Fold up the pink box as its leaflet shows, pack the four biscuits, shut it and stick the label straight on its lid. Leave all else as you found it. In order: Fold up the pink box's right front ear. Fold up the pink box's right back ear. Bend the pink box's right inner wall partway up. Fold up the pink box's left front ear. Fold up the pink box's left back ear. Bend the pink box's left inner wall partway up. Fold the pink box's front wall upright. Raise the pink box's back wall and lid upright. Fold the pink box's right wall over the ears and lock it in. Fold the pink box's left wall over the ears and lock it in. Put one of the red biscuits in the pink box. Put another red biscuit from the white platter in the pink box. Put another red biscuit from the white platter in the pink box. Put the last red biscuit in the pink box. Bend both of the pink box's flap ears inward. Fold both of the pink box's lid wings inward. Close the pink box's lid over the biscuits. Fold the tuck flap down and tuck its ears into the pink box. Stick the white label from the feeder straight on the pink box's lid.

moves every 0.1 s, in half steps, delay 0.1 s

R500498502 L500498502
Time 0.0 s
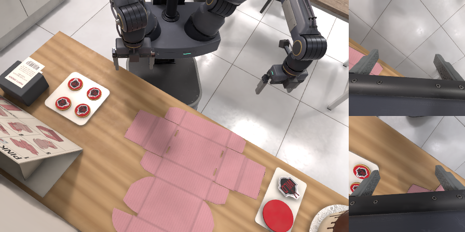C563 R486698396500600500599500513110e451617463 L611693377500600500599500513110e602627454

R500494502 L500492502
R500480502e500482498 L500480502e500482498
R500466502e500464498 L500468502e500466498
R500464502e501460496 L500464502e500460498
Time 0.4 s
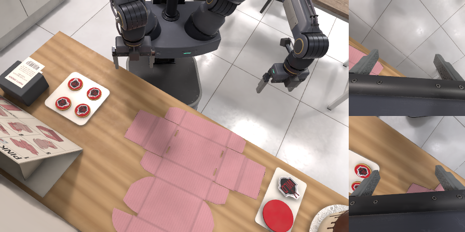C563 R486693396500600500599500513110e451613463 L611688377500600500599500513110e602623454

R500474502e501472496 L500474502e500472498
hold
L500496502
hold
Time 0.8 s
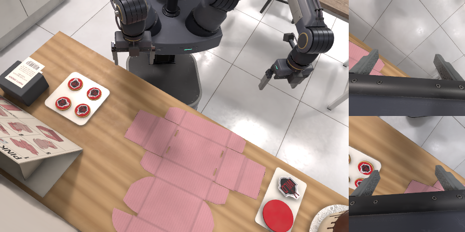C563 R486691396500600500599500513110e451610463 L611686377500600500599500513110e602619454

hold
hold
R515454497499500494500 L460474503494500499500
R534414494500500490500 L421452506488500497500
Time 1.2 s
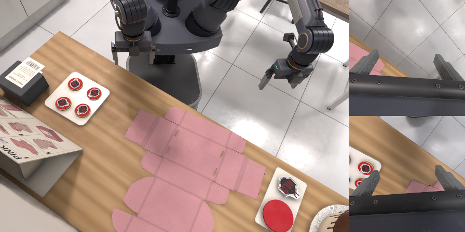C563 R488684395503600500599497513110e451610463 L605682377500600497599500513110e601618456

R558424491501500488500 L399454509484500498500
R573462488502500490500 L398474507486500499500
R552486490501500494500 L396488504486500499500
L394494506486500499500
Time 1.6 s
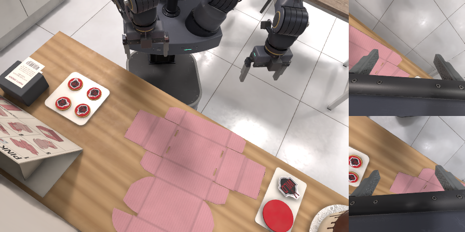C563 R499677393508600501599492513110e454610459 L586678378502599488599500513110e596613463

L389494509486500499500
R499498504 L391496507486500499500
L389498507486500497500
L398498507488500499500
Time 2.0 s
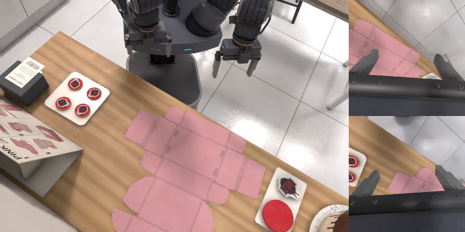C563 R500677393509600501599491513110e454610459 L562677380504597477599499513110e590611465

L437496504492500500500
L481498504
hold
hold
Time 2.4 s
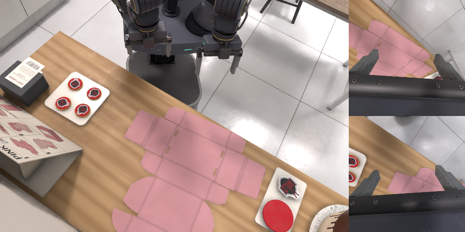C563 R500677393509600501599491513110e454610459 L554677380504596474599500513110e588611465

hold
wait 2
L501496502
R500498502
hold
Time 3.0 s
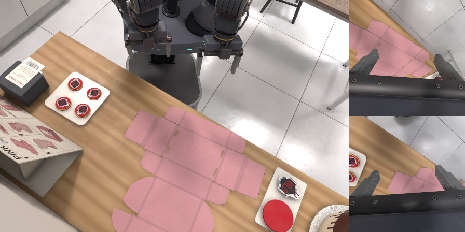C563 R499677393509600501599491513110e454610459 L554676380504596474599500513110e588611465

hold
B501502498
B506508491
R501498502 B512517481
B519525471
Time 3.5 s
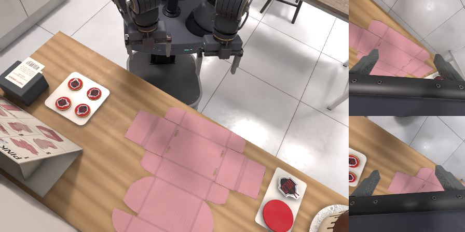C563 R499676392509600501599491511110e456610459 L554676379503596474599500511110e590611461

B525533462
B530539455
B534544449
B538548444
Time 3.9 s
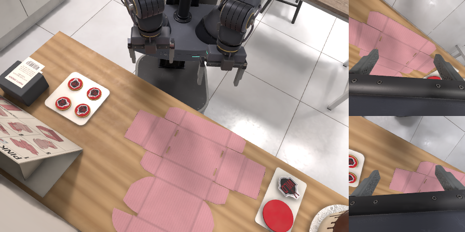C563 R503676385509600499600491497110e469610457 L555676363499596474600500497110e602611441

B541551440
B541551439
B541552439
B539550442
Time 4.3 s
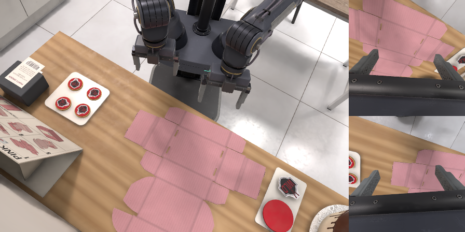C563 R506676374509600498597491478110e486610452 L554677344495597474598500479110e614611412

B537547445
B534542450
B529537457
B524531464
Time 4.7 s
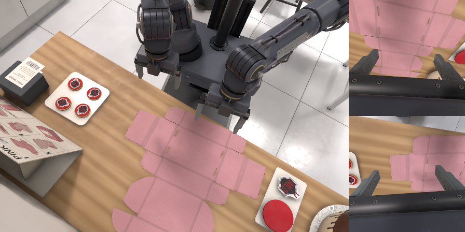C563 R507676365508600497593491464110e499610445 L549677328491597476593500464110e619610386

B517523474
B511515482
B505507492
hold
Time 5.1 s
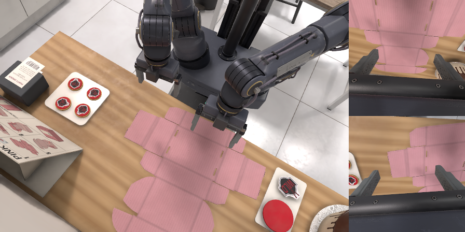C563 R508676362508600496591491458110e504610443 L547677322489597476591500459110e620610376

hold
hold
hold
hold
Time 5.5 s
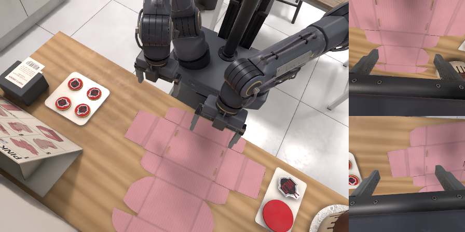C563 R507676362508600496591491459110e503610442 L547676322489596476591500459110e620610376

hold
R508548485499500504460 L504548493496500501466
R514596468496500507460 L506596483493500504500
R518620459496500509460 L509618478491500504500
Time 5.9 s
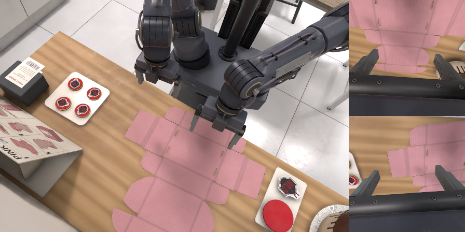C563 R508684360506600496591493459110e503611437 L547684321489596474591500459110e620611375

R517614461496500509500 L508610481491500504500
R515612462496500509500 L508610483491500504500
R515612464496498509460 L506612485491500504500
R512604474496498507460 L505602489493500503500
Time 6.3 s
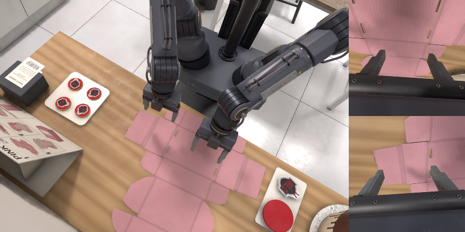C563 R512712350498600493591499459070e504614421 L549712316486593467591500459076e613614370

R508594485497500505460 L503588495
R504560493 L502556499498500501500
R500528500 L500526502
R490508508 L490508508
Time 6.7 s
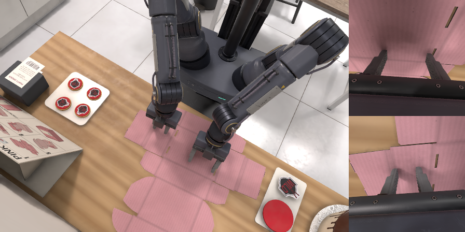C563 R513726347496600492591500459030e504618412 L549725315485593466591500459076e606617367

R476504513 L479504511
R470504515 L470504514
R470504514 L470504514
R481504510 L482504508
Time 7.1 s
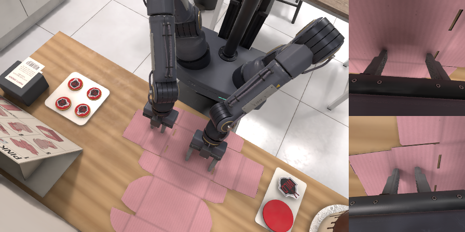C563 R509726349496600491591500459030e502618415 L545725317484592465591500459076e603618367

R492500506
R499472506503500497500 L500514502
R500442508504500493500 L500522502
R504446511502498492500 L500524502
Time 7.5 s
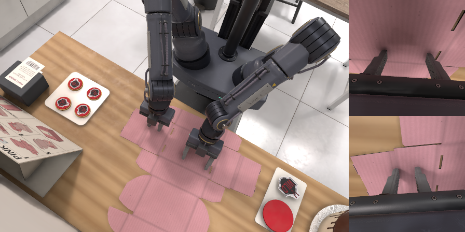C563 R507720351499600493591498459030e501616419 L544725317484592465591500459076e602618367

R506476518501500494500
R515496532503500495500
R521504550504500493500
R528512572502500490500
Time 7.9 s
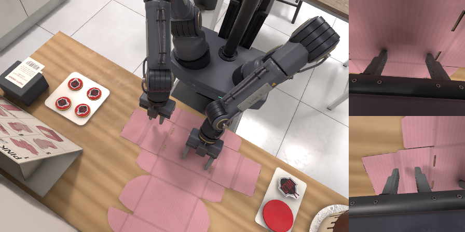C563 R510717358504600495591494459030e501614425 L544725317484592465591500459076e602618368

R530518581502500490500
R522512554
hold
hold
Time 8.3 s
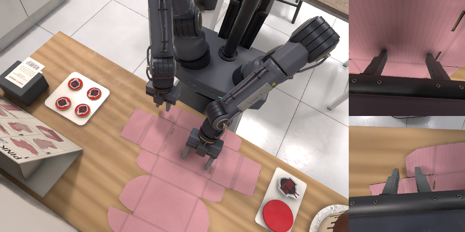C563 R515720369508600495591491459030e501612432 L544725317484592465591500459076e602618367

R500500500
R500502500
R507518496500498498500
R512532491
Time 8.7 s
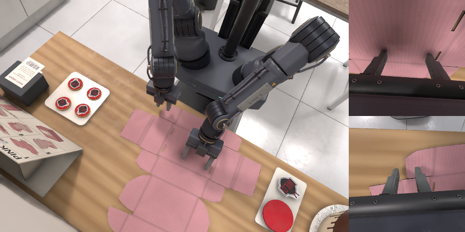C563 R515720369508600495591491459030e501613430 L544725317484592465591500459076e602618367

R510530494
R505520497
R504510499
R507502497
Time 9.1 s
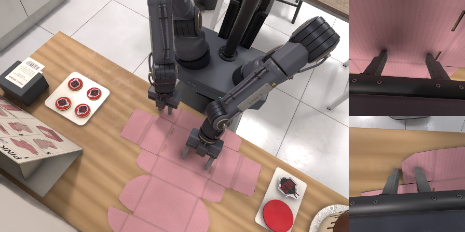C563 R517726368509600496591490460030e501614426 L544725317484592465591500459076e602618367

R512502494500500500500
R516502493
R514500493
R510498494
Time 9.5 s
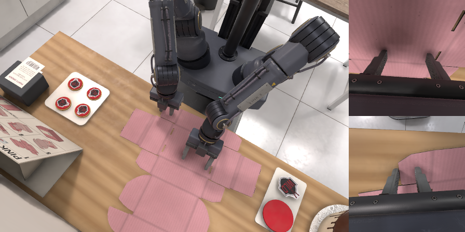C563 R518726367508600496591491460032e502614425 L544725317484592465591500459076e602618367

R510492494
R510486494497500495500
R512478494496500493500 L500524502
R512474494496500491500
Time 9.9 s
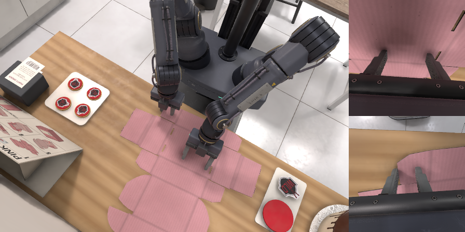C563 R519724367509600496591491460032e501614427 L544725317484592465591500459076e602618367

R516472492496498491500
R519468490494498488500
R526466487493500486500
R532466485493500486500
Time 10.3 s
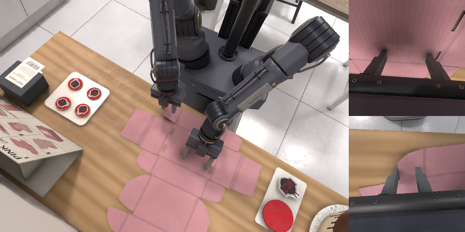C563 R520718366514599494590485460032e501612431 L544725317484592465591500459076e602618367

R537470482492500484500
R544474479490498479500
R548482478489498475500
R551492477487500474500
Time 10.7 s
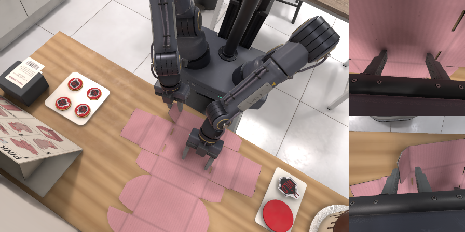C563 R529710363527595488587470462030e500612434 L544725317484592464591500459076e602618367

R551504477485502476500
R550514479482502479500
R546528480480504479500
R541536483478506478500
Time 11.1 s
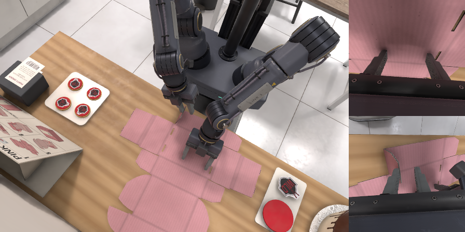C563 R538711359540589478582455464030e498614432 L544725317484592464591500459076e602618367

R530532486479508483500
R523534489481508485500
R514532493486504489500
R507526497492502492500
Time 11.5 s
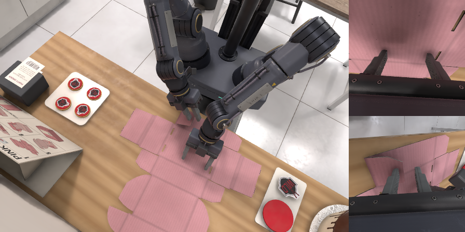C563 R544718356549579463573440468030e491618428 L544725317484592465591500459076e602618367

R502516499
R498500500
R481462502506500508500
R458426503512498517500
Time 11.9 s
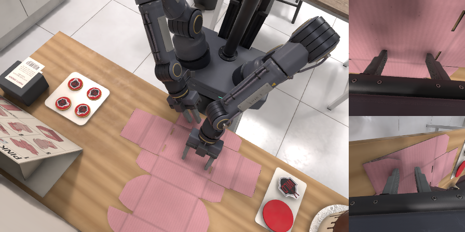C563 R543718356549579462573439468030e491618429 L544725317484592465591500459076e602618367

R431422498515498522500
R410448489518498521500
R395470475518498521500
R392486462517496523500
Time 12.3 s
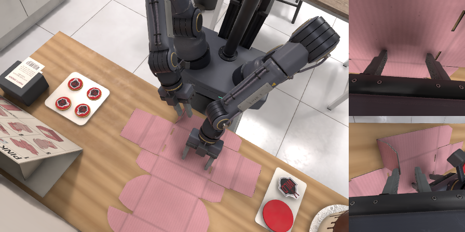C563 R525705354537589473581455463030e497613436 L544725317484592465591500459076e602618367

R402508444517498524500
R418528427517498524500
R432542414517498523500
R441550408517498523500
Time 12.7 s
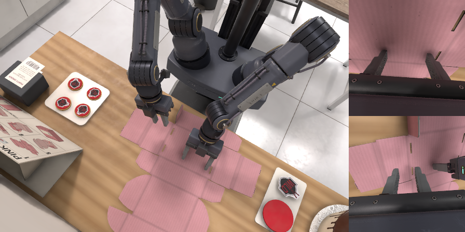C563 R508709341523596484588472461030e496620417 L544725317484592465591500459076e602618367

R448552408515498522500e504566386
R451550412513498522500
R469530448507498512500
hold
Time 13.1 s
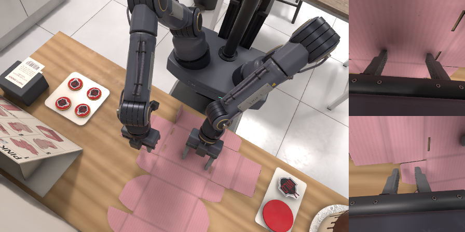C563 R497720322509600497591490460030e497632397 L544725317484592465591500459076e602618368

hold
R500500500
R500504500
R500518500
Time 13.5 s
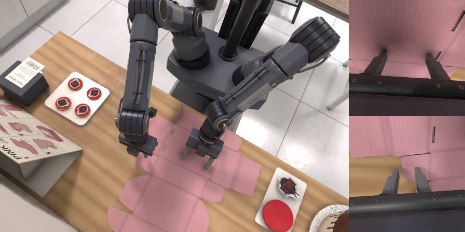C563 R496720322509600496591490460030e497633397 L544725317484592465591500459076e602618367

R502532500500502502500
R502530500
R502520500
R502510500
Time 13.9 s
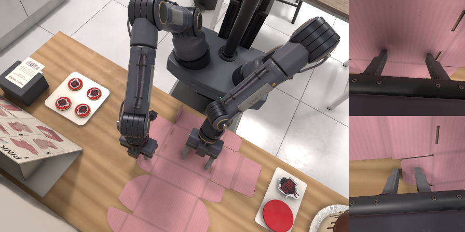C563 R497725322508600496591491460030e497634395 L544725317484592465591500459076e602618367

R506502499
R513502497
R516502493
R515500495500500498500
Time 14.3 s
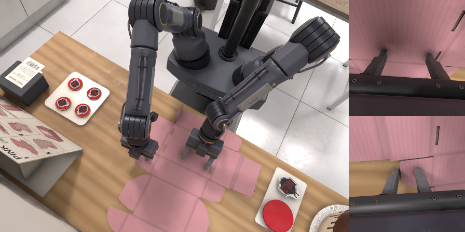C563 R498726322507600496591492459031e498634394 L544725317484592465591500459076e602618367

R512498494
R511492496499500496500
R511484496497500495500
R514478495496498493500
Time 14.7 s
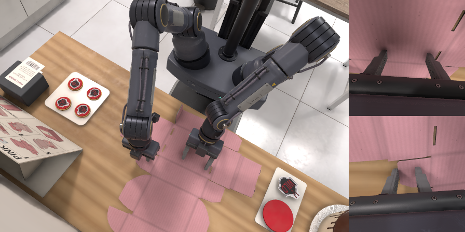C563 R498725322508600497591491459032e498634395 L544725317484592465591500459076e602618367

R515474495496498491500
R518472494496500491500
R523468491494500488500
R529466488493500486500
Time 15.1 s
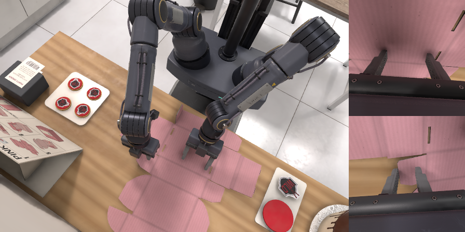C563 R499720321512599495590487459032e497632397 L544725317484592465591500459076e602618367

R534466485493498486500
R541470483493498484500
R546474480492500482500
R550484479492500482500
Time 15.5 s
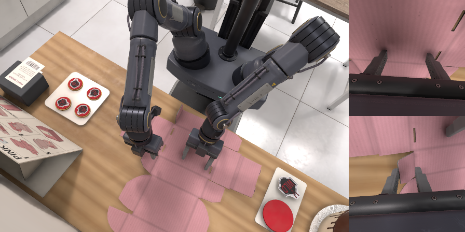C563 R506711318522597490588476460031e496631399 L544725317484592465591500459076e602618367

R553492477494498482500
R553504477496498481500
R552514479499496479500
R543528481501496478500
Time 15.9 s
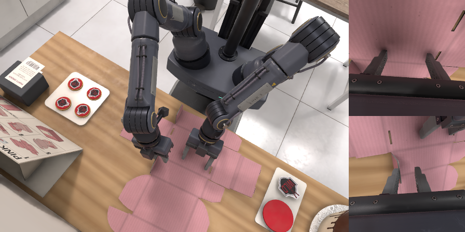C563 R517709313535593487585463463029e496634396 L544725317484592465591500459076e602618367

R539538484504496476500
R532536487501496478500
R527536490501494480500
R516534493500496484500
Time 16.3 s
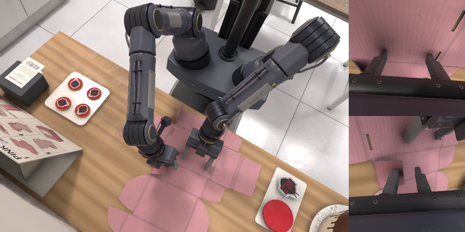C563 R523717310548587490580452464030e493643390 L544725317484592465591500459076e602618367

R509528498499498487500
R504516499
R500498502
R484460517502500511500
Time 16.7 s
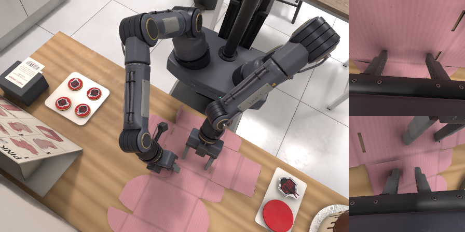C563 R525721310554583490577446466030e491646389 L544725317484592465591500459076e602618367

R463420535505500522540
R445416559504502528500
R430446578503504530500
R424476589506502528500
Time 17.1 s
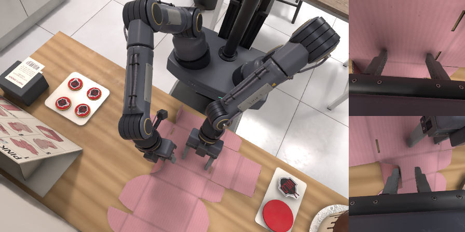C563 R514706322538592492585462463047e493631402 L544725317484592465591500459076e602618367

R421500592506502528500
R423528593506502528500
R428550590506502528500
R430562588506502528500
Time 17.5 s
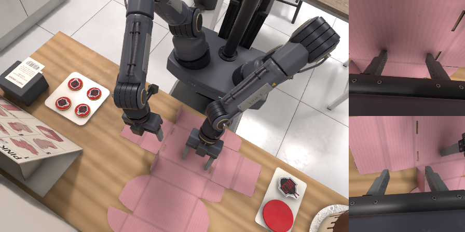C563 R498711342518598495590482461070e493622415 L544725317484592465591500459076e602618367

R439560578504502526500
R462536547502502517500
R488512516
hold
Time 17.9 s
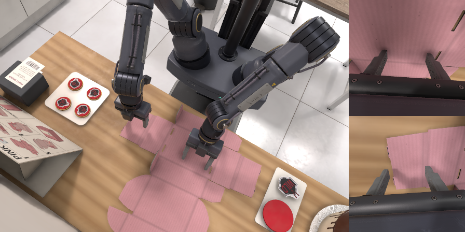C563 R489719353505600497591494459070e494619420 L544725317484592465591500459076e602618367

hold
hold
hold
R500502498
hold
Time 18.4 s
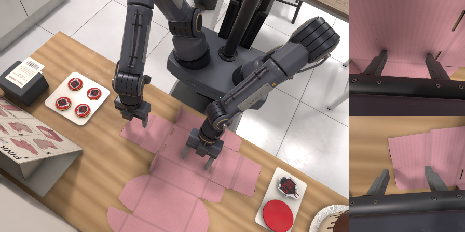C563 R489720352505600497591494459070e494620420 L544725317484592465591500459076e602618367

hold
hold
R500518500
R500534500
R500532500
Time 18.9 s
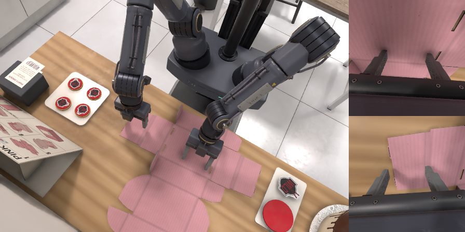C563 R489722352505600497591494459070e493621418 L544725317484592465591500459076e602618367

R500520498
R502510499
R507502497
R511502496
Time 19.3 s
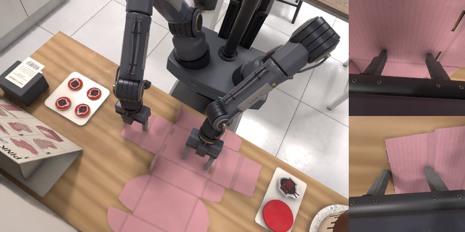C563 R489726352505600497591494459070e493622416 L544725317484592465591500459076e602618367

R516502493
R514500495
R509498496
R509492496
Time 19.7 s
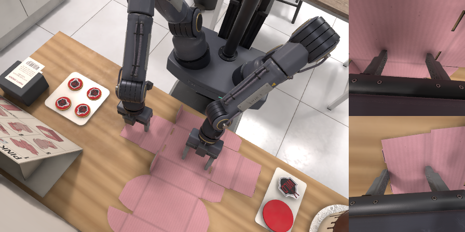C563 R491726351504600498591495459071e494622416 L544725317484592465591500459076e602618367

R511484496499498496500
R511478496497498493500
R512476494
R516470493497500493500
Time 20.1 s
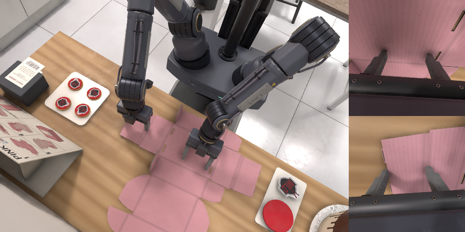C563 R491722351506600497591493459072e494621418 L544725317484592465591500459076e602618367

R521464490496500493500
R525462489496500491500
R532460487496498491500
R537464484494498488500
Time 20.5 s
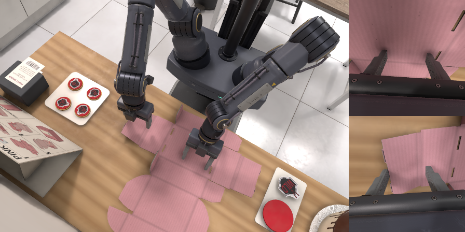C563 R494714350510599496591489459072e495619421 L544725317484592465591500459076e602618367

R534470485494500488500
R493484503496500491500
R450502521
R443536526
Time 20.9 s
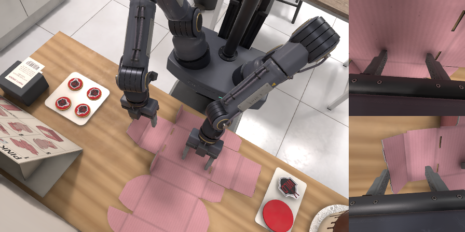C563 R492710351515599493590484460070e494618424 L544725317484592465591500459076e602618367

R466562515499500498500
R493560503
R516538493
R534502485
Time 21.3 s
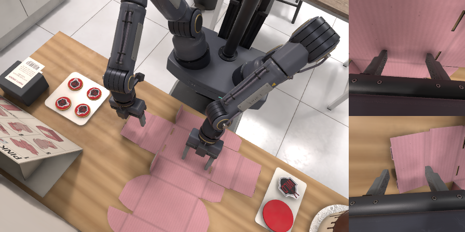C563 R489721352516598493590483460070e490621421 L544725317484592465591500459076e602618367

R545470482500500502500
R553460477501500506500e521490497
R568468473504498507500
R573480470506498512500
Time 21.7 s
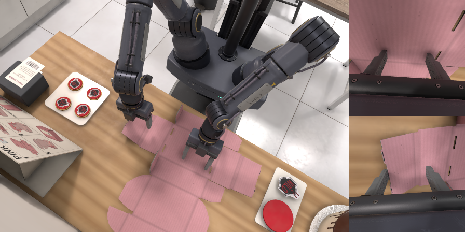C563 R497715349511599494591488459071e495619419 L544725317484592465591500459076e602618367

R562486473507500514460
R529490488504500509460
R500494500501500504460
R484494507
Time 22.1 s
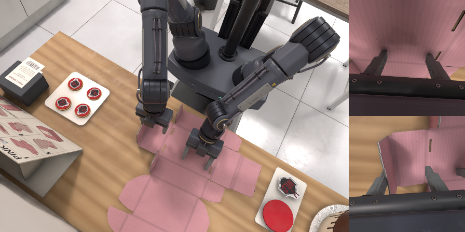C563 R506713345503600498591497460070e500619415 L544725317484592465591500459076e602618367

R482496508
R482496508500500498460
R482496508500500500460
R484494508500500500471
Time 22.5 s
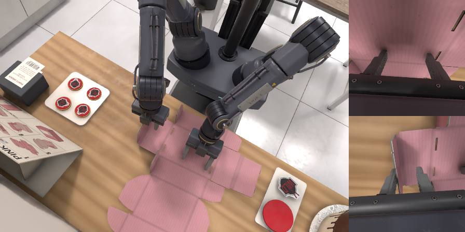C563 R501712347503600498591497459015e499618417 L544725317484592465591500459076e602618367

R486492507
R500478500501500504500
R516462493504500509500
R527454490508500518500
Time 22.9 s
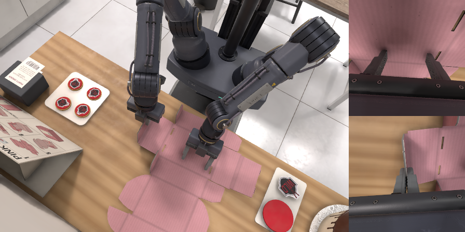C563 R501707347499600500591501459002e500617418 L544725317484592465591500459076e602618367

R534456485511500525500
R539462484512498527500
R539466484511498525500
R525476491507500516500
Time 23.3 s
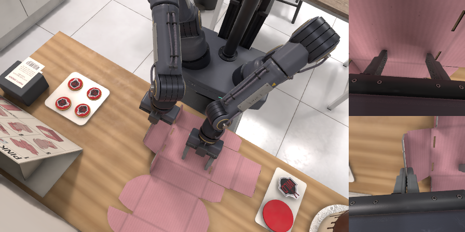C563 R508700344482598508590520460002e509617411 L544725317484592465591500459076e602618368

hold
hold
hold
R495494503500500502528
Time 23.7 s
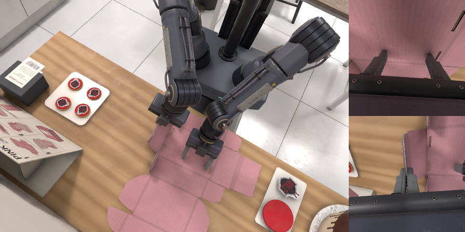C563 R510698343479597510589523460002e510617411 L543725317484592465591500459076e602618368

hold
hold
hold
hold
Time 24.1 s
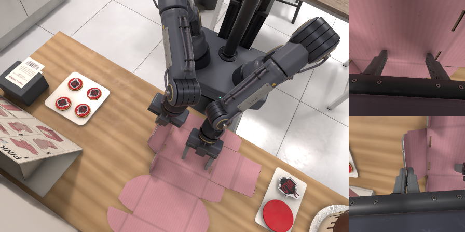C563 R509698343478597509589523460017e510617411 L543725317484592465591500459076e602618367

hold
R500498500 L501518502
R495476503 L500486502
R490448506 L507450504504498499460
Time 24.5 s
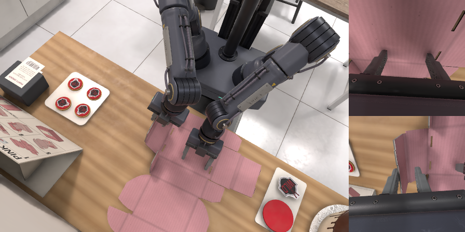C563 R509696343478597510589524460030e510617412 L543725317485593466591500459076e603618368

R490434508 L543434516511500498460
R497438503498498500540 L586446535519500496460
R534464471488498499540 L603462541526500496500
R570492438474498496540 L605468543526502496500
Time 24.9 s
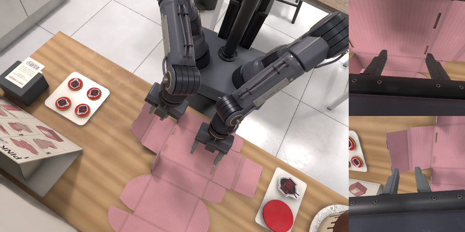C563 R510684341478597505589522460038e511615415 L558713323487596477591503459062e621613371

R583522427466496494538 L606488547528502496468
R575544435464496496500 L603512553528502494500
R557576448464496496500 L594538555528502494500
R537600464464496494500 L580554552526500496500
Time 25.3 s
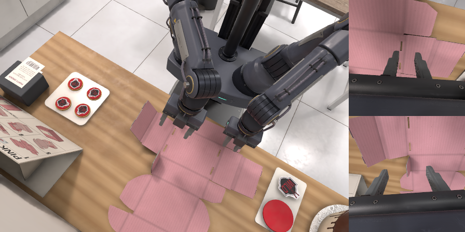C563 R525693327481596480591509459076e515616411 L580715333490599497591508459030e635611376

R521612480473498494500 L546536531515500497500
R512616491481498495500 L515512514
R505608497
R500594500 L500500502
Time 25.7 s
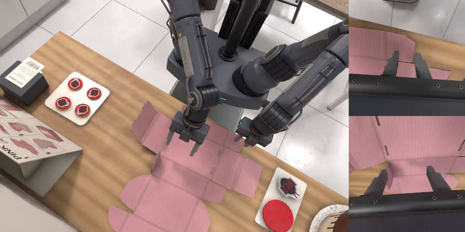C563 R529717323485593466591501459076e518618405 L586720337491600503591510459030e636612376

R500572502498500500500
R499548504
R499526504
hold
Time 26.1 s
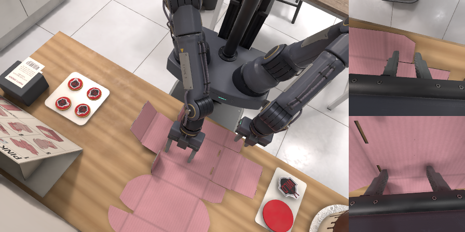C563 R529725323484592464591500459076e520621401 L586720337491600503591510459030e636611376

hold
R499526506
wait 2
L498498500
hold
L498500500
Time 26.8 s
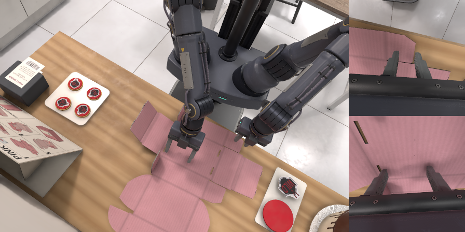C563 R529725323484592464591500459076e520621401 L586720337491600503591510459030e636612376

hold
hold
hold
L505516495500502500500
L510532492
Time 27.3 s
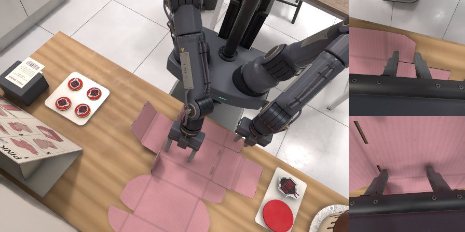C563 R529725323484592464591500459076e520621401 L586720337491600503591510459030e635612375

L507532496500502498500
L500520498
L498510501
L493504503
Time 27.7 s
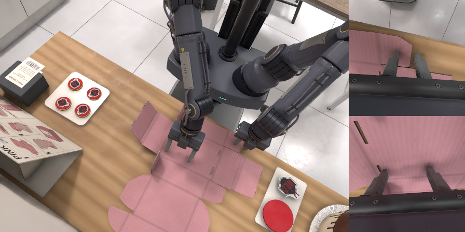C563 R529725323484592464591500459076e520621401 L587726336492600504590509458030e633613371

L488502506
L484500508
L484500508
L490498506
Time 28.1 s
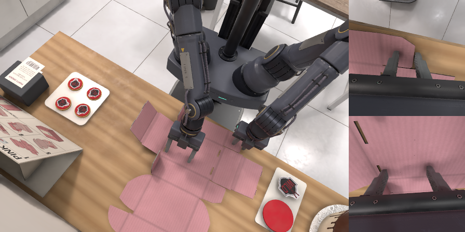C563 R529725323484592464591500459076e520621401 L585726336492600503590508458032e632613371

L491492504501500504500
L491484504503500507500
L489478504503502507500
L489476504502502509500
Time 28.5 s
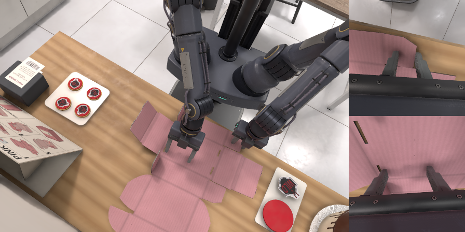C563 R529725323484592464592500460076e520621401 L585724337490599505590511458032e634613373

L485472505504500509500
L480468508504500511500
L475466511504500511500
L468466513505500514500
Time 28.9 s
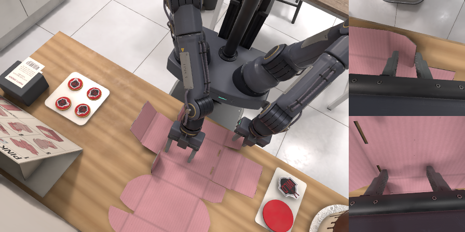C563 R529725323484592464592500460076e520621401 L583717338485599507590516459032e637612376

L461470516508502518500
L457474519509502523500
L452482520511500525500
L448490521511500525500
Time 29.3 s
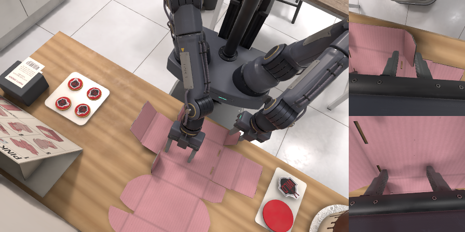C563 R529725323484592464592500460076e520621401 L577711341474596511587528460031e639611378

L447502523506500526500
L447514523504498528500
L452526520501494529500
L459534517501494531500
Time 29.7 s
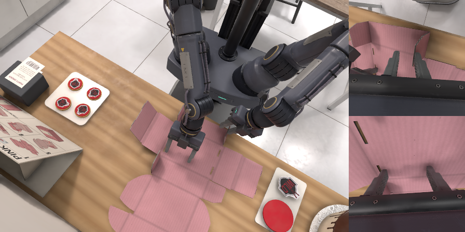C563 R529725323484592464592500460076e520621401 L565712346454588515580548463030e639612376

L468532515499494529500
L477536511497492522500
L486532507498494516500
L493526504501496513500
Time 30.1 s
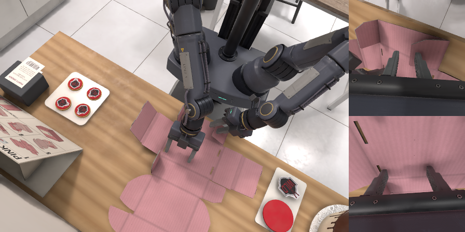C563 R529725323484592464592500460076e520621401 L560718348440579512573560466030e640615369

L498516501
L500500498500500500500
L513462489498502489500
L532424470497502479500
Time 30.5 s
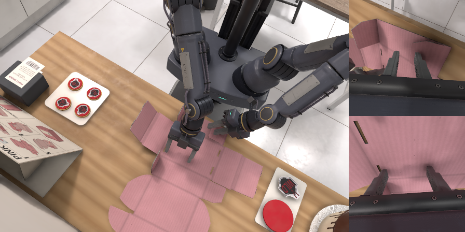C563 R529725323484592464592500460076e520621401 L561717347439579512572561467030e641615371

L545424449496502474500
L552448426496502474500
L552472408496504472500
L545488397494504472500
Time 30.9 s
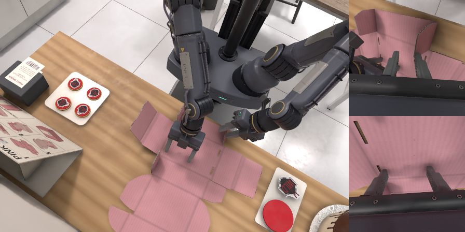C563 R529725323484592464592500460076e520621401 L571705332455589510581545463030e641612377

L524510390494502472500
L501528391494502472500
L482542393494502472500
L471550397494502472500
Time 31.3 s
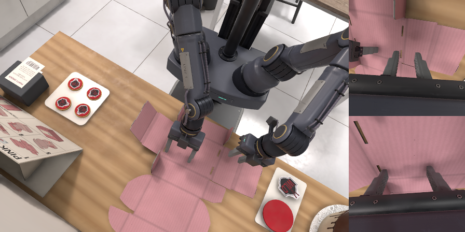C563 R529725323484592464592500460076e520621401 L573709312472596507587528460030e629618361

L466554400494502474500
L468550408495504476500
L481532442495502485500
L492510482
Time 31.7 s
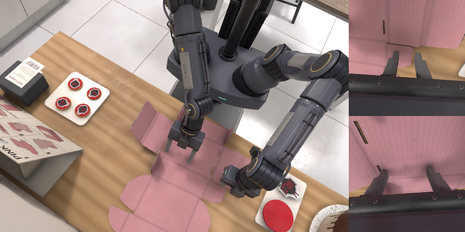C563 R529725323484592464592500460076e520620401 L567719291491599505590511458030e613630347

hold
hold
hold
hold
L500518502
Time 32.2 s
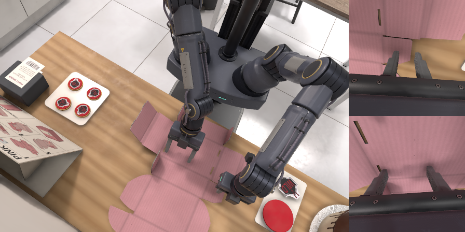C563 R529725323484592464592500460076e520621401 L566720290491600504590509458030e612630347

L500534502
L501534502
L500520502
L497508503
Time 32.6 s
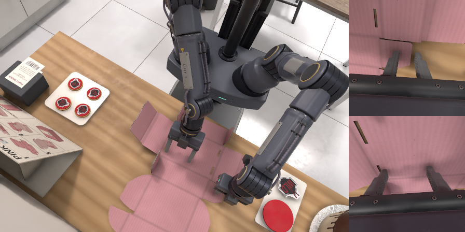C563 R529725323484592464592500460076e520621401 L566726291491600504590509458030e612632346

L493502504
L488500507
L484500508
L486500507
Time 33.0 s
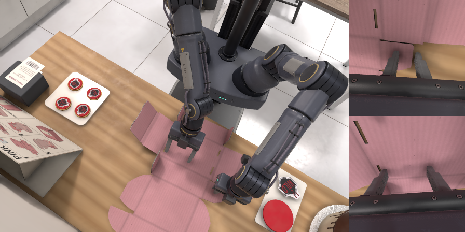C563 R529725323484592464592500460076e520621401 L565726292492600503590509458031e611632346

L488498506
L490492506501500504500
L490484506503500505500
L488478506503500507500
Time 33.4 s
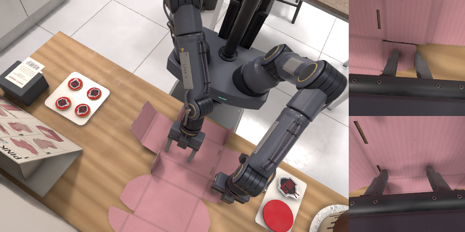C563 R529725323484592464592500460076e520620401 L565725292491600504591509459032e611632346

L486474507504500509500
L484470508504500509500
L479468510504500511500
L474466513506502512500
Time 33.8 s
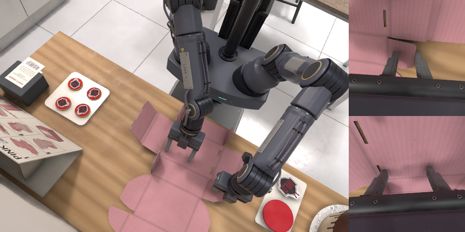C563 R529725323484592464592500460076e520621401 L563719292487599506590514459032e613630347

L468466515507502514500
L461470518507500516500
L456474521507500516500
L451482524508500518500
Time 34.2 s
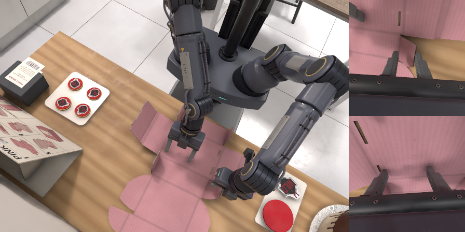C563 R529725323484592464592500460076e520621401 L558712295479597509589523460031e614629348

L449492523508502518500
L449504523513502515500
L449514523515504514500
L456526521517504514500
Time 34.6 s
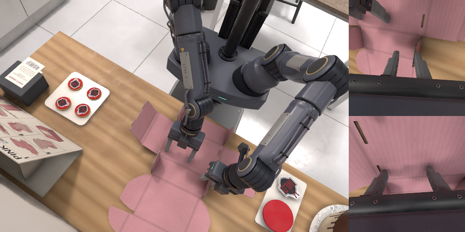C563 R529725323484592464592500460076e520621401 L547709300468593517585536461029e613631346

L461536518517504514500
L466536515517504514500
L475538511516506512500
L484536508514504511500
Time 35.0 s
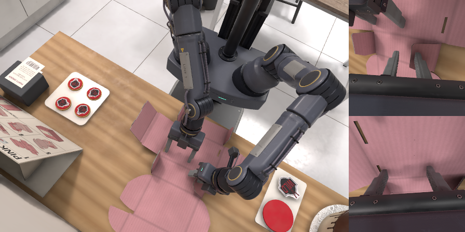C563 R529725323484592464592500460076e520621401 L540717303461587529580548463030e611639340

L491528504508502508500
L497514503505502505500
L503498503500500500500
L523458499492498492500
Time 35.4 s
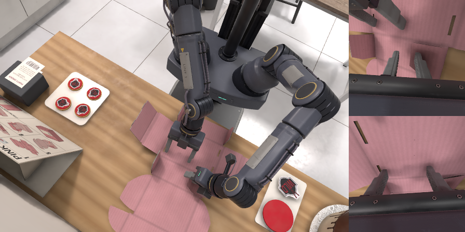C563 R529725323484592464592500460076e520620401 L538721304457583535576554465030e611642338

L550418497486498482540
L578418500483498477500
L604446502483498477500
L616478505485498478500
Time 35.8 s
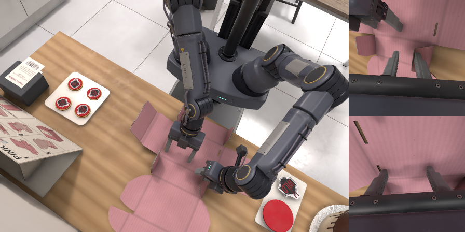C563 R529725323484592464592500460076e520621401 L551707303467591525583540461041e618629348

L624500506483498477500
L619528507483498477500
L615548508483498476500
L609562509483498476500
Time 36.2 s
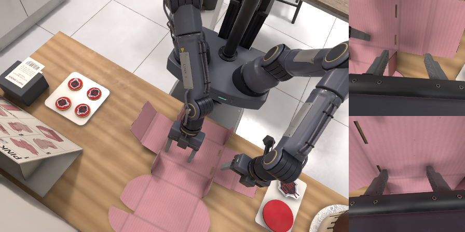C563 R529725323484592464592500460076e520621401 L580711304485598510589518458070e628621358

L601562507484498480500
L563540504491498488500
L520512503
L500500502499500498500
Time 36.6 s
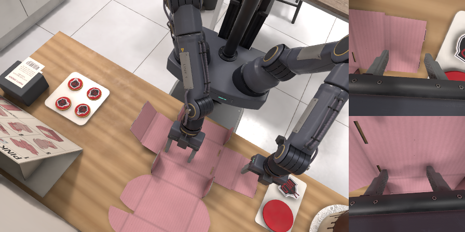C563 R529725323484592464592500460076e520621401 L594720305494600503591507459070e631619360

hold
hold
L500518500
L500534502
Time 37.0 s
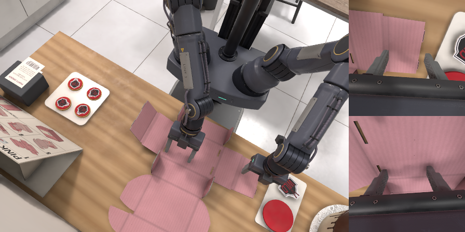C563 R529725323484592464592500460076e520621401 L594721305494600502591506459070e630619360

L498532501
L498520501
L495510503
L493502503
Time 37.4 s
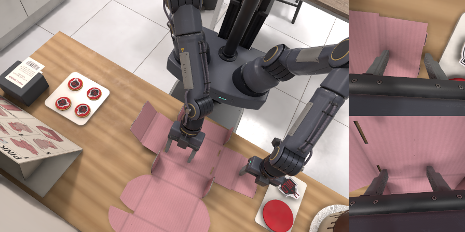C563 R529725323484592464592500460076e520621401 L594726305495600502591506459070e629621358

L488500506
L486500507
L486498505
L491496504
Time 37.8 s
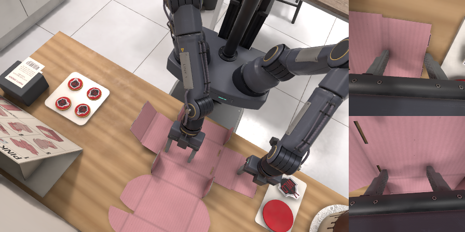C563 R529725323484592464592500460076e520621401 L592726306495600502591505459071e628621358

L491490504
L491484504501500504500
L488480506503500507500
L488474506
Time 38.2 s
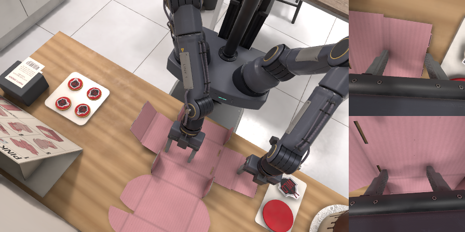C563 R529725323484592464592500460076e520621401 L592723306494600502591506459072e629620359

L484470507503502507500
L479464510504500507500
L475460511504500509500
L470462514504502509500
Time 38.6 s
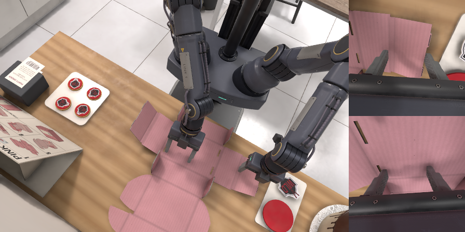C563 R529725323484592464592500460076e520621401 L590717307492600504591509459072e631618362

L463464516504502511500
L468470515504500511500
L507482497504500509500
L551502477
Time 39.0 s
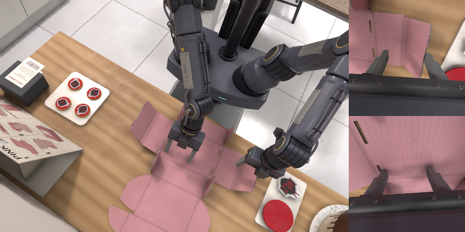C563 R529725323484592464592500460076e520621401 L587710308486599506590516459070e632617364

L555534476501500504500
L536562486
L505560497
L484538508
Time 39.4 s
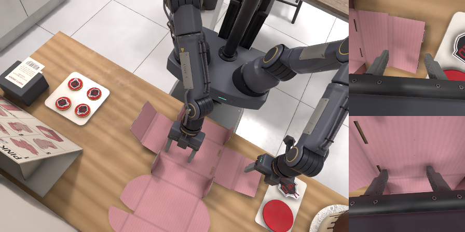C563 R529725323484592464592500460076e520621401 L595719305484598507590518459070e634620359

L465500517
L457470519499500498500
L447460523497500495500
L433466530496502493500
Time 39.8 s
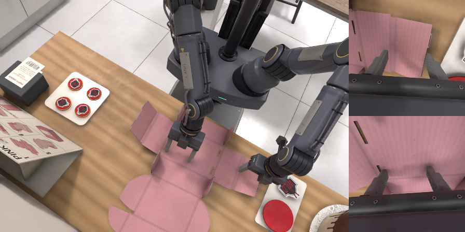C563 R529725323484592464592500460076e520620401 L590717307487599506590514460073e631618362

L424480534494502488500
L436488528495500486460
L470490515496500491460
L500492500499500498460
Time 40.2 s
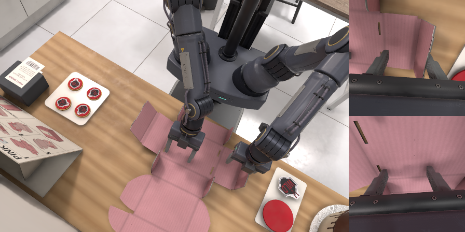C563 R529725323484592464592500460076e520621401 L577713313497600501591503458070e624617364

L516496493
L518496492500500500460
L518494494500500500460
L516494493500500500462
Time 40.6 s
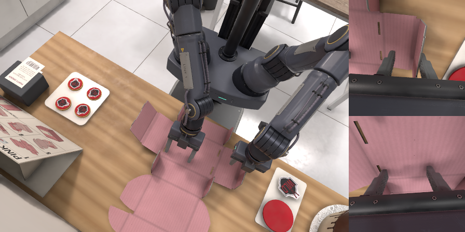C563 R529725323484592464592500460076e520621401 L580712311497600501591503458023e626616364

L518496494
L515492495
L495478503499500498500
L486464507496500491500
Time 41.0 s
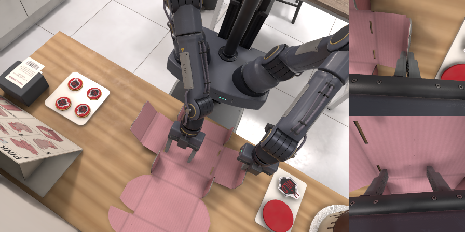C563 R529725323484592464592500460076e520621401 L584710310497600501591503459002e627616365

L474454513492500482500
L468456515489500475500
L463460518488500473500
L463464516489500475500
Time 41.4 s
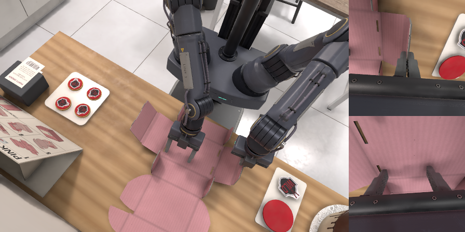C563 R529725323484592464592500460076e520621401 L576701313515599493590483459002e620614368

L477476511493500484500
hold
hold
L506494499499500498528
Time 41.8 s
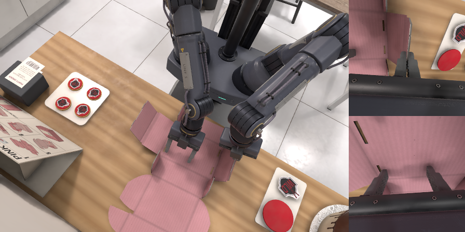C563 R529725323484592464591500460076e520621401 L573698315521597490589477460002e616614369

hold
hold
hold
hold
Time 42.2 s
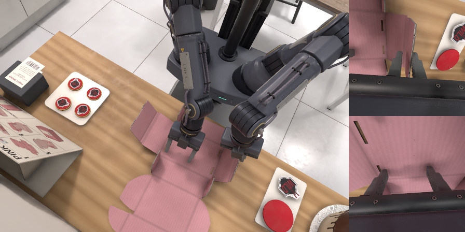C563 R529725323484592464592500460076e520621401 L574697315522597490588476460030e617614369

hold
L498494501
L498462501
L501432502502504500540
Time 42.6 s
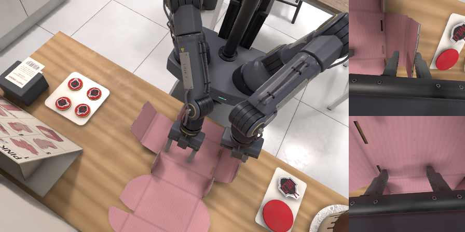C563 R529725323484592464592500460076e520621401 L574694314522597489588476460030e617614370

L512454517503524503540
L524494530503548505540
L526516537503558505540
L520518538505560505540
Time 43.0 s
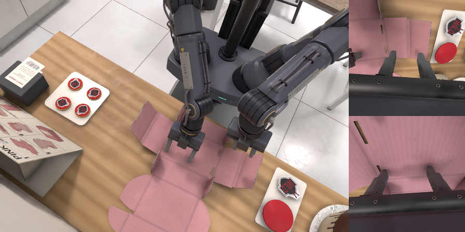C563 R529725323484592464592500460076e520621401 L577689319517598487577479440056e627611375

L512520538507560506532
L503522538504560507500
L497526538504560507500
L495526540505558505500
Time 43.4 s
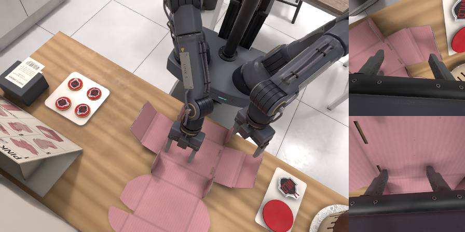C563 R529725323484592464592500460076e520621401 L579694327505599485543484411095e635610380

L491526537505558505500
L489528537504558507500
L489530538504560507500
L487528540505560505500
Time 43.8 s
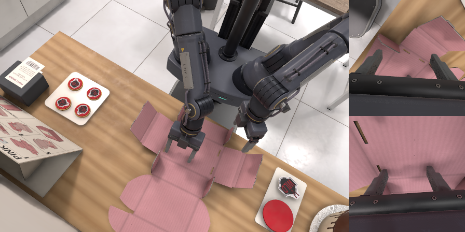C563 R529725323484592464592500460076e520621401 L577701336493599489495489401095e639610383

L487526538505558505500
L487526536505556505500
L493516521503534505500
L498506508501512502500
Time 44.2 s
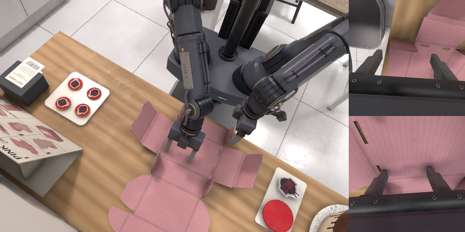C563 R529725323484592464592500460076e520621401 L575706343487599495461491408095e640610382

hold
hold
L494544490
L492582480
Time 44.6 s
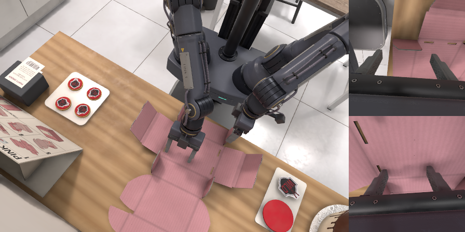C563 R529725323484592464592500460076e520621401 L574710342487599496459491409095e638610380

L492562480
L492518484
L493490486
L493476484
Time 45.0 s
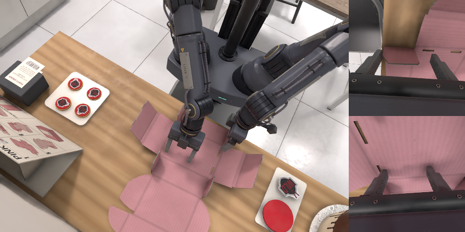C563 R529725323484592464592500460076e520621401 L573718339487599497460492409095e634612374

L490470479
L487470476
L486472470
L484472463
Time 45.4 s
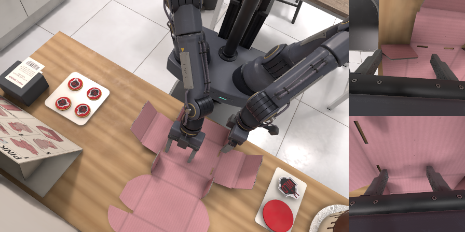C563 R529725323484592464591500459076e520621401 L571711335487599497460492409096e634612374

L479474456
L476480451
L475488449
L473498447
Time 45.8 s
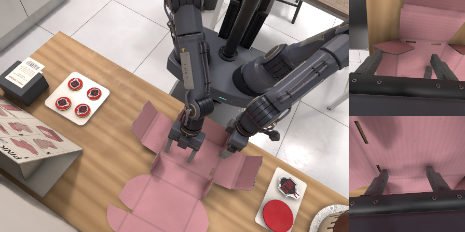C563 R529725323484592464591500459076e520621401 L568707327487599498460493409096e630614370

L474512445
R498520508 L475522447
R503486515512500494500 L487522468
R508446527520500492500 L496516489
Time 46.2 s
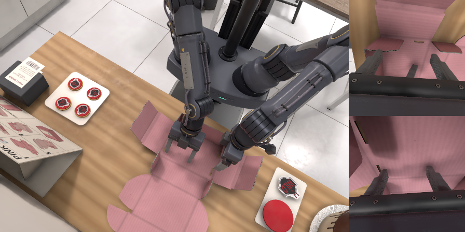C563 R529725324485593468591500459076e519621401 L562708316487599498460493409094e625617363

R522414538521500490500e462482538
R535414553521500490500
R541432563521500490500
R545446570521500490500
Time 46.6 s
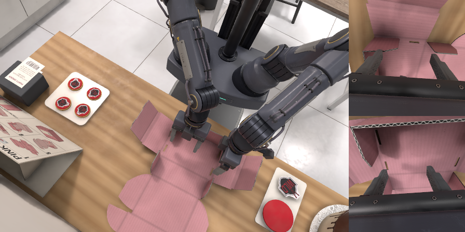C563 R535708334492598482591500459076e514616410 L562708316487599497460492409094e625617363

R544472576520500492500
R536494574518500494500
R520502546
R508500516
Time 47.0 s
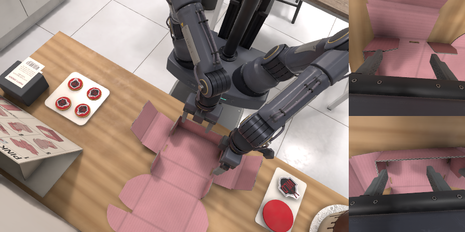C563 R542705347496600493591501459076e514614416 L562708316487599497460492409094e625617363

R503500505502500499500
hold
hold
hold
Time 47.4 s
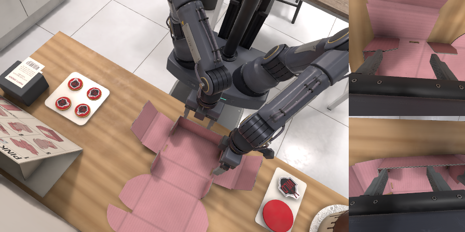C563 R543705348497600494591500459076e514614416 L562708316487599497460492409094e625617363

hold
hold
R500500502
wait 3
R503510503
R507520504
R505526503
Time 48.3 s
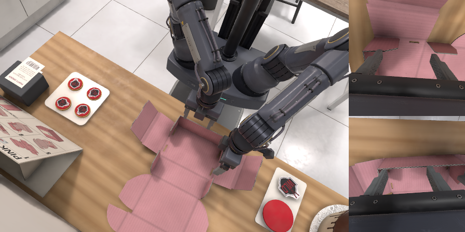C563 R544707348497600494591500459076e514614415 L562708316487599497460492409094e625617363

R501524502 L501512502
R497518497 L500512498
R495522495 L497506493498502500500
R495522495 L496480489505502497500
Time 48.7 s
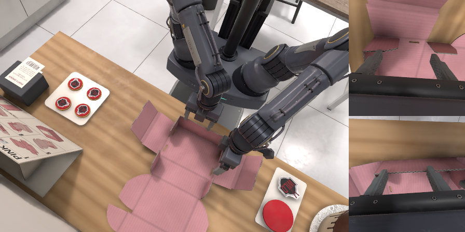C563 R544709348497600493591500459076e514614414 L562708315487599497460492409094e624618362

L493454486509504496500
L491456486507504497500
L490480483505502497500
L482500461509502496500
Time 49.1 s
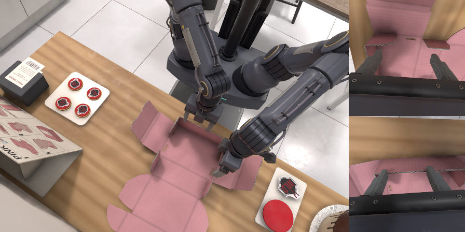C563 R543709347497600493591500459076e514615413 L560701312490599503457498410095e622620359

L472514436514502493500
L463522421516504492500
L462528423516504493500
L482556461509502496500
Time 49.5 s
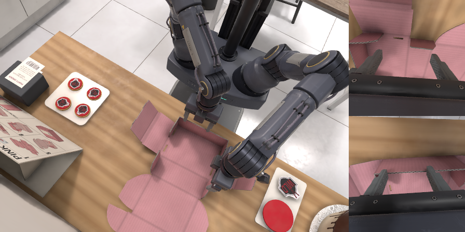C563 R543709347497600493591500459076e514614413 L553705296496599516455512411095e607635345

L500584498
L508562516
L508522518
L508490516
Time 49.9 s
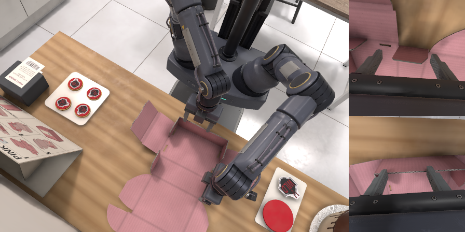C563 R543709347497600493591500459076e514614413 L553717297497599517455514412095e607637342

L508476516
L510472521
L511474525
L513472532
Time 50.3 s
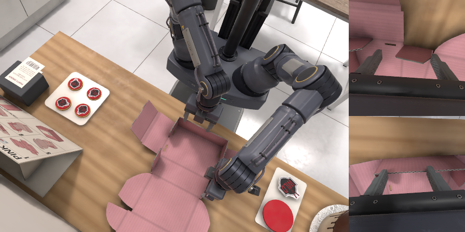C563 R543709347497600493591500459076e514614414 L555713300496599515455512411096e610633346

L518472539504500499500
L520474546507500497500
L523480551512502494500
L525488553512502493500
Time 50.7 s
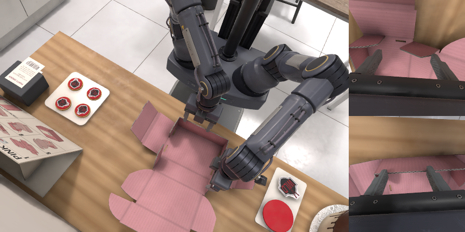C563 R543709347497600493591500459076e514614413 L558707307496599516455513411096e615627350

L526496555512502493500
L526508557512500494500
L526520557507500497500
L519526541493498504500
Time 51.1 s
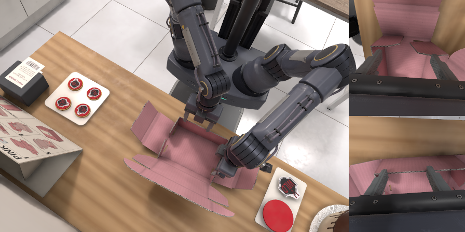C563 R543709347497600493591500459076e514614413 L564705318498598520455517412094e620622355

L509528523479496511500
L504526509477498509500
L503524505486498505496
L500518500495498503500
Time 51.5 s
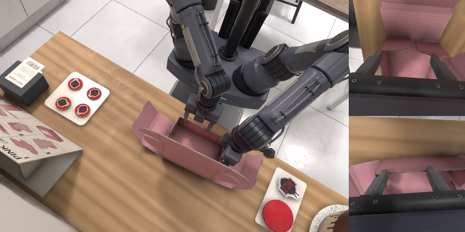C563 R543709347497600493591500459076e514615413 L565708321490599504456499410094e626617363

L500516498
L499514498502500499500
hold
hold
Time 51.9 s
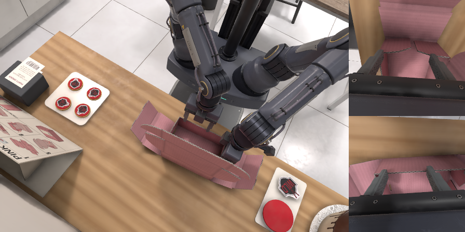C563 R543709347497600493591500459076e514615413 L565709321490599504456499410090e626617363

hold
hold
R495486503498502500500 L500516498502500500497
R483452504494502499460 L502518500502500500493
R454444504490502498460 L501520502
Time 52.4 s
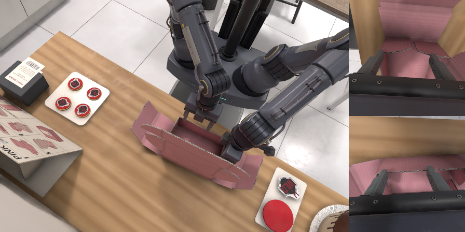C563 R542704347497600491591499459076e513613417 L565709321490599504456499410090e626617363

R424460507490502500460 L501522502500500498500
R397474509490500500500 L500520498
R379478509490500500460
R371484509488500499467
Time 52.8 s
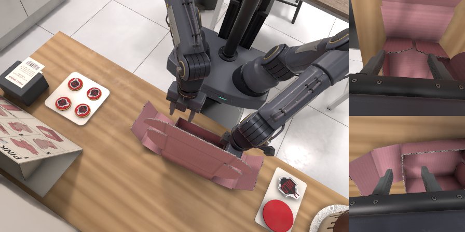C563 R521697349497599483591495459041e506611430 L565709322491599506456501410084e626617362

R371490509487500501500
R369498506487500501500
R372504505488500499500
R399518503490500498500
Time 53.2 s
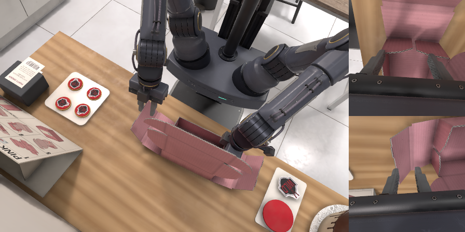C563 R490697351498596473591490460022e500612439 L565709322491599506456501410084e626617362

R429536498491498496500
R457568492492496490500
R487588487490494483540
R527568482484490472540
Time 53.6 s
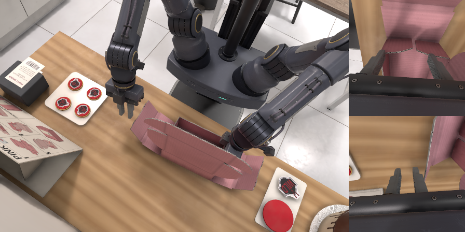C563 R483712349509594466591478464022e494615434 L565709322491599506456501410084e626617362

R560528479478488464540
R568514475475486457540
R562512471476484455540
R557510474473482457530
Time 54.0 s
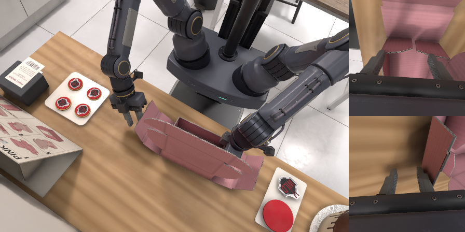C563 R495715343541578452582445481058e483622433 L565709322491599506456501410084e626617362

R554502480473484465500
R559496483480488479500
R561490484487492493496
R565486484491494502500
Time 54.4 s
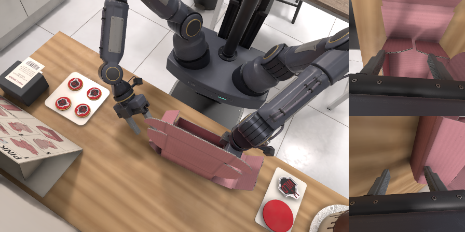C563 R503712339554563444573432493068e475629434 L565709322491599506456501410084e626617362

R563482486494494509500
R561478486493496513500
R556476482492502517500
R552482481495506521500
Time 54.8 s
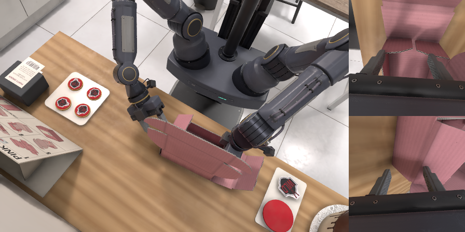C563 R515708335549564441578437497063e479625433 L565709322491599506456501410084e626617362

R550490481498510526503
R536504486504512528500
R522512493508514527500e571464476
R514512495511516525496e578466475
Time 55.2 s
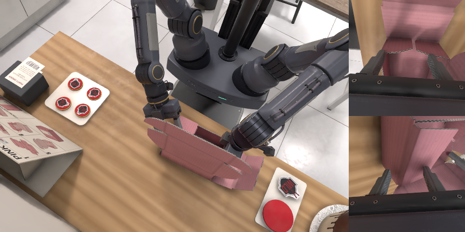C563 R522708332531573439588453489066e493617429 L565709322491599506456501410084e626617362

R509514496513516526500e588468473
R505516495513516526500e597472471
R501518494512518527500e602478468
R497518495512518527486e604486469
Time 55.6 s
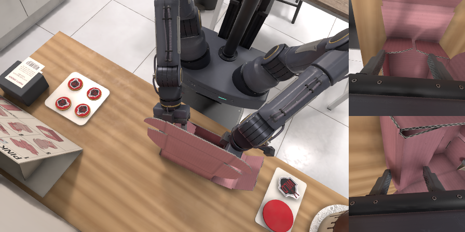C563 R523711331509582443592472474059e512611422 L565709322491599506456501410084e626617362

R495522497514518530500e613494465
R495528497514518530490
R490532500513518526490
R492530500510512519470
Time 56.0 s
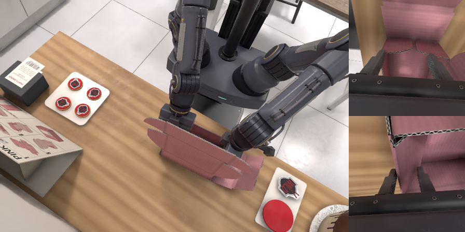C563 R520716331481586453591498459034e535611415 L565709322491599506456501410084e626617362

R489520504506506510500
R498512501
R504512499
R502512499
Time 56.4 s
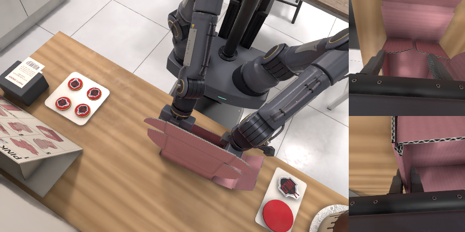C563 R518717332477586455590501457012e539612414 L565709322491599506456501410084e626617362

R502514500
R500516502500500498497
R501524502500500498500
R502532500
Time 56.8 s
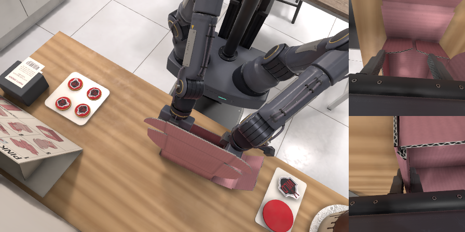C563 R518719332477586454590501457011e540613413 L565709322491599506456501410084e626617362

R502536500
R502540500
R501542502
R501548502
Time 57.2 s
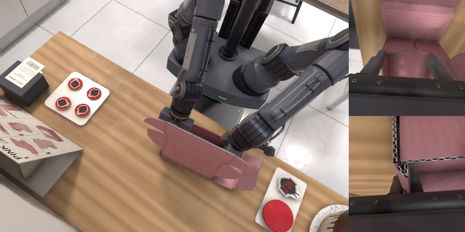C563 R517722332477586454590501457012e541614410 L565709322491599506456501410084e626617362

hold
R502536500
hold
hold
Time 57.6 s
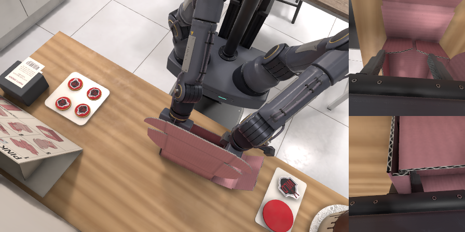C563 R518724332478587456590501456013e540615409 L565709322491599506456501410083e626617362

R500520498 L500488498497474503500
R500512498 L505460497498448508460
R500510498 L518446492498438510460
L536450488500438510460
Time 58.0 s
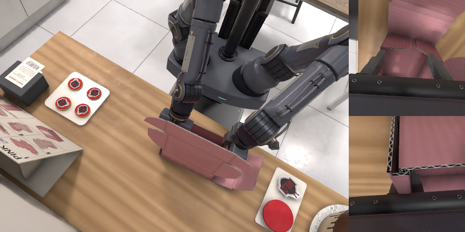C563 R518724332478587456590501457012e539615410 L567702321486599502485500401083e629615368

L552464481500438510500
L561476475502438509460
L561484467502440509466
L561490461502438509500
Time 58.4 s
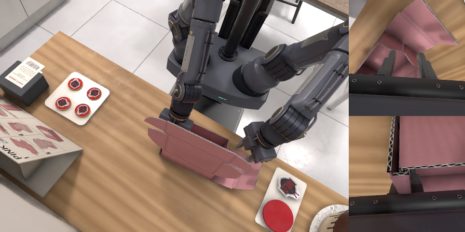C563 R518724332479587456590501457012e539615410 L581696314479598493537502407035e637612375

L558494456502438509500
L554500453502440509500
L552504446500438508500
L549508448500440508500
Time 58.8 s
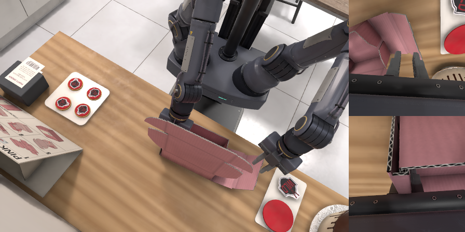C563 R518724332479587456590501457012e539614410 L593696303477596485575507434023e639612377

L542520452502450509500
L530538462504462511500
L513566472507480514500
L495584486508496518540
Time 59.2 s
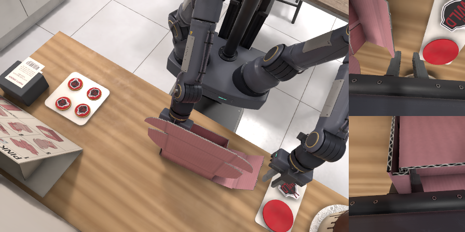C563 R518724332479587456590501457012e539614410 L598705295474595483587515453023e638614371

L467564511512508529540
L445526532513514540540
L436510534516516547540
L437512531517516549531
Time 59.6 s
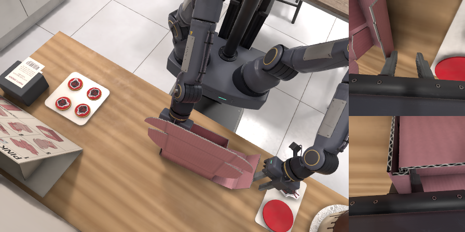C563 R518724332479587456590501457012e539614410 L586714300444583498572547449058e642620362

L442510528513516548500
R500510500 L450504529509516541500
L451494532503512530500
L452484530496506516496
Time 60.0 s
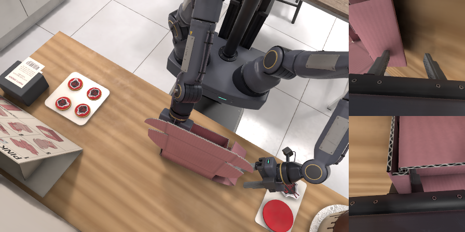C563 R518724332479587456591501458012e539614410 L576714305424565507552567447067e647626355

L452476528492502506500
L455468526491502502500
L453466526487500501500
L451470525484498498500
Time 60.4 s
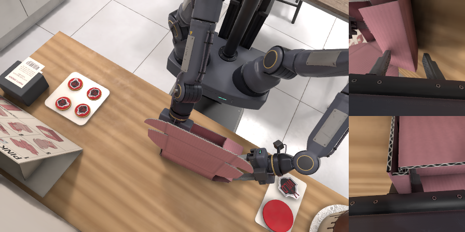C563 R518724332479587456591501458012e539614410 L567709310423563504550565443063e646623359

L453482524481492492500
L453494524479488485503
L467508519480482473500
L478518513482478465496
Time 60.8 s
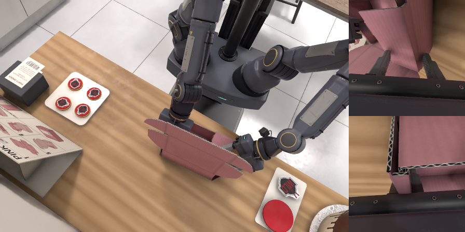C563 R518724332479587456591501458012e539614410 L559707314431572487562549439063e641617366

L486518505483478465500e441474531
L492516498485480468500e436478528
L497518497486480470482e423480531
L499522498486480470500e405482535
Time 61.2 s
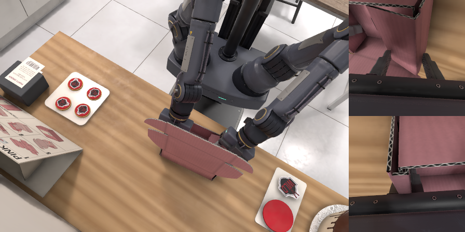C563 R518724332479587456591501458012e539615410 L557711314454583468581525446050e627612373

L500530500487482468490
L503532495488484473485
L505532495491486477490
L505526497495490486490
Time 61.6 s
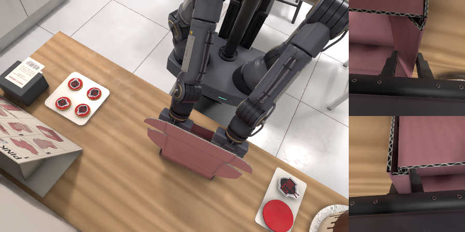C563 R518724332478587456590501457012e539615410 L559716312476586455590502456031e606610383

L507518497501496496478
L504512499
L500512502
L500512502
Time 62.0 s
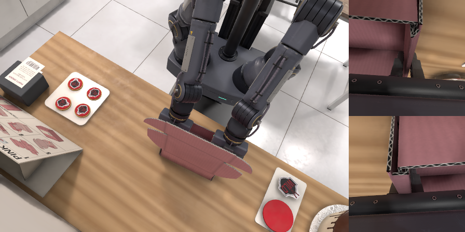C563 R517724332478587456590501457012e539615410 L560717311479586454590499457012e604611383

L501514502
L501522502502500500500
L501530502
L501534502
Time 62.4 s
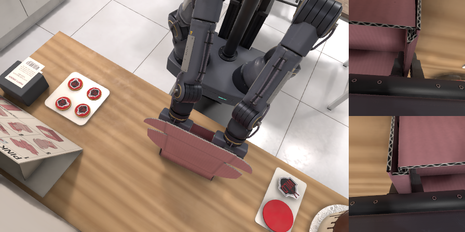C563 R517724332478587456590501457012e539615410 L561720311478586453590500457012e602611382

L501536504
L501540504
L501544504
L499542504
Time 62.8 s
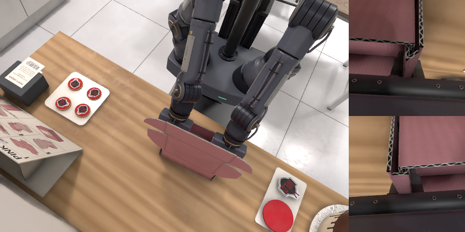C563 R518724332478587456590501457012e539615409 L561724311479587455591499457013e600612380

hold
hold
R502496499496500501522 L500516502500502502522
R502486499 L500504502
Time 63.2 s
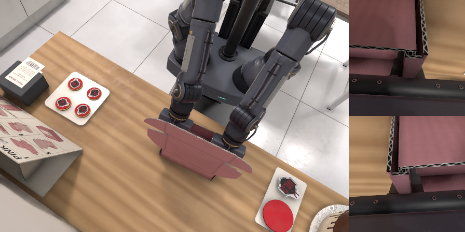C563 R518723332478587456590501457012e539615410 L561724311480587456590499457013e600613380

R503484497 L498502500497500503500
R504480501 L500494502
R508444518498500500500 L508456516
R513404534498500500526 L515410530500504502478
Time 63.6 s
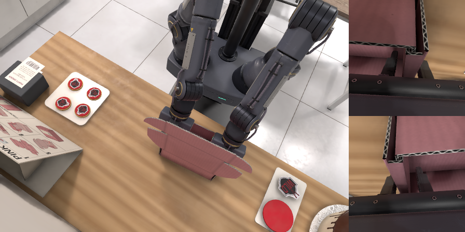C563 R519714334478587455590500457041e539612416 L562717313478587455590500457035e604611383

R505404540500502498500 L523390532499516504500
R489432537502504499522 L528398521499530506500
R463464536505508497500 L527422506498542508500
R443486542507510496500 L525444498496550507500
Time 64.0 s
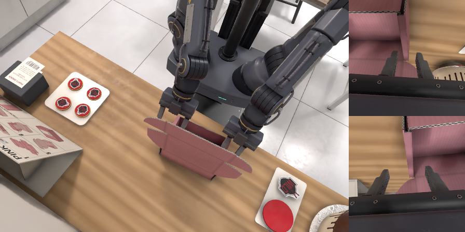C563 R514701343478588458589499453070e532606432 L567697317464585461576503436014e632607389

R421498549508514494500 L524452493496554509500
R407504554510516494500 L522456493496556509500
R396508560510518492500 L525454491496558509500
R388510564510520492500 L525450491495562511500
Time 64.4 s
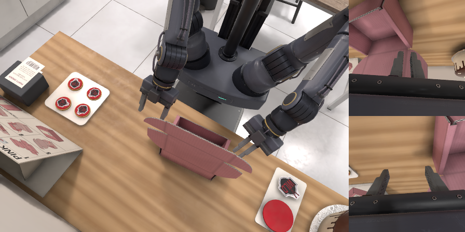C563 R493702355479592466582498443070e521606438 L573687314445581479543506410013e643609389

R387508568512520493500 L525450491495564511500
R390506565512520493500 L525452491495562511500e492508463
R388508564512520493500 L527452492495562511500
R386508566512520493500 L529452492495564511500
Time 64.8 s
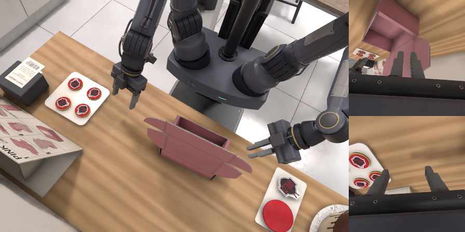C563 R472704367480595476574499433070e512607442 L578678312435576501503505400013e642610382

R386508566510520492500 L526452494495564511500
R388506564510518492500 L526454494497562512500
R412504553510514494500 L524464495498548508500
R461502526 L511484498499524504500
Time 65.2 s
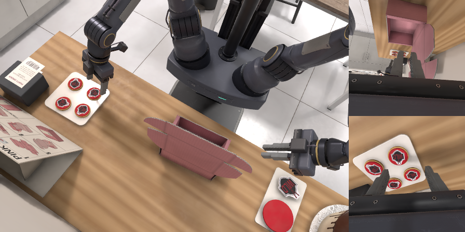C563 R448705381484598486564500423070e507609438 L583668310436571529459501409013e637614370

L503494503
hold
hold
R500500500500502500500
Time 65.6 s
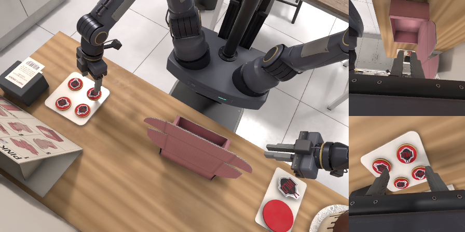C563 R448705381484598487564500423070e506609438 L583667310436570530458500409013e637615369

hold
L501500504
L501500504
hold
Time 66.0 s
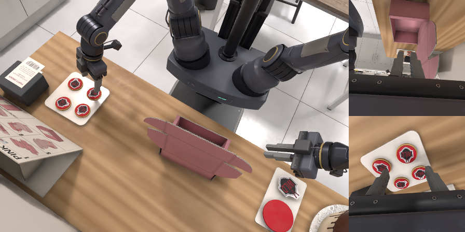C563 R448705381484598487563500423070e506609437 L583668310436570530458501409013e637615369

hold
R502530500500504500500
R504562501500508500500
R502578500
R502572500500504500497
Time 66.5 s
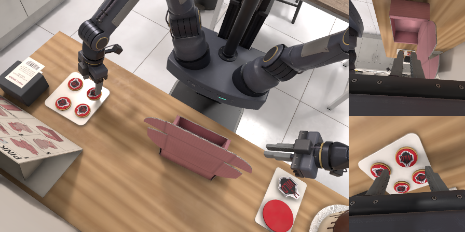C563 R449714381483598488561500420070e505611430 L583668310436570530458501409013e637615369

R502550500
R502526500
hold
R501502502500500500497
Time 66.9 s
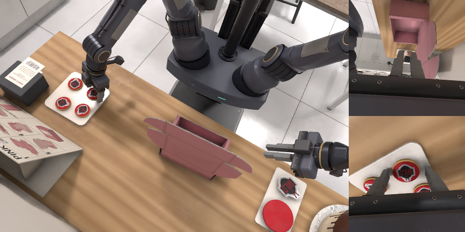C563 R449724381483598488560500420067e503613425 L583668310436570530458501409013e637615369

hold
R500498502500500500497
hold
R501498502498500501497
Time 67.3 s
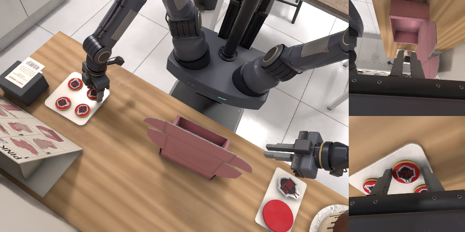C563 R449724381483598488560500420061e503613425 L583668310436570530458501409013e637615369

hold
R500498502500500500497
R500500500
R502500500500500500497
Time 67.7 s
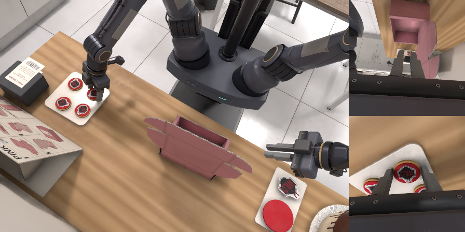C563 R449723381483598487560500420056e503613426 L583668310436570530458501409013e637615369

hold
hold
hold
R502448500
R507398497
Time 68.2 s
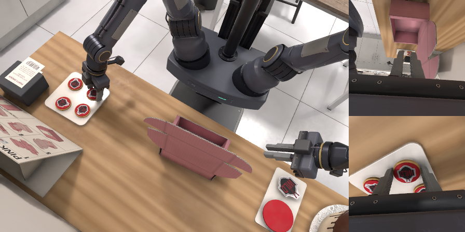C563 R449723381483598488560500420054e504612428 L583668310436570530458501409013e637615369

R525394489500494500497e531476559
R549424476500490500500
R579450459500484500500
R601476448500478500500
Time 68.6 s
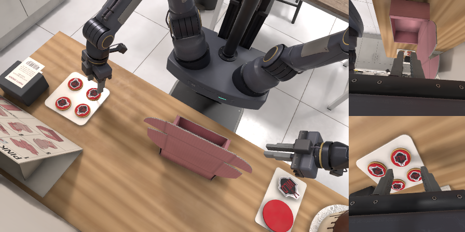C563 R459702375484598486565500424052e510608439 L583668310436570530458501409013e637615369

R610490442500476500500
R605494447500478498497
R563496469500486498500
R516498492500496500497
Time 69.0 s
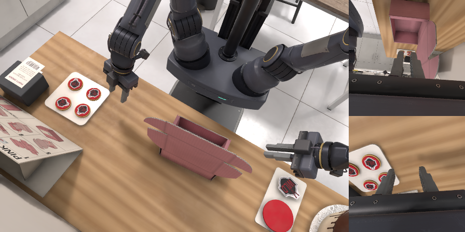C563 R478700364486598484576500435047e514607438 L584668310436570530458501409013e637615369

hold
R499500504498500500497
hold
R500498502500500500497
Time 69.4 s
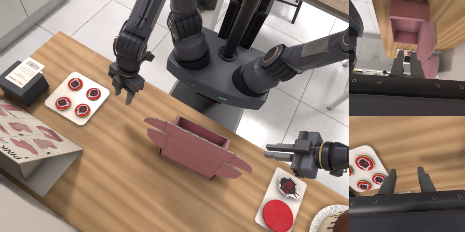C563 R478701365486598484576500435041e514607438 L583668310436570530458501409013e637615369

hold
R500498502500500500497
hold
R500498502500500500497
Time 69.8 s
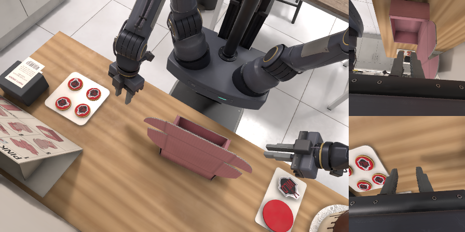C563 R478700365486598484576500435035e514607438 L584668310436570530458501409013e637615369

hold
R502500500500500500497
R501500502
R501500502500500500497
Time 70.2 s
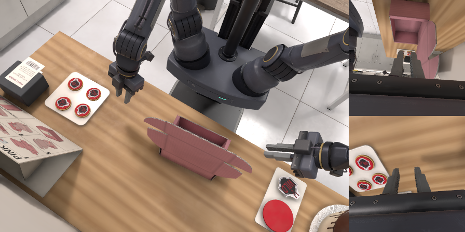C563 R478700364486598484576500435029e514607438 L584668310436570530458501409013e637615369

R500498502
R500498502500500500497
hold
R500500502500500500497
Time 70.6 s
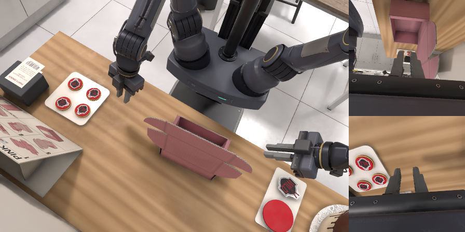C563 R478700364486598484576500435023e514607438 L583668310436570530458501409013e637615369

hold
R501498502500500500497
R501498502
R500498502500500500497
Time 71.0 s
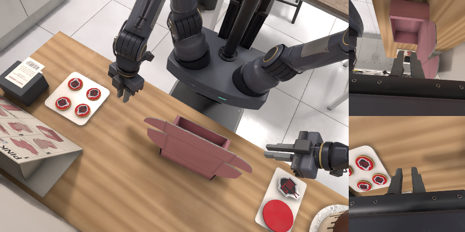C563 R478700364486598484576500435017e514607438 L583668310436570530458501409013e637615369

hold
R501500502498500500497
R501500502
R500498502500500500497
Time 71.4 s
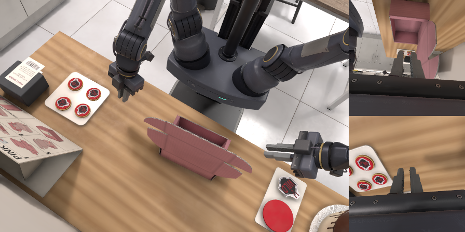C563 R478701365486598484576500435011e514607438 L583668310436570530458501409013e637615369

hold
R500498500500500500497
hold
R490502508500500500540
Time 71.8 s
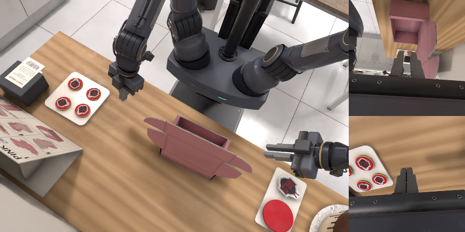C563 R478700364486598484576500435000e514607438 L583668310436570530458501409013e637615369

R455508526500500500540
R422512543500502500540
R410512551500502500540
R410512551500500500540
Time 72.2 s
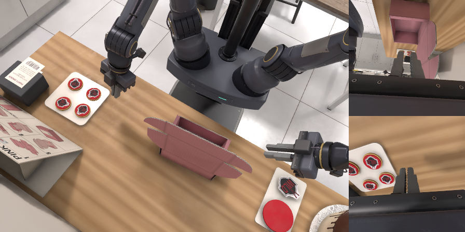C563 R467702370486598484575500434017e510608439 L583668310436570530458501409013e637615369

R408514550500500500540
R420512543500502500531
R455506526
hold
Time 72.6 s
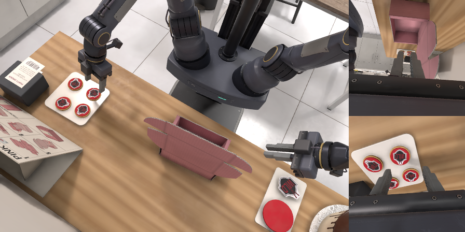C563 R449705381487598485575500434070e505610438 L583668310436570530458501409013e637615369

R502498500
hold
R500508500500506500500
R500532502500522500500
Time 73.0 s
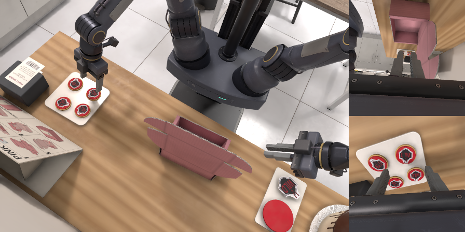C563 R449705380486598485575500433070e505610437 L583668310436570530458501409013e637615369

R500558502500536500500
R500572502500534502500
R500572502500524502497
R501548502498512500500
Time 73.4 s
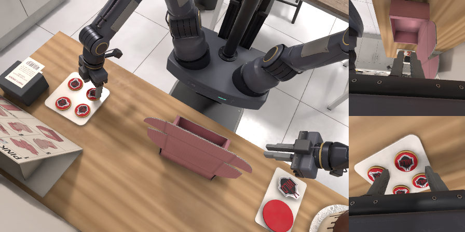C563 R448719381483598488558501418070e504613426 L583668310436570530458501409013e637615369

R501524502
R501508502
R501502502500500500497
hold
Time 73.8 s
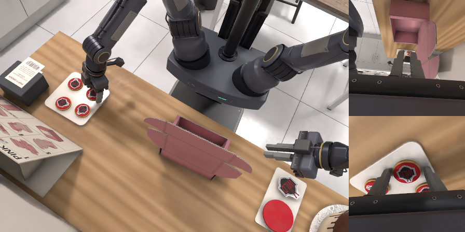C563 R448724381483598488555500416064e503614424 L583668310436570530458501409013e637615369

R500498500500498500497
hold
R500498502500500500497
hold
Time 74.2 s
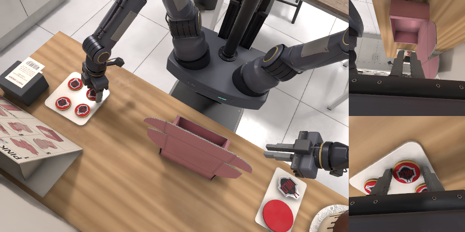C563 R448724381483598488556500417058e503614424 L583668310436570530458501409013e637615369

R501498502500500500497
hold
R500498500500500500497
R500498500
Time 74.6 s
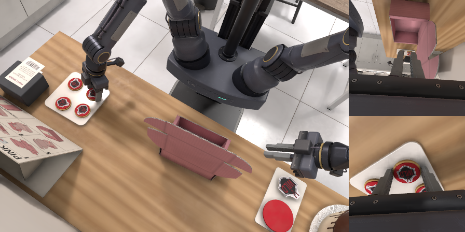C563 R448724381483598488555500417055e503614424 L583668310436570530458501409013e637615369

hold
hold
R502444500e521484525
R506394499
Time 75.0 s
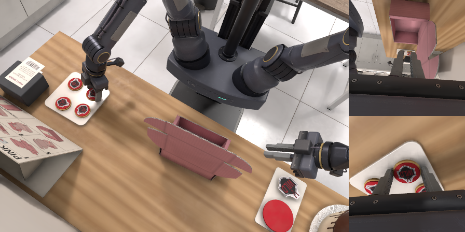C563 R448719380483598489555500417055e505612426 L583668310436570530458501409013e637615369

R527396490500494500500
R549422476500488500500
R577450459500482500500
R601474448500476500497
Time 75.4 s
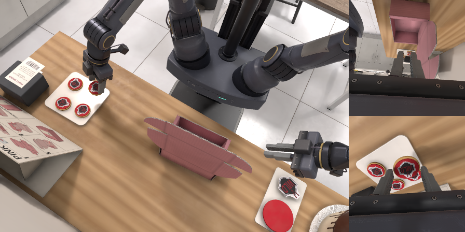C563 R458702375484598487562500422053e511608437 L583668311436570530458501409013e637615369

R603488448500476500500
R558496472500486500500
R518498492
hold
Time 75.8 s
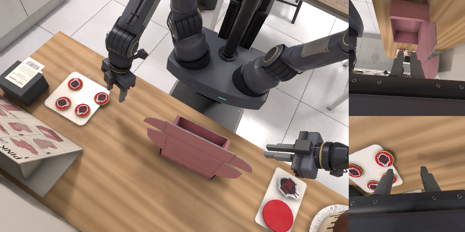C563 R472701368485598485571500429050e514607438 L583668310436570530458501409013e637615369

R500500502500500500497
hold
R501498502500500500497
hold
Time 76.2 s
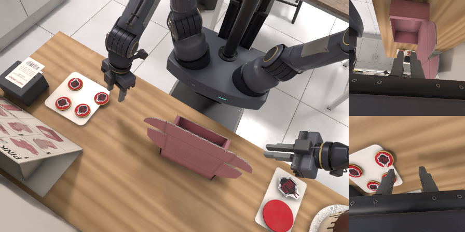C563 R472701368485598486571500429044e514607438 L583668310436570530458501409013e637615369

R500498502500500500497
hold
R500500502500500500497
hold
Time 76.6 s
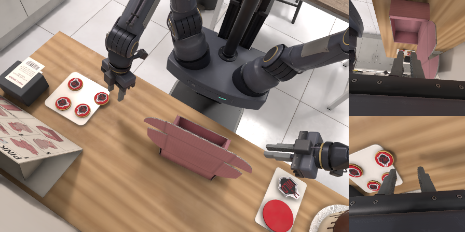C563 R472701368485598486571501429038e514607438 L583668310436570530458501409013e637615369

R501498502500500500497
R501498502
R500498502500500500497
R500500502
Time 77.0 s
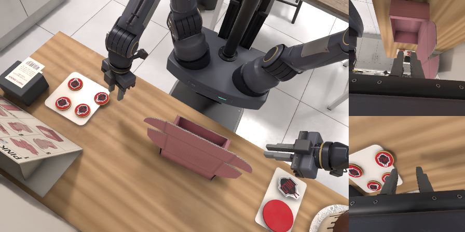C563 R472700368485598486571501429032e514607438 L584668310436570530458501409013e637615369

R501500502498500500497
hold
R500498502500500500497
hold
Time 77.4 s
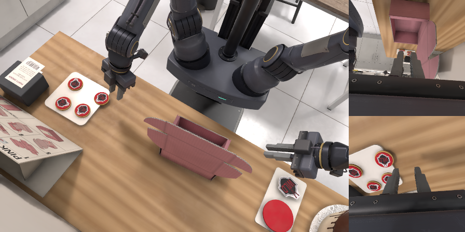C563 R472701368485598486571500429026e513607438 L583668310436570530458501409013e637615369

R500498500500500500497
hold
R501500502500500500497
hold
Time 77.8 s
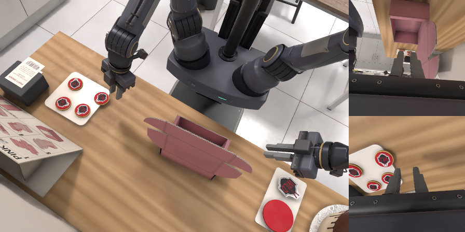C563 R472701368485598486571500429020e513607438 L583668310436570530458501409013e637615369

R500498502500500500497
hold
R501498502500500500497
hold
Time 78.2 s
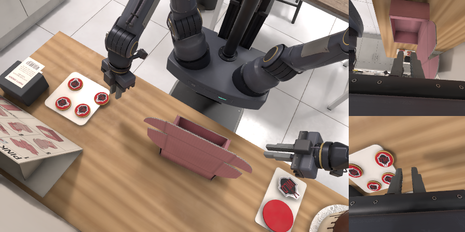C563 R472701368485598486571500429014e513607438 L583668310436570530458501409013e637615369

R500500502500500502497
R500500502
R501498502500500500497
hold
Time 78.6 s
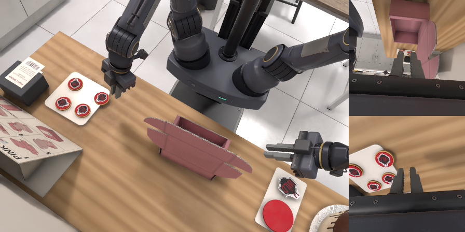C563 R472701368485598486571501429007e514607438 L583668310436570530458501409013e637615369

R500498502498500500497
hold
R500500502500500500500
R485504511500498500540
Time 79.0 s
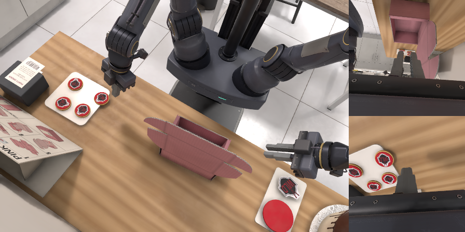C563 R471701368485598485571500429000e513607438 L584668310436570530458501409013e637615369

R457512525500494500540
R436518536500490500540
R429522541500488500540
R445516532498492500540
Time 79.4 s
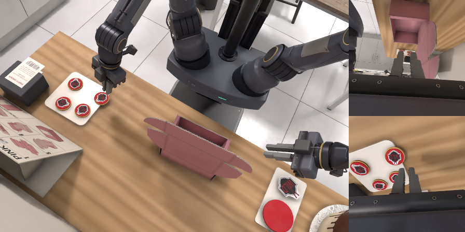C563 R460704375486598484575500434022e509608438 L583668310436570530458501409013e637615369

R474506516500496500540
R495500505500498500534
hold
R501498502
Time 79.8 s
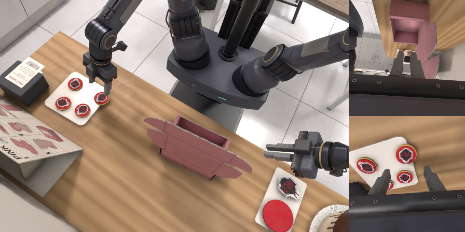C563 R456705376487598484576500436070e508609438 L583668310436570530458501409013e637615369

hold
hold
R500532502
R500564502
R500576502
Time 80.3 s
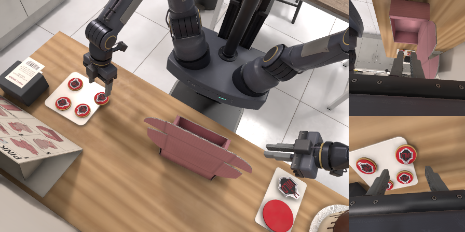C563 R456712377487598484576500436070e507610434 L583668310436570530458501409013e637615369

R499570504500502500497
R499548504
R500528502
R501510502
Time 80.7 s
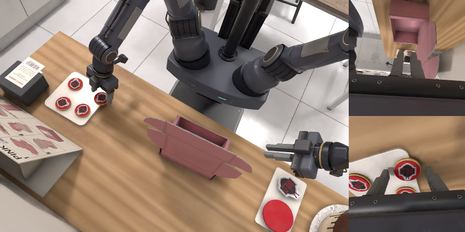C563 R456724377487598484576500435070e504613427 L583668310436570530458501409013e637615369

hold
R502498500500498500497
hold
R500498502500500500497
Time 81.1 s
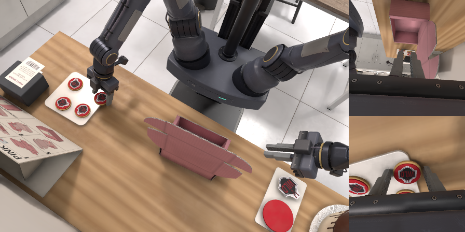C563 R456724377487598484576500435064e504613426 L583668310436570530458501409013e637615369

hold
R500500502498500500497
hold
R501498502500500500497
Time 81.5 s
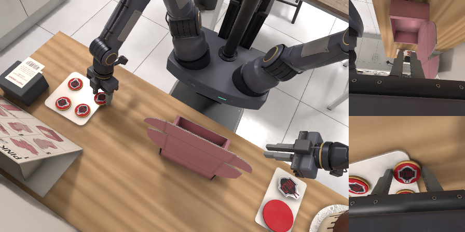C563 R456724377487598484576499435058e504613427 L583668310436570530458501409013e637615369

hold
R500500500500500500497
hold
R500500502500500500497
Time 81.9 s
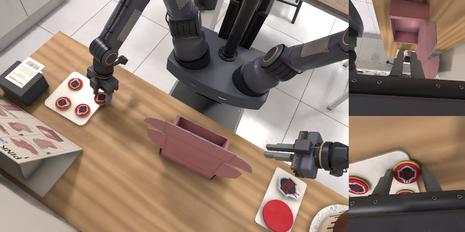C563 R456724377487598484576500435055e504613427 L583668310436570530458501409013e637615369

R501498502
hold
R500500500500500500497
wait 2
R501488502
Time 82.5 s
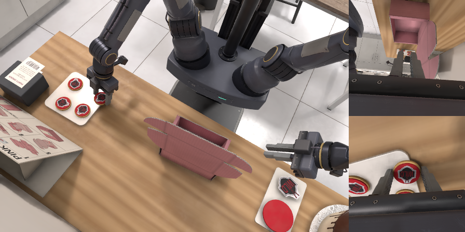C563 R456724377487598484576500435055e504613426 L583668310436570530458501409013e637615369

R501468502
R504428501
R509398496
R533406483500496500500
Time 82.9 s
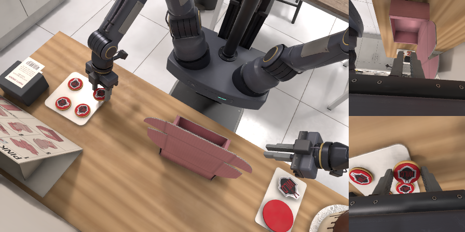C563 R458707376487598484576500436055e507609435 L583668311436570530458501409013e637615369

R559434469500492500500
R587464455500488500500e527492508
R608480443500486500500
R617490439500486500500
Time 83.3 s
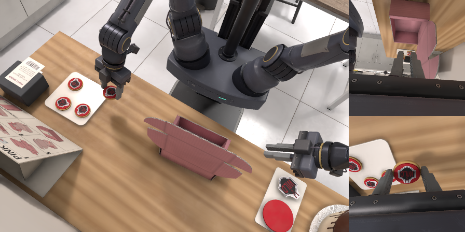C563 R474701367488598483581500442055e512607439 L583668310436570530458501409013e637615369

R617494437500484500500
R617496437500484500500
R617496439500486500500
R617496437498486500500
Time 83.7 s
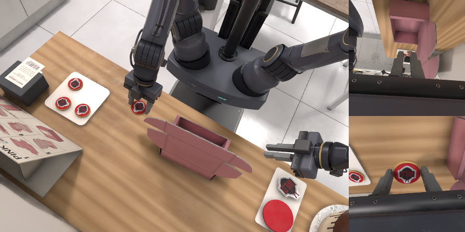C563 R502700351490598482588501452055e520607432 L584668310436570530458501409013e637615369

R612498436498488500500
R611502431499492498500
R610506427500494498500e565520433
R608508425
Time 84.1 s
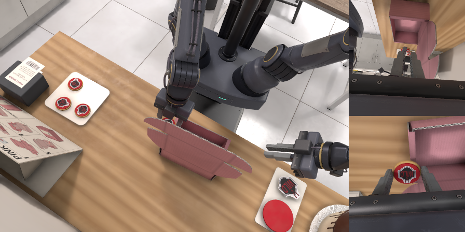C563 R523700337491598482590500457055e532610419 L584668310436570530458501409013e637615369

R608510423
R602512425498500500500
R595512430
R557506458
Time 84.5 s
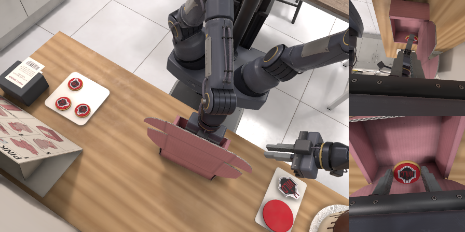C563 R548703319491598482591501457055e546618404 L584668310436570530458501409013e637615369

hold
hold
R497498503
hold
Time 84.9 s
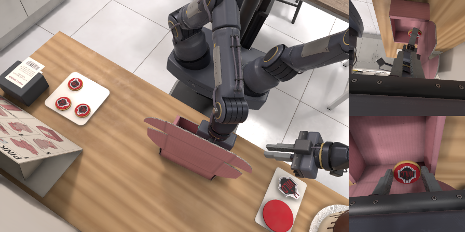C563 R548704318491598481591500457055e547620403 L584668310436570530458501409013e637615369

hold
R497496503
R495496503
hold
hold
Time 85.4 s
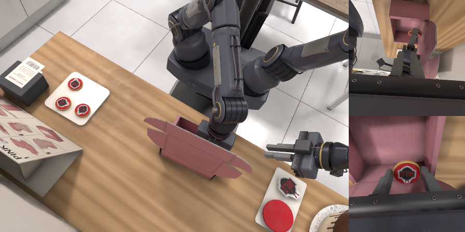C563 R548703318491598481591500457055e547620403 L584668310436570530458501409013e637615369

hold
R498536500
R497574497
R497590497
R498584500
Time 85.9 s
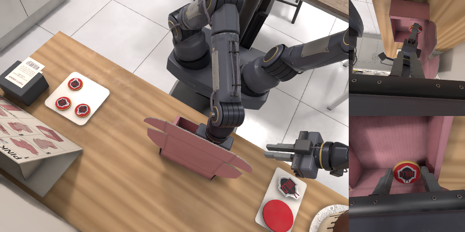C563 R548717317491598481590500457055e548623398 L584668310436570530458501409013e637615369

R500556502
R500528502500500500507
R500508502
hold
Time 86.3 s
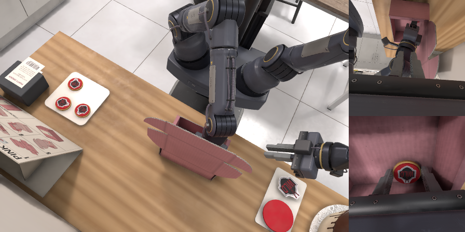C563 R547725317491598481590500457055e549626395 L584668310436570530458501409013e637615369

hold
R500498502
hold
R500490502
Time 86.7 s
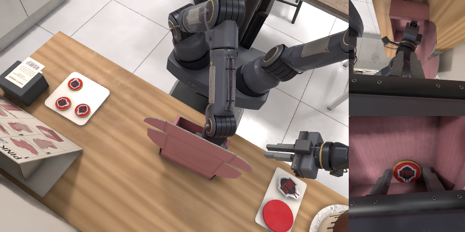C563 R547725317491598481590500457062e549626395 L584668310436570530458501409013e637615369

R500446502
R499402504
R492388506
R483402512500502500508
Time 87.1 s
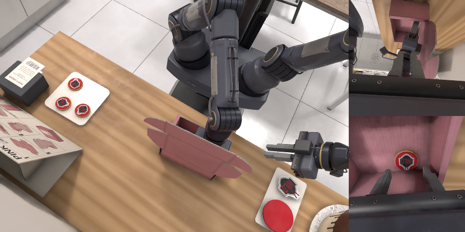C563 R546706318491598481590500457062e546621401 L584668310436570530458501409013e637615369

R464436522500506500500
R445466534500508500500e478476534
R419486549500510500500e468474540
R402494559500512500500e457472545
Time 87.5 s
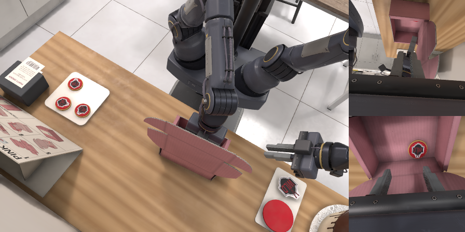C563 R533699326490598482588500452070e541615409 L584668310436570530458501409013e637615369

R391500563500514500500e451474544
R389500562500514500500e451478542
R390502558500514500500
R389504554500514500500
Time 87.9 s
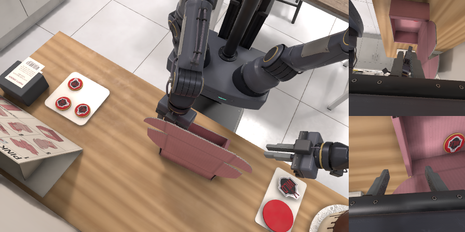C563 R509699339489598482582499443070e530610419 L584668310436570530458501409013e637615369

R386506547500516500500
R385508543500514500500
R386510541502514500500
R382510540501514502500
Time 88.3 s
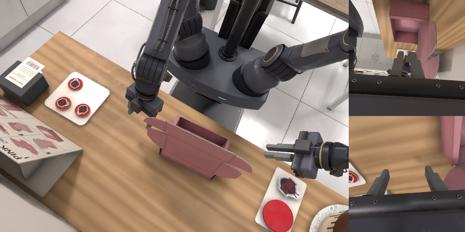C563 R484701348487598484575500434070e520609423 L584668310436570530458501409013e637615369

R382508540500514502500
R384508541500514500500
R387508537500514500500
R387510537500514500500
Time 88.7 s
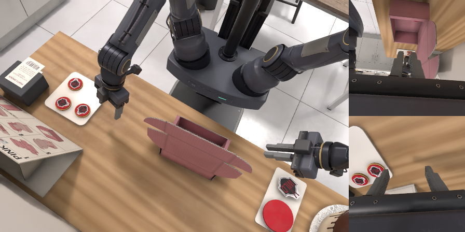C563 R462703356486598486569500428070e511612422 L583668310436570530458501409013e637615369

R384510541500514502500e462520479
R393508537500512502500
R433504523500508502500
R477500509
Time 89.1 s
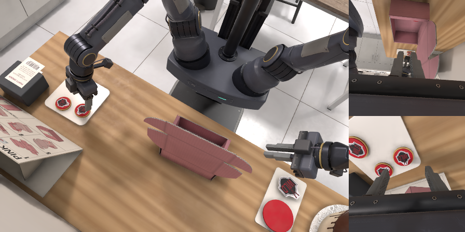C563 R441705363484598487562500422070e503616419 L583668310436570530458501409013e637615369

hold
hold
hold
hold
R504498501
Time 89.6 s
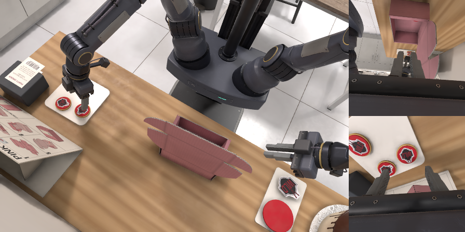C563 R441705363484598487562500422070e503615419 L583668310436570530458501409013e637615369

hold
hold
hold
R502532500500510500500
R502564500500516500500
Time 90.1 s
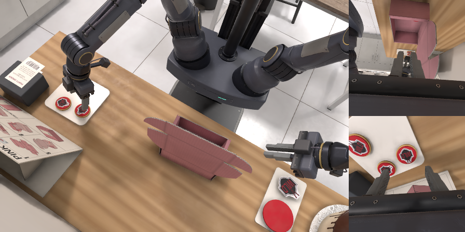C563 R441706363483598487562500421070e503616418 L583668311436570530458501409013e637615369

R500578500500514500500
R500572500498510500497
R500548500
R501526502500502500500
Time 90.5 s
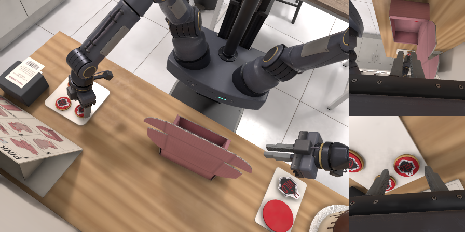C563 R441722363483598489554500416070e501620411 L583668310436570530458501409013e637615369

R501510502500500500497
R500502502500500500497
hold
R500498500500500500497
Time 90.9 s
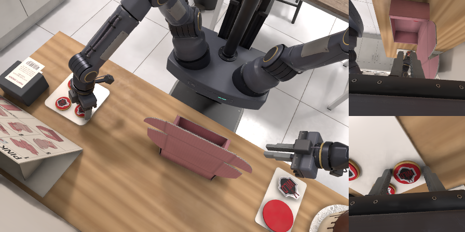C563 R441724363482598489553500415064e500621410 L583668310436570530458501409013e637615369

hold
R501498502500500500497
hold
R501498502500500500497
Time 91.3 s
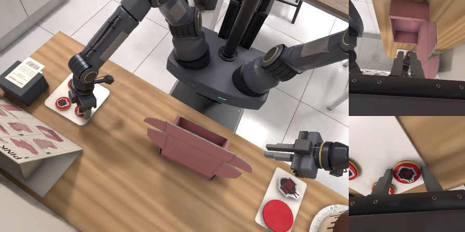C563 R441724363483598489553500415058e501621410 L583668310436570530458501409013e637615369

hold
R500498502500500500497
hold
R500498500498500500497
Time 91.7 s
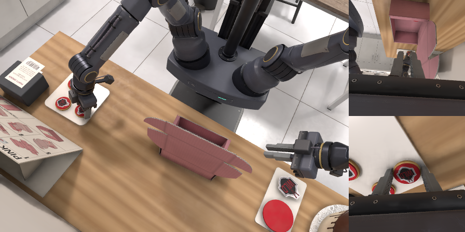C563 R441724363483598489553500415055e500621410 L583668310436570530458501409013e637615369

hold
R501498502500500500500
hold
hold
R500486502
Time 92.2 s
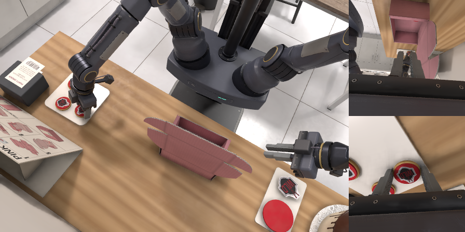C563 R441724363483598489553500416055e500621410 L583668310436570530458501409013e637615369

R500464502
R502428500
R511402498500498500500
R530410497500494500500
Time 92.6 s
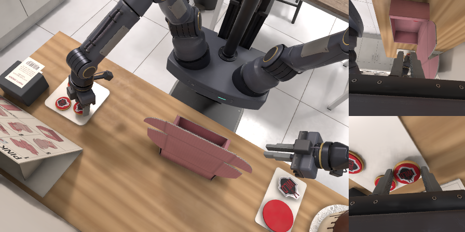C563 R441713362483598489554500416055e504617416 L583668310436570530458501409013e637615369

R553438492500488500500
R582462482500482500500
R606478478500478500500e541478528
R615486476500474500500e540482524
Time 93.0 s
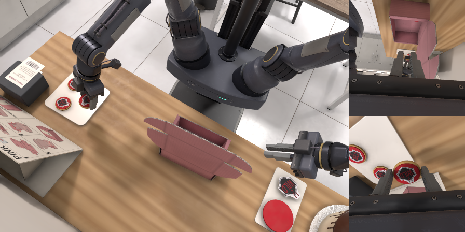C563 R458700359484598486564500423055e511611424 L583668310436570530458501409013e637615369

R619490474500472500500
R614494471500474500500
R614496467500474500500
R613496463500474500500
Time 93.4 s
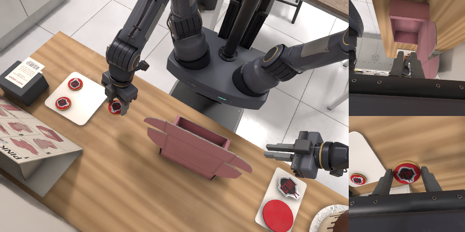C563 R483699352487598483578500438055e518609427 L584668310436570530458501409013e637615369

R613498457500474498500
R607500453500478498500
R608502449500478500500
R607506447500482500500
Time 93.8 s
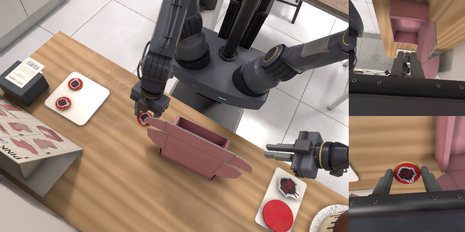C563 R504699342490598482587500451055e525609422 L583668310436570530458501409013e637615369

R602512444498490500500e553516451
R600516439498494500500e558522444
R591518443e554528447
R555512468
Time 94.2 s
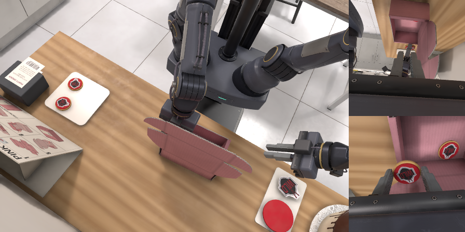C563 R527702329491598481591501457055e537614411 L584668310436570530458501409013e637615369

R521504490
hold
hold
R498498501
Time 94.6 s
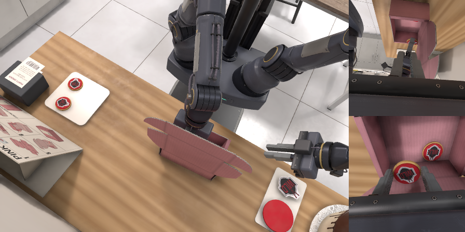C563 R531703326491598481591500457055e538615410 L584668310436570530458501409013e637615369

hold
R498518501
R496554499
R497582497
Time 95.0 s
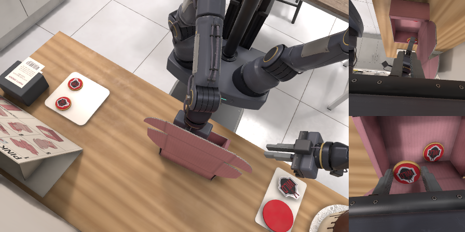C563 R531711326491598481590500457055e539616407 L584668310436570530458501409013e637615369

R499588498
R498570500
R500544502
R499518504500500498507
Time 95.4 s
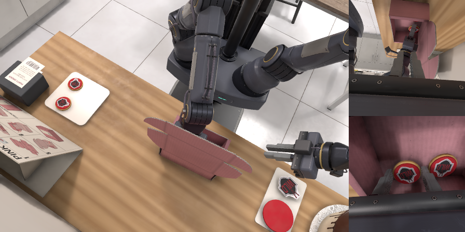C563 R531725325491598481590500457055e540621400 L584668310436570530458501409013e637615369

hold
hold
R500498502
hold
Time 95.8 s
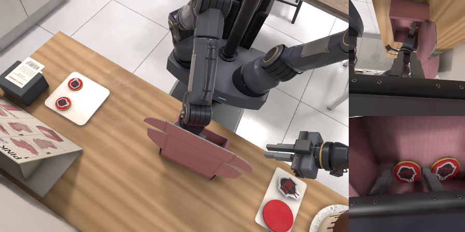C563 R531725325492598481591500457062e539621400 L584668310436570530458501409013e637615369

hold
R500472502
R500422502
R495392505
R489392510
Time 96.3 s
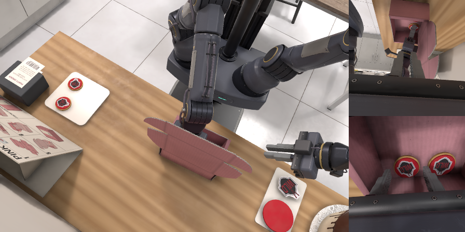C563 R531711325492598481591500458062e538617406 L584668310436570530458501409013e637615369

R475420519500502500508
R458450529500504500500
R434476544500506500500
R411492557500508500500e466480541
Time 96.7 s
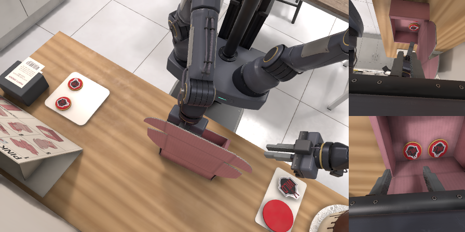C563 R522699331491598481589500455063e532612415 L584668310436570530458501409013e637615369

R397498564500508500500e459482544
R393500563500508500500
R390500558500510502500
R386500556500510502500
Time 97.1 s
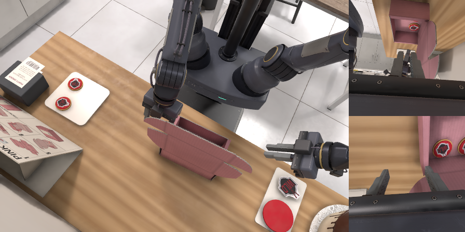C563 R502699343490598481587499450070e522609425 L584668310436570530458501409013e637615369

R389502552500508500500
R384504549502508500500
R383506542502508500500
R385508537500508500500
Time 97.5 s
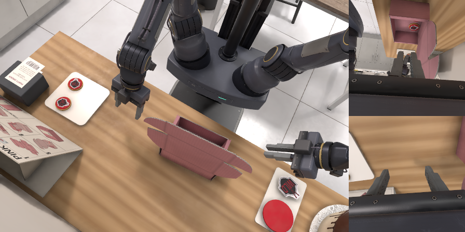C563 R477700354489598483583500445070e513609428 L583668310436570530458501409013e637615369

R383510534500510502500
R384510532500510502500
R382512532500508500500
R382512530500508500500
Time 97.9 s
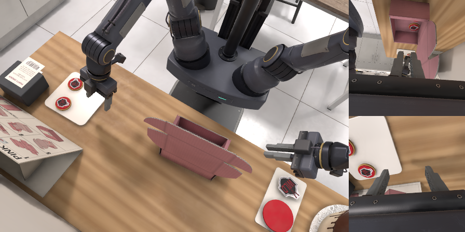C563 R452702361488598483579500439070e504613425 L583668310436570530458501409013e637615369

R380512531500510502500e453532464
R384512532500508502500e450536466
R410508526500506500500
R460502511
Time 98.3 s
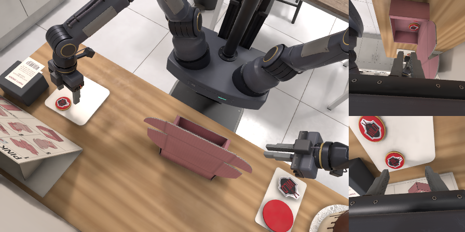C563 R425705369487598485575500434070e494620418 L583668310436570530458501409013e637615369

R491498502
hold
hold
R501532502
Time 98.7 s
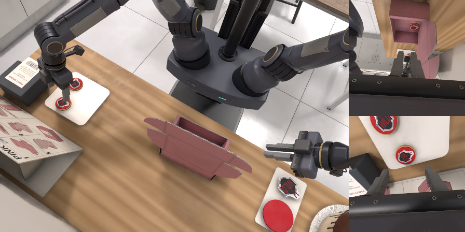C563 R423705369487598484575500434070e493621418 L583668311436570530458501409013e637615369

R499564504
R497576503
R500570502500500502497
R501550502
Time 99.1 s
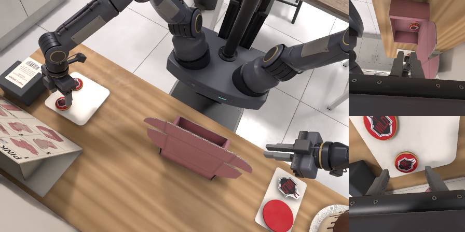C563 R423720369486598484575500434070e489625414 L583668310436570530458501409013e637615369

R501526502
R500508502
hold
R502498500500500500497
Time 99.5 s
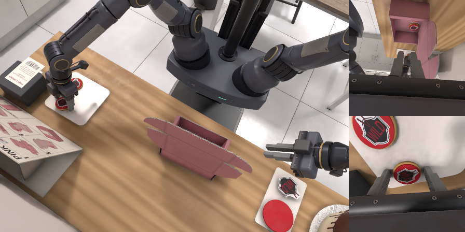C563 R423724369486598484575500434067e488626413 L583668311436570530458501409013e637615369

hold
R502498500500502500497
hold
R500498502500500500497
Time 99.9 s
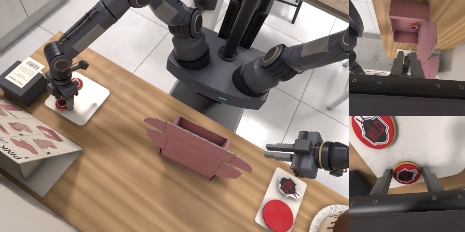C563 R423724369486598485575500433061e488626413 L583668310436570530458501409013e637615369

hold
R501498502500500500497
R502498500
R502498500498500500497
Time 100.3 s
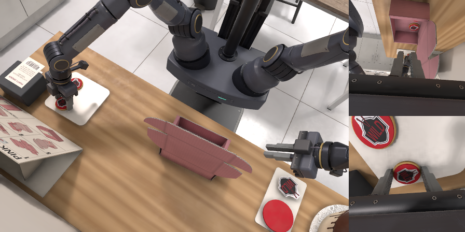C563 R423724369486598485575500433056e488626413 L583668310436570530458501409013e637615369

hold
R500498502500500500497
R500496502
R501484502500500500497
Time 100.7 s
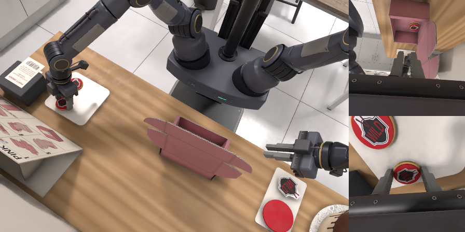C563 R423724369486598484575500434055e488626413 L583668310436570530458501409013e637615369

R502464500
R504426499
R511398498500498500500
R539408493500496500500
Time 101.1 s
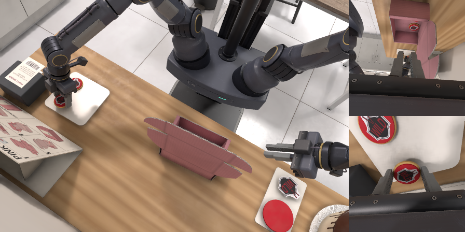C563 R423713369486598484575500434055e492621418 L583668310436570530458501409013e637615369

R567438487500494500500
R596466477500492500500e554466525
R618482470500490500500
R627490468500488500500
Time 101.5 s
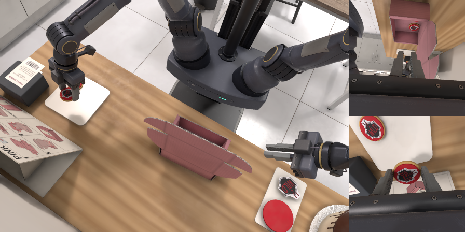C563 R440701365487598483578500438052e503614424 L583668311436571530458501409013e637615369

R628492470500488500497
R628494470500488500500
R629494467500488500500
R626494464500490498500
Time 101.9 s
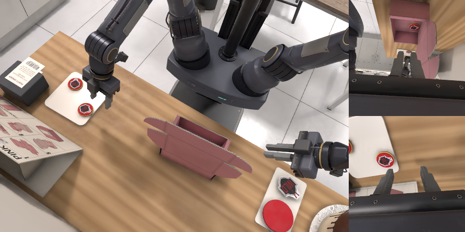C563 R467699357488598482583500445052e512609429 L583668310436570530458501409013e637615369

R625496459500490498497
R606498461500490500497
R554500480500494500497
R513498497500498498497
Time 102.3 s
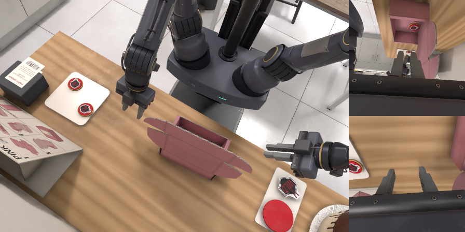C563 R491699349489598482587501451044e518608427 L584668310436570530458501409013e637615369

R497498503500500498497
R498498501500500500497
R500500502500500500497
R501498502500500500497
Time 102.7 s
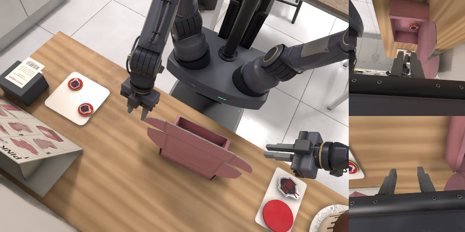C563 R491699348490598482587500451038e518609427 L584668310436570530458501409013e637615369

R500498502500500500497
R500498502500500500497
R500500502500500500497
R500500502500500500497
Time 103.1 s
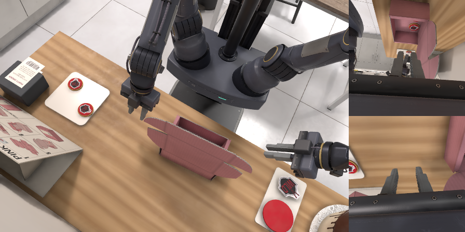C563 R491699348490598482587500451032e518609427 L584668310436570530458501409013e637615369

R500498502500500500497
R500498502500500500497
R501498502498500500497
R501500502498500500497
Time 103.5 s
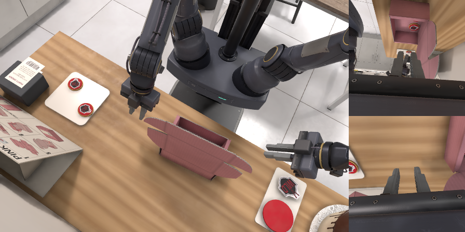C563 R491699348490598482587500451026e518609427 L584668310436570530458501409013e637615369

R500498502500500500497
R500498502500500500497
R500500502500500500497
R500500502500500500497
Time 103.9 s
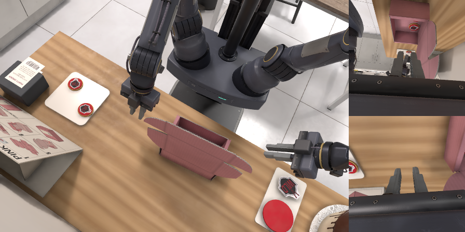C563 R491699349490598482587500451020e518609427 L584668310436570530458501409013e637615369

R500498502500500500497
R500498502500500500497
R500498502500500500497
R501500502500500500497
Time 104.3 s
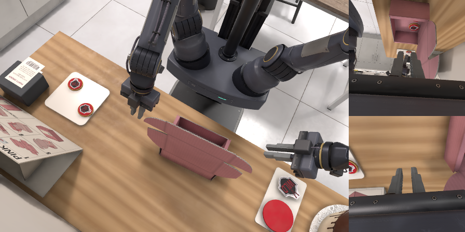C563 R491699348490598482587500451014e518609427 L584668310436570530458501409013e637615369

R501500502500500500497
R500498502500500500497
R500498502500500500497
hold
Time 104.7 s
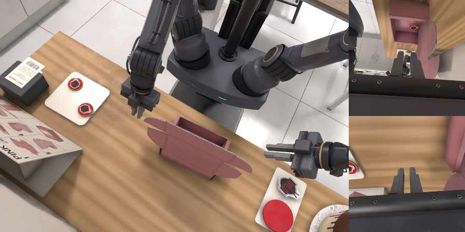C563 R491699348490598482587500451006e518609427 L584668310436570530458501409013e637615369

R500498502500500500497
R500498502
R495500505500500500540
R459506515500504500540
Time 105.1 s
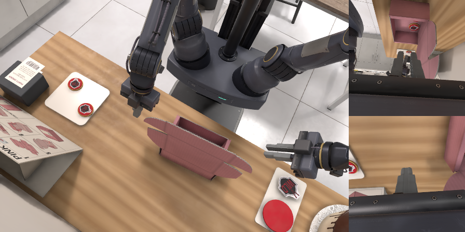C563 R491699349490598482587500451000e518609427 L584668310436570530458501409013e637615369

R418510526498510500540
R398512532498512500540
R391514534500512500540
R391514534500512500540
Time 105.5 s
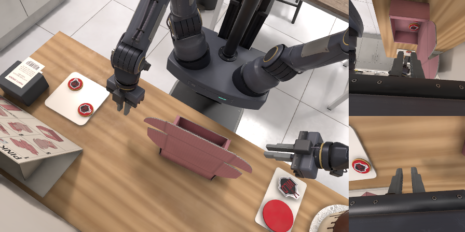C563 R471702355489598483583500444037e511610427 L583668310436570530458501409013e637615369

R393514535500512502532
R396512531500510502500
R400512532500510500500
R435508522500508500500
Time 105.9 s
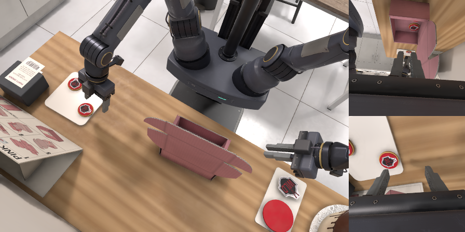C563 R448705362488598484578500438069e503614424 L583668310436570530458501409013e637615369

R475502509
hold
hold
R497530503
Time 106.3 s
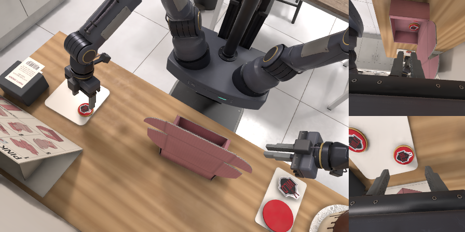C563 R445705363487598484577500436069e502614423 L583668310436570530458501409013e637615369

R492564506
R492578506
R497572503498500500497
R500550502
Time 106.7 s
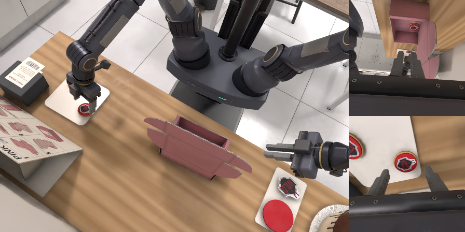C563 R444719363487598484577500437069e498618417 L583668310436570530458501409013e637615369

R500526502
hold
hold
R501498502500500500497
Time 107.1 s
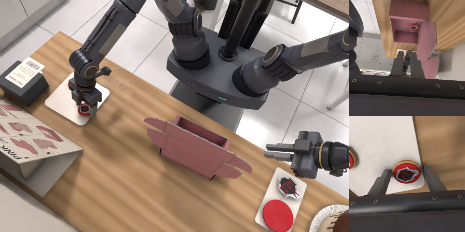C563 R443724364487598484577499436066e497620416 L583668310436570530458501409013e637615369

hold
R501498502500500500497
hold
R500498500500500500497
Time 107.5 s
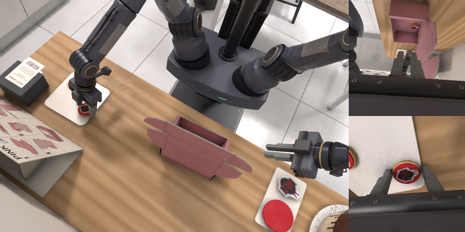C563 R444724364487598484577499436061e497619416 L583668310436570530458501409013e637615369

hold
R500500502500500500497
R501500502
R501500502500500500497
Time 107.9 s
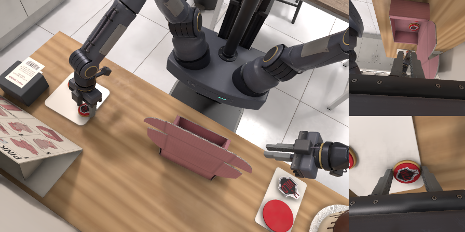C563 R443724364487598484577500436056e497620416 L583668310436570530458501409013e637615369

hold
R501500502500500500497
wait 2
R500488502e509498496
R500472502e514492503
R500448500
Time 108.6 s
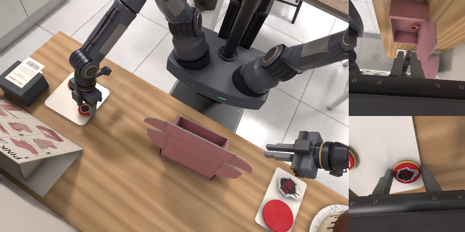C563 R443721364487598484577500436055e498619416 L583668310436570530458501409013e637615369

R502430500
R511424498
R524426493500498500500
R547444484500494500500
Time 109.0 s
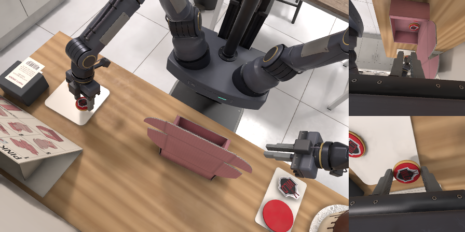C563 R445708363487598484577499437055e503614423 L583668311436570530458501409013e637615369

R569462479500492500500
R582480474500492500500
R589490472500492500500
R591494470500490500500
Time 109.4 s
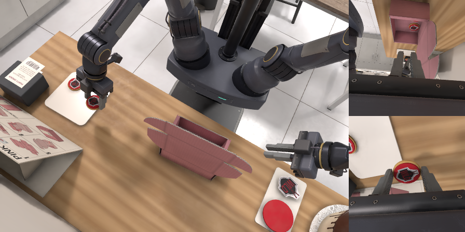C563 R463701357488598483581500442055e509611427 L583668310436570530458501409013e637615369

R593494470500490500500
R591496470500490500500
R591496470500490500500
R593496470500490500500
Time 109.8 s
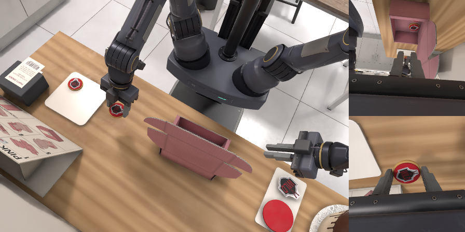C563 R480700351489598482585500447055e515609427 L583668310436570530458501409013e637615369

R591496472500490500500
R590496474500492498500e536498486
R590496474500492498500
R590498476498492500500
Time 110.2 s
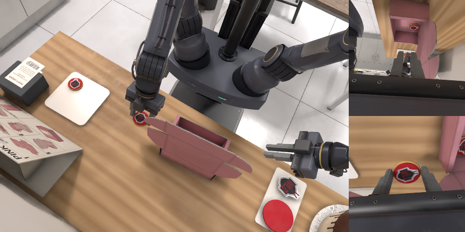C563 R502699343490598482589500454055e522609424 L584668310436570530458501409013e637615369

R591500478498494500500
R595502481500496500500
R595504481500496500500
R591506487
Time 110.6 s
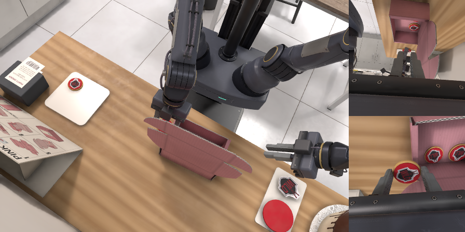C563 R520700339491598481590500457055e531610420 L584668310436570530458501409013e637615369

R593508487
R593508489
R595508489
R593508489
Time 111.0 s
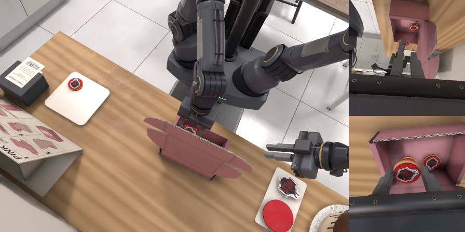C563 R541702335491598481590500457055e540611417 L584668310436570530458501409013e637615369

R587508490
R555504494
R518500500
hold
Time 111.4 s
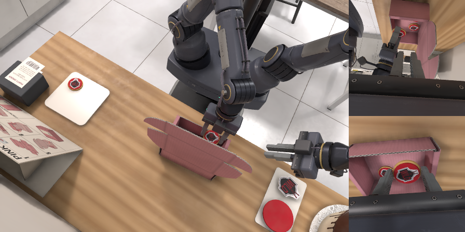C563 R555703333491598481590500457055e547613414 L584668310436570530458501409013e637615369

hold
hold
hold
R495498503
hold
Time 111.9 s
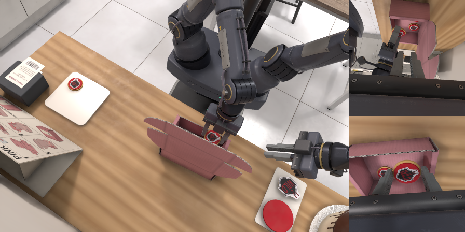C563 R555703333491598481590500457055e547613414 L584668310436570530458501409013e637615369

hold
hold
R498536500
R497574497e520520468
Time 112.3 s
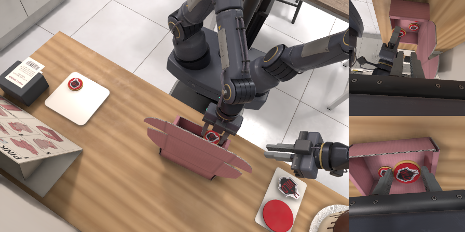C563 R555704333491598481590500457055e547614413 L584668310436570530458501409013e637615369

R497590497e524526460
R498582500e519526461
R498558501
R498528501500500500507
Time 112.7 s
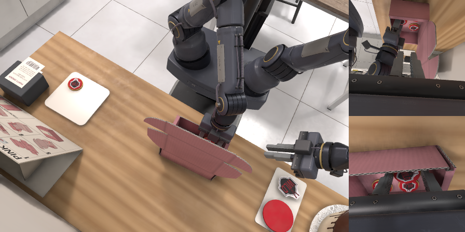C563 R554723332491598481590500457055e551619406 L584668310436570530458501409013e637615369

R499510504
hold
hold
hold
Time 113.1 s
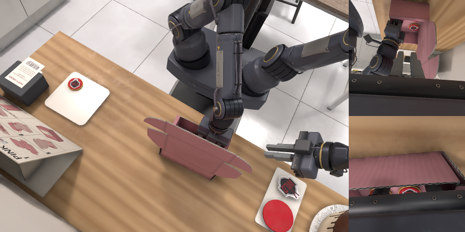C563 R554725332491598481590500457061e552620405 L584668310436570530458501409013e637615369

hold
R500488502
R500444502
R498396501
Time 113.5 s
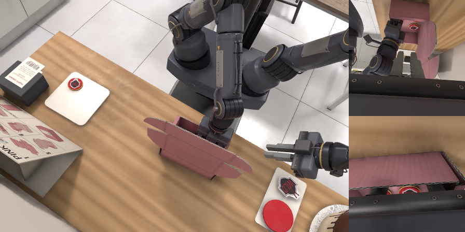C563 R554723332491598482590501457062e551618407 L584668310436570530458501409013e637615369

R491384504
R477404509500502500508
R451438515500504500500
R425468523500506500500
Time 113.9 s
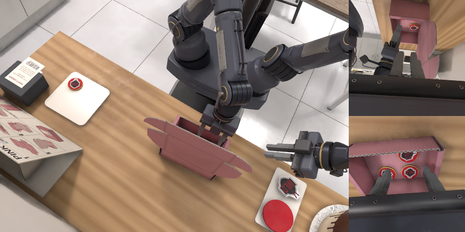C563 R549700334491598481590500456062e544612416 L584668310436570530458501409013e637615369

R398488532500506500500
R384496539500508500500
R377500543500510500500
R376502545500508500500
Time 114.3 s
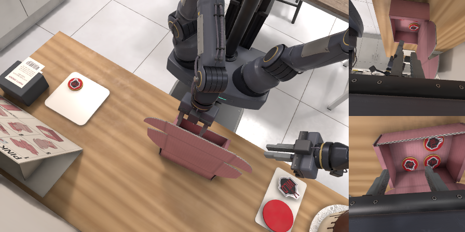C563 R528699341490598482588500452070e531608424 L584668310436570530458501409013e637615369

R382502546500508500500e453494532
R383504553500508500500e457496533
R382506559500510500500
R383506559500510502500
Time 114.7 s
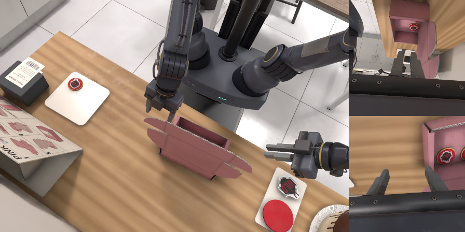C563 R499700353490598482584499445070e521607432 L584668310436570530458501409013e637615369

R387506560500508502500
R385508563500508500500
R387508562502510500500
R389506560501510502500
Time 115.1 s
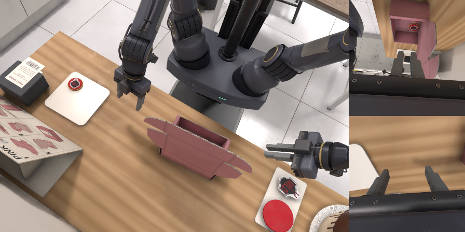C563 R478702365489598483581499441070e512608438 L583668310436570530458501409013e637615369

R387506562500508502500
R387508562500508500500
R387506560500510500500
R389506560500510500500
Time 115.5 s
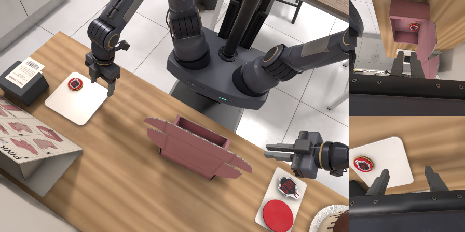C563 R453704378487598484577499436070e506609439 L583668310436570530458501409013e637615369

R386508564500508502500
R394508557500508502500
R434504536
R478500513
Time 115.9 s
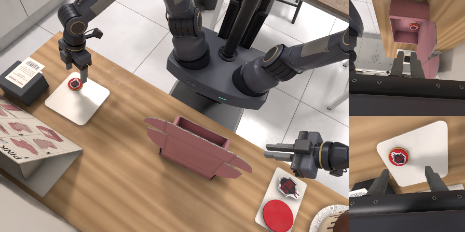C563 R430705391486598485572499431070e499613435 L583668310436570530458501409013e637615369

hold
hold
hold
hold
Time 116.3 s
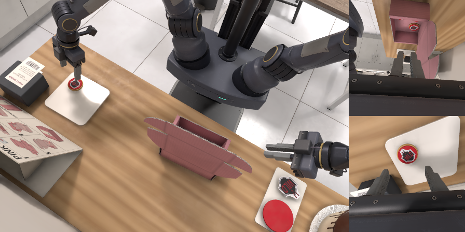C563 R429705391486598485572500431070e499613435 L583668311436570530458501409013e637615369

hold
R504498499
hold
hold
hold
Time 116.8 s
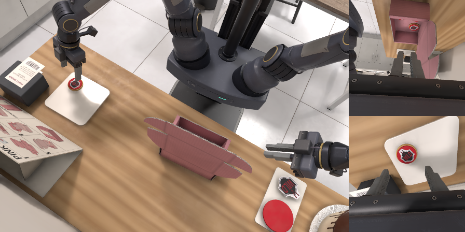C563 R430705391486598485572500431070e499613435 L583668310436570530458501409013e637615369

R502532500e495506478
R504564501
R504576501
R501572502500500500497
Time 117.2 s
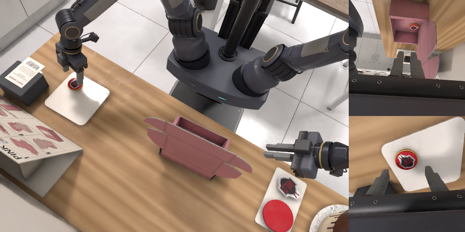C563 R430716391486598485572500431070e496615429 L583668310436570530458501409013e637615369

R501552502
R501526502
R502508500
R500500500500500500497
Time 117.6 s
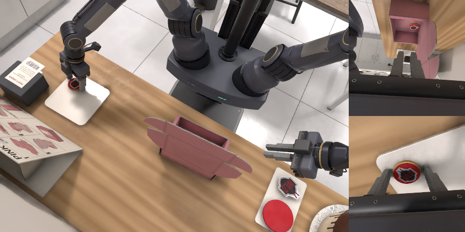C563 R430724391486598485572500431067e493617426 L583668311436570530458501409013e637615369

hold
R502498500500500500497
hold
R501498502500500500497
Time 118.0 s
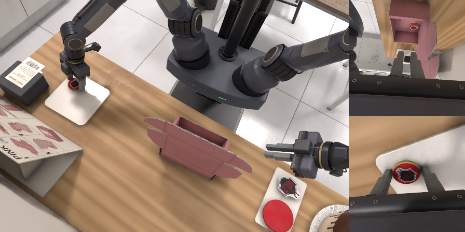C563 R430724390486598485572500431061e493617426 L583668310436570530458501409013e637615369

hold
R500500502500500500497
hold
R500498500500500502497
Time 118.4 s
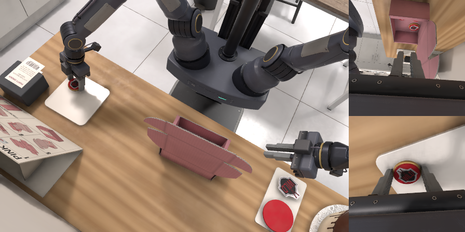C563 R430724391486598485572500431056e493617426 L583668310436570530458501409013e637615369

hold
R501500502500500500497
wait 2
R501500502500500500497
hold
R500492500
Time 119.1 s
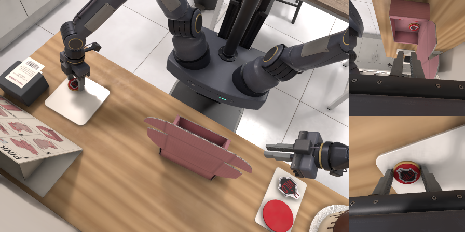C563 R430724391486598485572500431055e493617426 L583668310436570530458501409013e637615369

R500482500
R500460502
R501436502
R507424497
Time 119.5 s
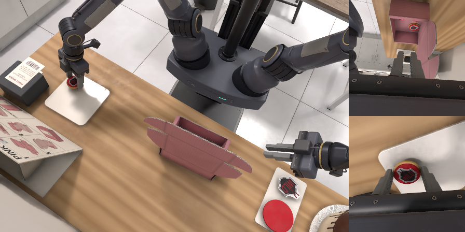C563 R430716391486598485572500431055e496615430 L583668310436570530458501409013e637615369

R516424492500498500500
R535436482500496500500
R560454471500494500500
R577474462500492500500
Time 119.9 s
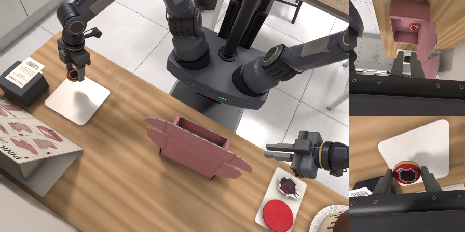C563 R440702385486598484575500433055e502611437 L583668311436570530458501409013e637615369

R584486458500490500500
R589494455500490500500
R589496455500490500500e522492503
R589496455500490498500e523494499
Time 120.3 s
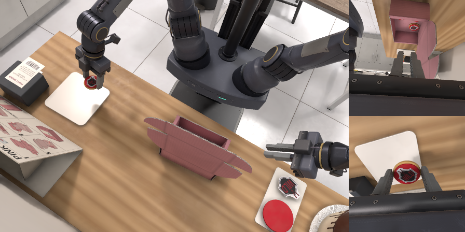C563 R456701376487598484579500439055e508608441 L583668310436570530458501409013e637615369

R586496457500492498500e519496496
R588496457498490500500e518496494
R588496457498490500500
R587496455500490500500
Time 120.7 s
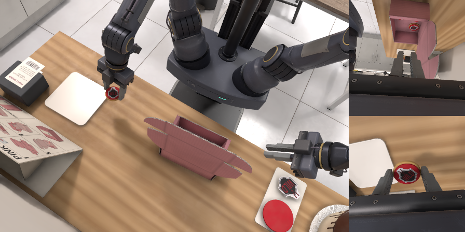C563 R477700365488598482583500445055e512607440 L583668310436570530458501409013e637615369

R587498455500490500500
R588496457500490500500
R588496457500490498500
R589496455499490498500
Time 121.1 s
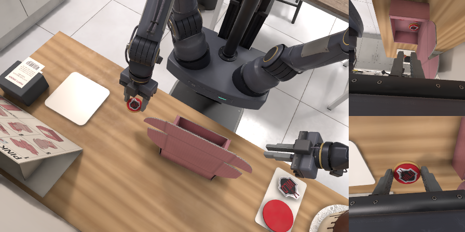C563 R496700355490598482587500451055e517607435 L584668310436570530458501409013e637615369

R588498457498492500500
R587498461500492500500
R590502466500492500500
R594506469
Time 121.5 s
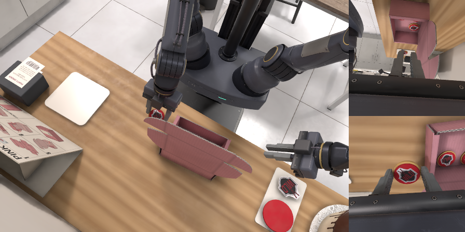C563 R513700347491598482590500456055e525608428 L584668310436570530458501409013e637615369

R594510477498496500500
R597512482e551506475
R598514486e555508476
R574512491e541508483
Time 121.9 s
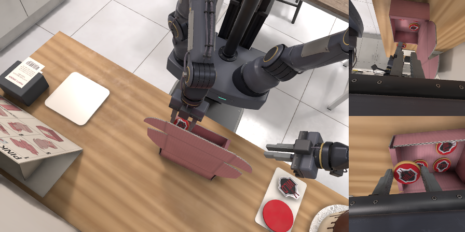C563 R534703342491598481591500458055e535609422 L584668310436570530458501409013e637615369

R531506499
hold
hold
hold
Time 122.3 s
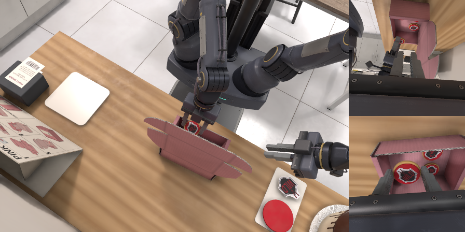C563 R538703341491598481591500458055e537609422 L584668310436570530458501409013e637615369

hold
R497498503
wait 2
R498498501
hold
R500506502
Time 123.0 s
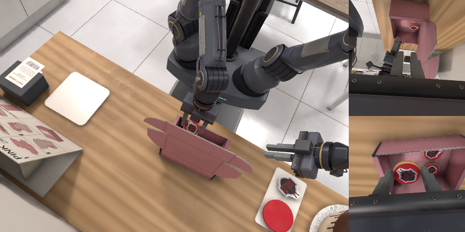C563 R538703341491598481591500458055e537609422 L584668310436570530458501409013e637615369

R498538500
R497570497
R497588497
R500584500
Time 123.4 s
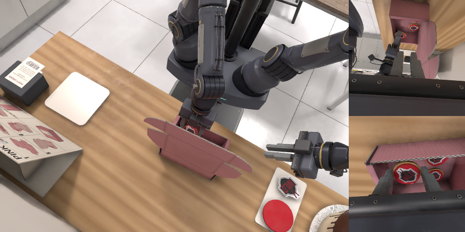C563 R538719340491598481591500458055e539612414 L584668310436570530458501409013e637615369

R500556502
R499530504500500500507
R500510502
hold
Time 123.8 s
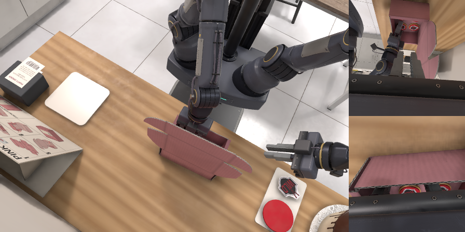C563 R537725340491598481591500458062e541615409 L584668310436570530458501409013e637615369

hold
R500488502
R500442502
R498392501498498500497
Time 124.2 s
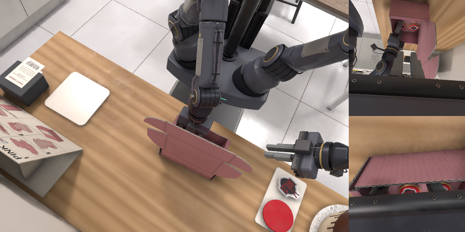C563 R538717340491598481591500458062e540613412 L584668310436570530458501409013e637615369

R488368506497490497500
R475376511493480496500
R453400518485462494500
R435428524479446491497
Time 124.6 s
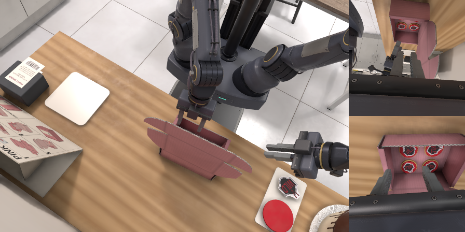C563 R530693343500596472598494479057e527607429 L584668310436570530458501409013e637615369

R426448526476438490497
R426456526476436490497
R424456525475434492497
R427458524475436492497
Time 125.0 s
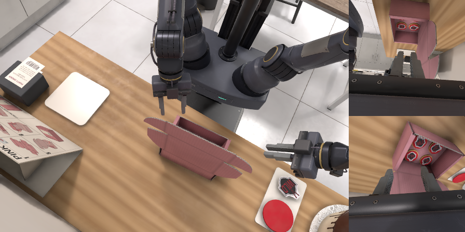C563 R514683348523589460595487527051e510608445 L583668310436570530458501409013e637615369

R429460524476436490497
R426458526474434490497
R426456526473434492497
R427458524475434492497
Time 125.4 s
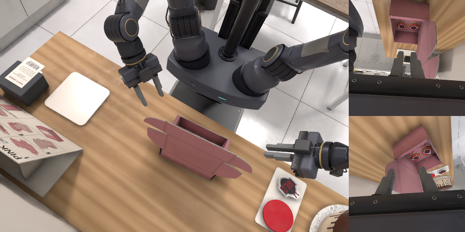C563 R500675353546580460575490565047e504609446 L583668310436570530458501409013e637615369

R427458524476434490497e475516432
R433464523478440491497
R461478518485462494497
R488494507494486499497
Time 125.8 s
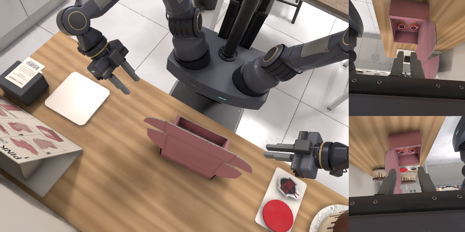C563 R487668357565571471542498591041e498613434 L583668310436570530458501409013e637615369

R501498502500498500497
R502500500500500500497
R502500500500500500497
R501500502500500500497
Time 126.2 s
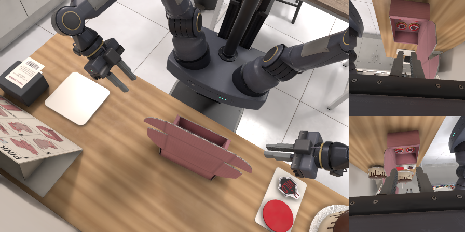C563 R487668357565570471541499591033e498613433 L583668310436570530458501409013e637615369

R501500502500500500497 B499502500
R501498502500500500497 B492509499
R504498501500500502497 B483519497
R507496504500500502497 B478525496
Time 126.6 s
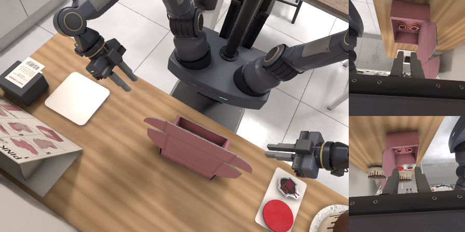C563 R493668360565570471542499591027e503613436 L589668313436571530458501409013e642615370

R505496503500500500497 B481523496
R500500500500500500497 B490513498
R495504497500500500497
R492502500500500500497
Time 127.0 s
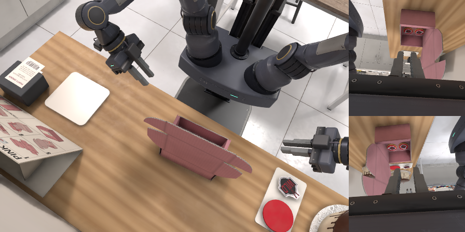C563 R499668362565571471542499591021e511613438 L595668314436570531457501410013e649615372

R497498503500500500497
R503496505500500500497
R503498503500500500497
R501500502500500500497
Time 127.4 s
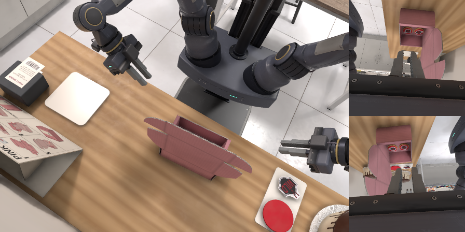C563 R499668362565571471542499591017e511613438 L595668314436570531457501410013e649615372

R501500502500500500497
hold
hold
R492506463 L478506472
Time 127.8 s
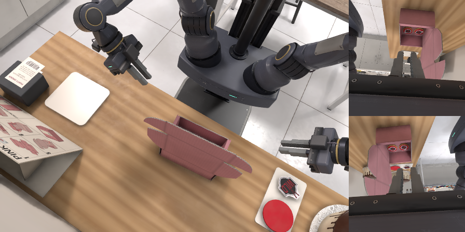C563 R499668362565571471542499591014e511613438 L595668314436570531457501410013e649615372

R483512422 L456514444
R480518403 L444522433
R483518408 L443518437
R490518413 L444516442500498500500
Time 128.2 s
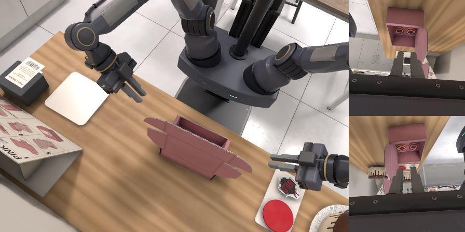C563 R494672341565571471542498591014e506621421 L582672299436571531457501410013e640622359

R496518419 L444518448
R500512449 L465512467
L490502491
L501496502498500500500
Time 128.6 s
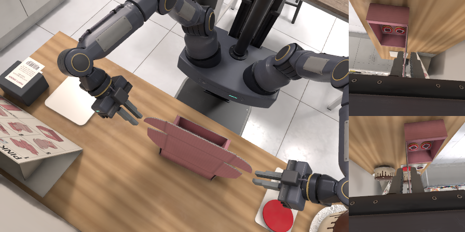C563 R494674332565571471542498591014e504628411 L576674293436571531458501409013e634629351

hold
R500500500
L501500502
hold
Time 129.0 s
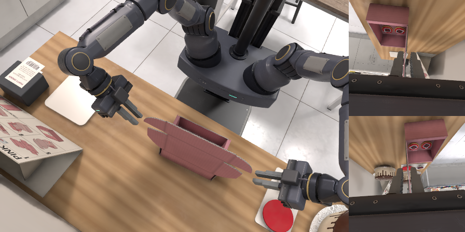C563 R494674332565571471542499591014e504628411 L576674293437571531457501410013e634629351

hold
R503498503
hold
hold
hold
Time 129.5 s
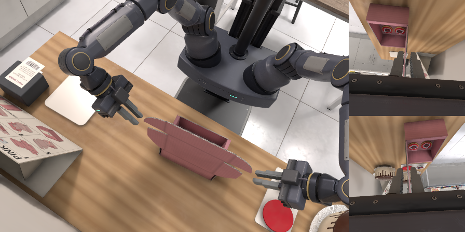C563 R494674332565571471542499591014e504628411 L576674293437571531457501410013e634629351

R529510488 L472508514
R559520477 L444520528
R573524470e532490487 L430524535
R564522474500506500500e533488491 L437522532500496500500
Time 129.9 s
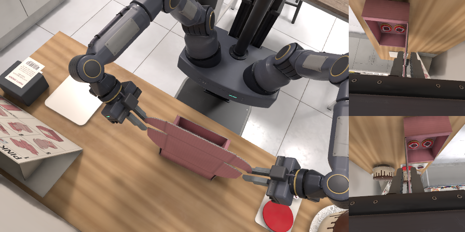C563 R504678327565571471542499591014e508626410 L566678298437571531457501410013e631627353

R539514484500528500500 L463512518500472500500
R513502497500550502500 L488502507500450500500
R503494507500552502500 L504496507498448500500e523454561
R500496508500546500500 L504498507498454500500
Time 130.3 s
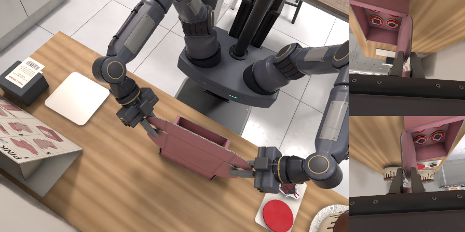C563 R509679326552571452569499572014e515618419 L562680301430571509489501401013e634619363

R501500506500540500500 L503498505500460500500
R503500507500542502497 L503498507500458500500
R510498511501552502508 L503498513500448500500
R513498513502562500500 L504498519499438498500
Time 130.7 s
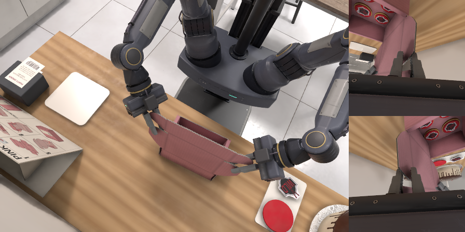C563 R510680327534572439588499548013e520611430 L562680302431571487519501402014e639613375

R515500514500566500490 L501500521499434498500
R516500512500566500500e559478536 L495500519500434500500
R517500508500560500500 L494500517500438500500
R516498504500556500509 L492500515500444500500
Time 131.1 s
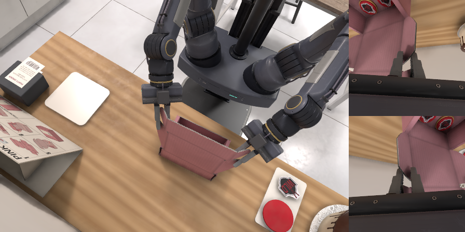C563 R514680329499572430600499498005e532607439 L562680306448572454566500425015e638607388

R510498502500554502516e597494490 L493500513500450500507
R512498503500544502500 L493500513500456500500
R522498501500530502500 L488498516498468500500
R533496501500516502500 L480498524498484500500
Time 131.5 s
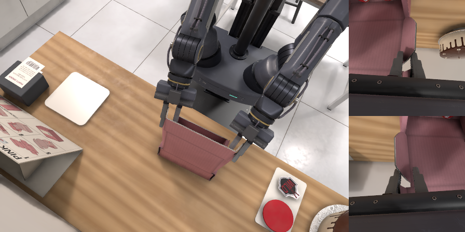C563 R517680330479572433595500470023e552606437 L560680309462571441584500446022e625606401

R530498503500496500505 L482498523500504500514
R501502506500470498500 L505500505502530499500
R473502508500452498500e367494524 L524502485502548499500e598504422
R470498507500446500500e381504517 L527500482500554500500e584512429
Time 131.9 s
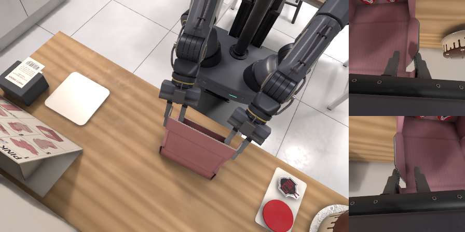C563 R515680331495572431600499493028e540606440 L561680309450572452569500428029e634606394

R480496506500444500500e417510503 L519496490500556502500e556514445
R482496506500442500500e437514489 L516494492500558502500
R480496508498440500500e443516479 L519496488500560502500
R471484526498450500500 L536486494500552502500
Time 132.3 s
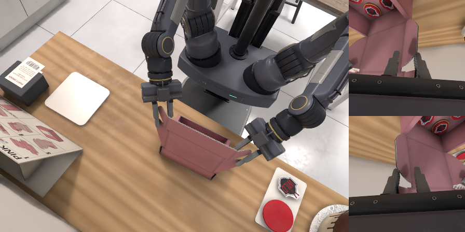C563 R511679332525571435594499535028e524608439 L566679306434571478533501406028e643609383

R461464551499464498516 L563464504500536502516
R461456551495468497500 L563456502499532506500
R463464524491460494500 L542462489500540510500
R465472492490450489500 L517472469501550515500
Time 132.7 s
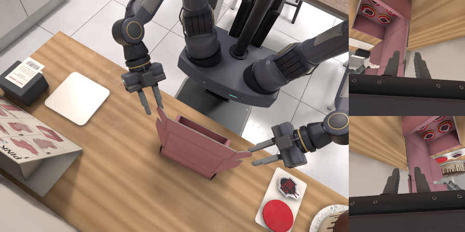C563 R503671340545567441580498560044e518610439 L576671305426567497505502400045e646611379

R469476476488444489500 L503476462501556515500
R476480470488444489500 L493480461501556515500
R484484461492448490500 L482486463503552513500
R489490458494454490500 L477490466504546511500
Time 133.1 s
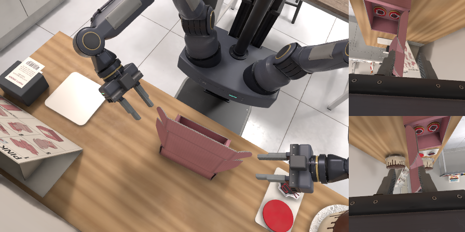C563 R497667332570559460550499587044e507622418 L574667296425559529465501406044e637623358

R496498474497472493500 L484496480503528507500
hold
R505494503
hold
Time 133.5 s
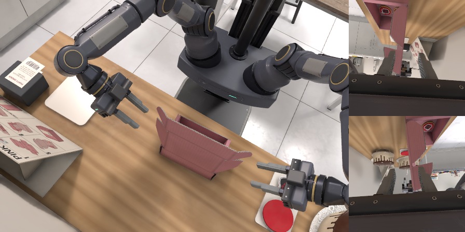C563 R497666330575557466542499591044e503629411 L573666294426557536457501410044e634630350

hold
R500502500
hold
R501500502
hold
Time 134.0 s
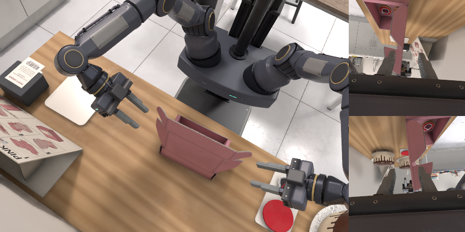C563 R497667330575557466543498590044e503629410 L572667294426557535458501409044e634630350

R501500502
hold
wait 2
R528498496496500501500 L479498518496500501500
R555498492493500503500 L459498536493500503500
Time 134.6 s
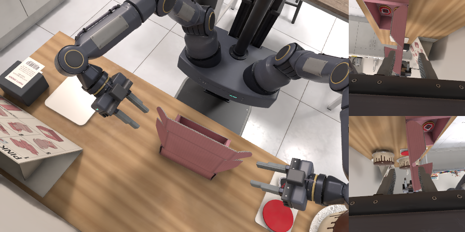C563 R501667329574557465542500591044e504628411 L569667296426557535457499410044e634629351

R564496497495500503500 L454498547
R564498499 L458500548498500501500
R563500494e531480507 L455498543
R564500488e531484501 L450498540
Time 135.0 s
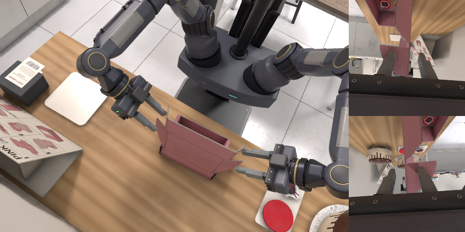C563 R513667327574557464542502591044e511622415 L561667305425557534457498410044e633623358

R562500482e526490496 L447498535
R556498478 L448500529
R536498488 L467500517
R508498500 L493500504500500500497
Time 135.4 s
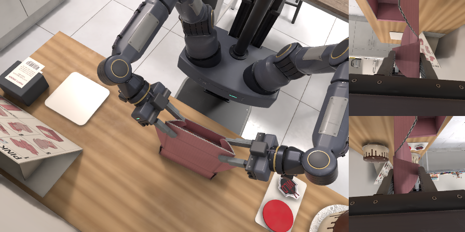C563 R524667323574557464542502591044e515620414 L551667310425557534457498410044e630621360

R468498513 L532498487
R436498526 L560498471500500500509
R414500533 L577500459
R410506532 L581504453
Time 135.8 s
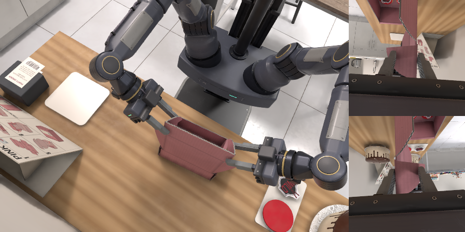C563 R512667328574557464543502590044e510622415 L562667304425557534457498410044e634623357

R429522520 L565520460
R446542510 L545542465
R469570499e484528474 L521570472
R483588492 L505588477
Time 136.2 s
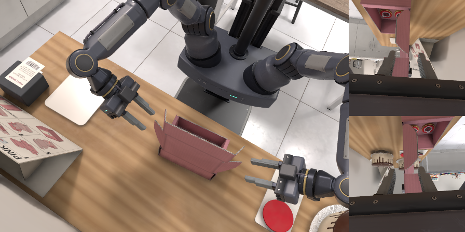C563 R500676330574557464543502590044e504627412 L571676296425557534457498410044e636629351

R496562493 L501562488e487524478
L500520498
hold
hold
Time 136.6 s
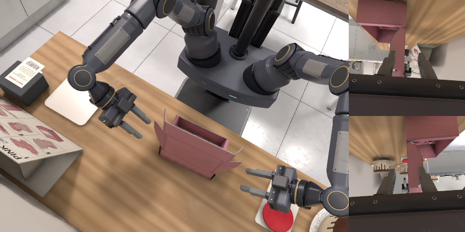C563 R499684329574557464543502590044e503630410 L571684294425557534457498410044e634631348

R501500502
hold
R499498496502498500500 L500498500502498499500
R495498486507496497500 L497498495507496497500
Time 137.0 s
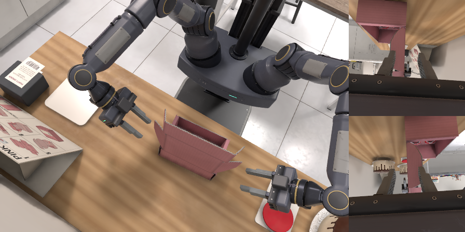C563 R499684328574558466542501591044e503631409 L571684294425557534458499409044e634631348

R507500481507496496500 L484500500507496496500
R534500479 L459500515
R555496484 L449496533
R563496492 L450496546
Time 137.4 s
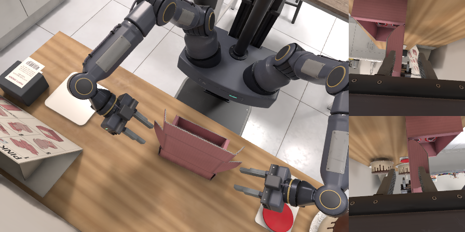C563 R505684324576557468540497592044e504632405 L564684297426558535459503409044e631631349

R561498496 L456498547
R561498492 L455498543
R561498484e530488493 L446498537
R559498475 L438498529
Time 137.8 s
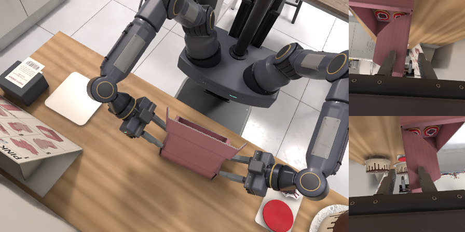C563 R517684322576557468540497591044e510628406 L554684306426558534459502409044e629627354

R547500476500500500460 L448498519500500502460
R523500489500500500460 L475500509500500502460
R506498499500500500460 L495498503500498500490
R501498502500502500490 L500498502500498500460
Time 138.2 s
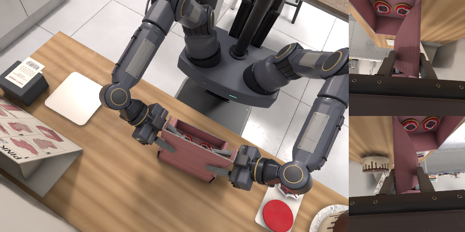C563 R523684319576557468540497591017e513628405 L547684308426558534460502409034e627627354

R501498502500500500476 L500498502500500500460
hold
hold
hold
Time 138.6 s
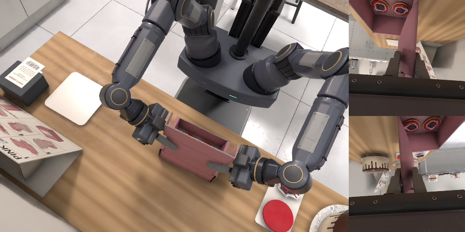C563 R523684319576557468540497592008e513628405 L547684308426557534459502409011e626627354

hold
hold
R504500509490502506500 L504500509491498504500
R511502523473502512500 L511502523473498512500
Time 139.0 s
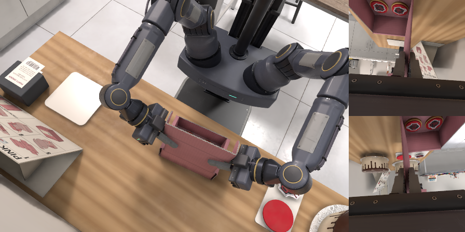C563 R523684319576557468539500592007e513627406 L548684309425557534459500409007e627626355

R516506537457504519500 L516506537457498519500e545454552
R519510543449504523500 L519510541449498523500e554458558
R517514541447502523500 L517514541447498523500
R516518539448502521500 L516518539449498523500
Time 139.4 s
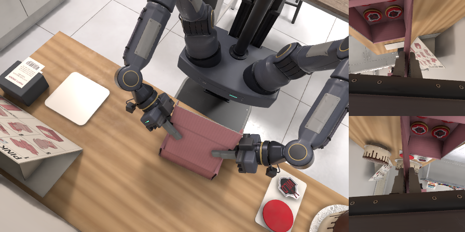C563 R527687328565552445536543583007e513617423 L552687318415552511463457418007e639617366

R509512523471502512500 L511512523470498514500
R500498500505502497500 L500496498504498499500
R489486475532502485500 L489486475534498487500
R485484466543502481500 L483482465543498481500
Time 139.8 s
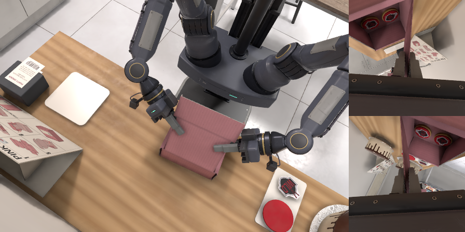C563 R527686327567554449537536586007e513617423 L551686316417554516461464415007e640617366

R488488473535502483523 L488488473534496485523
R494494488516502493500 L494494488516496493500
R500498500504504499500
hold
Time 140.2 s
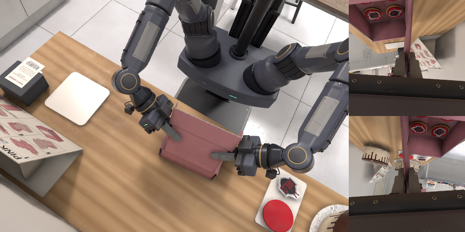C563 R525685324570556455539523589012e513620417 L550685314420556522460477412012e635620362

hold
hold
R486498509500500500514e500500498 L517500498500500500514
R459500525e491500504 L546500488
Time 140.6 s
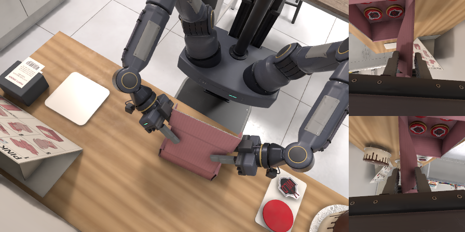C563 R524685325570556455539523589044e513620417 L551685313420556521460477411044e635620362

R439502533e482504508 L567500477
R429500531 L571498469
R439496516504500499460 L554496470504500499460
R461492501509500496460 L529492474509500496460
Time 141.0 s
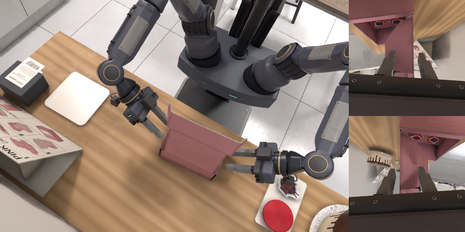C563 R510685331570556456540521589044e509621418 L565685306420556522460479411043e640621361

R475486482518500492460 L503486468518500492460
R479476460532500487500 L485476458532500487464
R485480459530500486465 L482480461530500486500
R494490480516500492500 L490490481516500492500
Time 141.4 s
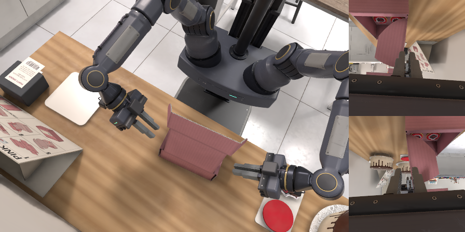C563 R505682323575557467540500591000e506630407 L563681298425558533459499409000e633628352

L498494501
hold
hold
hold
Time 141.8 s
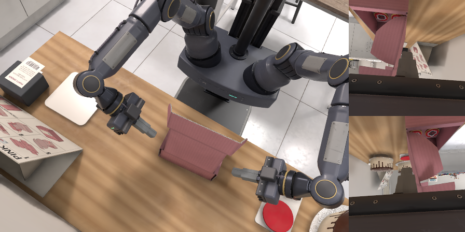C563 R506681324575557467540500591000e505631406 L563681298425558533459500409000e632629351

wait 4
L501498502
R501496502
hold
R501498502 L501498502
hold
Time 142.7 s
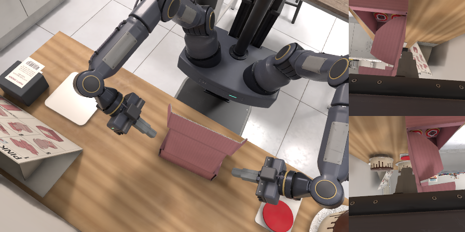C563 R506681324575557467540500591000e506631406 L563681298425558533460500409000e632629351

hold
R527500488 L449500517
R553500473 L402500531e452502503
R563500468 L422500525e458502503
R561502475 L477500517
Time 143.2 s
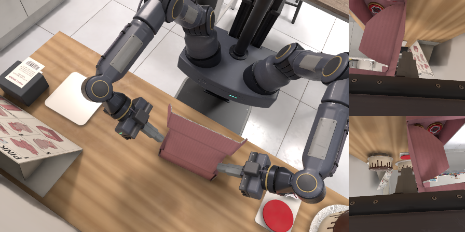C563 R514681319575557467540499591000e509630404 L549681303426558534459500409000e626629352

R559512520500502502500 L517512543
R552526566500506502500e526446555 L529526579
R536534574498514500500 L527534578
R522542554501520502500 L521536550502498499540
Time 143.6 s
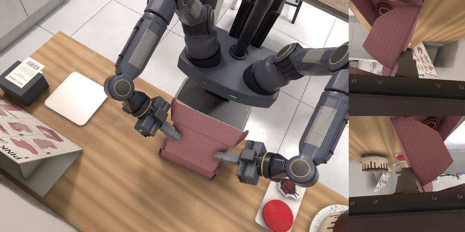C563 R526686327573557462545501589000e514621414 L554686315425557533460500408000e632622359

R517546543507522512500 L519514508516478493540
R519548543515524522500 L521484480528458486540
R518548539520524527500 L519478480528456486540
R515552534522522530500 L516488492525462489540
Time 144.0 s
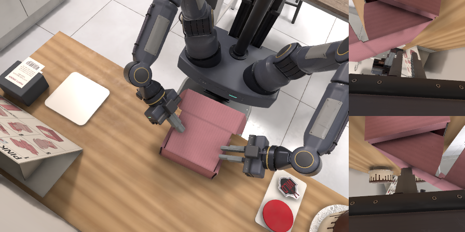C563 R529696336557570457561500580000e520614424 L558686314423559524483517403030e635618364

R509552523519520525500 L516498504525464489540
R505546514516516518500 L519504515526462487540
R503530507510508511500 L525512526530454485540
L528520537535448483526
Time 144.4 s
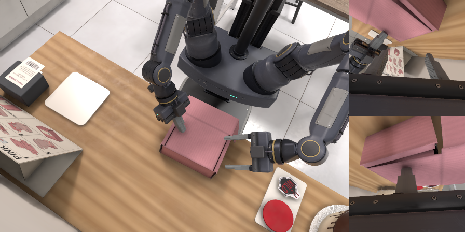C563 R531706339542582460569500572000e525612424 L562687316423563512516537409088e639614371

L527522543535446483500
R500498502500500500500 L527524543535446483500
L525528543537446482500
L521532542537446482500e505486538
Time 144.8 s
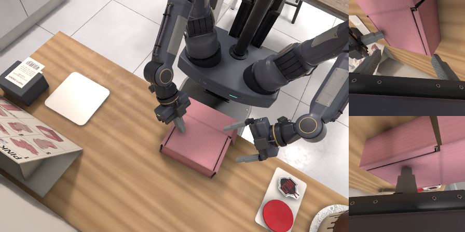C563 R531706339541582460569500572000e526612424 L568694326430572499558555441100e644610382

L514536538537446484500e495490530
L508540535537444482500
L505544532537444482500
L501542529535448483500
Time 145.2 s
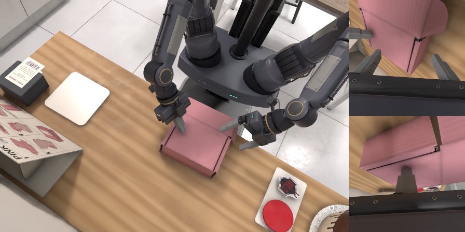C563 R531706339541582460569500572000e526612423 L570702333441580493580557480100e642608387

L500526518521468490500
hold
hold
hold
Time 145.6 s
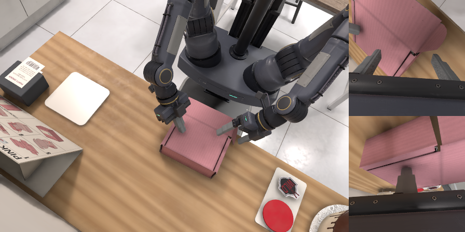C563 R531706339541582460569500572000e526612423 L570705335446584493584554497100e639608388

hold
hold
R502502500
hold
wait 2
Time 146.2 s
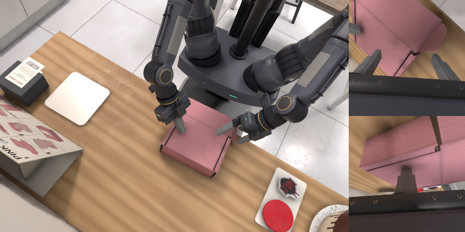C563 R531706339541582460569500572000e526612423 L570705335446584493584554497100e639608388

L493512513500504500500
L487524522500508500500
L482526523
L482520516500502500500
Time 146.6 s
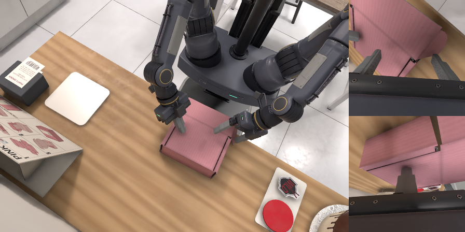C563 R531706339541582460569500572000e526612423 L567709338445584495584554494100e637608386

L487516511
L497516505
L501518502
R500496502502504499500 L502520500
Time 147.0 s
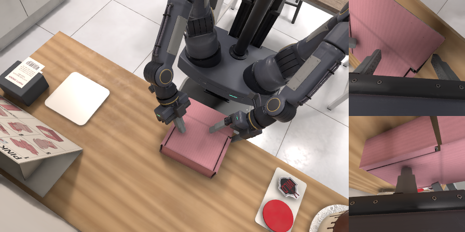C563 R531706339541582460569500572000e526612423 L566713339446584495584554494100e634609384

R498480508510524492500e518492512 L500512502
R497460512516544485535 L501504502
R500456518519554482500
R500464525521554482540
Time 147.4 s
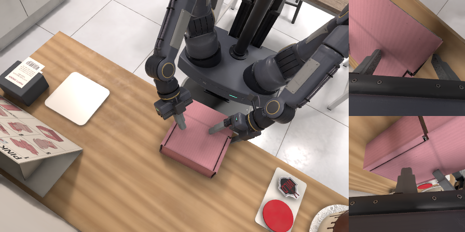C563 R530699342537582457588484545013e529610429 L566715339445583495583555494100e634609383

R505476532521554482540
R509490539521554482540
R512498546521554482540
R513500548521554482540e519490543
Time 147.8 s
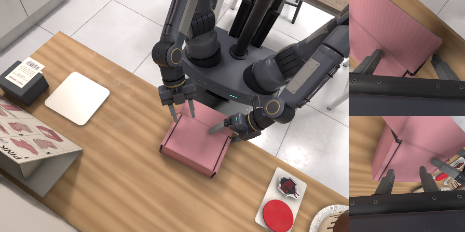C563 R532697349531584456595469509063e532607439 L566715339445583495583555494100e634609383

R515504549521554480537
R515506549521554482500
R513512540518546486500
R514520528513532489500
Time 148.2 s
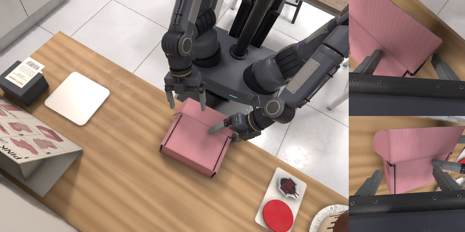C563 R535699359526587457586459469100e535605448 L566715339445583495583555494100e634609382

R516534512508518494500
R518542502505508497500
R524538493
R529530490
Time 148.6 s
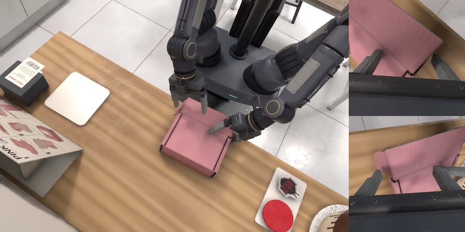C563 R540708359525588459581458460100e538605442 L566715339445583495583555494100e634609382

R520524492
R509518498
R502518500
R500520502
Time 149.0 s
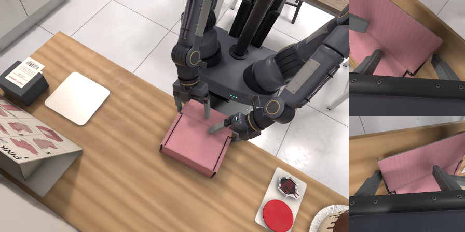C563 R542712358525588459581458460100e539606438 L566715339445583495583555494100e634609382

R500512502
hold
hold
R500502502501500502500 L500504502502500500500
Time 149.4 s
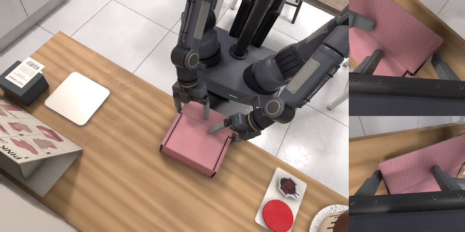C563 R541713358525588459581458460101e538606437 L566715339444583495583555494100e634609382

L500504502503500505500
hold
hold
hold
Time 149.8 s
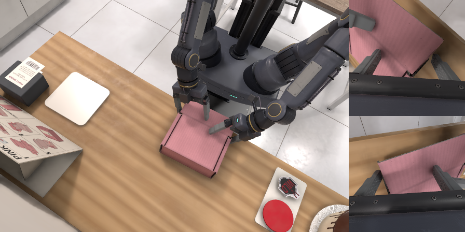C563 R541713358525588459581458460101e539606436 L565715339442581496582558494100e635610381

R500502502
R500504502501500502500 L500504502
hold
hold
L501502502500500498500
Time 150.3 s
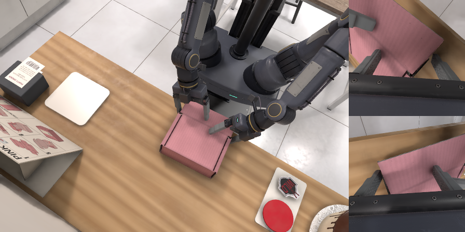C563 R541714358525588459582459460101e539606436 L565715339442581497581558495100e635610381

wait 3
R501504502
hold
R501504502500500500500
R500502502501500504500 L502502500499500496500
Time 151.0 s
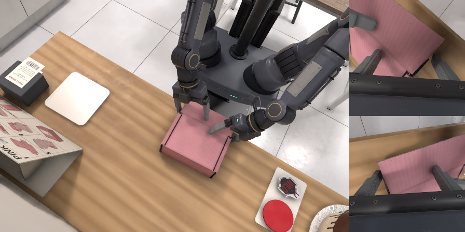C563 R541714358525588459581458460101e539607436 L566715339442581497581558495100e635610381

R500500502504500509500 L502500500496500491500
R500500502504500509500
L502502500497500495500
R498510500501500504500 L500504500497500495500
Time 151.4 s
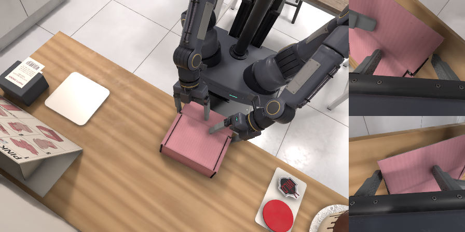C563 R541714358522589460583462459100e541606436 L566715339444583495583555494100e634609382

R498516500503500505500 L502504500499500494500
R500514500
hold
L500506500
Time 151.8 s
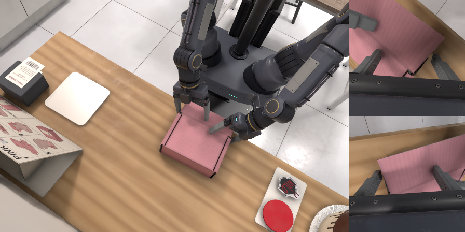C563 R541714358521589460583462459101e541606435 L566715339446584495584554493100e634609383

hold
R501512504504502507500
R508512518509502523500e570500500
R515512530514502536500e615504508
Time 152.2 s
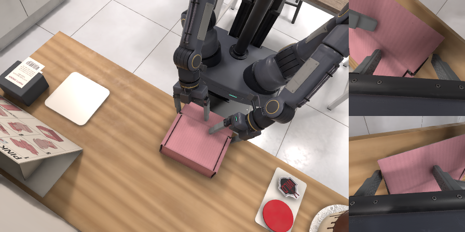C563 R541714359517590460584466458101e545606436 L566714339445584496584554493100e634609383

R513516524515500542500
R501518506512500538500
R496512499509500525500 L501508496499498496500
R498510501506500508500 L500506498
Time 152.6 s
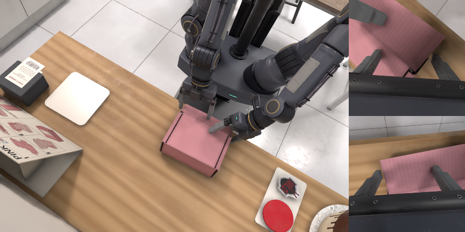C563 R543715361496594465589488456100e564608437 L566715339445584495584554493101e634609383

R502506509502498484500
R507502512498498467500 L502502499497504495500
R504498509498498475500 L504480499491526496500
R501498504500500490500 L508452500486550499500
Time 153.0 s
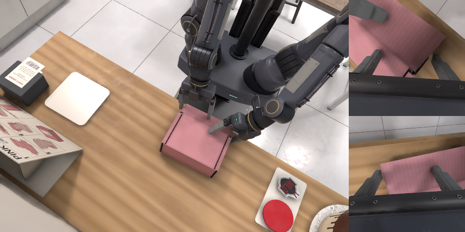C563 R544715363512592463586472458100e550606438 L566713339446584497583553484100e635609383

L509436498484562500500
L509434498481566502500
L501442496481564502500
L492454492483562502506
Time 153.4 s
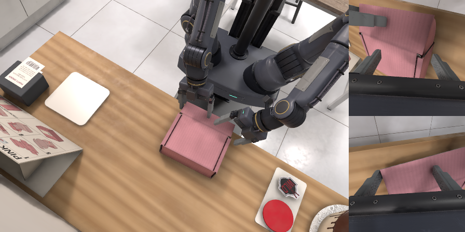C563 R544715363513592464586472457100e550606438 L567700338447584512565549442100e640609383

L478468487483560502500e465508473
R500500502 L465484482485558503500
L454494479483560502500
L446502475483562502500
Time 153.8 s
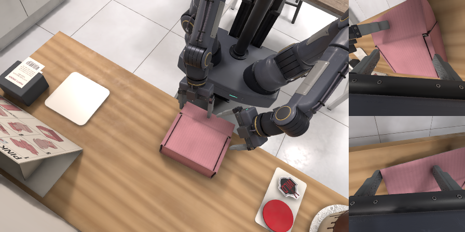C563 R544715363513592464586472457100e550606438 L562695335452585523535542416106e630612376

L443502472481564502500
L443504472481564502500
L441502472481564504500
L445506473483562502500
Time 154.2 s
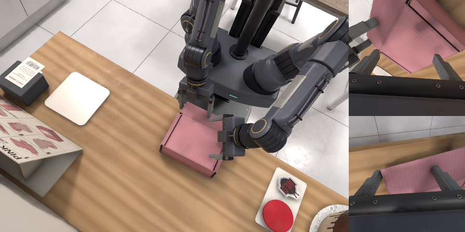C563 R544715363513592464586472457100e550606438 L549696329465588532490530405106e616620365

L456512479487550503500
L468522486489534502500
L483538494494520501500
L494552501498508501500e481516492
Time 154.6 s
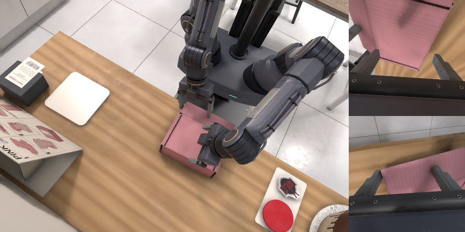C563 R544715363513592464586472457100e550606438 L540701324475591534457521412106e607628359

L504552509
L508538518
L507520514
L503504505
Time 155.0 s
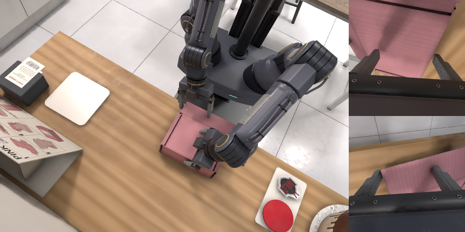C563 R544715363513592464586472457100e550606438 L541710326475591534456521412105e606628359

hold
hold
R497504497504500517500 L501502502498500500500
R494506492504502534500
R494512490500502533500
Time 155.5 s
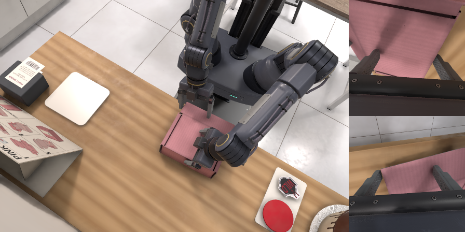C563 R543716362502594466588483456100e559607437 L541710326475591534456521412105e606628359

R492518490498502524500
R491524488496502516500
R491530486493502511500
R488528481496502507500
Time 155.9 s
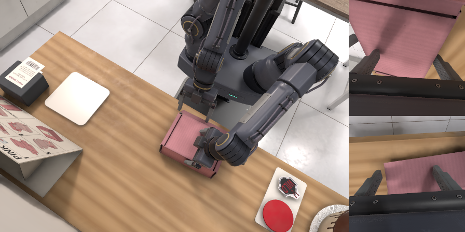C563 R542719359491592461589491456100e566609434 L541710326475591534456521412106e606628359

R487516478499502506500
R484504472
R484502474
R488500481
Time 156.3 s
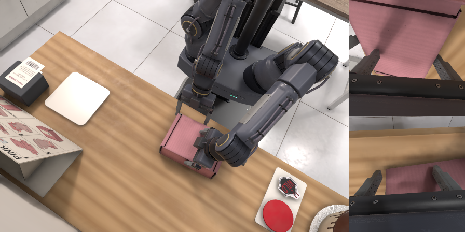C563 R540721356489592461590492457100e565611428 L541710326475591533457520412106e606628359

hold
hold
hold
R503494507
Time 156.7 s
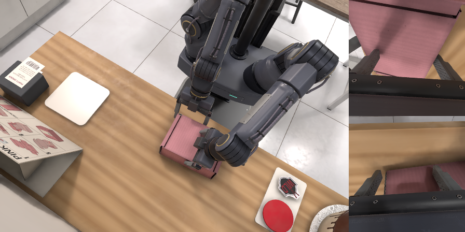C563 R539722355489592462590493457100e565611427 L541710326475591533457520412106e606628359

R508488520497502505500 L503498507
R505460532497484520500 L502472499498500501500
R495430532497466538497e556500587 L509442488493500503460
R485420527499458547500e553504590 L529420488489500504460
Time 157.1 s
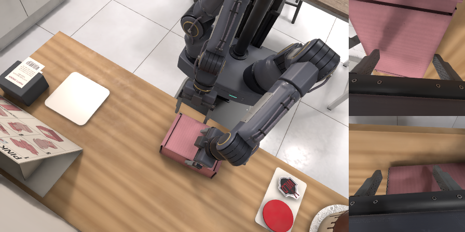C563 R539713360481589458595506469100e572610440 L542704325474591532456518412106e608626361

R477424519501456548500 L553418492489498504460
R460434503501454548500 L575424495489498504500
R445446487499456549460 L586436500489498502460
R434452476499456549460 L592440501489500502460
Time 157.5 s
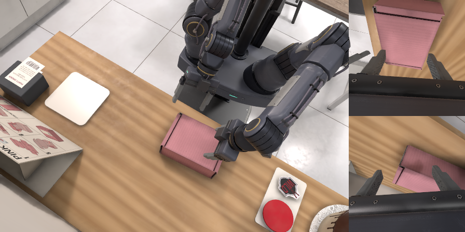C563 R531699361466579449591540501083e575610452 L557688323471593523457509410067e622617369

R433454472499456547466 L590442503489500504461
R427454469499454547500 L592440501489500504500
R429456469497456547500 L584446501489500502500
R427456469497456547500 L551466502
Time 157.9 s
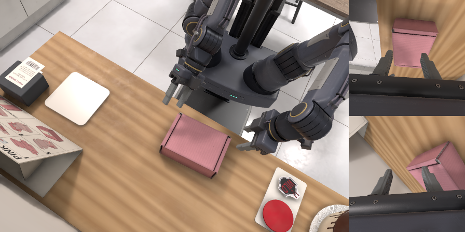C563 R514688353460564435562572531049e568608450 L578674323469594514457499410033e639611378

R429458471499456547500
R427458471499456549500 L500500502
R434460474498460545500
R459472484498474528500
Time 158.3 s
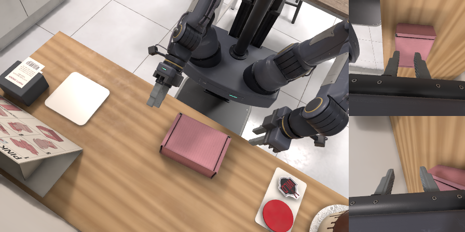C563 R499680347463551422523586545049e555605448 L578674323469594515457500410028e640611379

hold
hold
R501498502
hold
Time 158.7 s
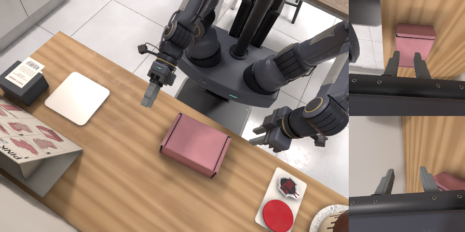C563 R498679347463550421521587545049e552605448 L578674323469594515457500410028e640611379

R500498502500500500500 B499495500
B497487499
B495478498
B493469497
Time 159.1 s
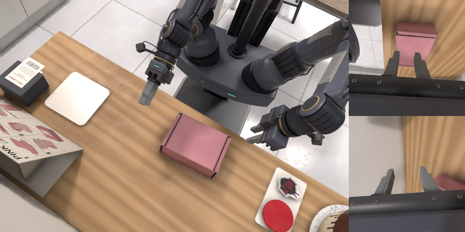C563 R493679351463550422521587545049e548605452 L572674327469594515457500410028e636611382

B491461496
B489453495
R499500504 B487447495
B486441494
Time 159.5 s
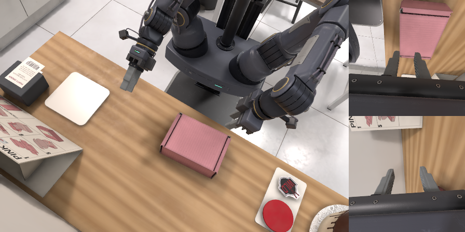C563 R474679366462550422522587545049e532605465 L553674341469594515455500410028e619611394

B485439494
B484435494
B484433494
B484433493
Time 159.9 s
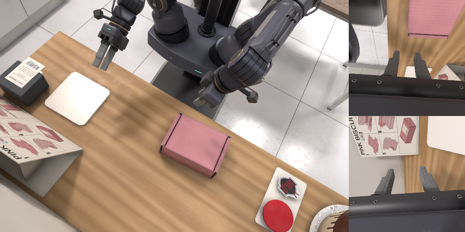C563 R450679387460550423523587544049e511605484 L529674361470594516454500411028e596611412

B484433493
B485436493
B486439494
B487445495
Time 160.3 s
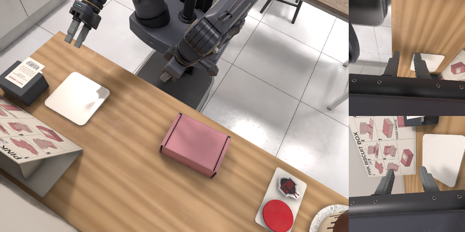C563 R429679406459550424524587544049e489605504 L507674378470594516452500412028e573611430

B488448495
B490457496
B491464496
B493474497
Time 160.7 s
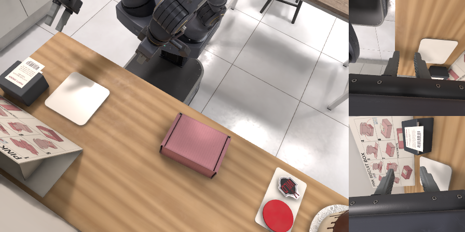C563 R413679420458550424525587543049e474605518 L491674391471594517451500413028e557611443

B496481498
B498491499
hold
hold
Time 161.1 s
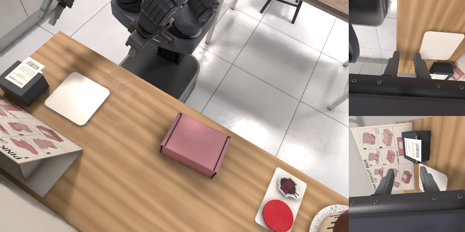C563 R409679424458550424525587543049e470605522 L487674395470594517451500413028e552611446

hold
hold
R498504500
R489526479
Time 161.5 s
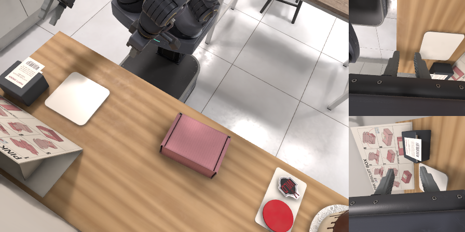C563 R409680423458550424524587543049e470605521 L487674395470594517451500413028e553611446

R475554457
R466574445500502500500
R463582440
R474562455
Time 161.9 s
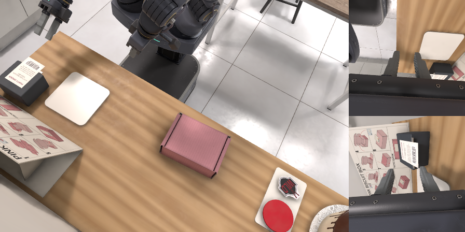C563 R401696411457550425525587543049e470611495 L487674394470594517451500413028e553611446

R490528481500500500500
R500502500
hold
hold
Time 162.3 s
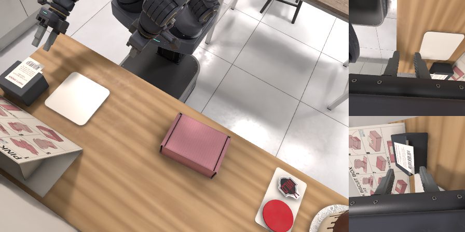C563 R401698410457550425525587543049e470614489 L487674395470594517451500413028e553610446

hold
hold
R500496502
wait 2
R497502495
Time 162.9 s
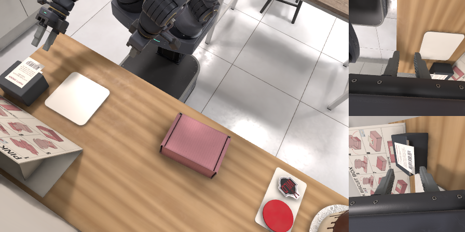C563 R401698410457550425525587543049e469613489 L487674395470594517451500413028e553611446

R479522466
R465540438
R468538445
R483522469500500500460
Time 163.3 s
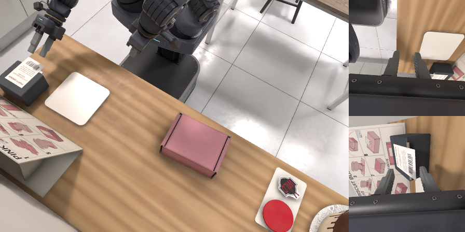C563 R395703401457550425525586544049e465620478 L487674394470594517451500413028e553611446

R494506490500500500460
R500500498498500500460
hold
R500500502500500500460
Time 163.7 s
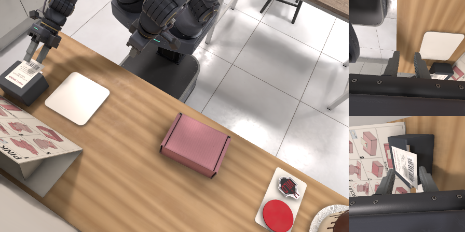C563 R394705398457550425525587543033e464621476 L487674395470594517451500413028e553610446

hold
hold
hold
hold
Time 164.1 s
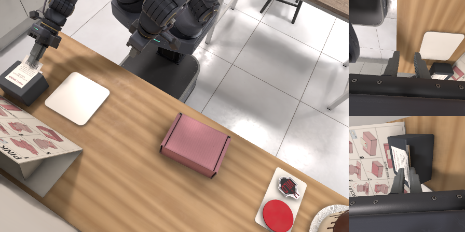C563 R394705398457550425525587543000e464621476 L487674395470594517451500413028e553610446

hold
R501496504
R501484504
R503464507
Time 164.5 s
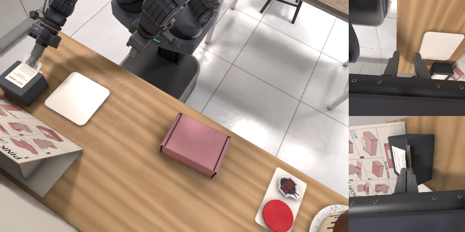C563 R394704398457550425525587543000e464620477 L487674394470594517451500413028e553611446

R508430516
R514398526
R517386531
R514392528
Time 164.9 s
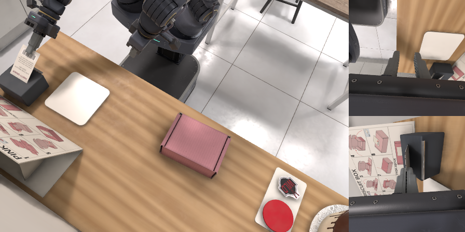C563 R396688402457550425525587543000e460610498 L487674395470594517451500413028e553610446

R508434518
R503476507
hold
hold
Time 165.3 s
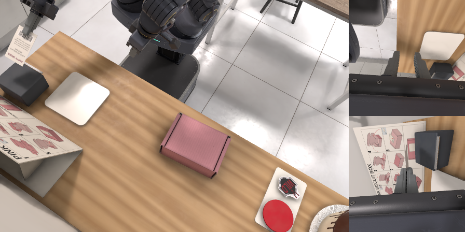C563 R398676405457550425525587543000e457607507 L487674395470594517451500413028e553611446

hold
B499505499
B498513497
B497522494
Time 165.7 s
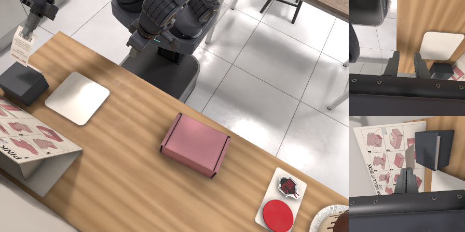C563 R398677405457550425525587543000e460607507 L487674394471594517450500413028e555611445

B496531491
B495539489
B494547488
B494552486
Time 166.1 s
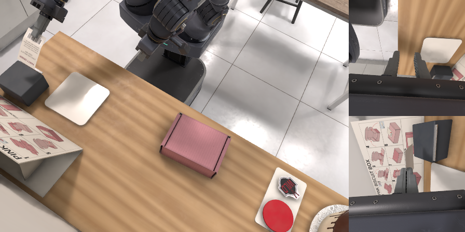C563 R411676402454550426527587542000e475607502 L500674389471594518448500415028e567611438

B493559484
B492563483
B492567482
B492568482
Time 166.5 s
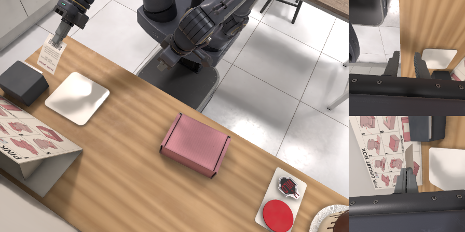C563 R428677398451550429529587541000e499607493 L516674380472594519444500417028e589611424

B492568482
B492569481
B492567482
B492565483
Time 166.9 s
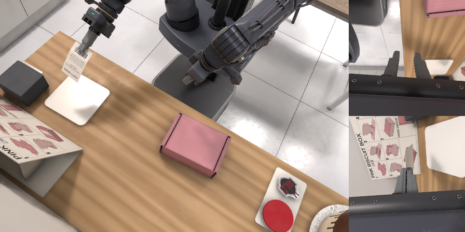C563 R452677390447550432531587539000e525607482 L538674367473594521439500421028e611611408

B492560484
B493554485
B494550486
B495542489
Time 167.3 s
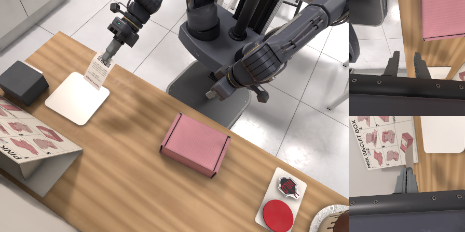C563 R469676383443550434533587538000e547607472 L555674356474594522435500424028e629611395

B496533491
B497525493
B498517496
B499508498
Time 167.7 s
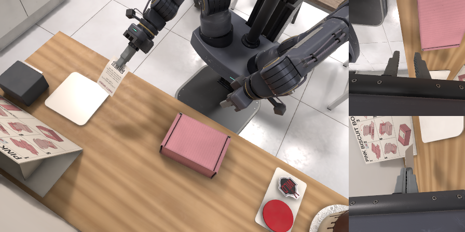C563 R477676380442550436533587537000e556607467 L562674351474594523434500425028e637611388

hold
hold
hold
hold
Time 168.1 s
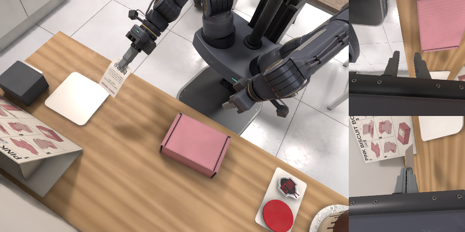C563 R477677380442550436534587537000e557607467 L562674351475594523433500425028e637611387

R543504473500494500500 L496514454500490500500
R583512445500490500500 L491528407500480500500
R603516430500488500500 L489536382500474500500
R599514435500488500500 L489532389500474502500
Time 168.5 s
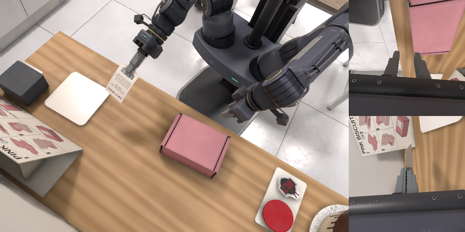C563 R488678372445550433532587539000e566608460 L560678338473594521441501419028e629615380

R601514437500486500500 L489534389498474501500
R597514436500486500500 L491532397498476500500
R597514436500486500500 L494520437500486500500
R599514435500486500500 L497506479
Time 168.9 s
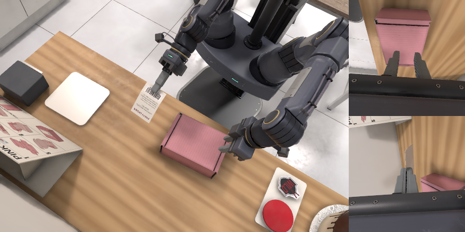C563 R509682357452550428528586542000e578612453 L558685315470594515456500410028e621623370

R601512437500486500500 L500496502498498501500
R595512438500488500500
R595514438498488500500
R590514441498488500500
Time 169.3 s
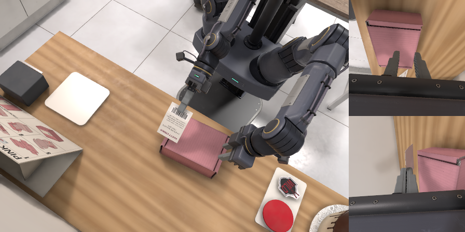C563 R530685342459550424523586544000e588617446 L558685314469594514457500410028e621623370

R558508464500492500500
R519500490
hold
hold
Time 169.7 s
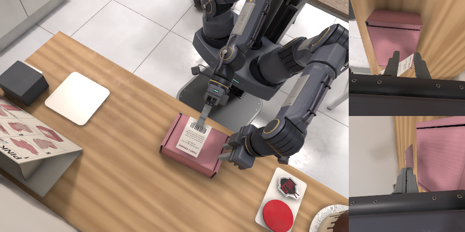C563 R540687335463550422522586545000e590619444 L558685314469594514457500410028e621623370

L500498502
hold
hold
R499498504
hold
R499498504
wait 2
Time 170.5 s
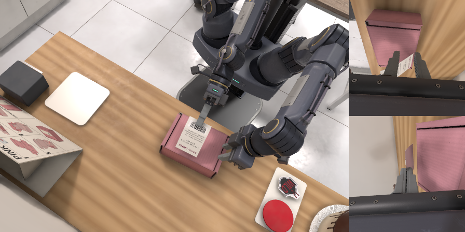C563 R540687336463550422522586545000e590619444 L558685314469594514457500410028e621623370

R500512502
R501524502
R506528512
R509528523
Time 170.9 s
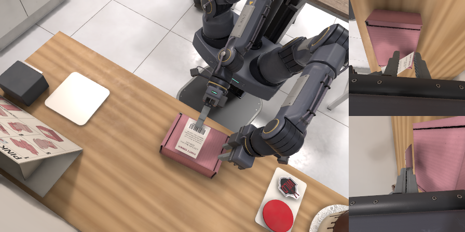C563 R541691336463550422522586545000e593621442 L558685314469594514457500410028e621623370

R508530527
R509532523 L494502507
R506536518 L461524528
R505536514 L423548550
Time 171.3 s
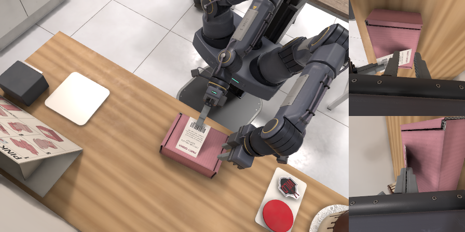C563 R543699341463550422522587545000e600625441 L552689318469594515457500410028e619623370

R502532511 L406560560500502498500
R502524509 L413562558e444516512
R501512504 L443560540
L475554519
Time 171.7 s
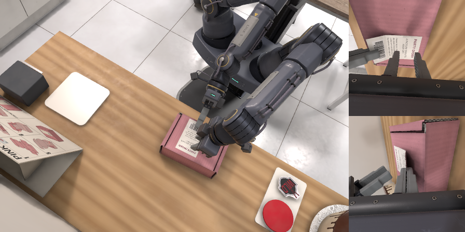C563 R543704342463550422522587545000e604629439 L537701327470594515457500410028e609626372

L494540507500500502500
R501498502500500500514 L499524504
R500496500
R500492500 L500508502
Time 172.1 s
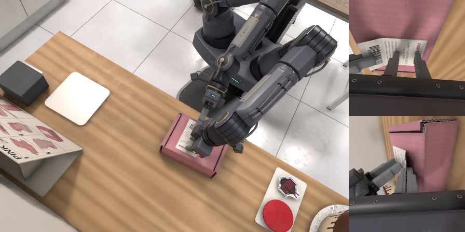C563 R543704342463550422522586546002e604629438 L537706328469594515457500410028e608627371

R502488500
R503490507
R506494518
R512494529
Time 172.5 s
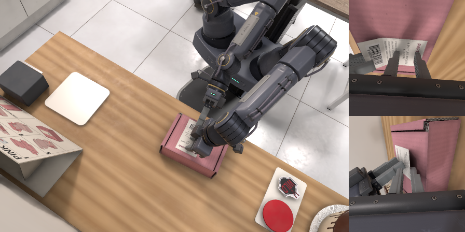C563 R544702343463550422522586545014e604628440 L537707328469594515456500410029e608628371

R513492540
R507488547500500500540 L501504504
R489482547500500500540 L504486511
R464476547500500500540 L509466523
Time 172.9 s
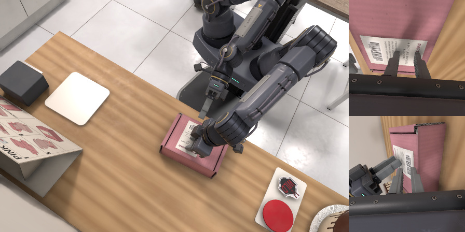C563 R545700352463550422521586545014e606624447 L537706329469594515456500410028e608627372

R441470552500500500540 L518462537
R422464560498502500540 L522476546
R418464561500500500540 L516496537
R418464561500500500532 L508510520
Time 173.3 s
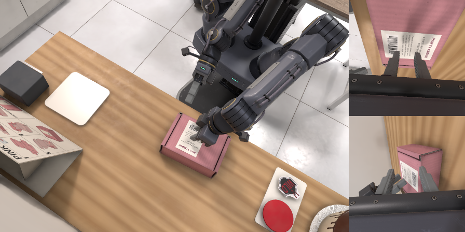C563 R527692366463550422521587545068e593614455 L541702337469594515457500410028e614621377

R414462562 L504528509
R423464556 L503538505
R454478537 L501526502
R482492514 L502502500500500500505
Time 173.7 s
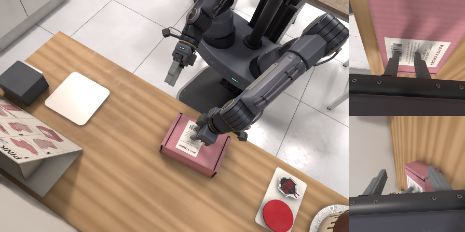C563 R514686375463550422522587545080e575607467 L541707337469594515457500410028e614621376

L508464502
L520426501500500500540
L553418500500500500540
L587430498500500500533e567466528
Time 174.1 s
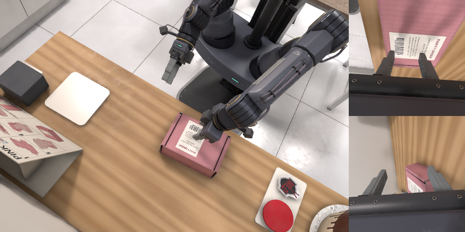C563 R514687375463550422522587545080e576607467 L549693337469594515457500410069e620617379

L608442496
R501498502 L611446499
L618446497
L612448497
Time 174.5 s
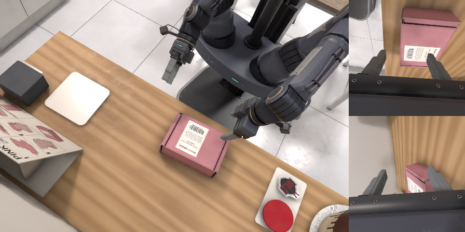C563 R514686375463550422522587545080e576607467 L570683336469594515457500410080e639611385

L568468499
L524490502
hold
hold
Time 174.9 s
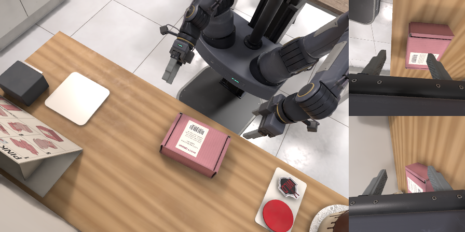C563 R514686375463550422522587545080e575607467 L579679335469594515457500410080e645610388

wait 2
L498498501
R502498500
hold
L499498504
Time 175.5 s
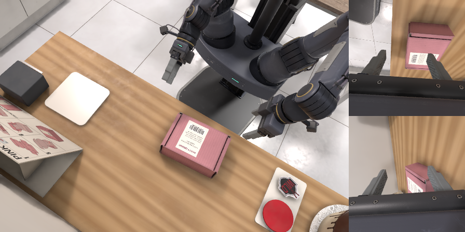C563 R515686375463550422522587545080e576607467 L579679335469594515456500410080e644610388

hold
hold
hold
hold
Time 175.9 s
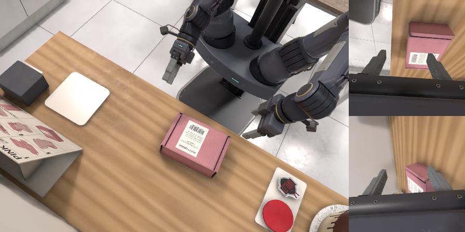C563 R515686375463550422522587545080e576607467 L579679336469594515456500410080e644610388

hold
hold
hold
hold
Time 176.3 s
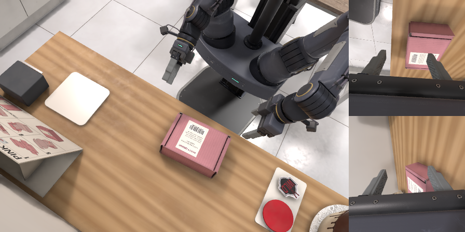C563 R515686375463550422522587545080e576607467 L579679336469594515456500410080e644610388

hold
hold
hold
hold
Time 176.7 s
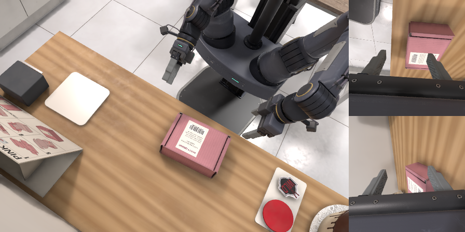C563 R515686375463550422522587545080e576607467 L579679336469594515456500410080e644610388

done
